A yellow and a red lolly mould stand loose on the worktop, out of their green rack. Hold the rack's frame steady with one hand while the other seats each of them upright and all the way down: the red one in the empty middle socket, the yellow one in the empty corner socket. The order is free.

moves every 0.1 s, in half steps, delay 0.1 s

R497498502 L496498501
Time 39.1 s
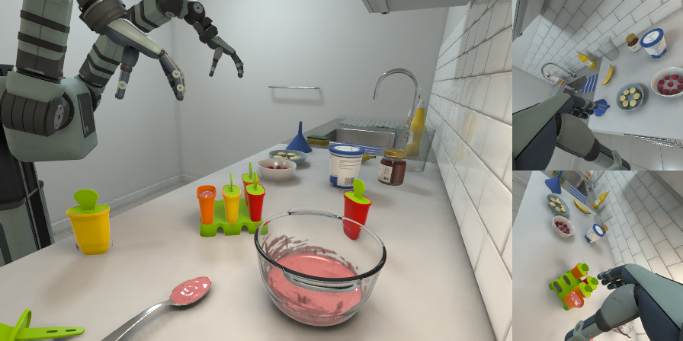C518 R454509380499600500596501529081t513490603i518589604m503590605r489590602e395451419 L477497497500600499404500471080t513510603i518411604m503411605r489410602e389464507

Lt506497501i500497499m500499500
L497500502t531478501i501492497m500492499r500497499
Lt549452489i503479488m500481496r499490496
Lt544430472i504473481m500470487r497477487
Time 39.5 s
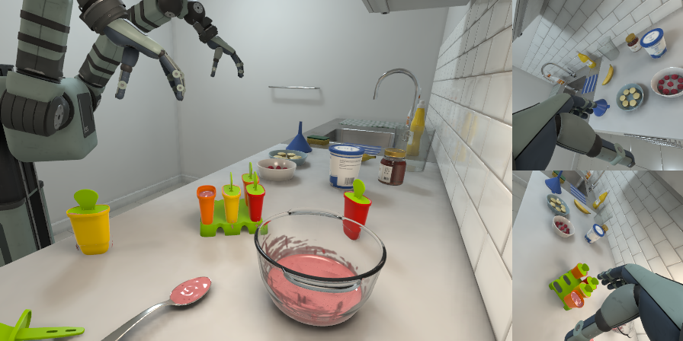C518 R454509380499600500596501529081t513490603i518589604m503590605r489590602e395451419 L477497497500600500404500471080t530501605i518407603m503406605r489408602e389464507

Lt511424460i504477481m500471483r496474483
Lt489444468i502486486m500484489r497483488
Li501497497m500492493r499492493
Lt490490495i501498498r499496497
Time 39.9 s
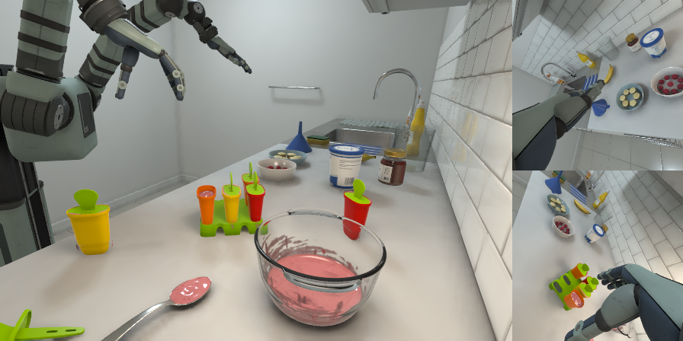C518 R454509380499600500596501529081t513490603i518589604m503590605r489590602e395451419 L477497497500600499404500471029t557420567i522382585m503376590r486383586e389464507

Lt494501504i501506506m500518511r500508506
Lt492509511i502516512m501566513r503549517
Lt485514513i501524516m501589482r506583494
Lt481515511i501519511m501570453r506575459
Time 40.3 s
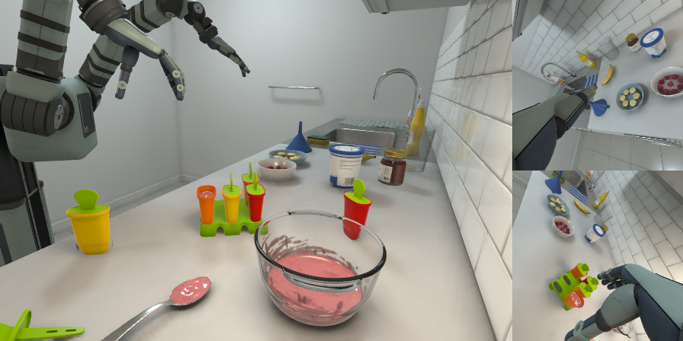C518 R454509380499600500596501529081t513490603i518589604m503590605r489590602e395451419 L477497497500600499404500471004t546420572i524392593m504415605r487409600e389464507

Lt484512507r504541448
Lt492506503i500505502
Lt497502499m500500492
Lt499501499
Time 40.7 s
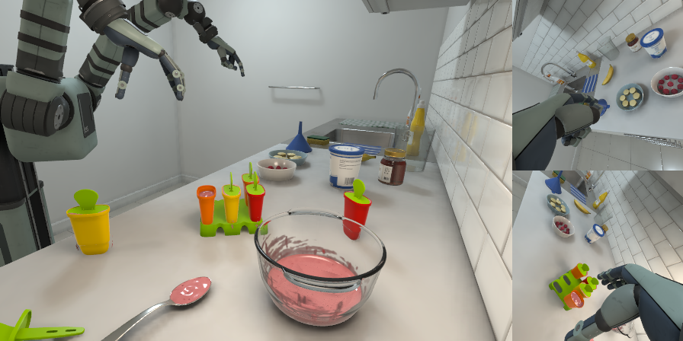C518 R454509380499600500596501529081t513490603i518589604m503590605r489590602e395451419 L477497497500600499404500471000t528433580i524406601m504467556r492469552e389464507

R504500499t500503501i500497501m500496500r500496500 L495504494499502498500
R517502499500500497500t500507501i500493501m500493500r500493500 L495510484496506498500
R537506499501500492500t500510501i500490501m500490500r500490500 L493524465492514493500t500501500
R556512497501502489500t500511500i500489500m500489500r500490500 L491540443488520491500
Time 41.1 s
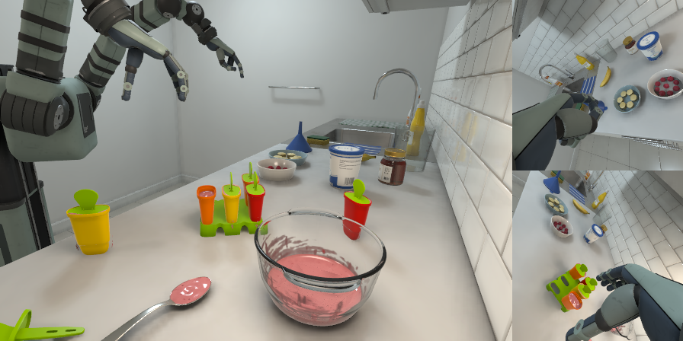C518 R458510379501600501596499529078t513494604i518584606m503585605r490585602e396451419 L477499494501600497404501474000t527434579i524408602m504467554r491469549e389464509

R570516496503502488500t500511500i500490500m500489500r500489500 L490546429484524490500
R580516496505502486500i500494500r500493500 L490550419483528488500
R582518494505502486500t500509500i500495500m500497500r500494500 L489550417483528488500
R582518494503502485500t500502500i500499500m500499500r500499500 L489552417481528489500
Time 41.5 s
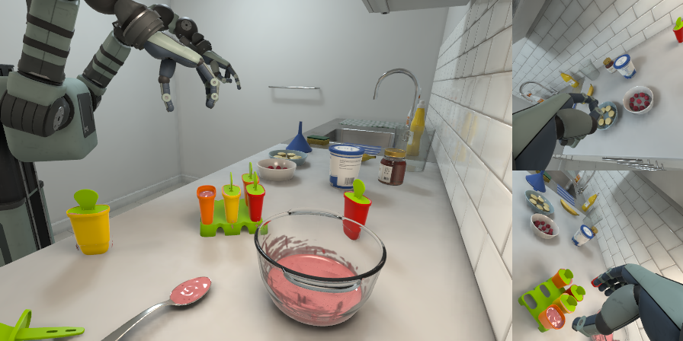C518 R474514378510599503596490528055t513506605i518573606m503573605r490573602e404453413 L476509478508599486401507492000t527434579i524408602m504467554r491469549e389464520

R582516494503502485500t500503500i500497500m500496500r500497500 L490554419481528489500
R580514496503502485500t500508500i500495500 L490552422483528488500
R580516496503504485500t501519497i500489499m500494499 L488552420483528488500
R580516496503504485500t500499500i500499500m500499500 L490552419481528489500
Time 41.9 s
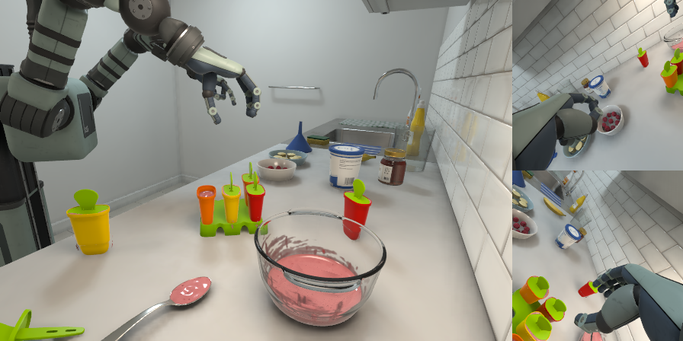C518 R491517376519598505594480526047t513510605i518570606m503570605r490571602e413459406 L474520461511596473401514510000t527434579i524408602m504467554r491469549e395469525

R580516496503502485500t500494500 L490554419481528489500
R580518496503502485500 L491554421483528488500e545558495
R580518496503502485500 L491554421483528488500
R580516496503502485500 L491554421483528488500
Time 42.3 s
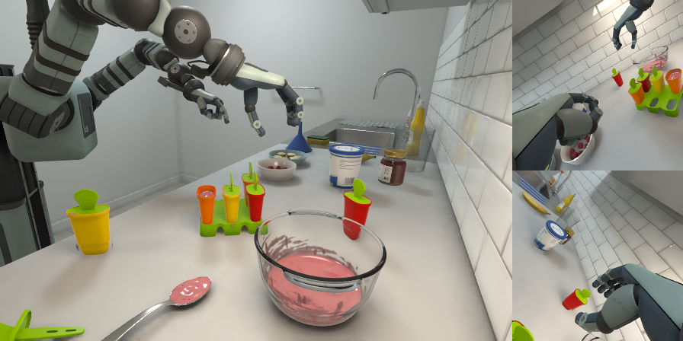C518 R513522375531595508592468523045t513511604i518568606m503569605r490570602e422467399 L472533440511589456408526530000t527434579i524408602m504467554r491469549e403479525

R579516497503502485500 L492554422484528490500
R579516497503502485500 L492558422484526490500
R580518496503502485500 L494564428485520491500
R580522496505502486500 L498570436488516494500
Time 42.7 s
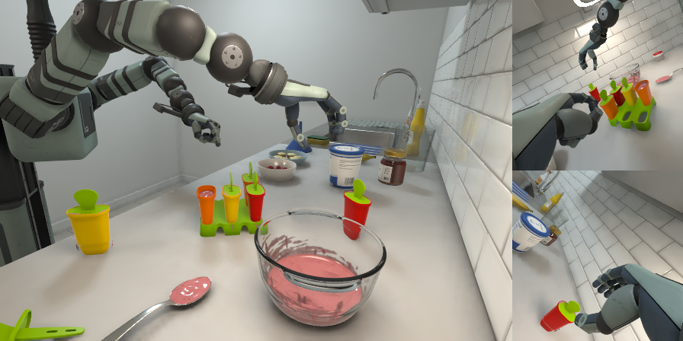C518 R532526373541591509588458521046t513510604i518569606m503569605r490570602e430480392 L471546422508583444418537544000t527434579i524408602m504467554r491469549e411493519

R569530497503502488500 L502576448492510496500
R549542497501502489500 L504576459
R524540499501502492500 L501562472499502498500
R503528500 L500540484
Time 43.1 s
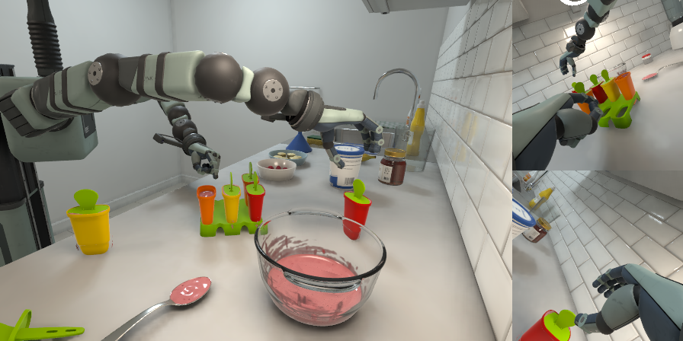C518 R547535371548587511585451519046t513510604i518569606m503569605r490570602e438503383 L472563410506580440422541547000t527434579i524408602m504467554r491469549e415509509

R494514505 L498520494
hold
hold
L498498501
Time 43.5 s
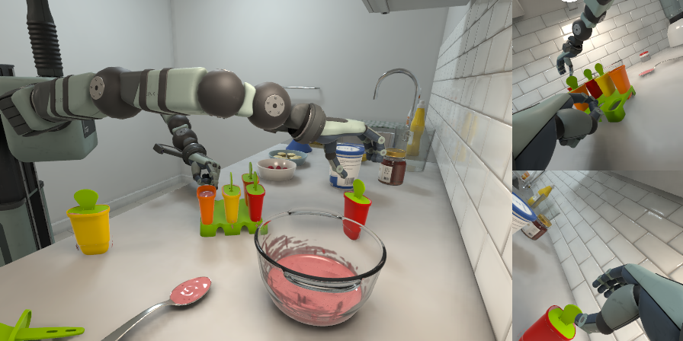C518 R547538371549587511585450519046t513510604i518569606m503569605r490570602e439509382 L472567409506580440422541548000t527434579i524408602m504467554r491469549e416514506

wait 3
L497496502
L495496504
L495496504
hold
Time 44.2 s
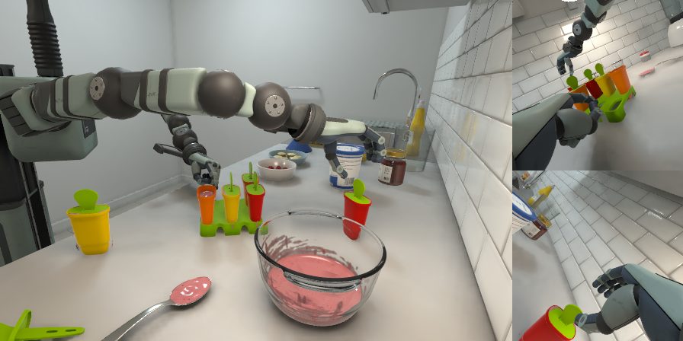C518 R547538371549587511585450519046t513510604i518569606m503569605r490570602e439509382 L472567409506580440422541548000t527434579i524408602m504467554r491469549e416513506

hold
R489506506500498500500 L497502500
R489516506500496500500 L500506497
R491532505500496500500 L504510492500498500500
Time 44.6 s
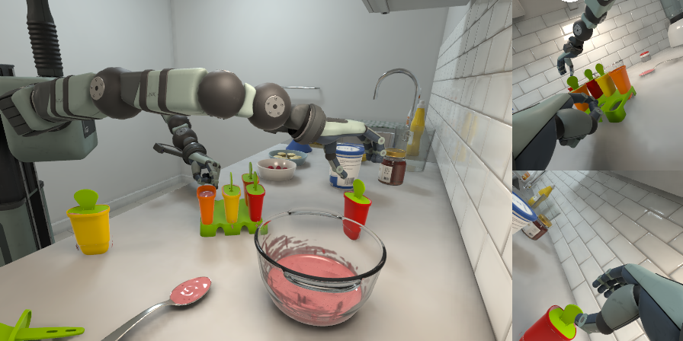C518 R547539371549587511584450519046t513510604i518569606m503569605r490570602e439509382 L472567409506580440422541547000t527434579i524408602m504467554r491469549e416514506

R491546502500496500500 L507514489e500526480
R491548505e502530496 L505516486e498532481
R491546505e504520502 L503514488e500532484
R492532506e502512503 L499510493502500499500e499528488
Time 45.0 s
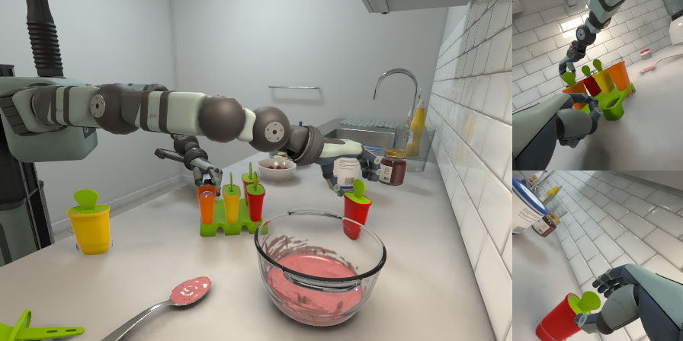C518 R547548371548587512584450521046t513510604i518569606m503569605r490570602e439515381 L474571406506580440422541547000t527434579i524408602m504467554r491469549e415518503

R492520506e502520499 L498506497e498524491
R491508505e502518499 L497502500500500500500
L497498500
hold
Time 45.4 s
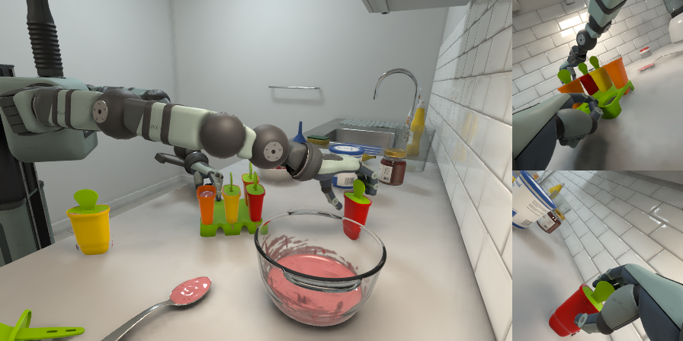C518 R547554372548587512584450522046t513510604i518569606m503569605r490570602e439518381 L474573405506580440422541547000t527434579i524408602m504467554r491469549e415522502

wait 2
Li500501501
L497500502
L497502502i500500501
L496504501
L497506500
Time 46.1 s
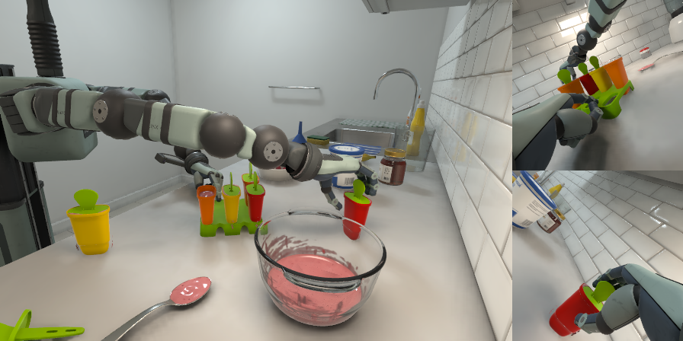C518 R547554372548587512584450521046t513510604i518569606m503569605r490570602e439518381 L474573405506580440422541547000t527434579i524407602m504467554r491469549e415522502

Li500500499
Li500501500
hold
Li499504501
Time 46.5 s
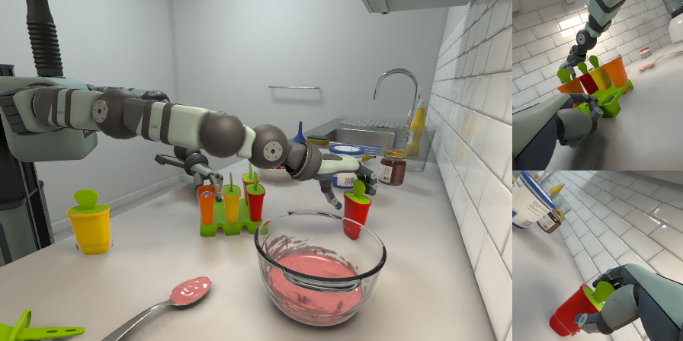C518 R547554372548587512584450522046t513510604i518569606m503569605r490570602e439518381 L474573405506580440422542547000t527434579i525405601m504467554r491469549e415523502

L497500502
Rt500504500i500497500m500496500r500496500 Li498505502
Rt500506500i500495500m500495500r500495500 L497502502i498504502
Rm500495500r500495500
Rt500504500i500495500m500495500r500495500 Li498506502
Rt500504500i500494500m500495500r500495500 Li497506502
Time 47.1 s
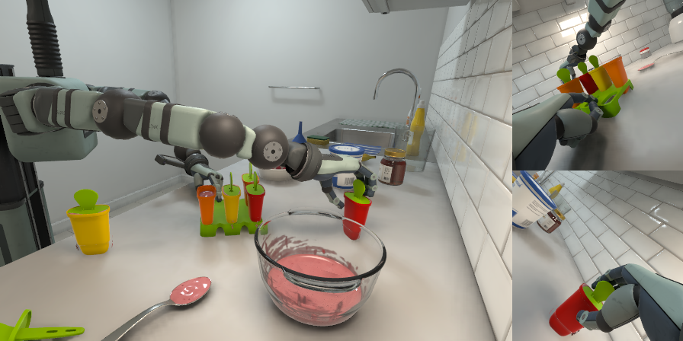C518 R547554372548587512584450521037t513515604i518564606m503564605r490565602e439518381 L474574405506580440422542547000t527434579i525405601m504467554r491469549e415523502

Ri500494500m500495500r500495500 L497504502i497507502
Rt500504500i500494500m500495500r500495500
Rt500504500i500494500m500495500r500495500 L497504502
Rt500504500i500494500m500495500r500495500
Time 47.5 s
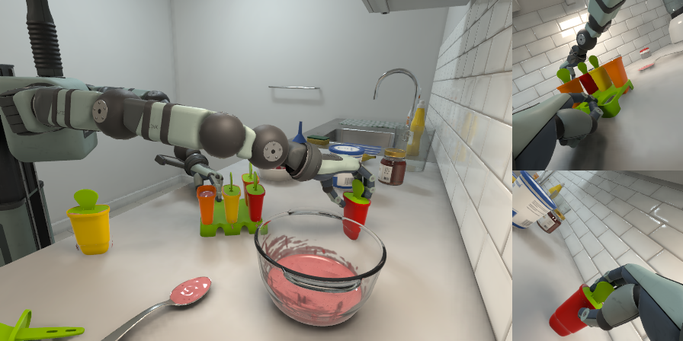C518 R547554372548587512584450521027t513519604i518557606m503559605r490559602e439518381 L474574405507580440422542547000t527434579i525406601m504467554r491469549e415523502

Rt500504500i500494500m500495500r500495500
Rt500499500i500493500m500494500r500495500 Li497507503
Ri500498499m500494499r500495500
Rm500493499r500495500
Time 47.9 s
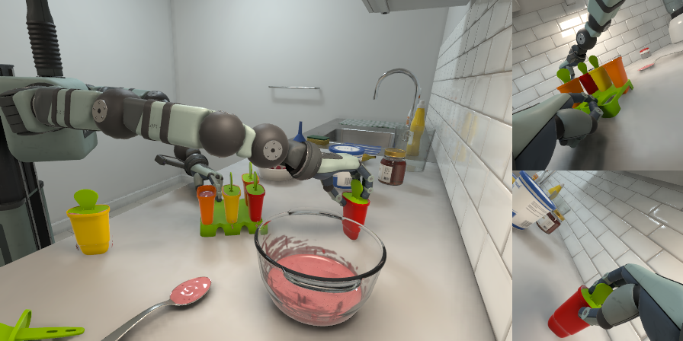C518 R547553372549586512584450521023t513518605i518553606m503555606r490553602e439518381 L474574405507580440422542547000t527434579i525406601m504467554r491469549e415523502

Rm500493499r500495500 Li497509503
Rr500495500
Rm500492499r500494500 Li497509504
Rm500491498r500494500 Li497510504
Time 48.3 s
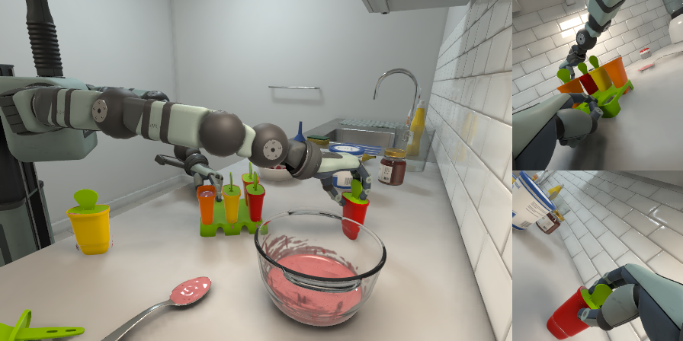C518 R547553372549586512584449522023t513517605i518553605m503554607r490547603e439518381 L474574405507579440422542547000t527434579i524406601m504467554r491469549e415523502

Rr500494499
Rm501491498r500498499 Li497510503
Rm501491498
Rt500505499m501496498r500501499 L497504502
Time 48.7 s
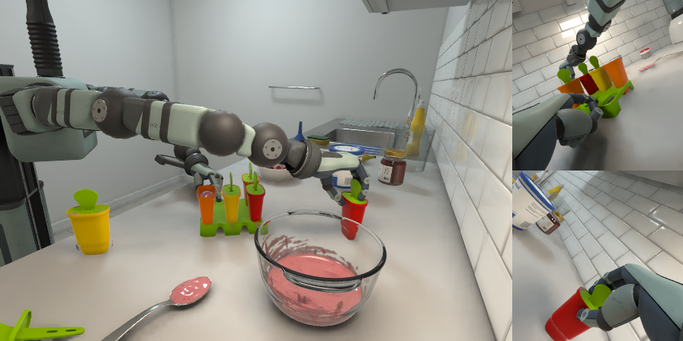C518 R547552372549586512583449522023t513516605i518553605m503551607r489544603e439518381 L474573405507579440422542547000t527434579i524407602m504467554r491469549e415523502

Rt500509498i500498499m501495497
Rt500511498i500497499m500494497 Li497509503
Rr501499500
hold
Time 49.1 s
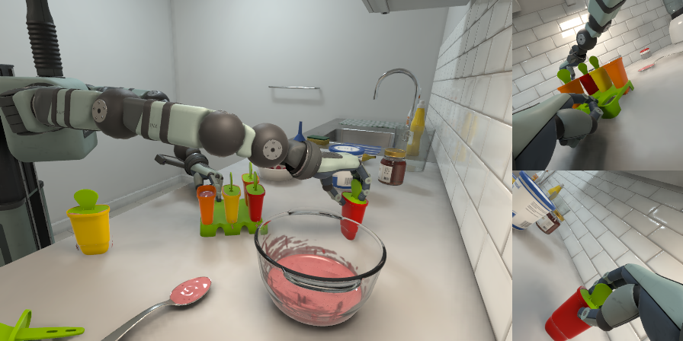C518 R547553372549586512584449522021t514518604i518552605m503552607r489545602e439518381 L474573405507579440422542547000t527434579i524407602m504467554r491469549e415523502

hold
Li497509502
hold
hold
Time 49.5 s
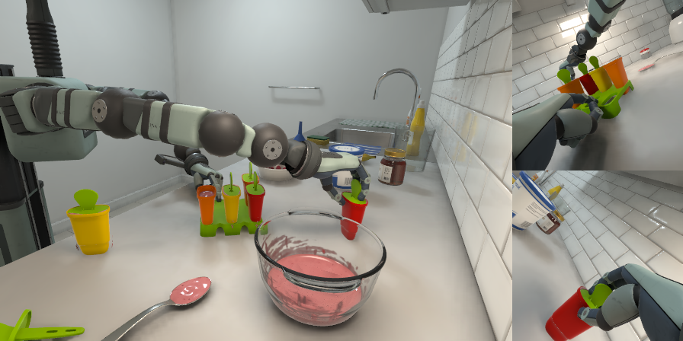C518 R547553372549586512584449522021t514518604i518552605m503552607r490545602e439518381 L474573405507579440422542547000t527434579i524407602m504467554r491469549e415523502

R494496502
R492484503 L497504502i498509503
R488462507t500511498i500497500m501494498 L497504502i498510503
R481444512
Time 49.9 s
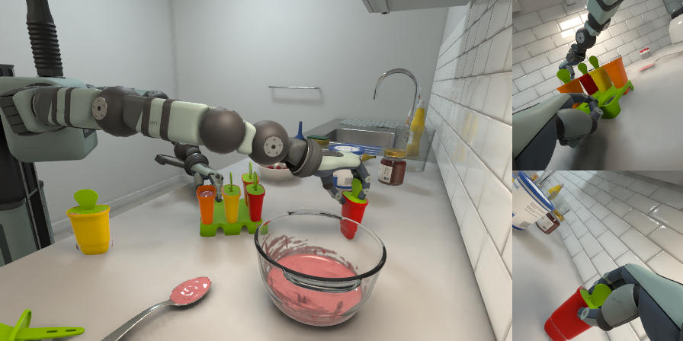C518 R547551372548587512584450521020t514518605i518551605m503550606r490545602e439517381 L474573405507579440422542547000t527434579i524408602m504467554r491469549e415523502

R467442516500502500500t500514497i500496499
R457448516500506500500e490400549 Li497509503
R450448517500508500500t500516496i500496498e485410552 L495502504
R442446520500508500500e475414550
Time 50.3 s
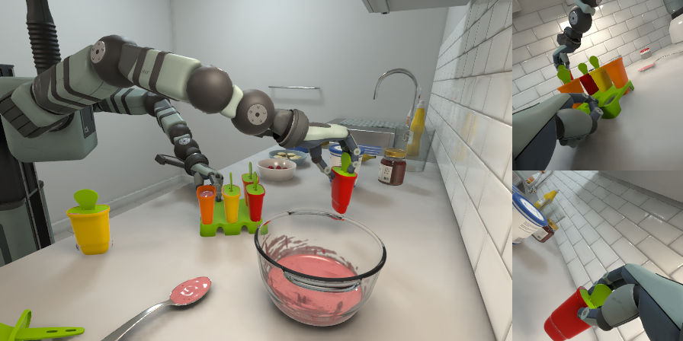C518 R540539375549586511584450519020t514518605i518550604m503550606r490545602e438495389 L474573405507579440422542547000t527434579i524408602m504467554r491469549e415523502

R436444522500508500500 L497504502
R433444525500508500500
R430446527498508501500
R425452528500506503500t500515497r500498499 Li497508503
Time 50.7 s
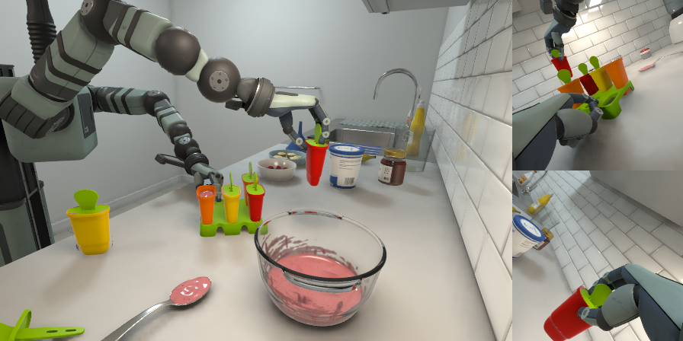C518 R527527379550586508585449514019t514519604i518550604m503550606r490545603e430475400 L474573405507579440422542547000t527434579i524408602m504467554r491469549e415523502

R423460528501504502500
R420474527500504500500 L496506501
R415484528 Li498507502
R415492528 L497504502i498507502
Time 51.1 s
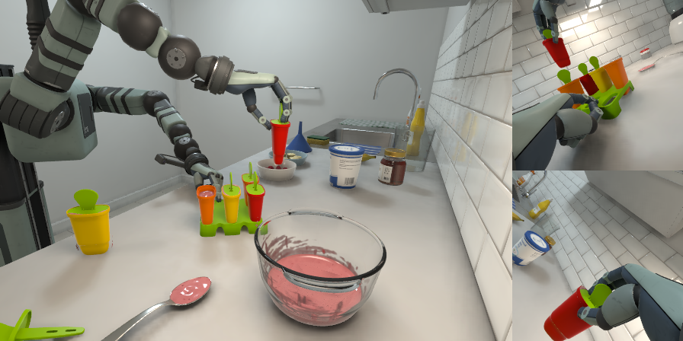C518 R510519386550586506586449511019t514519605i518550604m503550606r490545602e418462411 L474573405507579440422542547000t527434579i524408602m504467554r491469549e415523502

R415498528 L497504502
R414500527e460478534
R417508527e475490543 Li498508502
R431528526e492498529
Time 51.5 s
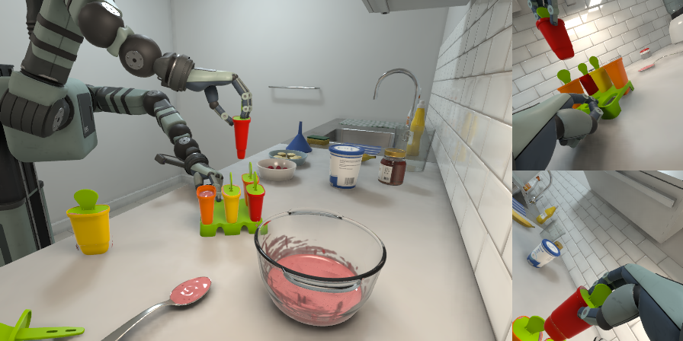C518 R491519392550586506586449511019t514519605i518550604m503550606r490545602e407455419 L474573405507580440422542547000t527434579i524408602m504467554r491469549e415523502

R452552520
R480572510 Li498507502
R502580503
R508574501
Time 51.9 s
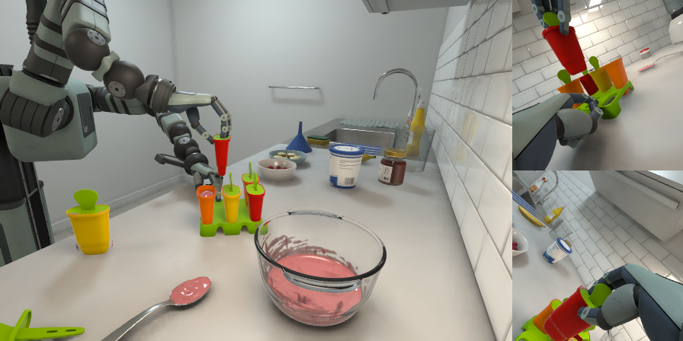C518 R483532395550586506586449511019t514519605i518550604m503550606r490545602e408456421 L474573405507580440422542547000t527434579i524408602m504467554r491469549e415523501

R507558502 L497506502
R501536502
R500518500 L495504504i498506502
R498506501
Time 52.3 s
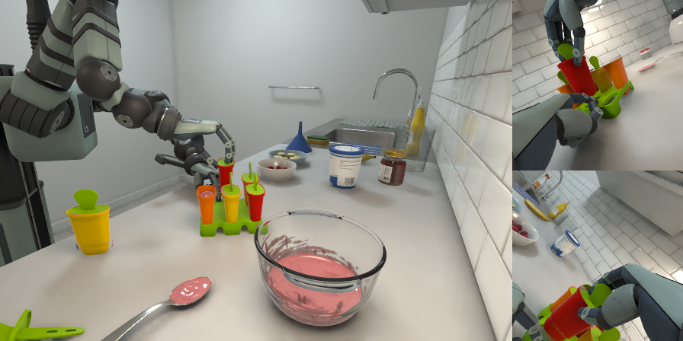C518 R485543395550586506586450511019t514519605i518550604m503550606r490545602e417461414 L474573405507579440422542547000t527434579i524408602m504467554r491469549e415523502

hold
L497502502
hold
L497504502
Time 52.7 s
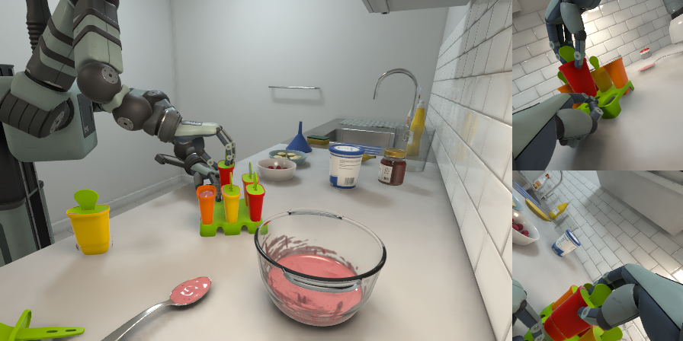C518 R485544395550586506586450511019t514519605i518550604m503550606r490545602e418462413 L474573405507580440422542547000t527434579i524408602m504467554r491469549e415523502

hold
R497496502
hold
Ri499498500r500498499 Li498506502
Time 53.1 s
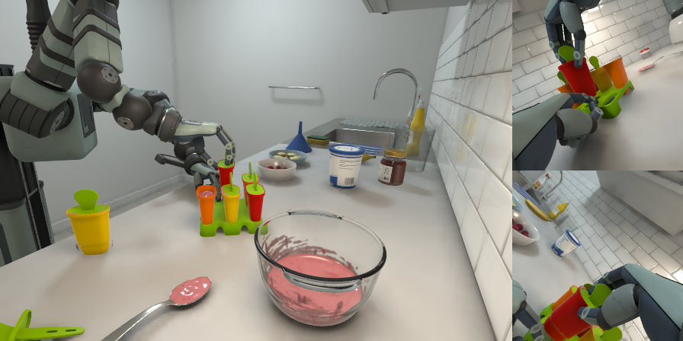C518 R485544395550586506586450511019t514519605i518550604m503550606r490545602e418462413 L474573405507580440422542547000t527434579i524408602m504467554r491469549e415523502

R496498501
hold
hold
hold
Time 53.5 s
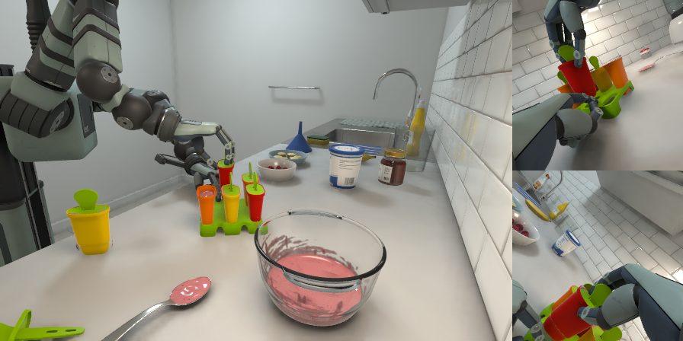C518 R485544395550586506586450511020t514519605i517551605m503550606r489545602e418462413 L474573405507580440422542547000t527434579i524408602m504467554r491469549e415523502

R499500498500496500500t500513497m500496499
R500502497498492497500t500512497
R500504497495488497500t499511498i500498500
R500504497495486497500t499510498m501497499
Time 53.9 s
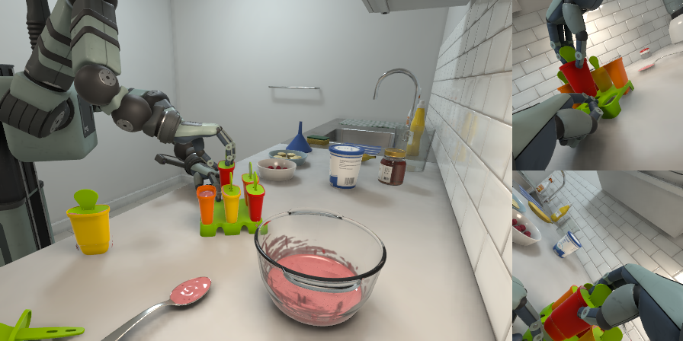C518 R485544395551586507585449515020t514519605i517551605m503550606r489544602e418462411 L474573405507580440422542547000t527434579i524408602m504467554r491469549e415523502

R500504497498488497500r500499499
R500506497498490497500
R499508498499494498500t499510498
R498510501500496500500i500498499
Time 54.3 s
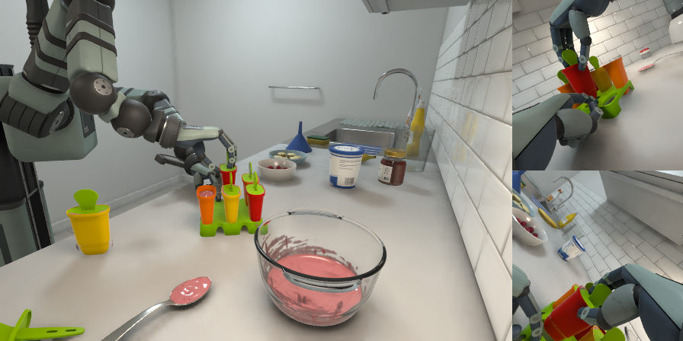C518 R486546394552585510582448523020t514518605i517552605m504550606r489545602e420464404 L474573405507580440422542547000t527434579i524408602m504467554r491469549e415523502

R498510501
R498510501
R497508502i500499500m500497499
R496508501
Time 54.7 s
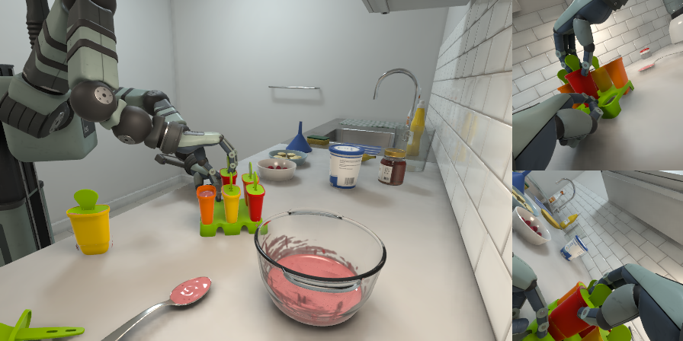C518 R486548394552585511582447524020t514518605i517551605m504550606r489545602e421466401 L474573405507580440422542547000t527434579i524408602m504467554r491469549e415523502

R497510500t499509498
R497510500
R498508501e502506486
R497508502e497504480
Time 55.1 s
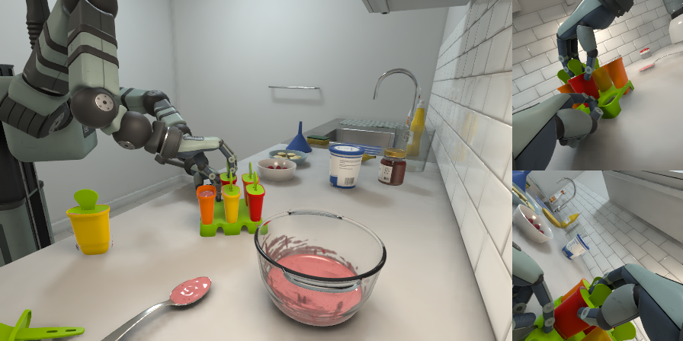C518 R486551394552585510582448524021t514518605i517552605m503550606r489545602e422468400 L474573405507580440422542547000t527434579i524408602m504467554r491469549e415523502

R496508501e499504483
R497510500e505508491
R498498501e502502503 Le499514498
L498504501
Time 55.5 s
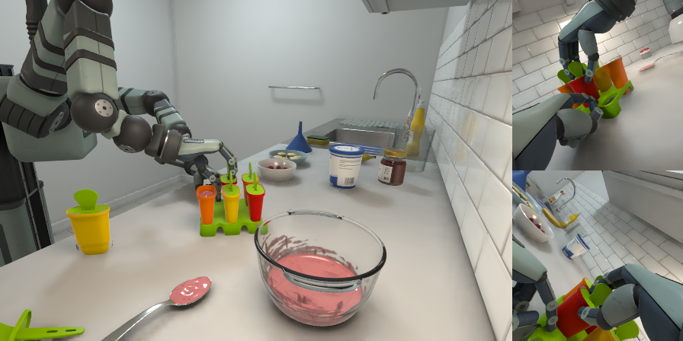C518 R486552394552585511581447524021t514519605i517553605m503551606r489545602e422468397 L474573405507580440422542547000t527434579i524408602m504467554r491469549e415523502

hold
hold
hold
hold
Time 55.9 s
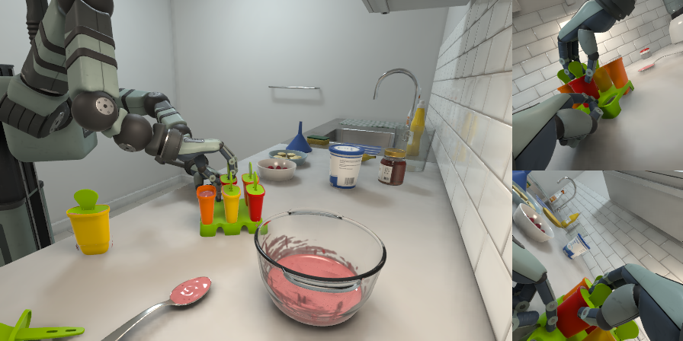C518 R486552394552585510582448524021t514519605i517553605m503551606r489545602e422468397 L474573405507580440422542547000t527434579i524408602m504467554r491469549e415524502

Rt499506499m500498499r500499500
Rt500502500i500499500m500499500r500499500 Li498505502
Rt500499500i500501500m500501500r500501500
hold
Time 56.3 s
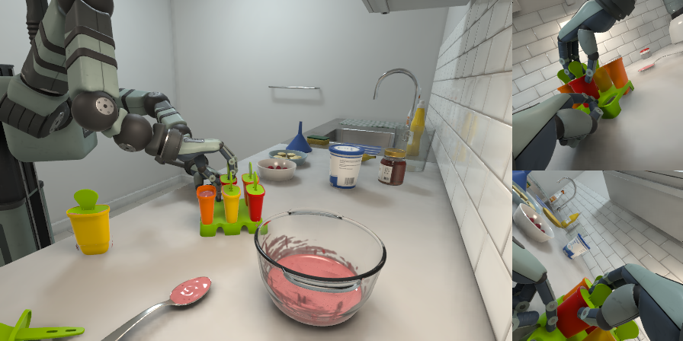C518 R486552394552585510582448524021t514518605i517553605m503550606r489545602e422468397 L474573405507580440422542547000t527434579i524408602m504467554r491469549e415524502

Rt500499500i500502500m500502500r500502500
Rm500502500r500502500
Rt500497500i500504500m500504500r500504500
Rt500495500i500508500m500508500r500507500 Li498506502
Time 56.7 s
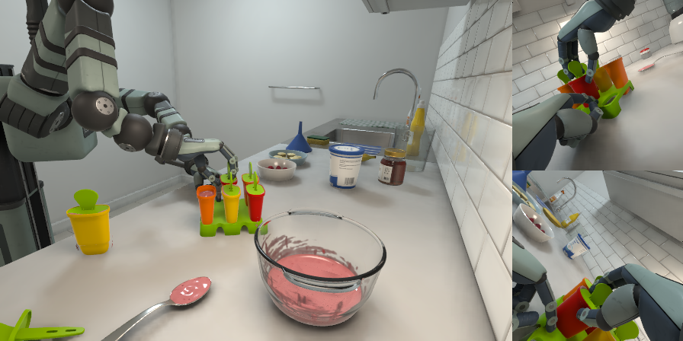C518 R486552394552585510582448524025t514516605i517555605m503552606r489547602e422468397 L474573405507579440422542547000t527434579i524408602m504467554r491469549e415524502

Rt499495500i500509500m500512499r500512500
Rt499498500r500515500
Rt499500500
Rt499502500m500502500
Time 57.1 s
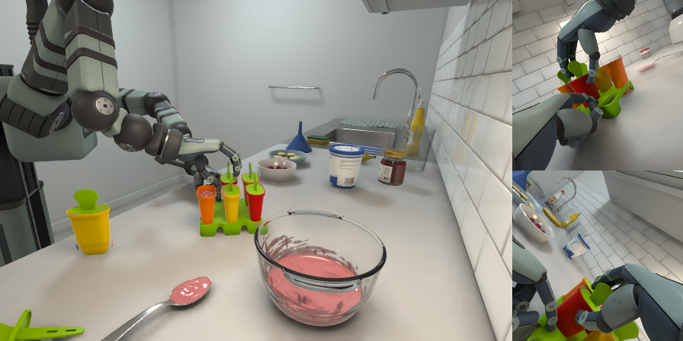C518 R486552394552585510582448524039t513512605i517564605m503564605r489561602e422468397 L474573405507579440422542547000t527434579i524408602m504467554r491469549e415524502

Rr501502500
hold
hold
R497492500m500499500
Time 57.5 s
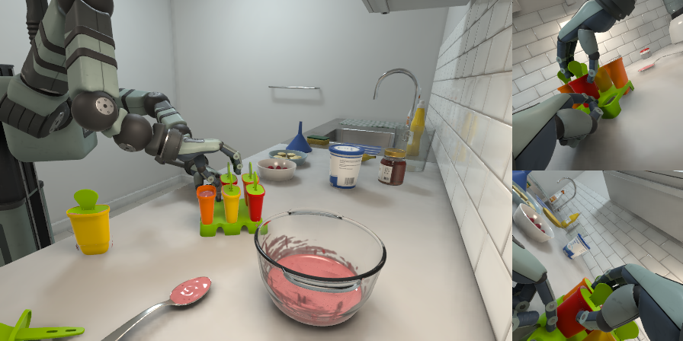C518 R486552394552585510582448524038t512514605i517564605m503565605r490565602e422468397 L474573405507579440422542547000t527434579i524408602m504467554r491469549e415524502

R497482500
R497468502
R497458502498500501500
R500456500499504508500
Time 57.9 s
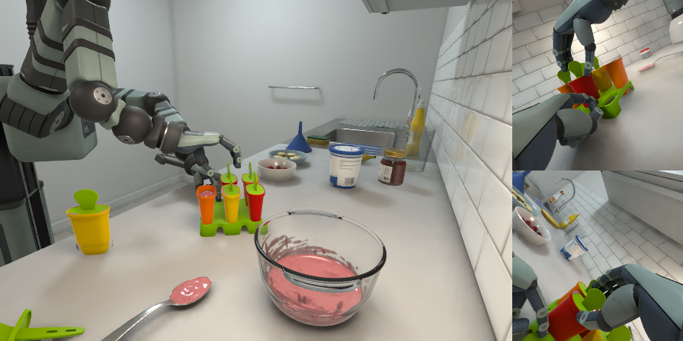C518 R486547394551585510582448524038t512514605i517564605m503564605r490565602e420465399 L474573405507579440422542547000t527434579i524408602m504467554r491469549e415524502

R503462500498506517500
R506474501497508525500
R506484501497510528500
R506490498495512529500
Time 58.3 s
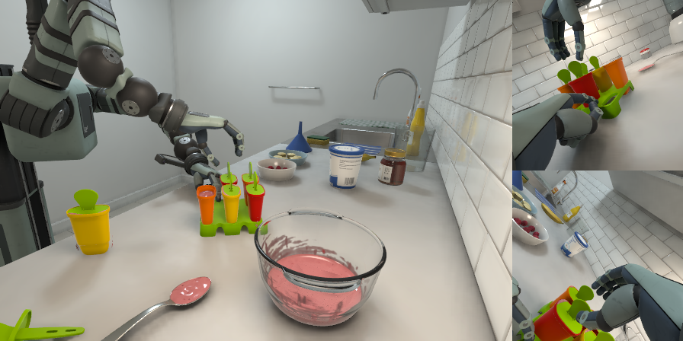C518 R487541394539592507590461521038t512514605i517564605m503564605r490565602e415460412 L474573405507579440422542547000t527434579i524408602m504467554r491469549e415524502

R506494498497512528500
R502494499498508520500 Li498505502
R500496500499504511500
R500498500499502506500
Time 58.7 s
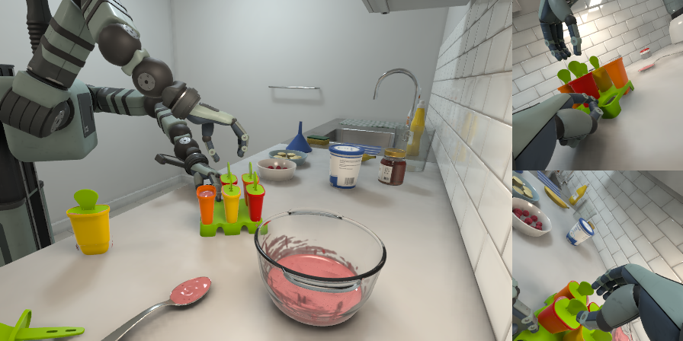C518 R487540393522598503596478515038t512514605i517564605m503564605r490565602e414459422 L474573405507579440422542547000t527434579i524408602m504467554r491469549e415524502

hold
hold
Rt500502500i500498500m500498500r500498500
Rt500506500i500495500m500495500r500495500
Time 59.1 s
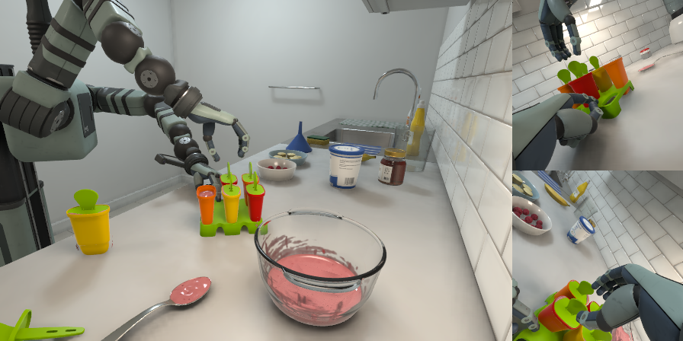C518 R488540393520598502597479514038t512514605i517564605m503564605r490565602e414460423 L474573405507579440422542547000t527434579i524408602m504467554r491469549e415524502

Rm500495500 Li498505501
Rt500506500i500495500m500495500r500495500
Rt500505500i500495500m500495500r500495500
Rt500505500i500495500m500495500r500495500
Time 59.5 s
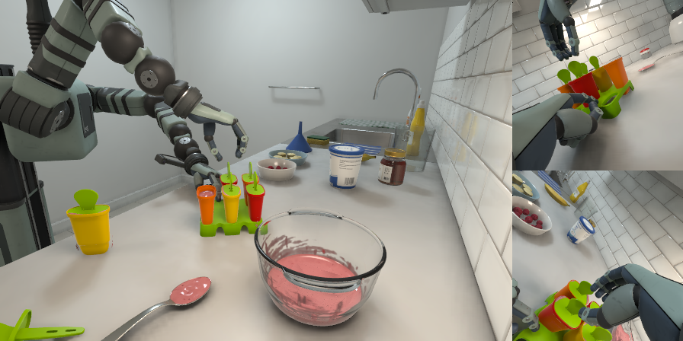C518 R488540393520598502597479514026t513520605i517559605m503558605r490559602e414460423 L474573405507580440422542547000t527434579i524408602m504467554r491469549e415524502

Rt500505500i500495500m500495500r500495500
Rt500505500i500495500m500495500r500495500 Li498506502
Rt500506500i500495500m500495500r500495500
Rt500506500i500495500m500495500r500495500
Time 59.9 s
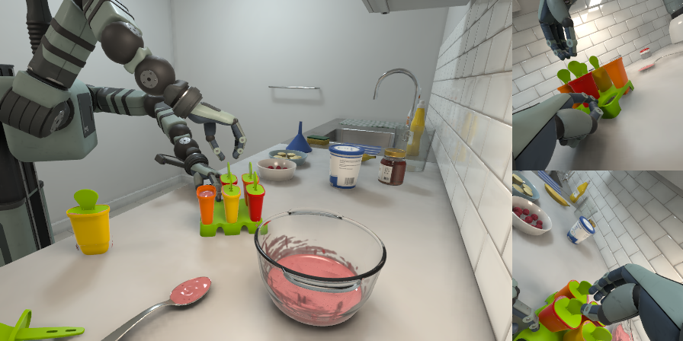C518 R487540393520598502597479514014t513526605i517553605m503552605r490553602e414460423 L474573405507580440422542547000t527434579i524408602m504467554r491469549e415524502

Rt500506500i500495500m500495500r500495500
Rt500506500i500494500m500495500r500495500
Rt500506500i500494500m500494500r500495500
Rt500505500i500494500m500495500r500495500 Li498506503
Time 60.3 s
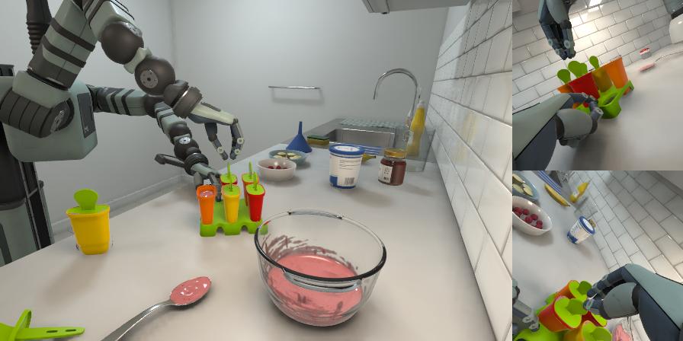C518 R487540393520598502597479514001t513532605i517547606m503546606r490547602e414460423 L474573405507580440422542547000t527434579i524408602m504467554r491469549e415524502

Rt501509497i500495498m500497499r500496500
Rt501516494i499490497m500495498
hold
Rt501510497i499493498m500497499 Li498505502
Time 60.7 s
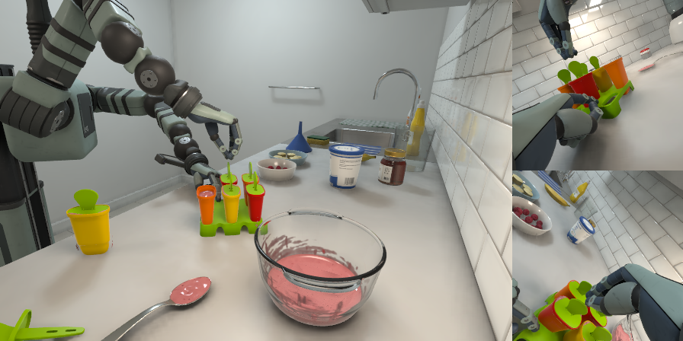C518 R487540393521598502597479514000t512538604i517544606m503542605r490543602e414460423 L474573405507579440422542547000t527434579i524408602m504467554r491469549e415524502

Rt501501500i500497499m500499500
Rt501500500i501499500
hold
R497502500t500501499m501500500
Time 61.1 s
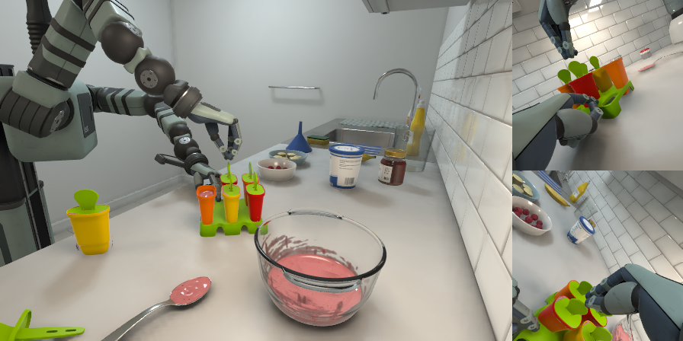C518 R487540393520598502597479514000t512535605i518543606m503541605r490542602e414460423 L474573405507579440422542547000t527434579i524408602m504467554r491469549e415524502

R497504500t500502499 Li498505501
R498506501
R497506502t500504499i500497499m500499499
R497506502 Li497506501
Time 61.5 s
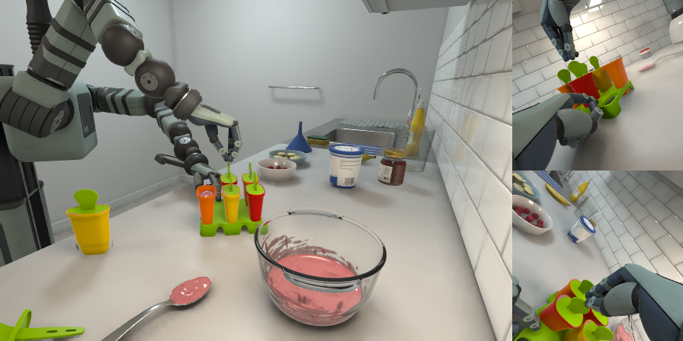C518 R487541393520598502597479514000t512535605i518543606m504542606r490542602e415460422 L474573405507579440422542547000t527434579i524408602m504467554r491469549e415524502

R498506501t501504499i499497499
R498508501t501504499i499497499
R498508501t502516495i498491496m500496498r500496500
R498510501t503526489i498484493m500492496
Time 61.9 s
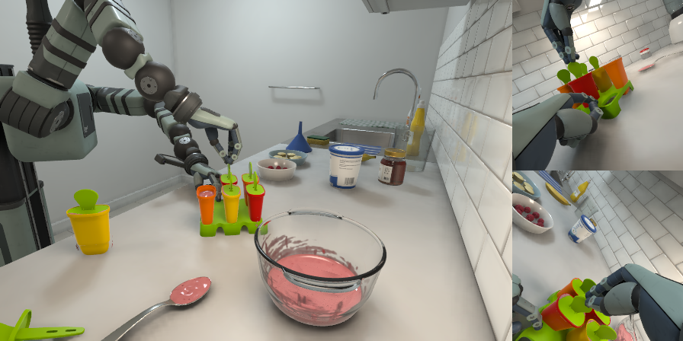C518 R487542393521598502597479514000t512536605i518544606m504542605r490542602e415460422 L474573405507580440422542547000t527434579i523408601m504467554r491469549e415524502

R498512501t504531484i498481491m501491495 Li498505502
R497516500 Li499506502
R497518500
R500500503501500502500t505526485 L498506501i499508503
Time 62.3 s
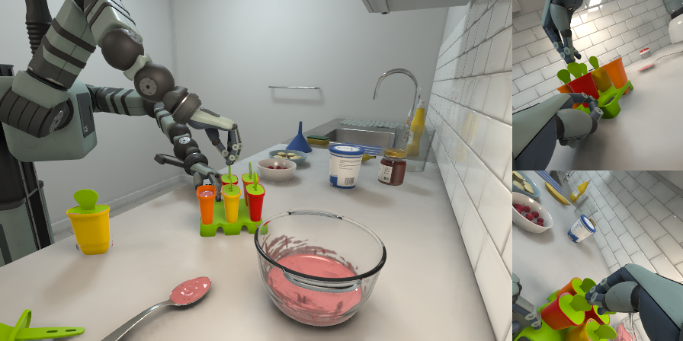C518 R487542393522598502597478514000t511541604i518541605m506544606r490538602e416461422 L474573405507580440422542547000t527434579i524408601m504467554r491469549e415524502

Li499507503
Li499508503
Rt504525486i498483492 Li498507503
hold
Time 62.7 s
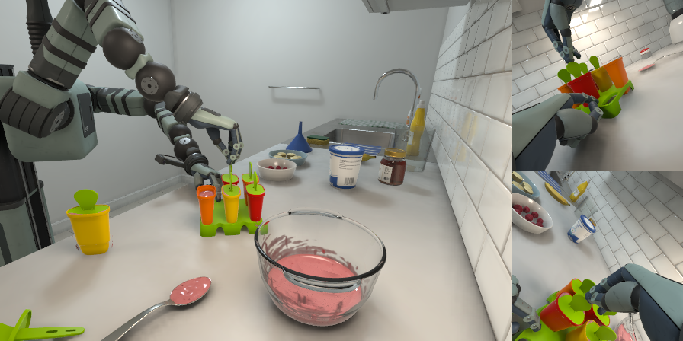C518 R488542393521598502597479514000t512542603i518542605m507544606r490538602e415460422 L474573405507579440422542547000t527434579i525408602m504467554r491469549e415524502

hold
R497502502i498484492
Rt504520490i498487494m497490495e492494483 Li497506502
Rt503514494i499490496m497492497e485486471
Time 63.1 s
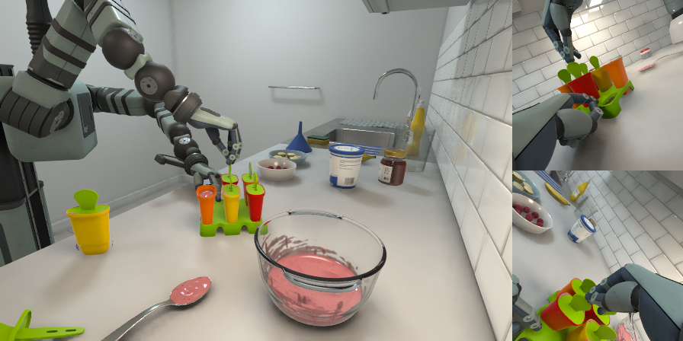C518 R488542393521598502597479514000t512542603i518541605m507544606r490538602e415460422 L474573405507579440422542547000t527434579i525408602m504467554r491469549e415524502

R496498501t502511495i498493497m498493497r499501500e485488474
R497488500t502497500i498503500m500504500r499510502e487490487 L498504501
R498468501t502483502i499517502m500516500r498525503
R498444501t502472502i500525501m500520500r499523500 Li498506501
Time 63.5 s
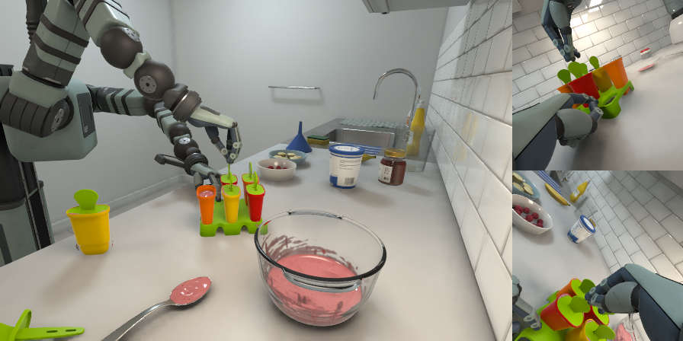C518 R487540393521598503597479514000t510540603i518541605m503545606r489543603e411457417 L474573405507579440422542547000t527434579i524408602m504467554r491469549e415524502

R493430498501504502500t503477501i500522500m500519499r500519498
R481434489500514503500t501482499i500515498r502509498
R470448481498522504500r501506499e472492542
R462476477499528506500e488502550 L497504502
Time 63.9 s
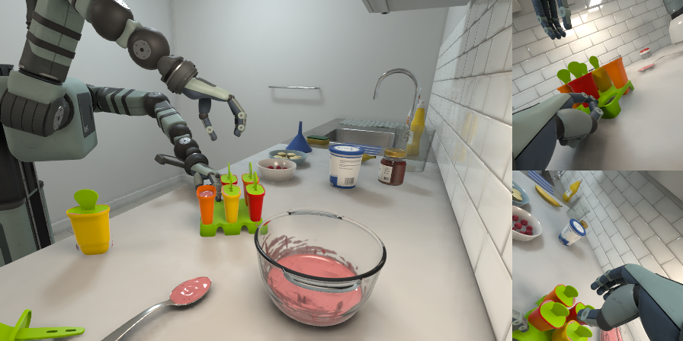C518 R486528392520598502598480509035t513516605i518563606m503565606r489565603e404453421 L474573405507579440422542547000t527434579i524408601m504467554r491469549e415524502

R461498472502532506500e493506543
R461508470502534506500e492506535 Li498506502
R458508469501534507500e492504532
R458508469499534506500
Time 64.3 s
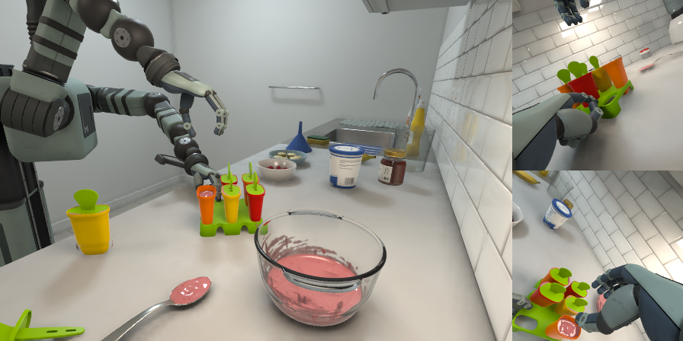C518 R476527385515599498597485483043t513511604i518567606m503567605r489568602e400454430 L474573405507579440422542547000t527434579i524408601m504467554r491469549e415524502

R458508469499534506500 Li498506503
R458508469501534507500
R459508471501534507500
R459508471499534506500
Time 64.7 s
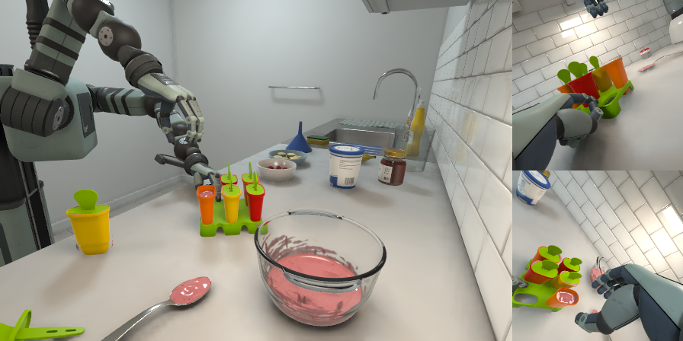C518 R467528378509599495590490458043t513511604i518567606m503567605r489568602e399455437 L474573405507579440422542547000t527434579i524408602m504467554r491469549e415524502

R458506469499532506500
R458506469501532507500e495502507
R459508471501534507500e494500502 Li497506502
R461508470499534506500e500500503 Li497505502
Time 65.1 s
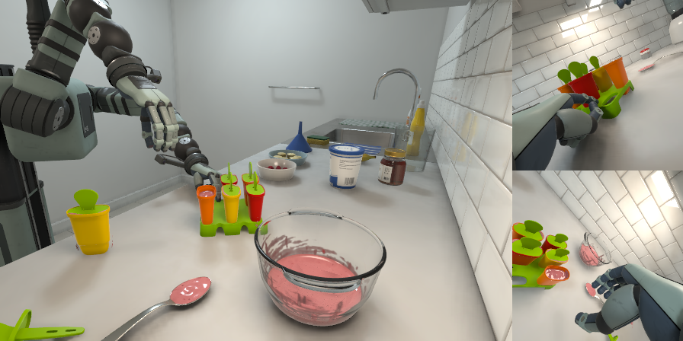C518 R458530371503600494577494436043t513511604i518567606m503567605r489568602e398456440 L474573405507579440422542547000t527434579i524408602m504467554r491469549e415524502

R460508468499534506500e503500500
R458508469501534507500
R458508469501534507500t500503500i500497499m500497500r500497500 Li498506501
R461508470501532507500t500505500i500494499m500495500r500495500
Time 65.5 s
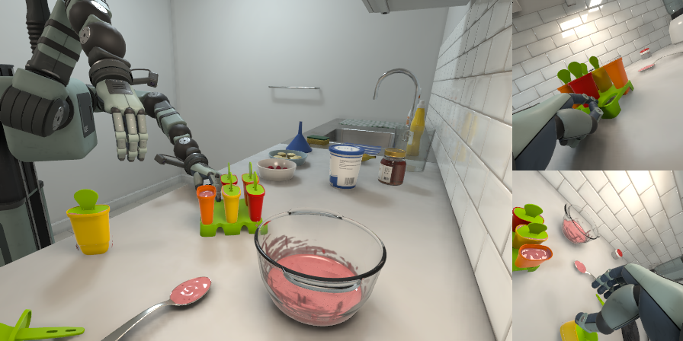C518 R449532364496600494558497418043t513511604i518567606m503567605r489568602e398456440 L474573405507579440422542547000t527434579i524407602m504467554r491469549e415524502

R461508470501532507500t500505500m500495500
R458506469499534506500t500505500m500496500r500495500
R459506471499532506500t500505500i499498500m500499500 Li498506502
R463506473499528506500t500499500i500501500m500499500r500499500
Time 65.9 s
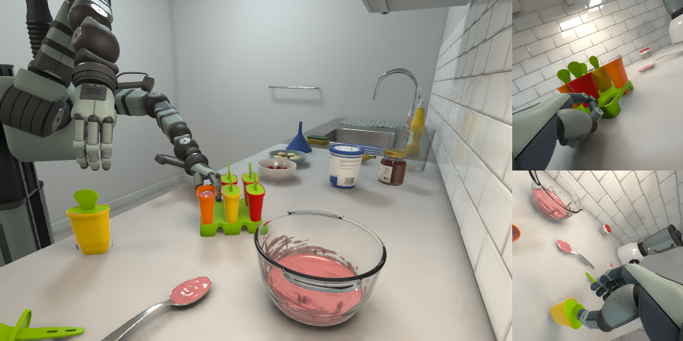C518 R441534358491599496538500408033t513516604i518561605m503562605r489563602e401457440 L474573405507579440422542547000t527434579i524408601m504467554r491469549e415524502

R470506478501524504500t500499500i500501500r500499500 Li498507502
R480504488500516503500t500509498i500495499m500496499
R488500494498508501500t499500500i500501500m500499500
Rt500502500i500499500m500499500 Li498506503
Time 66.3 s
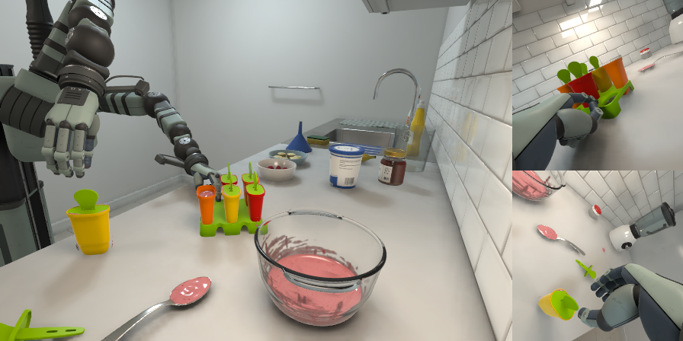C518 R435535353487599498521501402026t513521604i518559604m503560605r489561602e405458438 L474573405507579440422542547000t527434579i524408602m504467554r491469549e415524502

Rt500496501i500502501m500501500
Rm500501500
hold
R499502498500502500500t500502500i500498500m500498500r500498500 Li498506502
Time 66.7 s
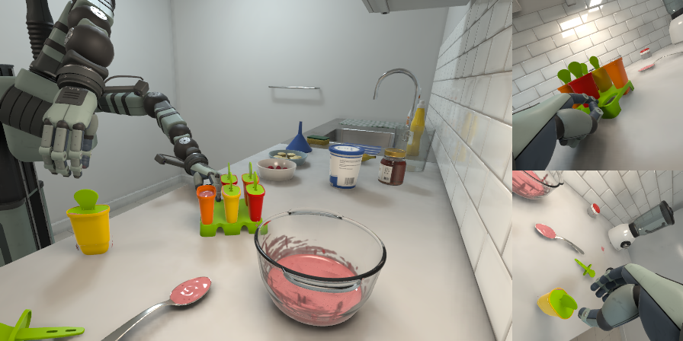C518 R434535353487599498520500402030t513518604i518561605m503560605r489561602e405458438 L474573405507579440422542547000t527434579i524408602m504467554r491469549e415524502

R499508498t500505500m500499500 Li498505502
R500516500500504500500t500501500i500499500r500499500
R498528501500508500500t500503500i500498500m500499500r500499500 Li498505501
R498538501500508500500t500499500i500499500 Li498504501
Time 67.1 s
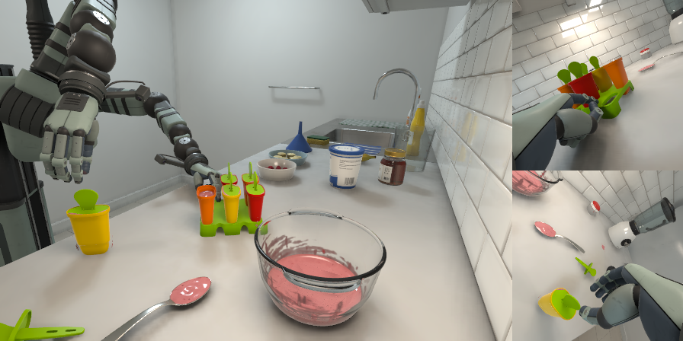C518 R434538353486599498517501401026t513521604i518559605m503559605r489559602e407459437 L474573405507579440422542547000t527434579i524408602m504467554r491469549e415524502

R500540500
R500534500 Li498506502
R498524501
R497512502
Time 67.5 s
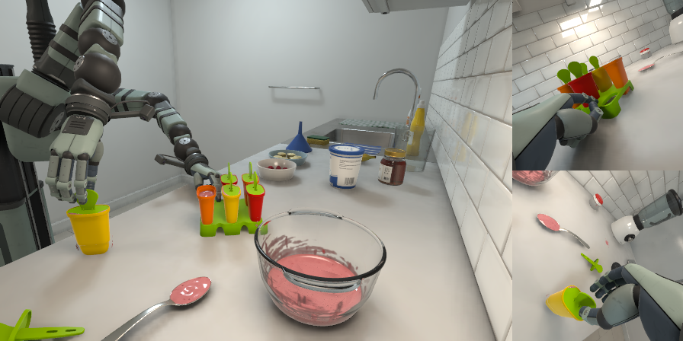C518 R435546353486599499515501401025t513520604i518558605m503558605r489558602e412461435 L474573405507579440422542547000t527434579i524407602m504467554r491469549e415524502

R497504502
Li497506502
hold
hold
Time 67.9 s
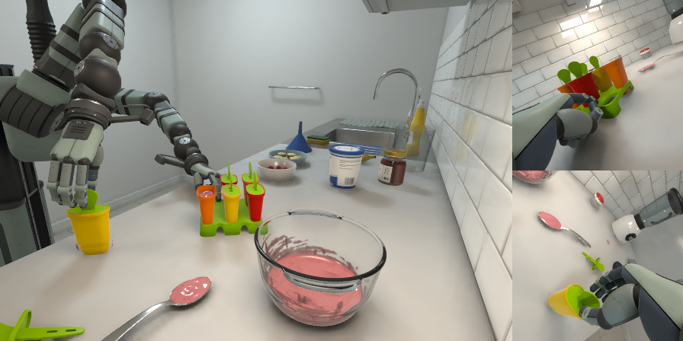C518 R434548353486599499515501401025t513520604i518558605m503558605r489558602e413461435 L474573405507579440422542547000t527434579i524408602m504467554r491469549e415524502

Rt500502500i500497500m500498500r500497500
Rt500505500i500495500m500496500r500495500
Ri500495500m500496500r500495500 Li498506502
Rt500504500i500495500m500495500r500495500
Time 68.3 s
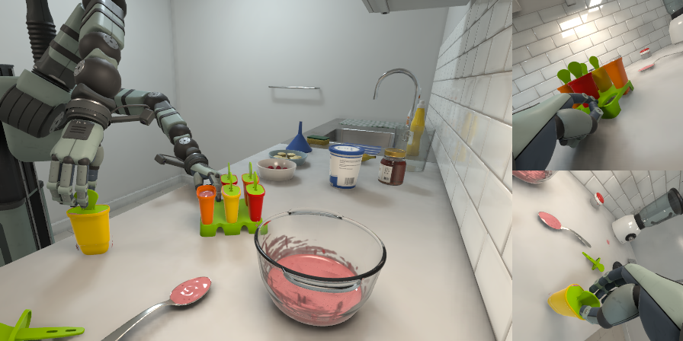C518 R434548353486599499515501401020t513523604i518555605m503556605r489555602e413461435 L474573405507579440422542547000t527434579i524408602m504467554r491469549e415524502

Rt500504500i500495500m500495500r500495500
Rt500504500i500495500m500495500r500495500
Rt500504500i500495500m500495500r500495500
Rt500504500i500494500m500495500r500495500
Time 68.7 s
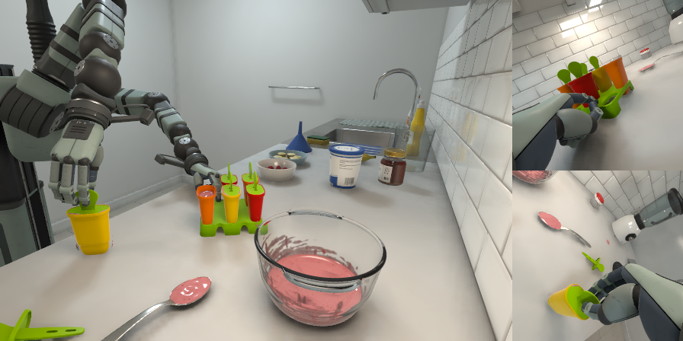C518 R434548353486599499515501401009t513528604i518549606m503550605r489549602e413461435 L474573405507579440422542547000t527434579i524408602m504467554r491469549e415524502

Rt500504500i500494500m500495500r500495500
Rt500504500i500495500m500495500r500495500
Rt500505500m500495500
Rt500503499i500497499m500500499r500495500
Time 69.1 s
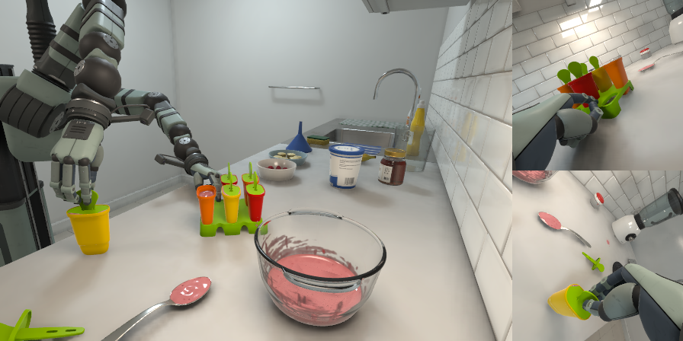C518 R434547353486599499515501401001t513531605i518544606m503545605r489543602e413461435 L474573405507579440422542547000t527434579i524408602m504467554r491469549e415524502

Rt500508497i499495498m500499499
Rt501512495i499493497m500498498
Ri499493497
Rt501512496i499491497m501496498r500499500
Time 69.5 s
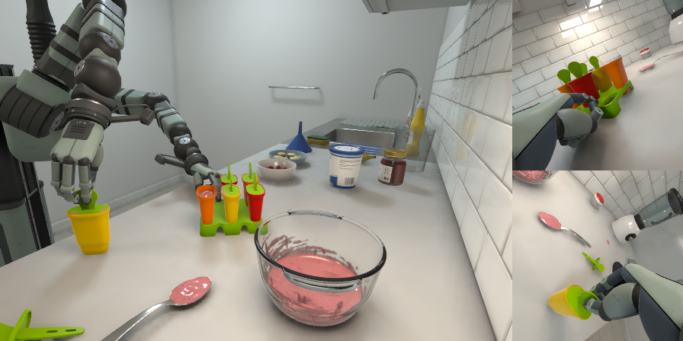C518 R434547353486599498515501401000t513533604i517543606m503545605r489539602e413461435 L474573405507579440422542547000t527434579i524408602m504467554r491469549e415524502

Rt501511496
hold
hold
hold
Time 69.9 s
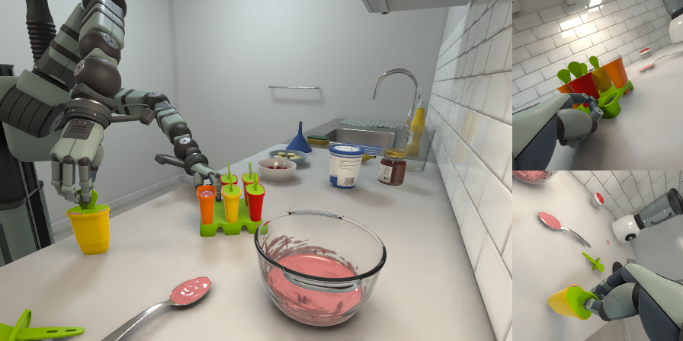C518 R434547353486599498515501401000t513532604i517543606m504544605r489539602e413461435 L474573405507579440422542547000t527434579i524408602m504467554r491469549e415524502

hold
hold
R499502498 Li498506502
hold
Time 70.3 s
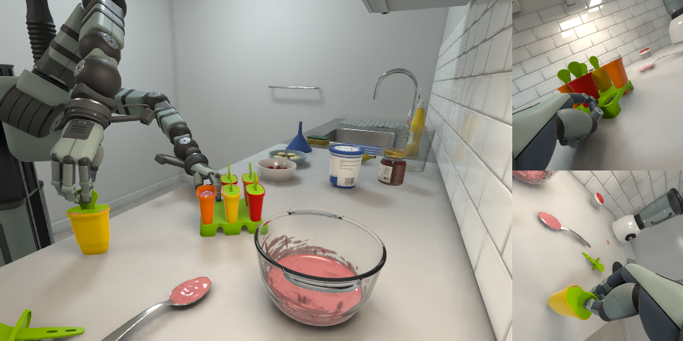C518 R434547353486599498515501401000t512532604i517542606m504544605r489539602e413461435 L474573405507579440422542547000t527434579i524408602m504467554r491469549e415524502

R498500501
hold
hold
hold
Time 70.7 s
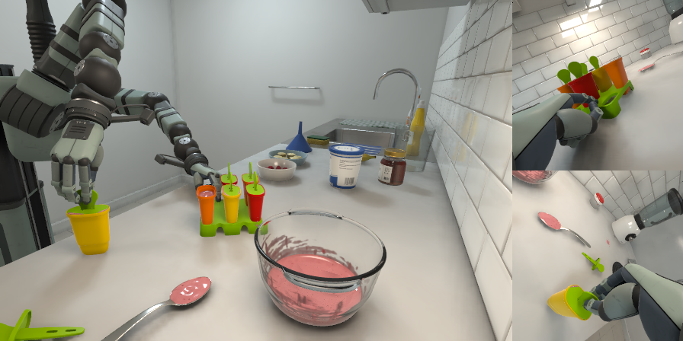C518 R435547353486599498515500401000t512532604i517542606m504544605r489539602e413461435 L474573405507579440422542547000t527434579i524408602m504467554r491469549e415524502

hold
hold
R498502501t503516494i500491496m500496498
R498504501t503517493i500490496
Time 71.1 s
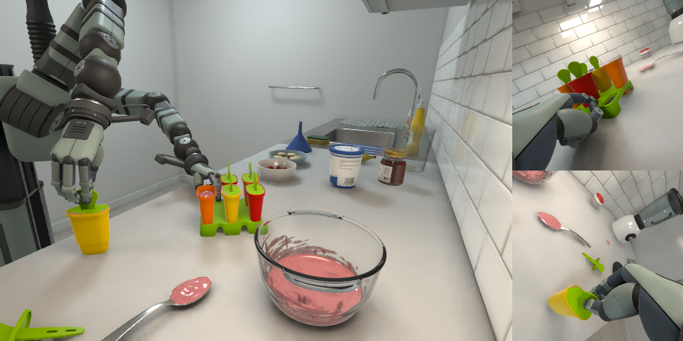C518 R435547353486599498515500401000t512532604i517542606m504544605r489539602e413461435 L474573405507579440422542547000t527434579i524408602m504467554r491469549e415524502

R498506501
R497506500
R498506501
R498508501
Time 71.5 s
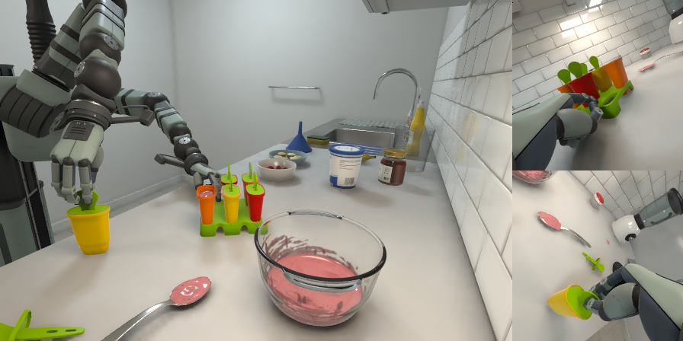C518 R435548353486599498515500401000t513533604i519543606m504544605r489539602e413461434 L474573405507579440422542547000t527434579i524408602m504467554r491469549e415524502

R498510501
R498512501
hold
R498500501
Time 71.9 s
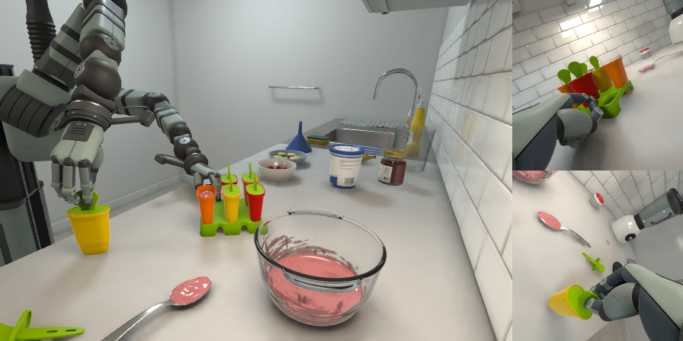C518 R435548353487599498514500401000t513533604i519543606m504544605r489539602e413462434 L474573405507579440422542547000t527434579i524408602m504467554r491469549e415524502

hold
Li498507502
hold
hold
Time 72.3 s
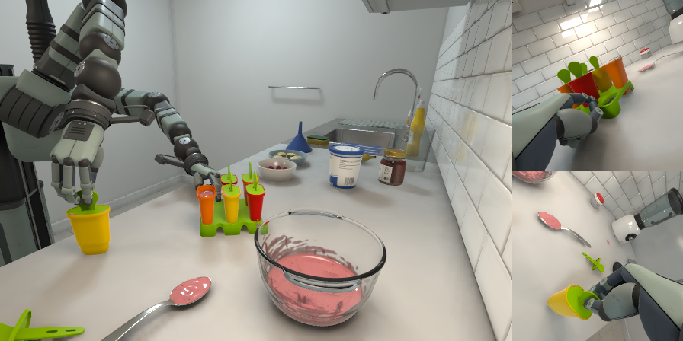C518 R435548353486599498515500401000t513533604i519543606m504544605r489539602e413461434 L474573405507579440422542547000t527434579i524408602m504467554r491469549e415524502

hold
R497498502 Li498506502
R497494502
R498490501
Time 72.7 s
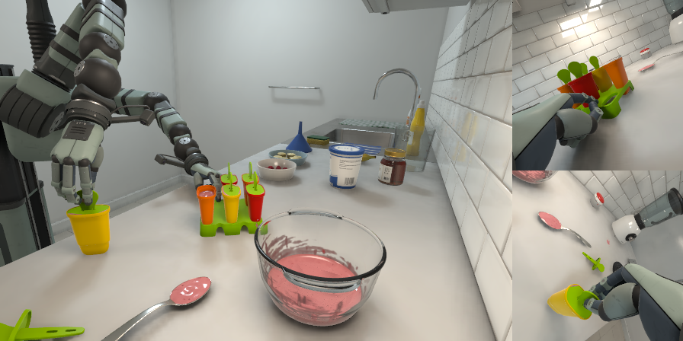C518 R434548353486599499515501401000t513533604i519543606m504545605r489539602e413461434 L474573405507579440422542547000t527434579i524408602m504467554r491469549e415524502

R498486501t503516494i498489495m500495498
R498480501
R497476500
R497474500
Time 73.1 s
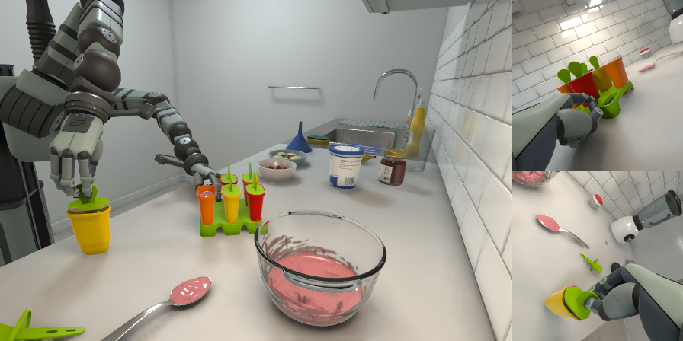C518 R435544353486599499515501401000t513533604i520543606m504545605r489539602e411461435 L474573405507579440422542547000t527434579i524408602m504467554r491469549e415524502

R498474501
R498476501
R498482501
R497490500 Li498505502
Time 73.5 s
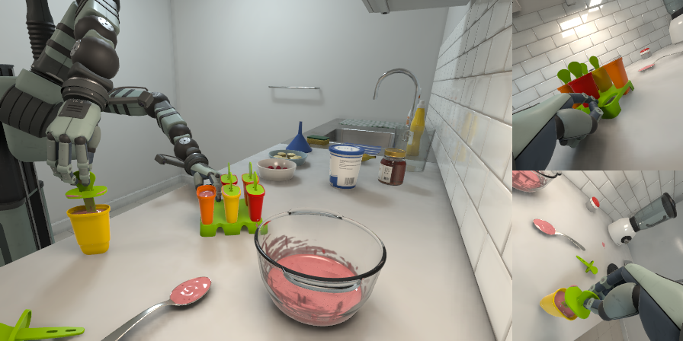C518 R435539353486599499515501401000t513533604i520543606m504545605r489539602e408459437 L474573405507579440422542547000t527434579i524408602m504467554r491469549e415524502

hold
hold
hold
hold
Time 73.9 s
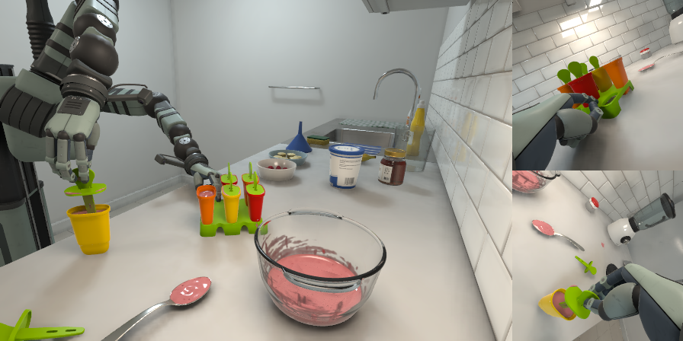C518 R434539353486599499515501401000t513533604i520543606m504545605r489539602e407459437 L474573405507579440422542547000t527434579i524408602m504467554r491469549e415524502

hold
hold
Rt504516493i497489495m500494497
hold
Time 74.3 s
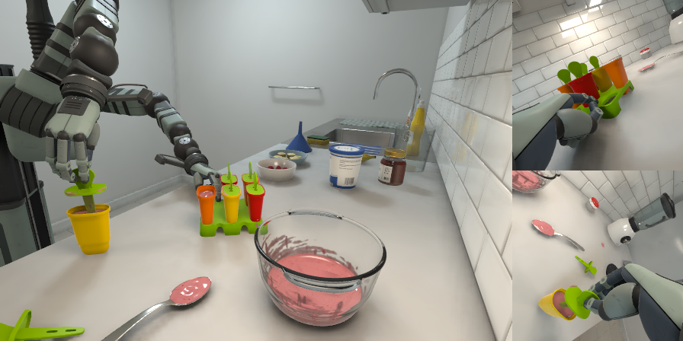C518 R434539353486599499515501401000t513533604i520543606m504545605r489539602e408459437 L474573405507579440422542547000t527434579i524408602m504467554r491469549e415524502

hold
hold
hold
Li497506503
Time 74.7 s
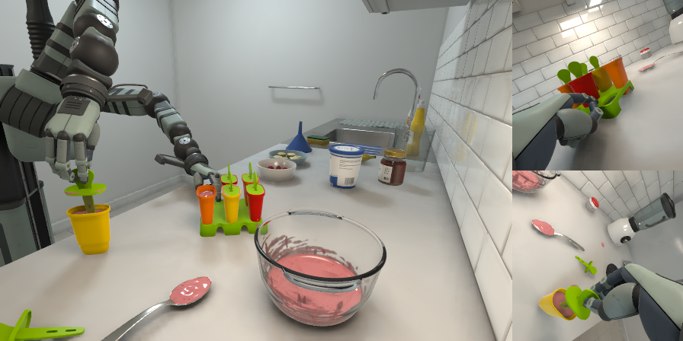C518 R434539353486599499515501401000t514533604i519543606m503544605r489539602e408459437 L474573405507579440422542547000t527434579i524408602m504467554r491469549e415524502

hold
hold
Li498508502
Li498509502
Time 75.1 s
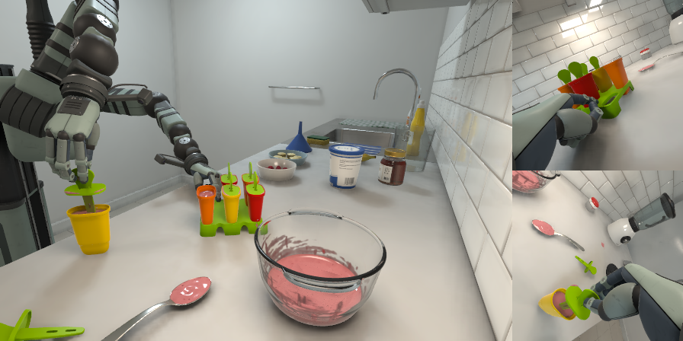C518 R434539353486599499515501401000t514533604i519543606m503544605r489539602e408459437 L474573405507579440422542547000t527434579i524408603m504467554r491469549e415524502

Rt502515494i498487494
Li498505501
hold
hold
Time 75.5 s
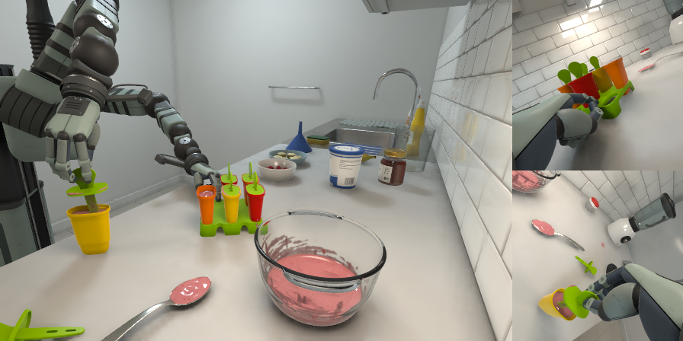C518 R435539353486599499515501401000t514532604i523541605m503544605r489539602e408459437 L474573405507579440422542547000t527434579i524408602m504467554r491469549e415524502

hold
Li497505502
hold
Rt503517493i494489495
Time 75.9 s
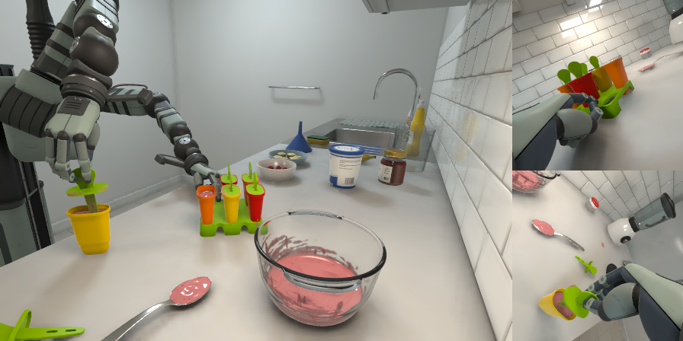C518 R434539353486599499515501401000t514532604i522541605m503544605r489539602e408459437 L474573405507579440422542547000t527434579i524408602m504467554r491469549e415524502

hold
hold
hold
Li498506502
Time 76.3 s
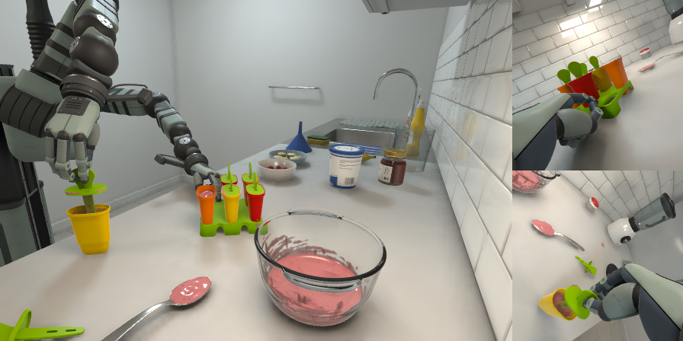C518 R434539353486599499515501401000t514532604i519543606m503544605r489539602e408459437 L474573405507579440422542547000t527434579i524407602m504467554r491469549e415524502

hold
R497502502
R498506504497500500500
R498508504
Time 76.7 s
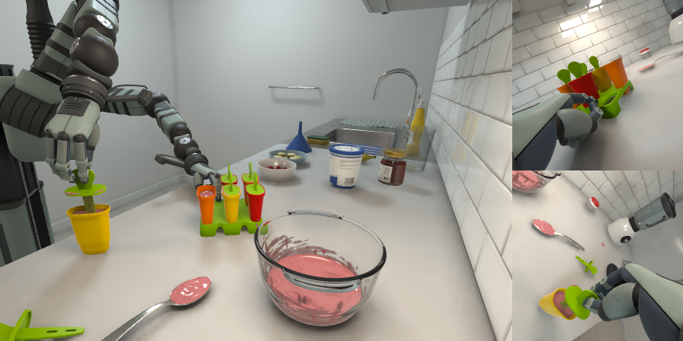C518 R434539353486599498515500401000t514532604i519543606m503544605r489539602e408459437 L474573405507579440422542547000t527434579i524408602m504467554r491469549e415524502

R498510504
R497510502499500498500
R497510502
R497510502497498500500 Li498506502
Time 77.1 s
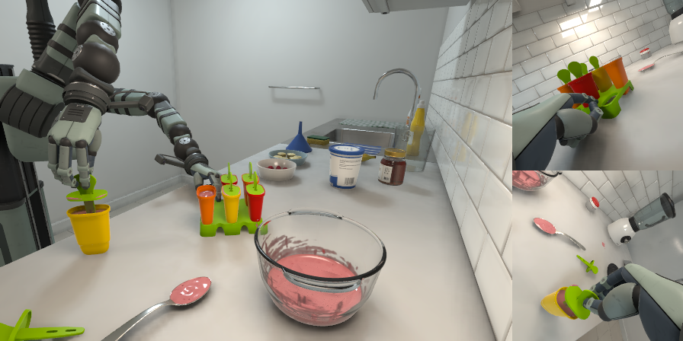C518 R434541353487599497515499401000t514532604i519543606m503544605r489539602e409460437 L474573405507579440422542547000t527434579i524408602m504467554r491469549e415524502

R497510502
R497508502499500498500
R498508501
R498510501t502516494
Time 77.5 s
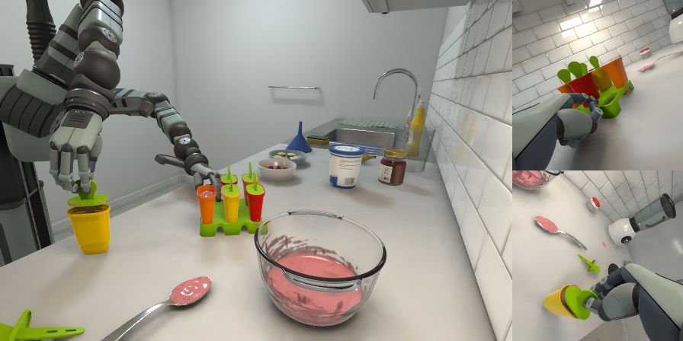C518 R434544354487599496515498401000t514533604i519543606m503544605r489539602e410461438 L474573405507579440422542547000t527434579i524408602m504467554r491469549e415524502

R498510501
R498508501
R498506501
R497504500
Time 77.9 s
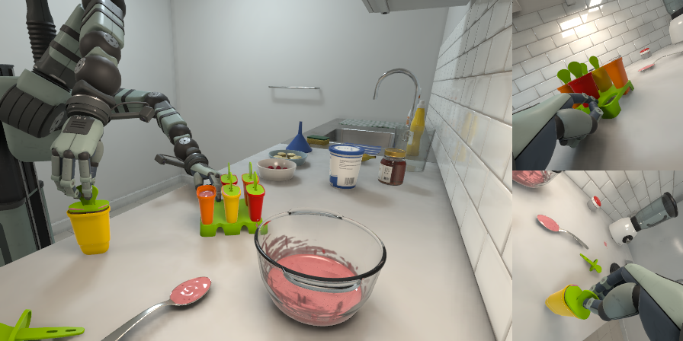C518 R434546354487599496515498401000t514532604i519543606m503544605r489539602e411461437 L474573405507579440422542547000t527434579i524408602m504467554r491469549e415524502

R497504500
R498504501
R497506502
R497508502
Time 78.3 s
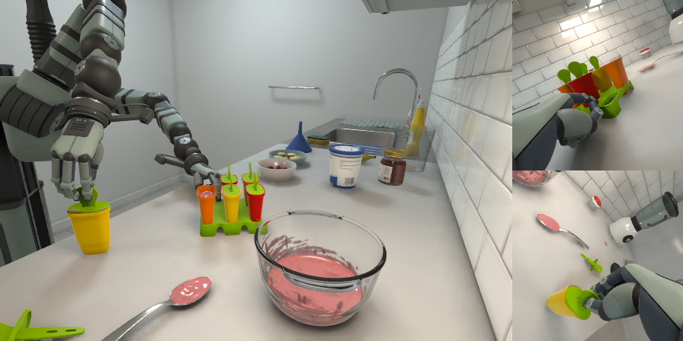C518 R434547354487599495515497401000t514533604i519543606m503544605r489539602e412461437 L474573405507579440422542547000t527434579i524408602m504467554r491469549e415524502

R498510501
R498512501
R500500500500500500500
R497498502
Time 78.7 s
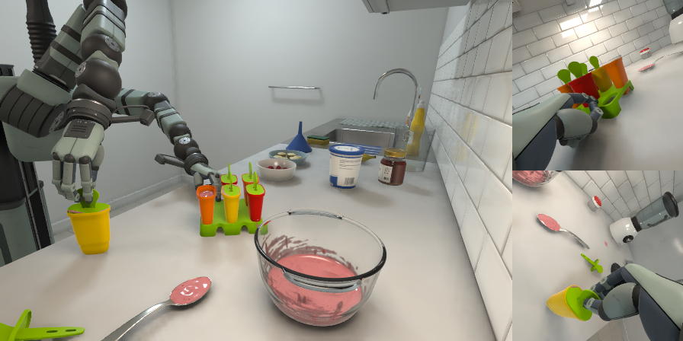C518 R434547353488599495515497401000t514533604i519543606m503543605r489539602e412462436 L474573405507579440422542547000t527434579i524408602m504467554r491469549e415524502

hold
hold
hold
hold
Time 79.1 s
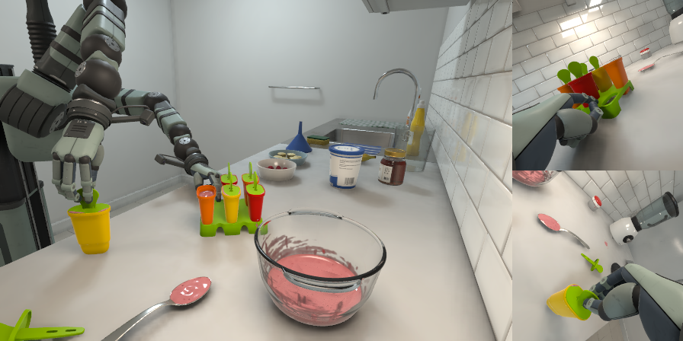C518 R434547354487599495515497401000t514532604i519543606m503544605r489539602e412462437 L474573405507579440422542547000t527434579i524408602m504467554r491469549e415524502

hold
hold
hold
Rt501516493m501494497
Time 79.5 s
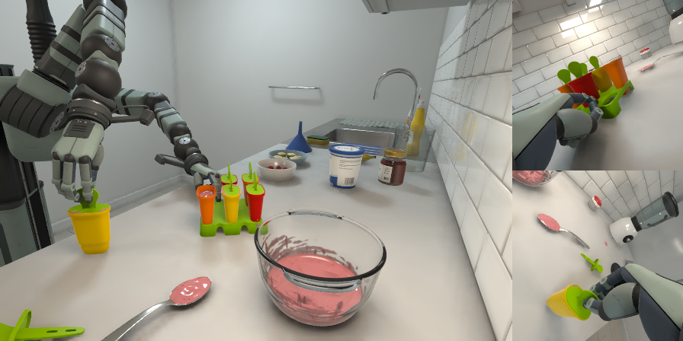C518 R434547354487599495515497401000t514532604i519543606m503544605r489539602e412462437 L474573405507579440422542547000t527434579i524408602m504467554r491469549e415524502

R497500500
R497502500
R497504502
R497504502
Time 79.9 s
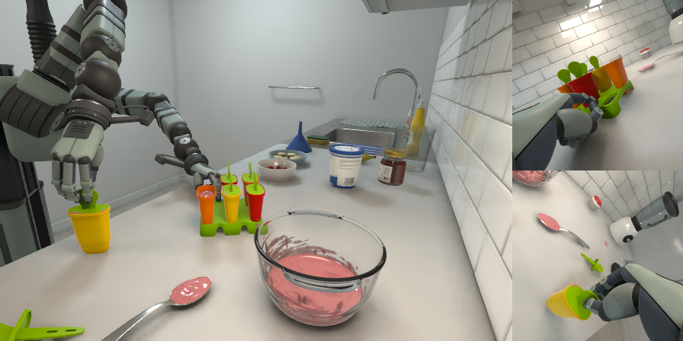C518 R434548354488599495515497401000t514532604i519542606m504544605r489539602e412462436 L474573405507579440422542547000t527434579i524408602m504467554r491469549e415524502

R498504501
R498506501
R498506501t502516494m500495498
R498508501
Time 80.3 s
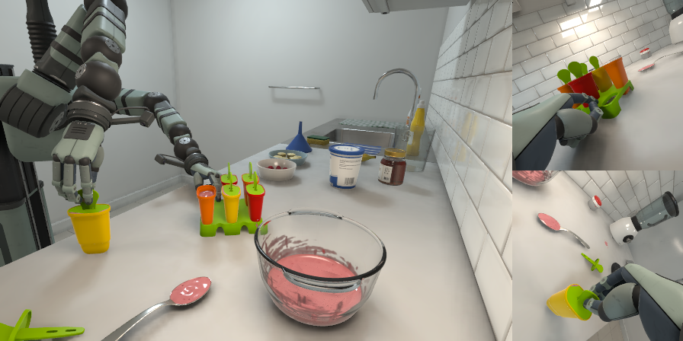C518 R434548354488599495515497401000t514532604i519542605m504543605r489539602e413462436 L474573405507579440422542547000t527434579i524408602m504467554r491469549e415524502

hold
R498510501
hold
hold
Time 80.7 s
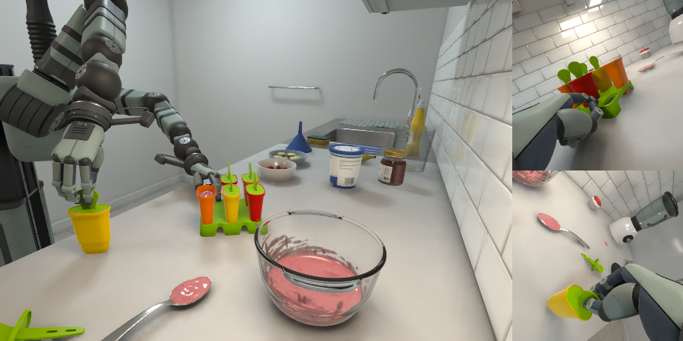C518 R434548354488599495515496401000t513532604i519542605m503543605r489539602e413462436 L474573405507579440422542547000t527434579i524408602m504467554r491469549e415524502

R500500500500500500500
hold
hold
hold
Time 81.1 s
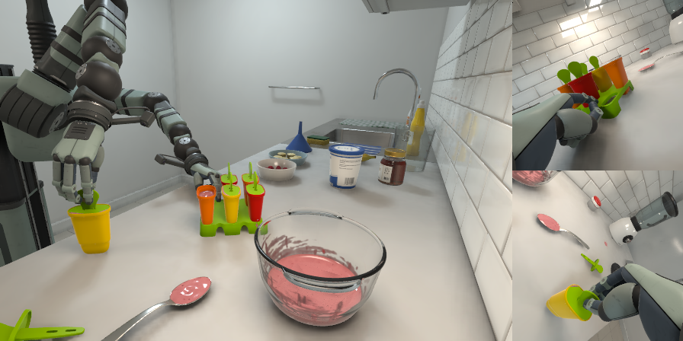C518 R434548353488599495515496401000t513532604i519542605m503543605r489539602e413462436 L474573405507579440422542547000t527434579i524408602m504467554r491469549e415524502

hold
R498498501 Li498507503
hold
hold
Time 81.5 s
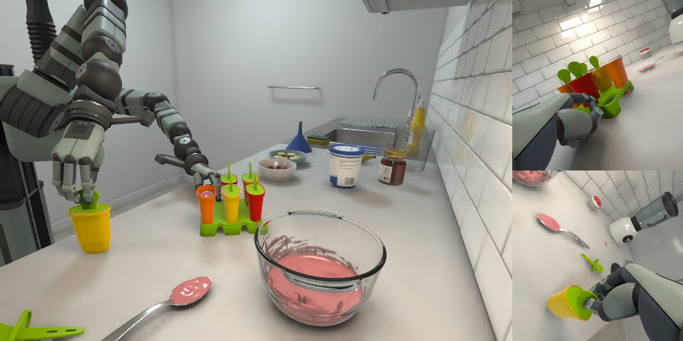C518 R434548354488599495515497401000t513532604i519542605m503543605r489539602e413462437 L474573405507579440422542547000t527434579i524408602m504467554r491469549e415524502

hold
Rt502514495i498490496m501496498
Rt501505498i499496498m500498499
Rt500499500i500500499m499500500 Li497507502
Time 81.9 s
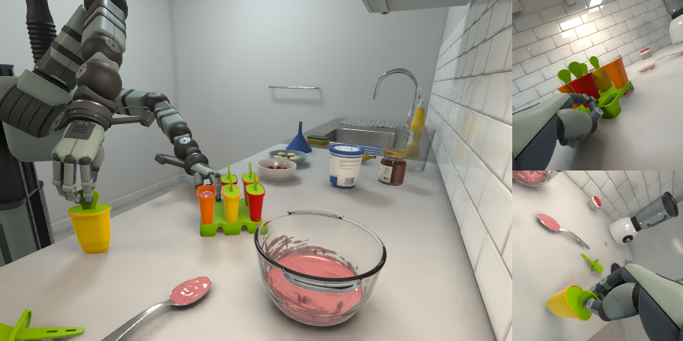C518 R434548354488599495515496401000t514532604i519542606m504543605r489539602e412462437 L474573405507579440422542547000t527434579i524408603m504467554r491469549e415524502

Ri500501500m500501500r500501500
Rr500502500
Rt500499500i500501500m500502500 Li498505501
Rt500498500i500502500m500503500r500504500
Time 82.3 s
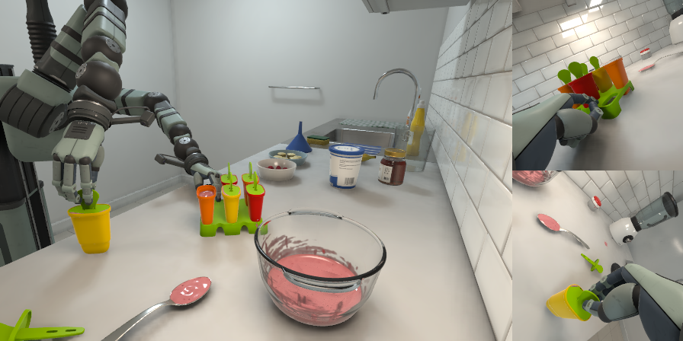C518 R434548353488599495515497401002t513530604i519544606m503545605r489540602e412462437 L474573405507579440422542547000t527434579i524408602m504467554r491469549e415524502

Rt500493500i501510500m500508500r500509500
Rt500490500i500512500m500510500r500512501
Rt499489500i499513500m500511500r500519501
Rt499489500i499512500m500512500r501513500
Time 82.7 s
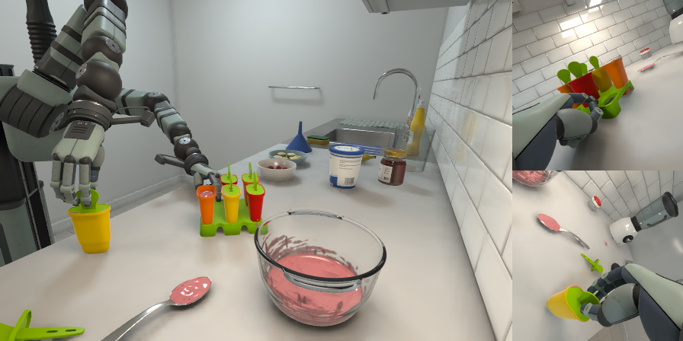C518 R434548353488599495515497401018t513523604i519553606m503553605r489550603e412462437 L474573405507579440422542547000t527434579i524408602m504467554r491469549e415524502

Rt500489500i499512500m500512500r501513499
Rt500488500i499511500m500512500r500512499
Rt500492500
Rt500497500
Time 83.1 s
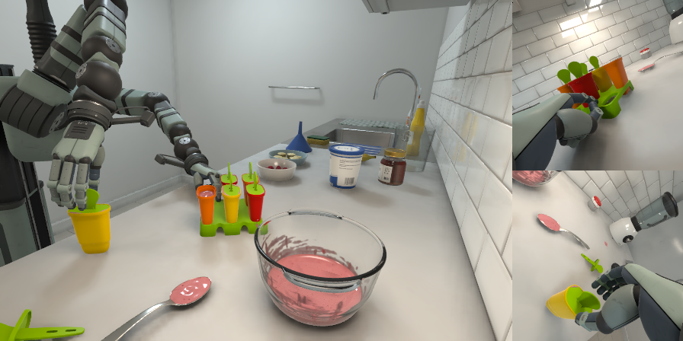C518 R434548353488599495515497401045t513510605i518567606m503567605r490567602e412462437 L474573405507579440422542547000t527434579i524408602m504467554r491469549e415524502

hold
hold
Ri500501500
hold
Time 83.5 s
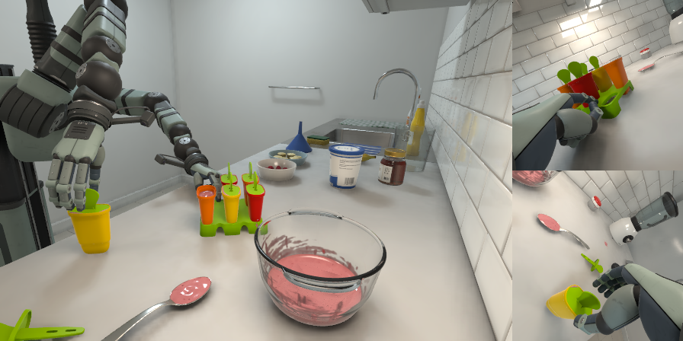C518 R434548353488599495515497401049t513508605i517569606m503570605r489570602e412462437 L474573405507579440422542547000t527434579i524408602m504467554r491469549e415524502

hold
hold
R497508502497500500500
R498518504494502499500
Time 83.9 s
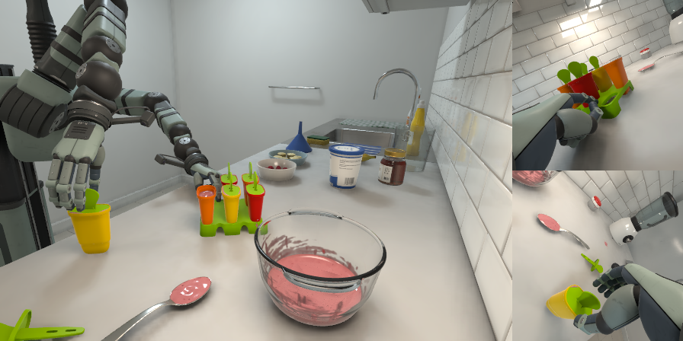C518 R434548353488599494515496401049t513509605i518570606m503570605r489570602e412462437 L474573405507579440422542547000t527434579i524408602m504467554r491469549e415524502

R502522506489504499500
R505522506488504497500
R502524506490502497500
R500526503
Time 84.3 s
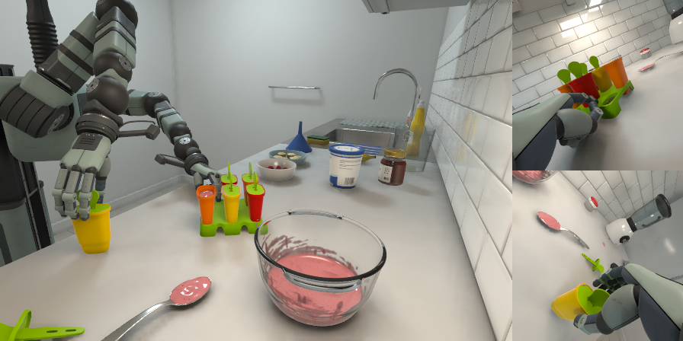C518 R435553354489599487513489401049t513509605i518570606m503570605r489570602e417466440 L474573405507579440422542547000t527434579i524408602m504467554r491469549e415524502

R498522501 Li497505502
R497514500
hold
hold
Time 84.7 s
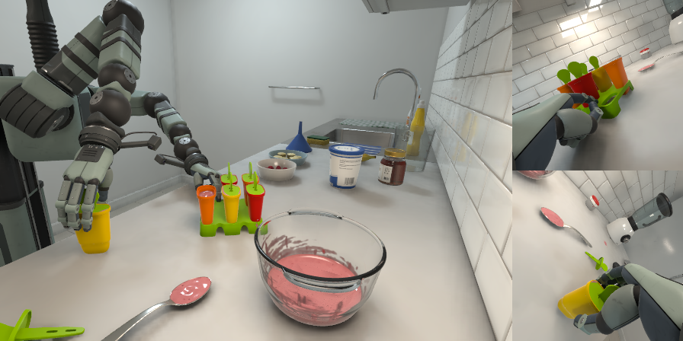C518 R435557354489598486512487402049t513509605i518570606m503570605r489570602e420469440 L474573405507579440422542547000t527434579i524407602m504467554r491469549e415524502

hold
Li498506503
hold
hold
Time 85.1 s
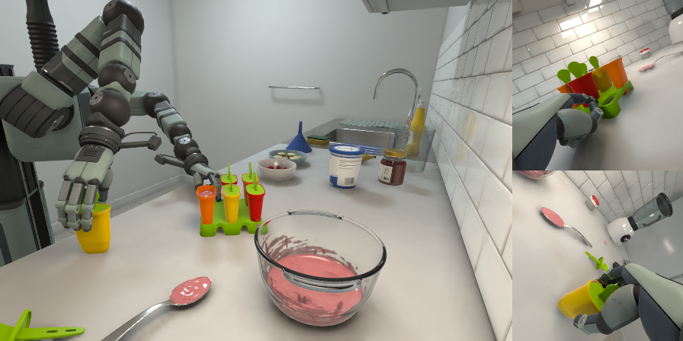C518 R435557354489598486512487402049t513509605i518570606m503570605r489570602e420469440 L474573405507579440422542547000t527434579i524407602m504467554r491469549e415524502

Li498505502
R500498500
hold
R498498501
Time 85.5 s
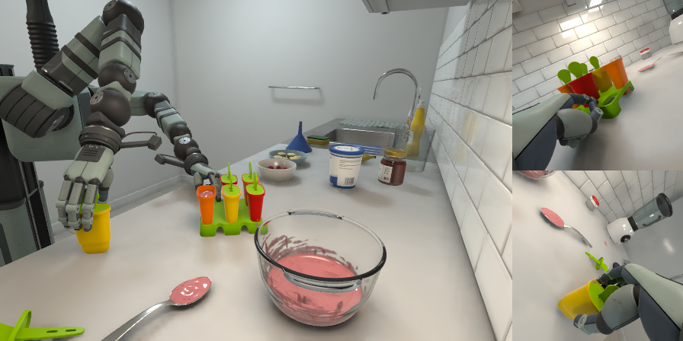C518 R435557354489598486513487402049t513509605i518570606m503570605r489570602e420469440 L474573405507579440422542547000t527434579i524407603m504467554r491469549e415524502

R498498501499500498500 Li498505501
R498492501
R498486501497500500500
Li498505501
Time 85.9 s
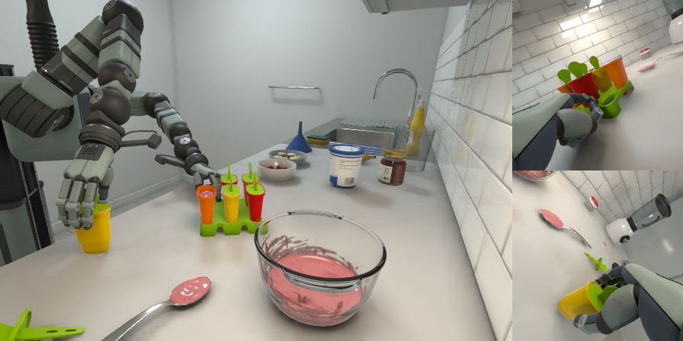C518 R436556354490598485512487402049t513509605i518570606m503570605r489570602e420469440 L474573405507579440422542547000t527434579i524408602m504467554r491469549e415524502

R498496501 Li498506501
Rt500502500i500499500m500498500r500498500
R498498501499500498500t500505500i500496500m500495500r500495500
Li498505502
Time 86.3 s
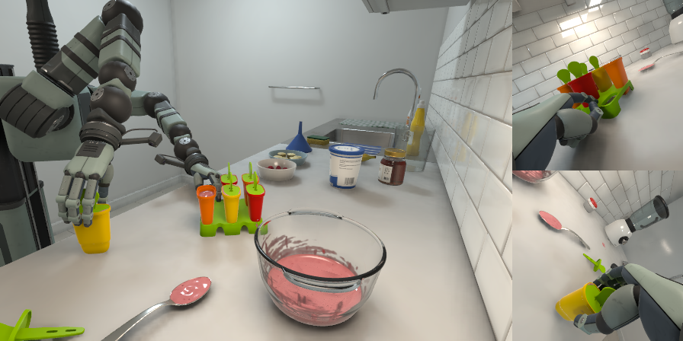C518 R436555354490598484512486402048t513509605i518570606m503569605r489569602e419469441 L474573405507579440422542547000t527434579i524408601m504467554r491469549e415524502

Rt500505500i500496500m500495500r500495500
Rt500504500i500495500m500495500r500495500
Rt500504500i500495500m500495500r500495500 Li498506502
Rt500504500i500494500m500495500r500495500 Li498507503
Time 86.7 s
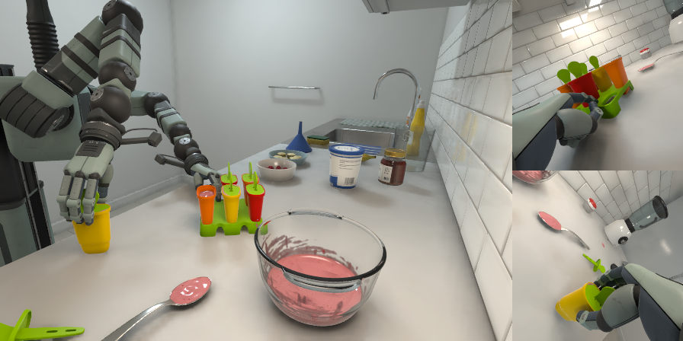C518 R436555354490598484512485402036t513515605i517564606m503563605r489563602e419469441 L474573405507580440422542547000t527434579i524407601m504467554r491469549e415524502

Rt500504500i500494500m500495500r500495500
Rt500499500i500494500m500495500r500495500
Rt500499500i500494500m500501500r500499500 L498506501
Ri500493500m500502500r500501500
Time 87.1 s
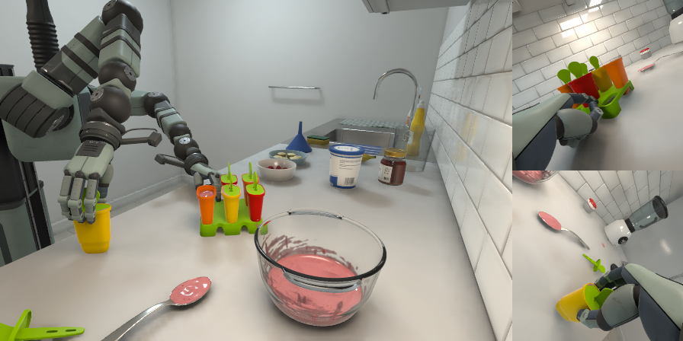C518 R436555354490598484512485402030t513515605i517558606m503558606r489558602e419469441 L474573405507579440422542547000t527434579i524408602m504467554r491469549e415524502

Rt499502500i500497500m500499500r500499500 L497504502
Rt500508499i500497499m500496499
Rt501513498i500495498m500495499
Rt502515497i500493498m500496499r500498499
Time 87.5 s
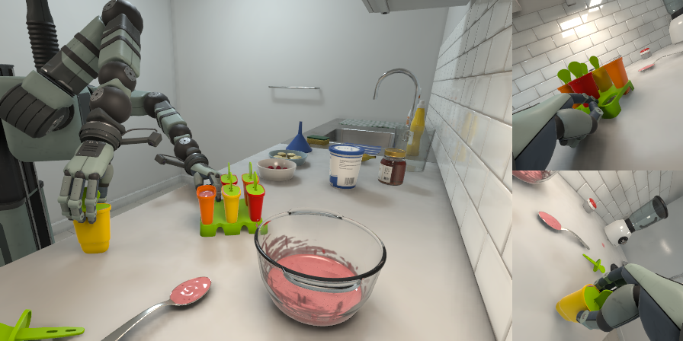C518 R436555354490598484512485402029t513515605i518555606m503557605r489558603e419469441 L474573405507579440422542547000t527434579i525408602m504467554r491469549e415524502

Ri500493498r501497499
Rt501514497i500492498m500496499
Li497506502
Rt500513497i499491497r500498500
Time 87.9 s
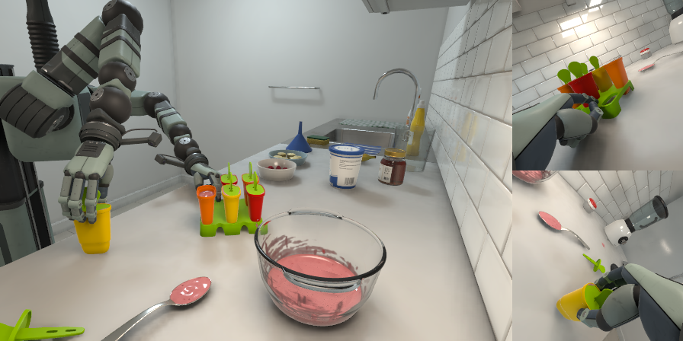C518 R436555354490598484512485402027t514517604i518555606m503556605r490557602e419469441 L474573405507579440422542547000t527434579i525408602m504467554r491469549e415524502

hold
R498490501
R498478501
R499462506500496500500e468476502
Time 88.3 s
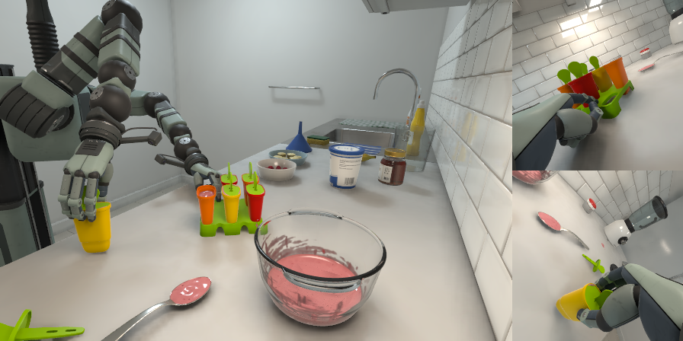C518 R436554354490598484512485402026t514516604i517555605m503556605r489557602e419469441 L474573405507579440422542547000t527434579i524408602m504467554r491469549e415524502

R502452509500490500500e453466499
R508462517500480500500e454472503
R514476525500470500500e463480508
R517488528500466500500e467480500 L498506501
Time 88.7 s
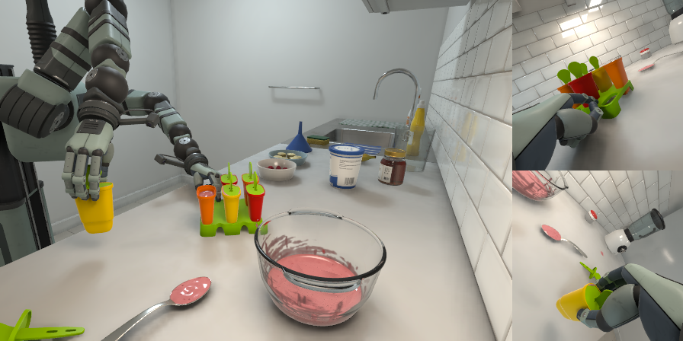C518 R437546357492598483524485404026t514516604i517555605m503556605r489557602e410463442 L474573405507579440422542547000t527434579i524408602m504467554r491469549e415524502

R517496528500466500500e467476487
R517500528500466500500e470480485 Li497507501
R517498528500466500500t499514497i500492498r500497499
R515498529501464502500 L498504501
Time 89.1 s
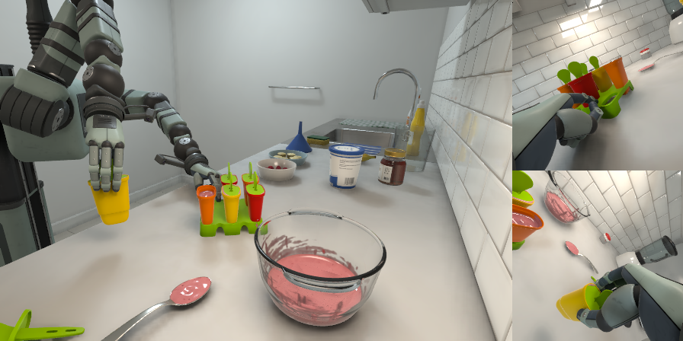C518 R442545363496598482548486413026t514516604i517555605m503556605r489557602e403458441 L474573405507579440422542547000t527434579i524408602m504467554r491469549e415524502

R515498529500464500500 Li498506502
R517500528500466500500 Li498505502
R517498528500466500500e493494491
R518498526500466500500e497496492
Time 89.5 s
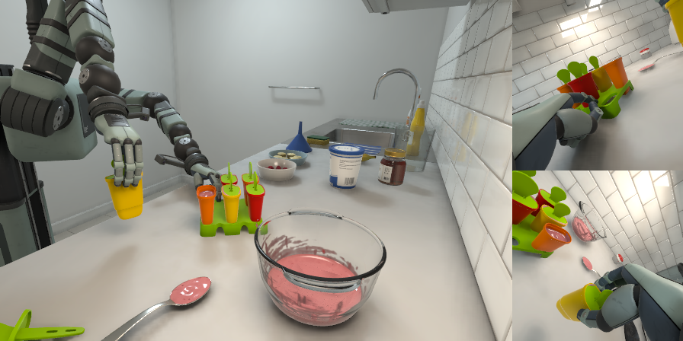C518 R446546369501598481569486429026t513516604i517555605m503556605r489556602e398455438 L474573405507579440422542547000t527434579i524408601m504467554r491469549e415524502

R518498526501466502500e500496490 Li498506503
R515498526501466502500e504498492
R515498526500466500500e509502495 Li497508503
R514500527500466500500e510500490 Li497507502
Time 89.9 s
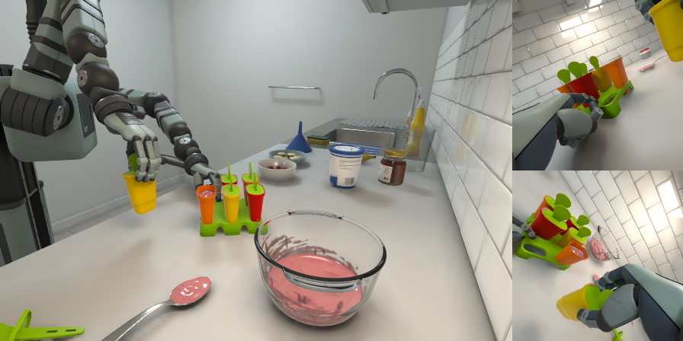C518 R451545374505598483586487450026t513516604i517555605m503556605r489556602e397454437 L474573405507579440422542547000t527434579i524408602m504467554r491469549e415524502

R514498527500466500500e503494478
R514498527500466500500e496490465
R515498526500466500500e495490461 Li498506502
R517498528500464500500e505496468
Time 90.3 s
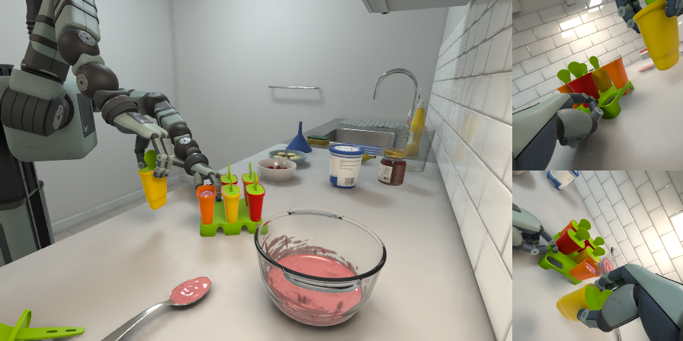C518 R454546380509598484596487474026t513516604i517555605m503556605r489556602e397453433 L474573405507579440422542547000t527434579i524408602m504467554r491469549e415524502

R517498528500466500500e517502479 L497504502
R519500528500466500500e525506483
R524500527502466499500e530510484
R531500529502466499500e535512486
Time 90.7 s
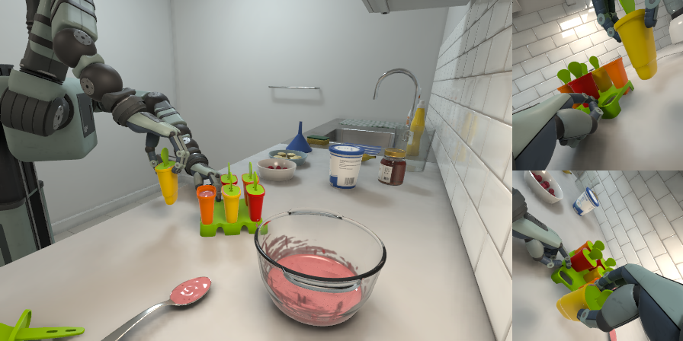C518 R459546386512598487599487497026t513516604i518555605m503556605r489556602e399453427 L474573405507579440422542547000t527434579i524408602m504467554r491469549e415524502

R539500530502468499500e533512484
R548500523500480497500e533512490
R551502516500490497500
R539500510
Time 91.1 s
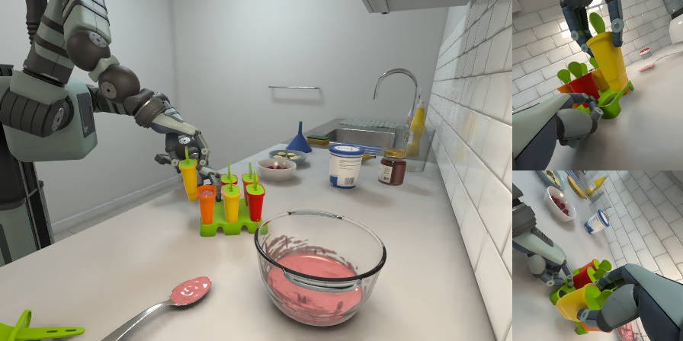C518 R469546392516598491597486520026t513516604i517555605m503556605r489556602e406455424 L474573405507579440422542547000t527434579i524408602m504467554r491469549e415524502

R522500506500500497500
hold
Rt498514497m501497499
hold
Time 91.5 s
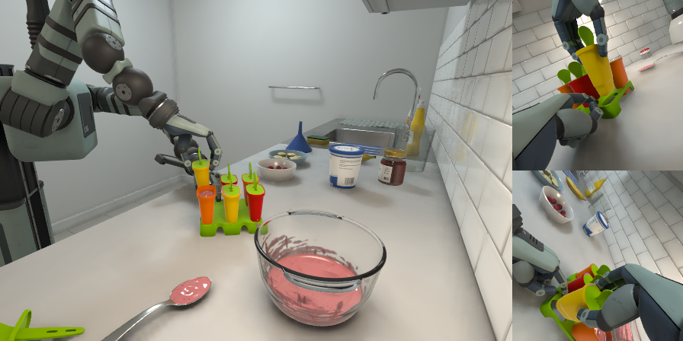C518 R474547393517598491597485520026t513516604i518555605m503556605r489556602e410457424 L474573405507579440422542547000t527434579i524408602m504467554r491469549e415524502

R498496501 Li498506502
hold
R498498501t499513498i500493498r500498499
R498502501497502500500t499511498i500494498
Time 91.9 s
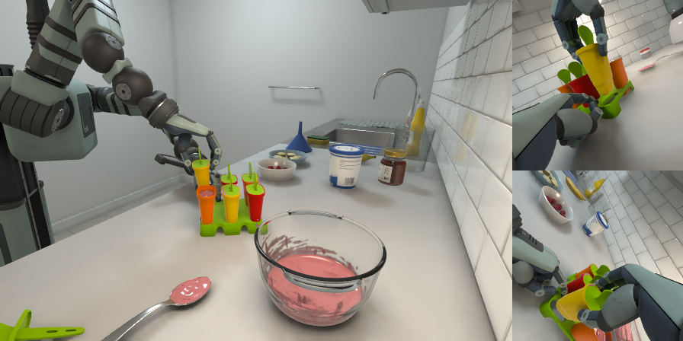C518 R474546393517598491597485520026t512516604i518555605m504556605r489557602e409457424 L474573405507579440422542547000t527434579i524408602m504467554r491469549e415524502

R501506502t499510499i500494499m500498500
R502508503496502498500i500495499r501499500
R504508502t500510498 Li498505502
R501508502t500509498m500498499
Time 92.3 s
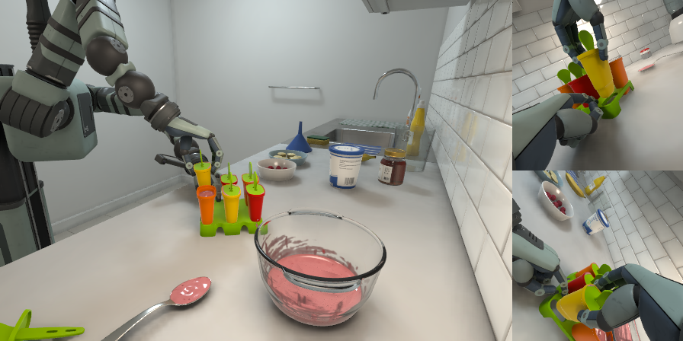C518 R475548393518598489597484519027t512516605i518555606m504556606r489558602e411458426 L474573405507579440422542547000t527434579i524408602m504467554r491469549e415524502

R498508501i499495499
R498508501
R498508501t501509499i500496499
R498508501
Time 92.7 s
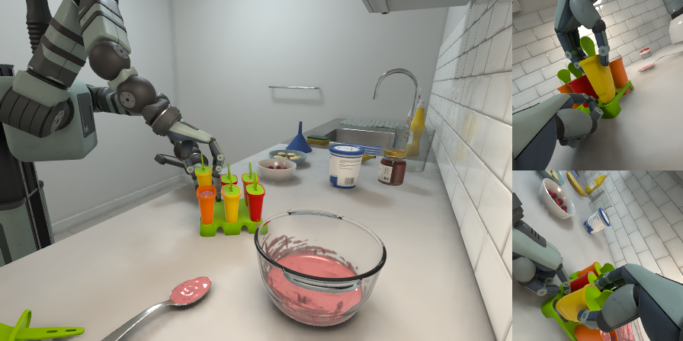C518 R475550393518598489597484519027t512516604i517555606m504556605r490558602e412459426 L474573405507579440422542547000t527434579i524408602m504467554r491469549e415524502

R497510500t501508499
R497510500
R498508501
R498508501 Li497506502
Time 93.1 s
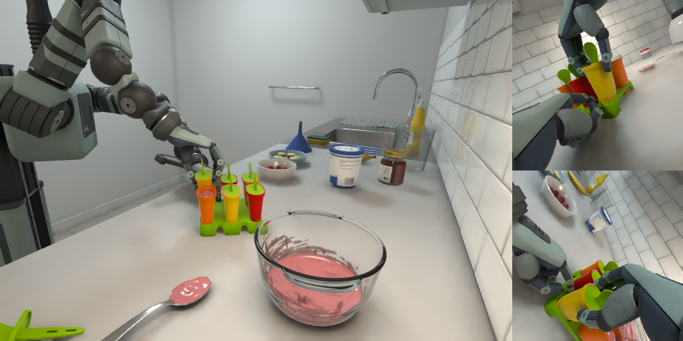C518 R475552393518598489597484519027t513516605i518555606m504556605r490558602e414460425 L474573405507579440422542547000t527434579i524408602m504467554r491469549e415524502

R498508501
R497508502
R498498501 Li498506502
hold
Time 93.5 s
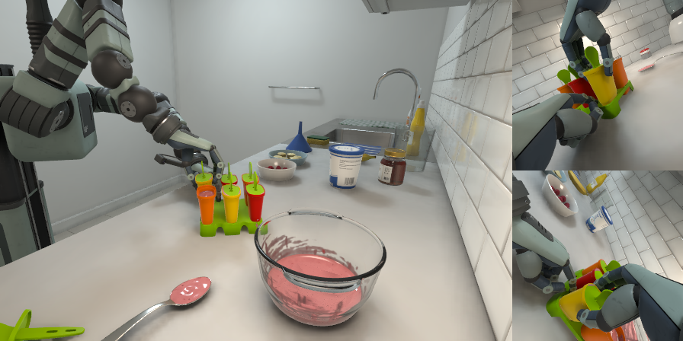C518 R475554393519598489597484519027t513516605i518555606m504556605r490557602e415460424 L474573405507579440422542547000t527434579i524408602m504467554r491469549e415524502

R498498501
hold
hold
hold
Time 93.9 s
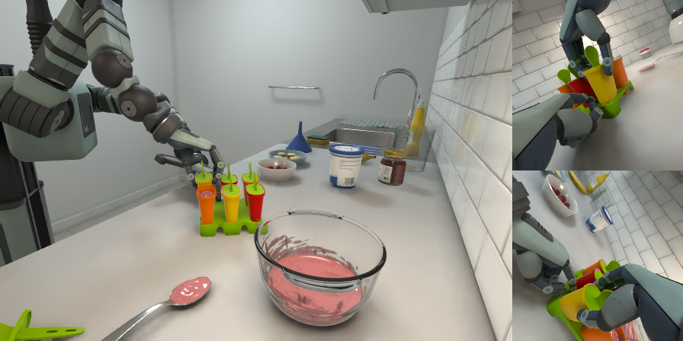C518 R475554393518598489597484519027t513516605i518555606m504556605r490557602e415460424 L474573405507579440422542547000t527434579i524408602m504467554r491469549e415524502

hold
R498498501497504500500
R501500502497508500500
R501502502
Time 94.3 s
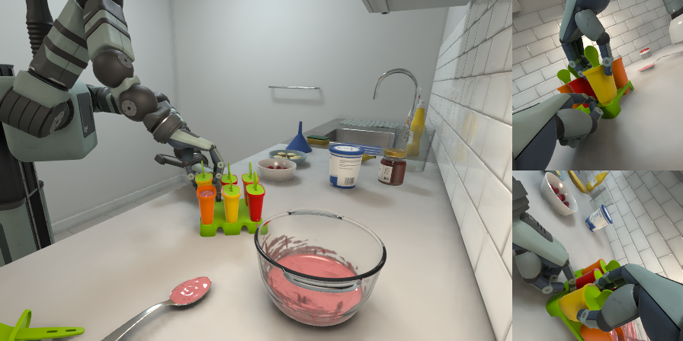C518 R476554393518598487597484517027t513516605i518555606m504556605r490557602e415460425 L474573405507579440422542547000t527434579i524408602m504467554r491469549e415524502

R500504500500502500500
R499506498500502500500
R498498501500500500500
R500498500
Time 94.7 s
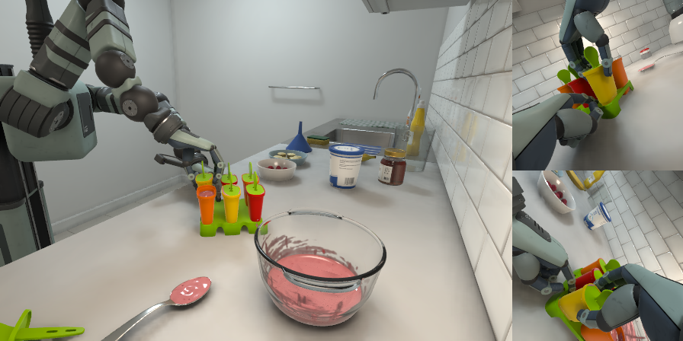C518 R476554393518597487597484515027t513516605i518555606m504556605r490557602e415461427 L474573405507580440422542547000t527434579i524408602m504467554r491469549e415524502

Rt501508499
hold
hold
hold
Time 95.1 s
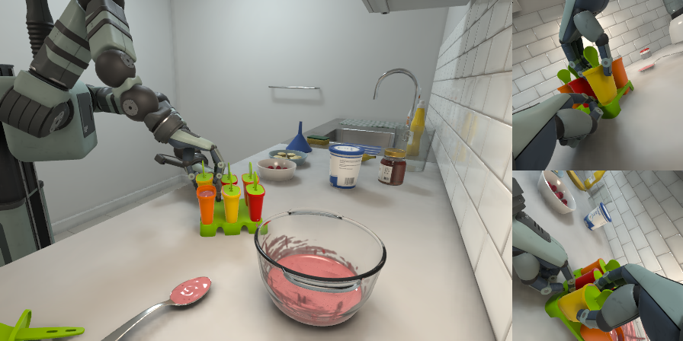C518 R476554393518597487597484516027t514516605i518555606m504556605r490557602e415461427 L474573405507579440422542547000t527434579i524408602m504467554r491469549e415524502

Li499506502
R497500500500502500500
R497502500
R497502500498502501500
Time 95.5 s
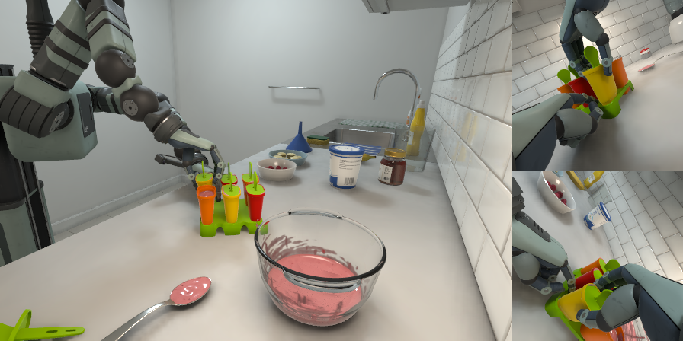C518 R476554393518597487598484515027t514516605i518555606m504556605r490557602e415461427 L474573405507579440422542547000t527434579i525408602m504467554r491469549e415524502

R496502498498502501500 Li498506501
R499502498500502500500
R499502498
R497502500500502500500 Li498507502
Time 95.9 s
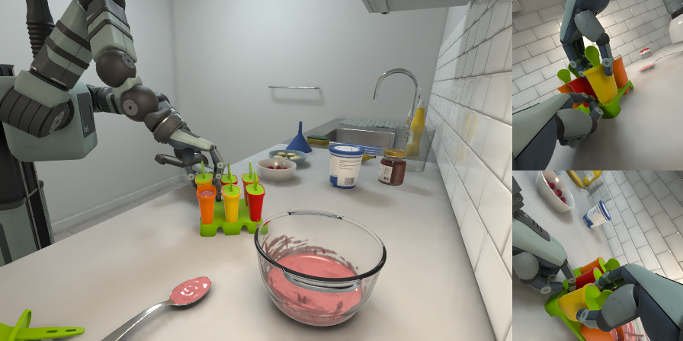C518 R476554392518597486598484514027t514516605i518555606m504556605r490557602e415461428 L474573405507580440422542547000t527434579i525408601m504467554r491469549e415524502

hold
R498502501501502502500 L497506502
Li497507502
L498504501
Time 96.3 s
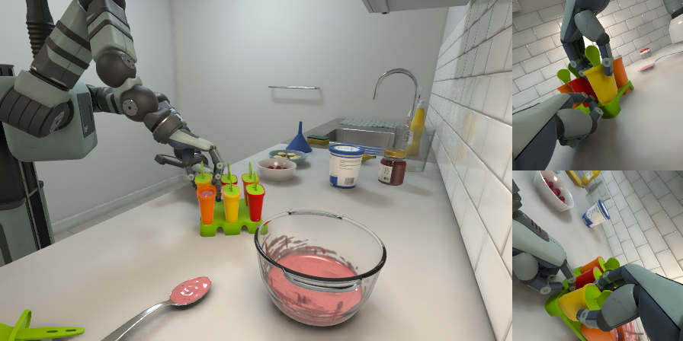C518 R476554392518597486598484513027t514516605i518555606m504556605r490557602e415461428 L474573405507579440422542547000t527434579i525408601m504467554r491469549e415524502

R498502501498500501500 Li497508503
hold
hold
R497502500t500504500i500498500m500499500 Li498507503
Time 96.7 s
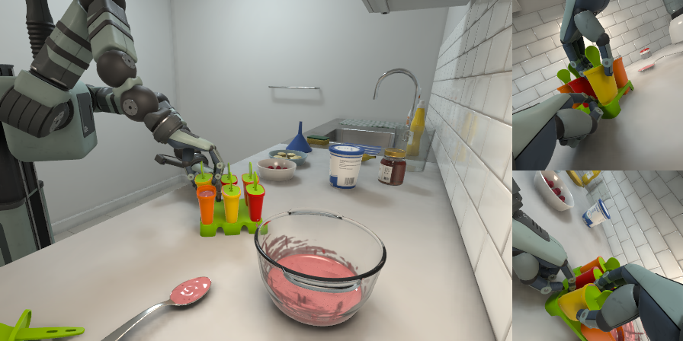C518 R476554392518597486598484513027t514516605i518555606m504556605r490557602e415461428 L474573405507579440422542547000t527434579i524408602m504467554r491469549e415524502

R494502499t501500500i500499500m501500500r500499500
R492500499t500499500i500501500m500501500r500501500 Li498506503
Rt500501500i500499500m500500499r500501500
R496494501t500501500i500500499m499500500 Li497506502
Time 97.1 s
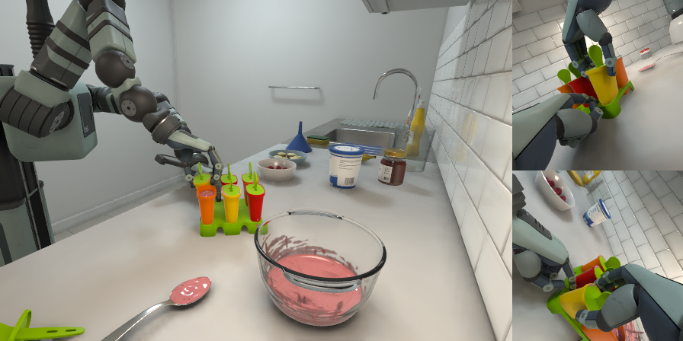C518 R475554392517597486598484513030t514514605i518556606m504556605r490558602e415461428 L474573405507579440422542547000t527434579i525408602m504467554r491469549e415524502

R496490501t500501500 Li497508502
R497488500t500497499i500504499m500504500r500504500 L496504501
R498488501t499493499i500510500m500509500r500509500 Li497505501
R500482503t499492499i499513500m500509500r500509500 Li498506502
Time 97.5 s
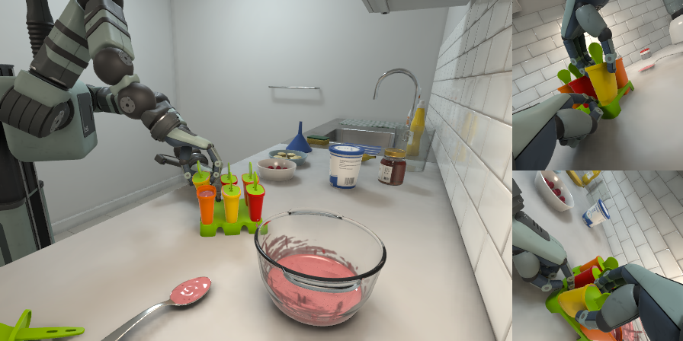C518 R474553392517597486598485513033t514513604i518558605m503559605r490560602e414460428 L474573405507579440422542547000t527434579i524408602m504467554r491469549e415524502

R500476503i499508500m500508500
R498468501t499500500m500504500 Li498506502
R497464500t499503500
R497464500t500505500 L498504501
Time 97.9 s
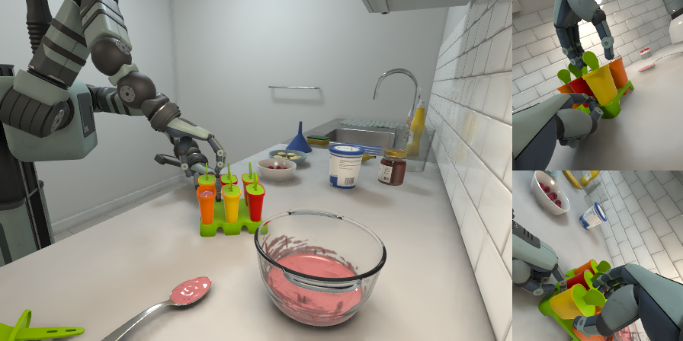C518 R475547392517597486598484513048t513507604i517568605m503568605r490567602e410458430 L474573405507579440422542547000t527434579i524408602m504467554r491469549e415524502

R498472501
R498484501
hold
R498498501
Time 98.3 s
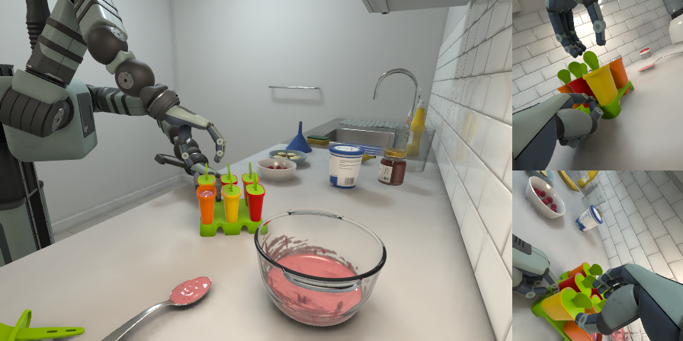C518 R475542392517597486598485513044t513511604i517568605m503568605r490568602e406457431 L474573405507579440422542547000t527434579i524408602m504467554r491469549e415524502

Li498505502
L497504502
R498490501 L496498508
R498480501t500498500i500502500m500502500r500502500 L494488515
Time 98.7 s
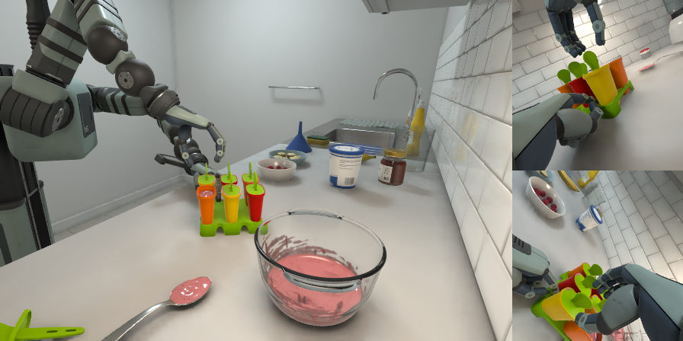C518 R475542392517597486598485513044t513511604i517568605m503568605r490568602e406457431 L474573405507580440422542547000t527434579i524408602m504467554r491469549e415524502

R497466500t500495500i500505500m500505500r500506500 L491474527i498505501
R494452499t500491500i500508500m500508500r500509500 L487460538i499504501
R489446493t500489500i500510500m500511500r500511500 L484450541i501497499
R486446485t500491500i500509500m500509500r500509500 L481444540i502495498
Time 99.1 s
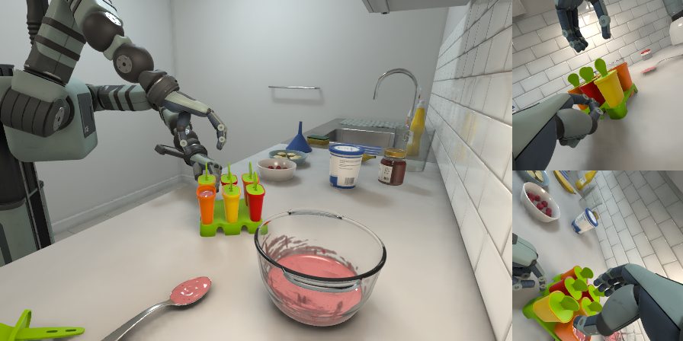C518 R475534392517597486598485513056t513505604i517574605m503574605r490574602e402455432 L473567411506580440422541547000t527434579i522413604m504467554r491469549e416519509

R484448477 L482444539
R483450472e483490488 L482446535e495466545
R483454472e492496493 L483448534
R484460477e500500500 L483452531i500499500
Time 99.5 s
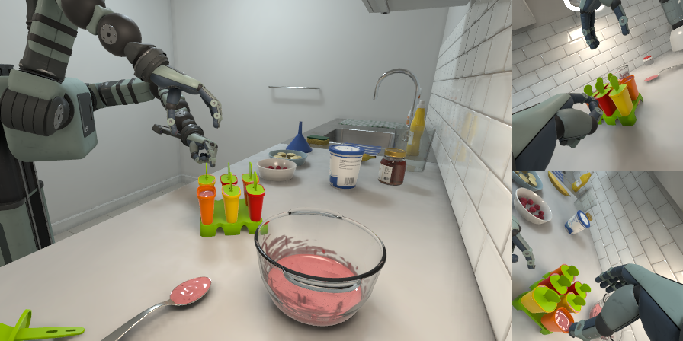C518 R472523386517597486598484513070t513498604i517581605m503581605r490581602e396452430 L469555419506580440422541547000t527434579i524408602m504467554r491469549e416509519

R488470484e506502501 L487466523
R493480491e508504501 L491478515
R496492495 L495490507
hold
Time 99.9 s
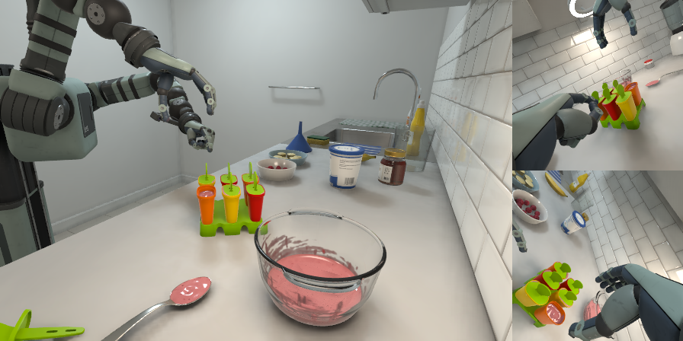C518 R470518383517597486598485513070t513498604i517581605m503581605r490582602e395452430 L467549423506580440422541547000t527434579i524407602m504467554r491469549e414504525

R497498500
hold
hold
hold
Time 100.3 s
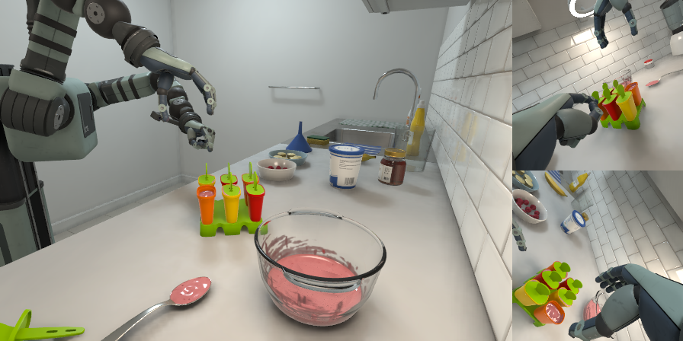C518 R470518382517597486598485513070t513498604i517581605m503581605r490582602e395452430 L467549423506580440422541547000t527434579i524407602m504467554r491469549e414504525

R495498504
hold
L497498502
hold
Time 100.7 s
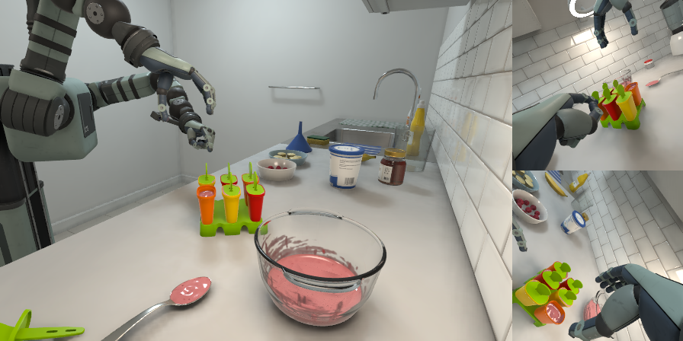C518 R470518383517597486598485513070t513498604i517581605m503581605r490582602e395452430 L467549423506580440422541547000t527434579i524407602m504467554r491469549e414504525

hold
hold
hold
hold
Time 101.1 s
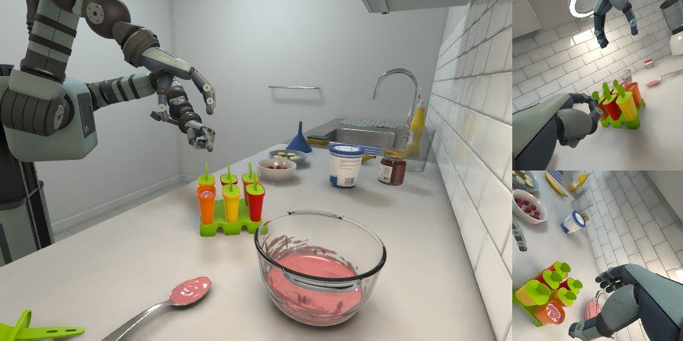C518 R470518383517597486598485513070t513498604i517581605m503581605r490582602e395452430 L467549423506580440422541547000t527434579i524407602m504467554r491469549e414504526

hold
hold
hold
hold
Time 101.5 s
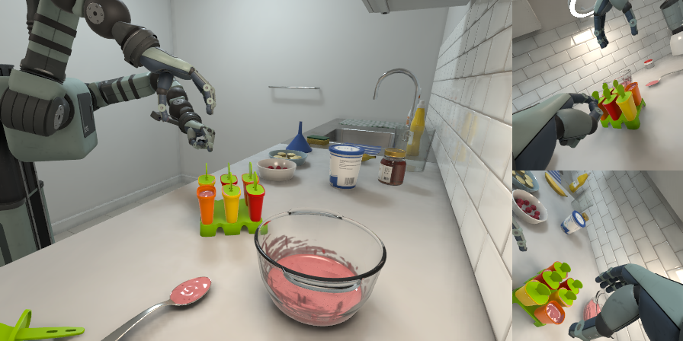C518 R470518383517597486598485513070t513498604i517581605m503581605r490582602e395452430 L467549423506580440422541547000t527434579i524407602m504467554r491469549e414504526

hold
hold
hold
hold
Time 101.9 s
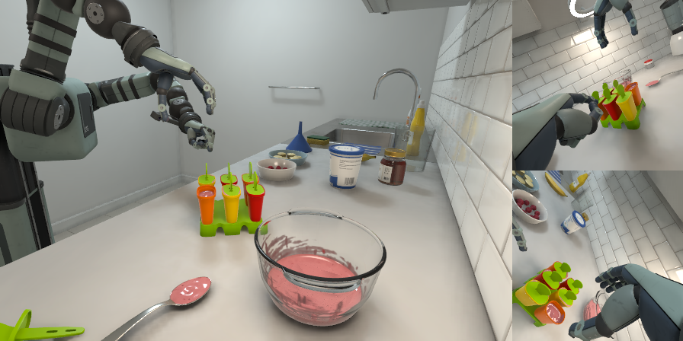C518 R470518383517597486598485513070t513498604i517581605m503581605r490582602e395452430 L467549423506580440422541547000t527434579i524407602m504467554r491469549e414504526

hold
hold
hold
hold
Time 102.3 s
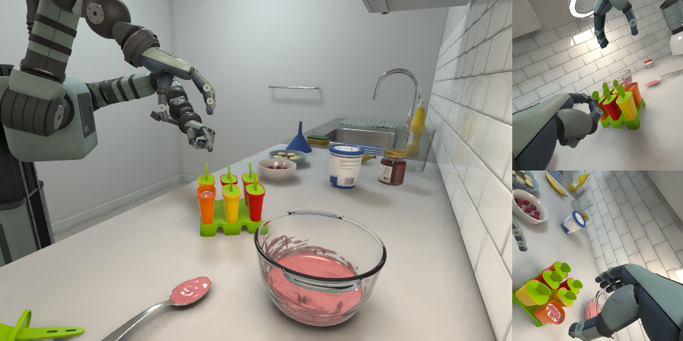C518 R470518383517597486598485513070t513498604i517581605m503581605r490582602e395452430 L467549423506580440422541547000t527434579i524407602m504467554r491469549e414504526

done
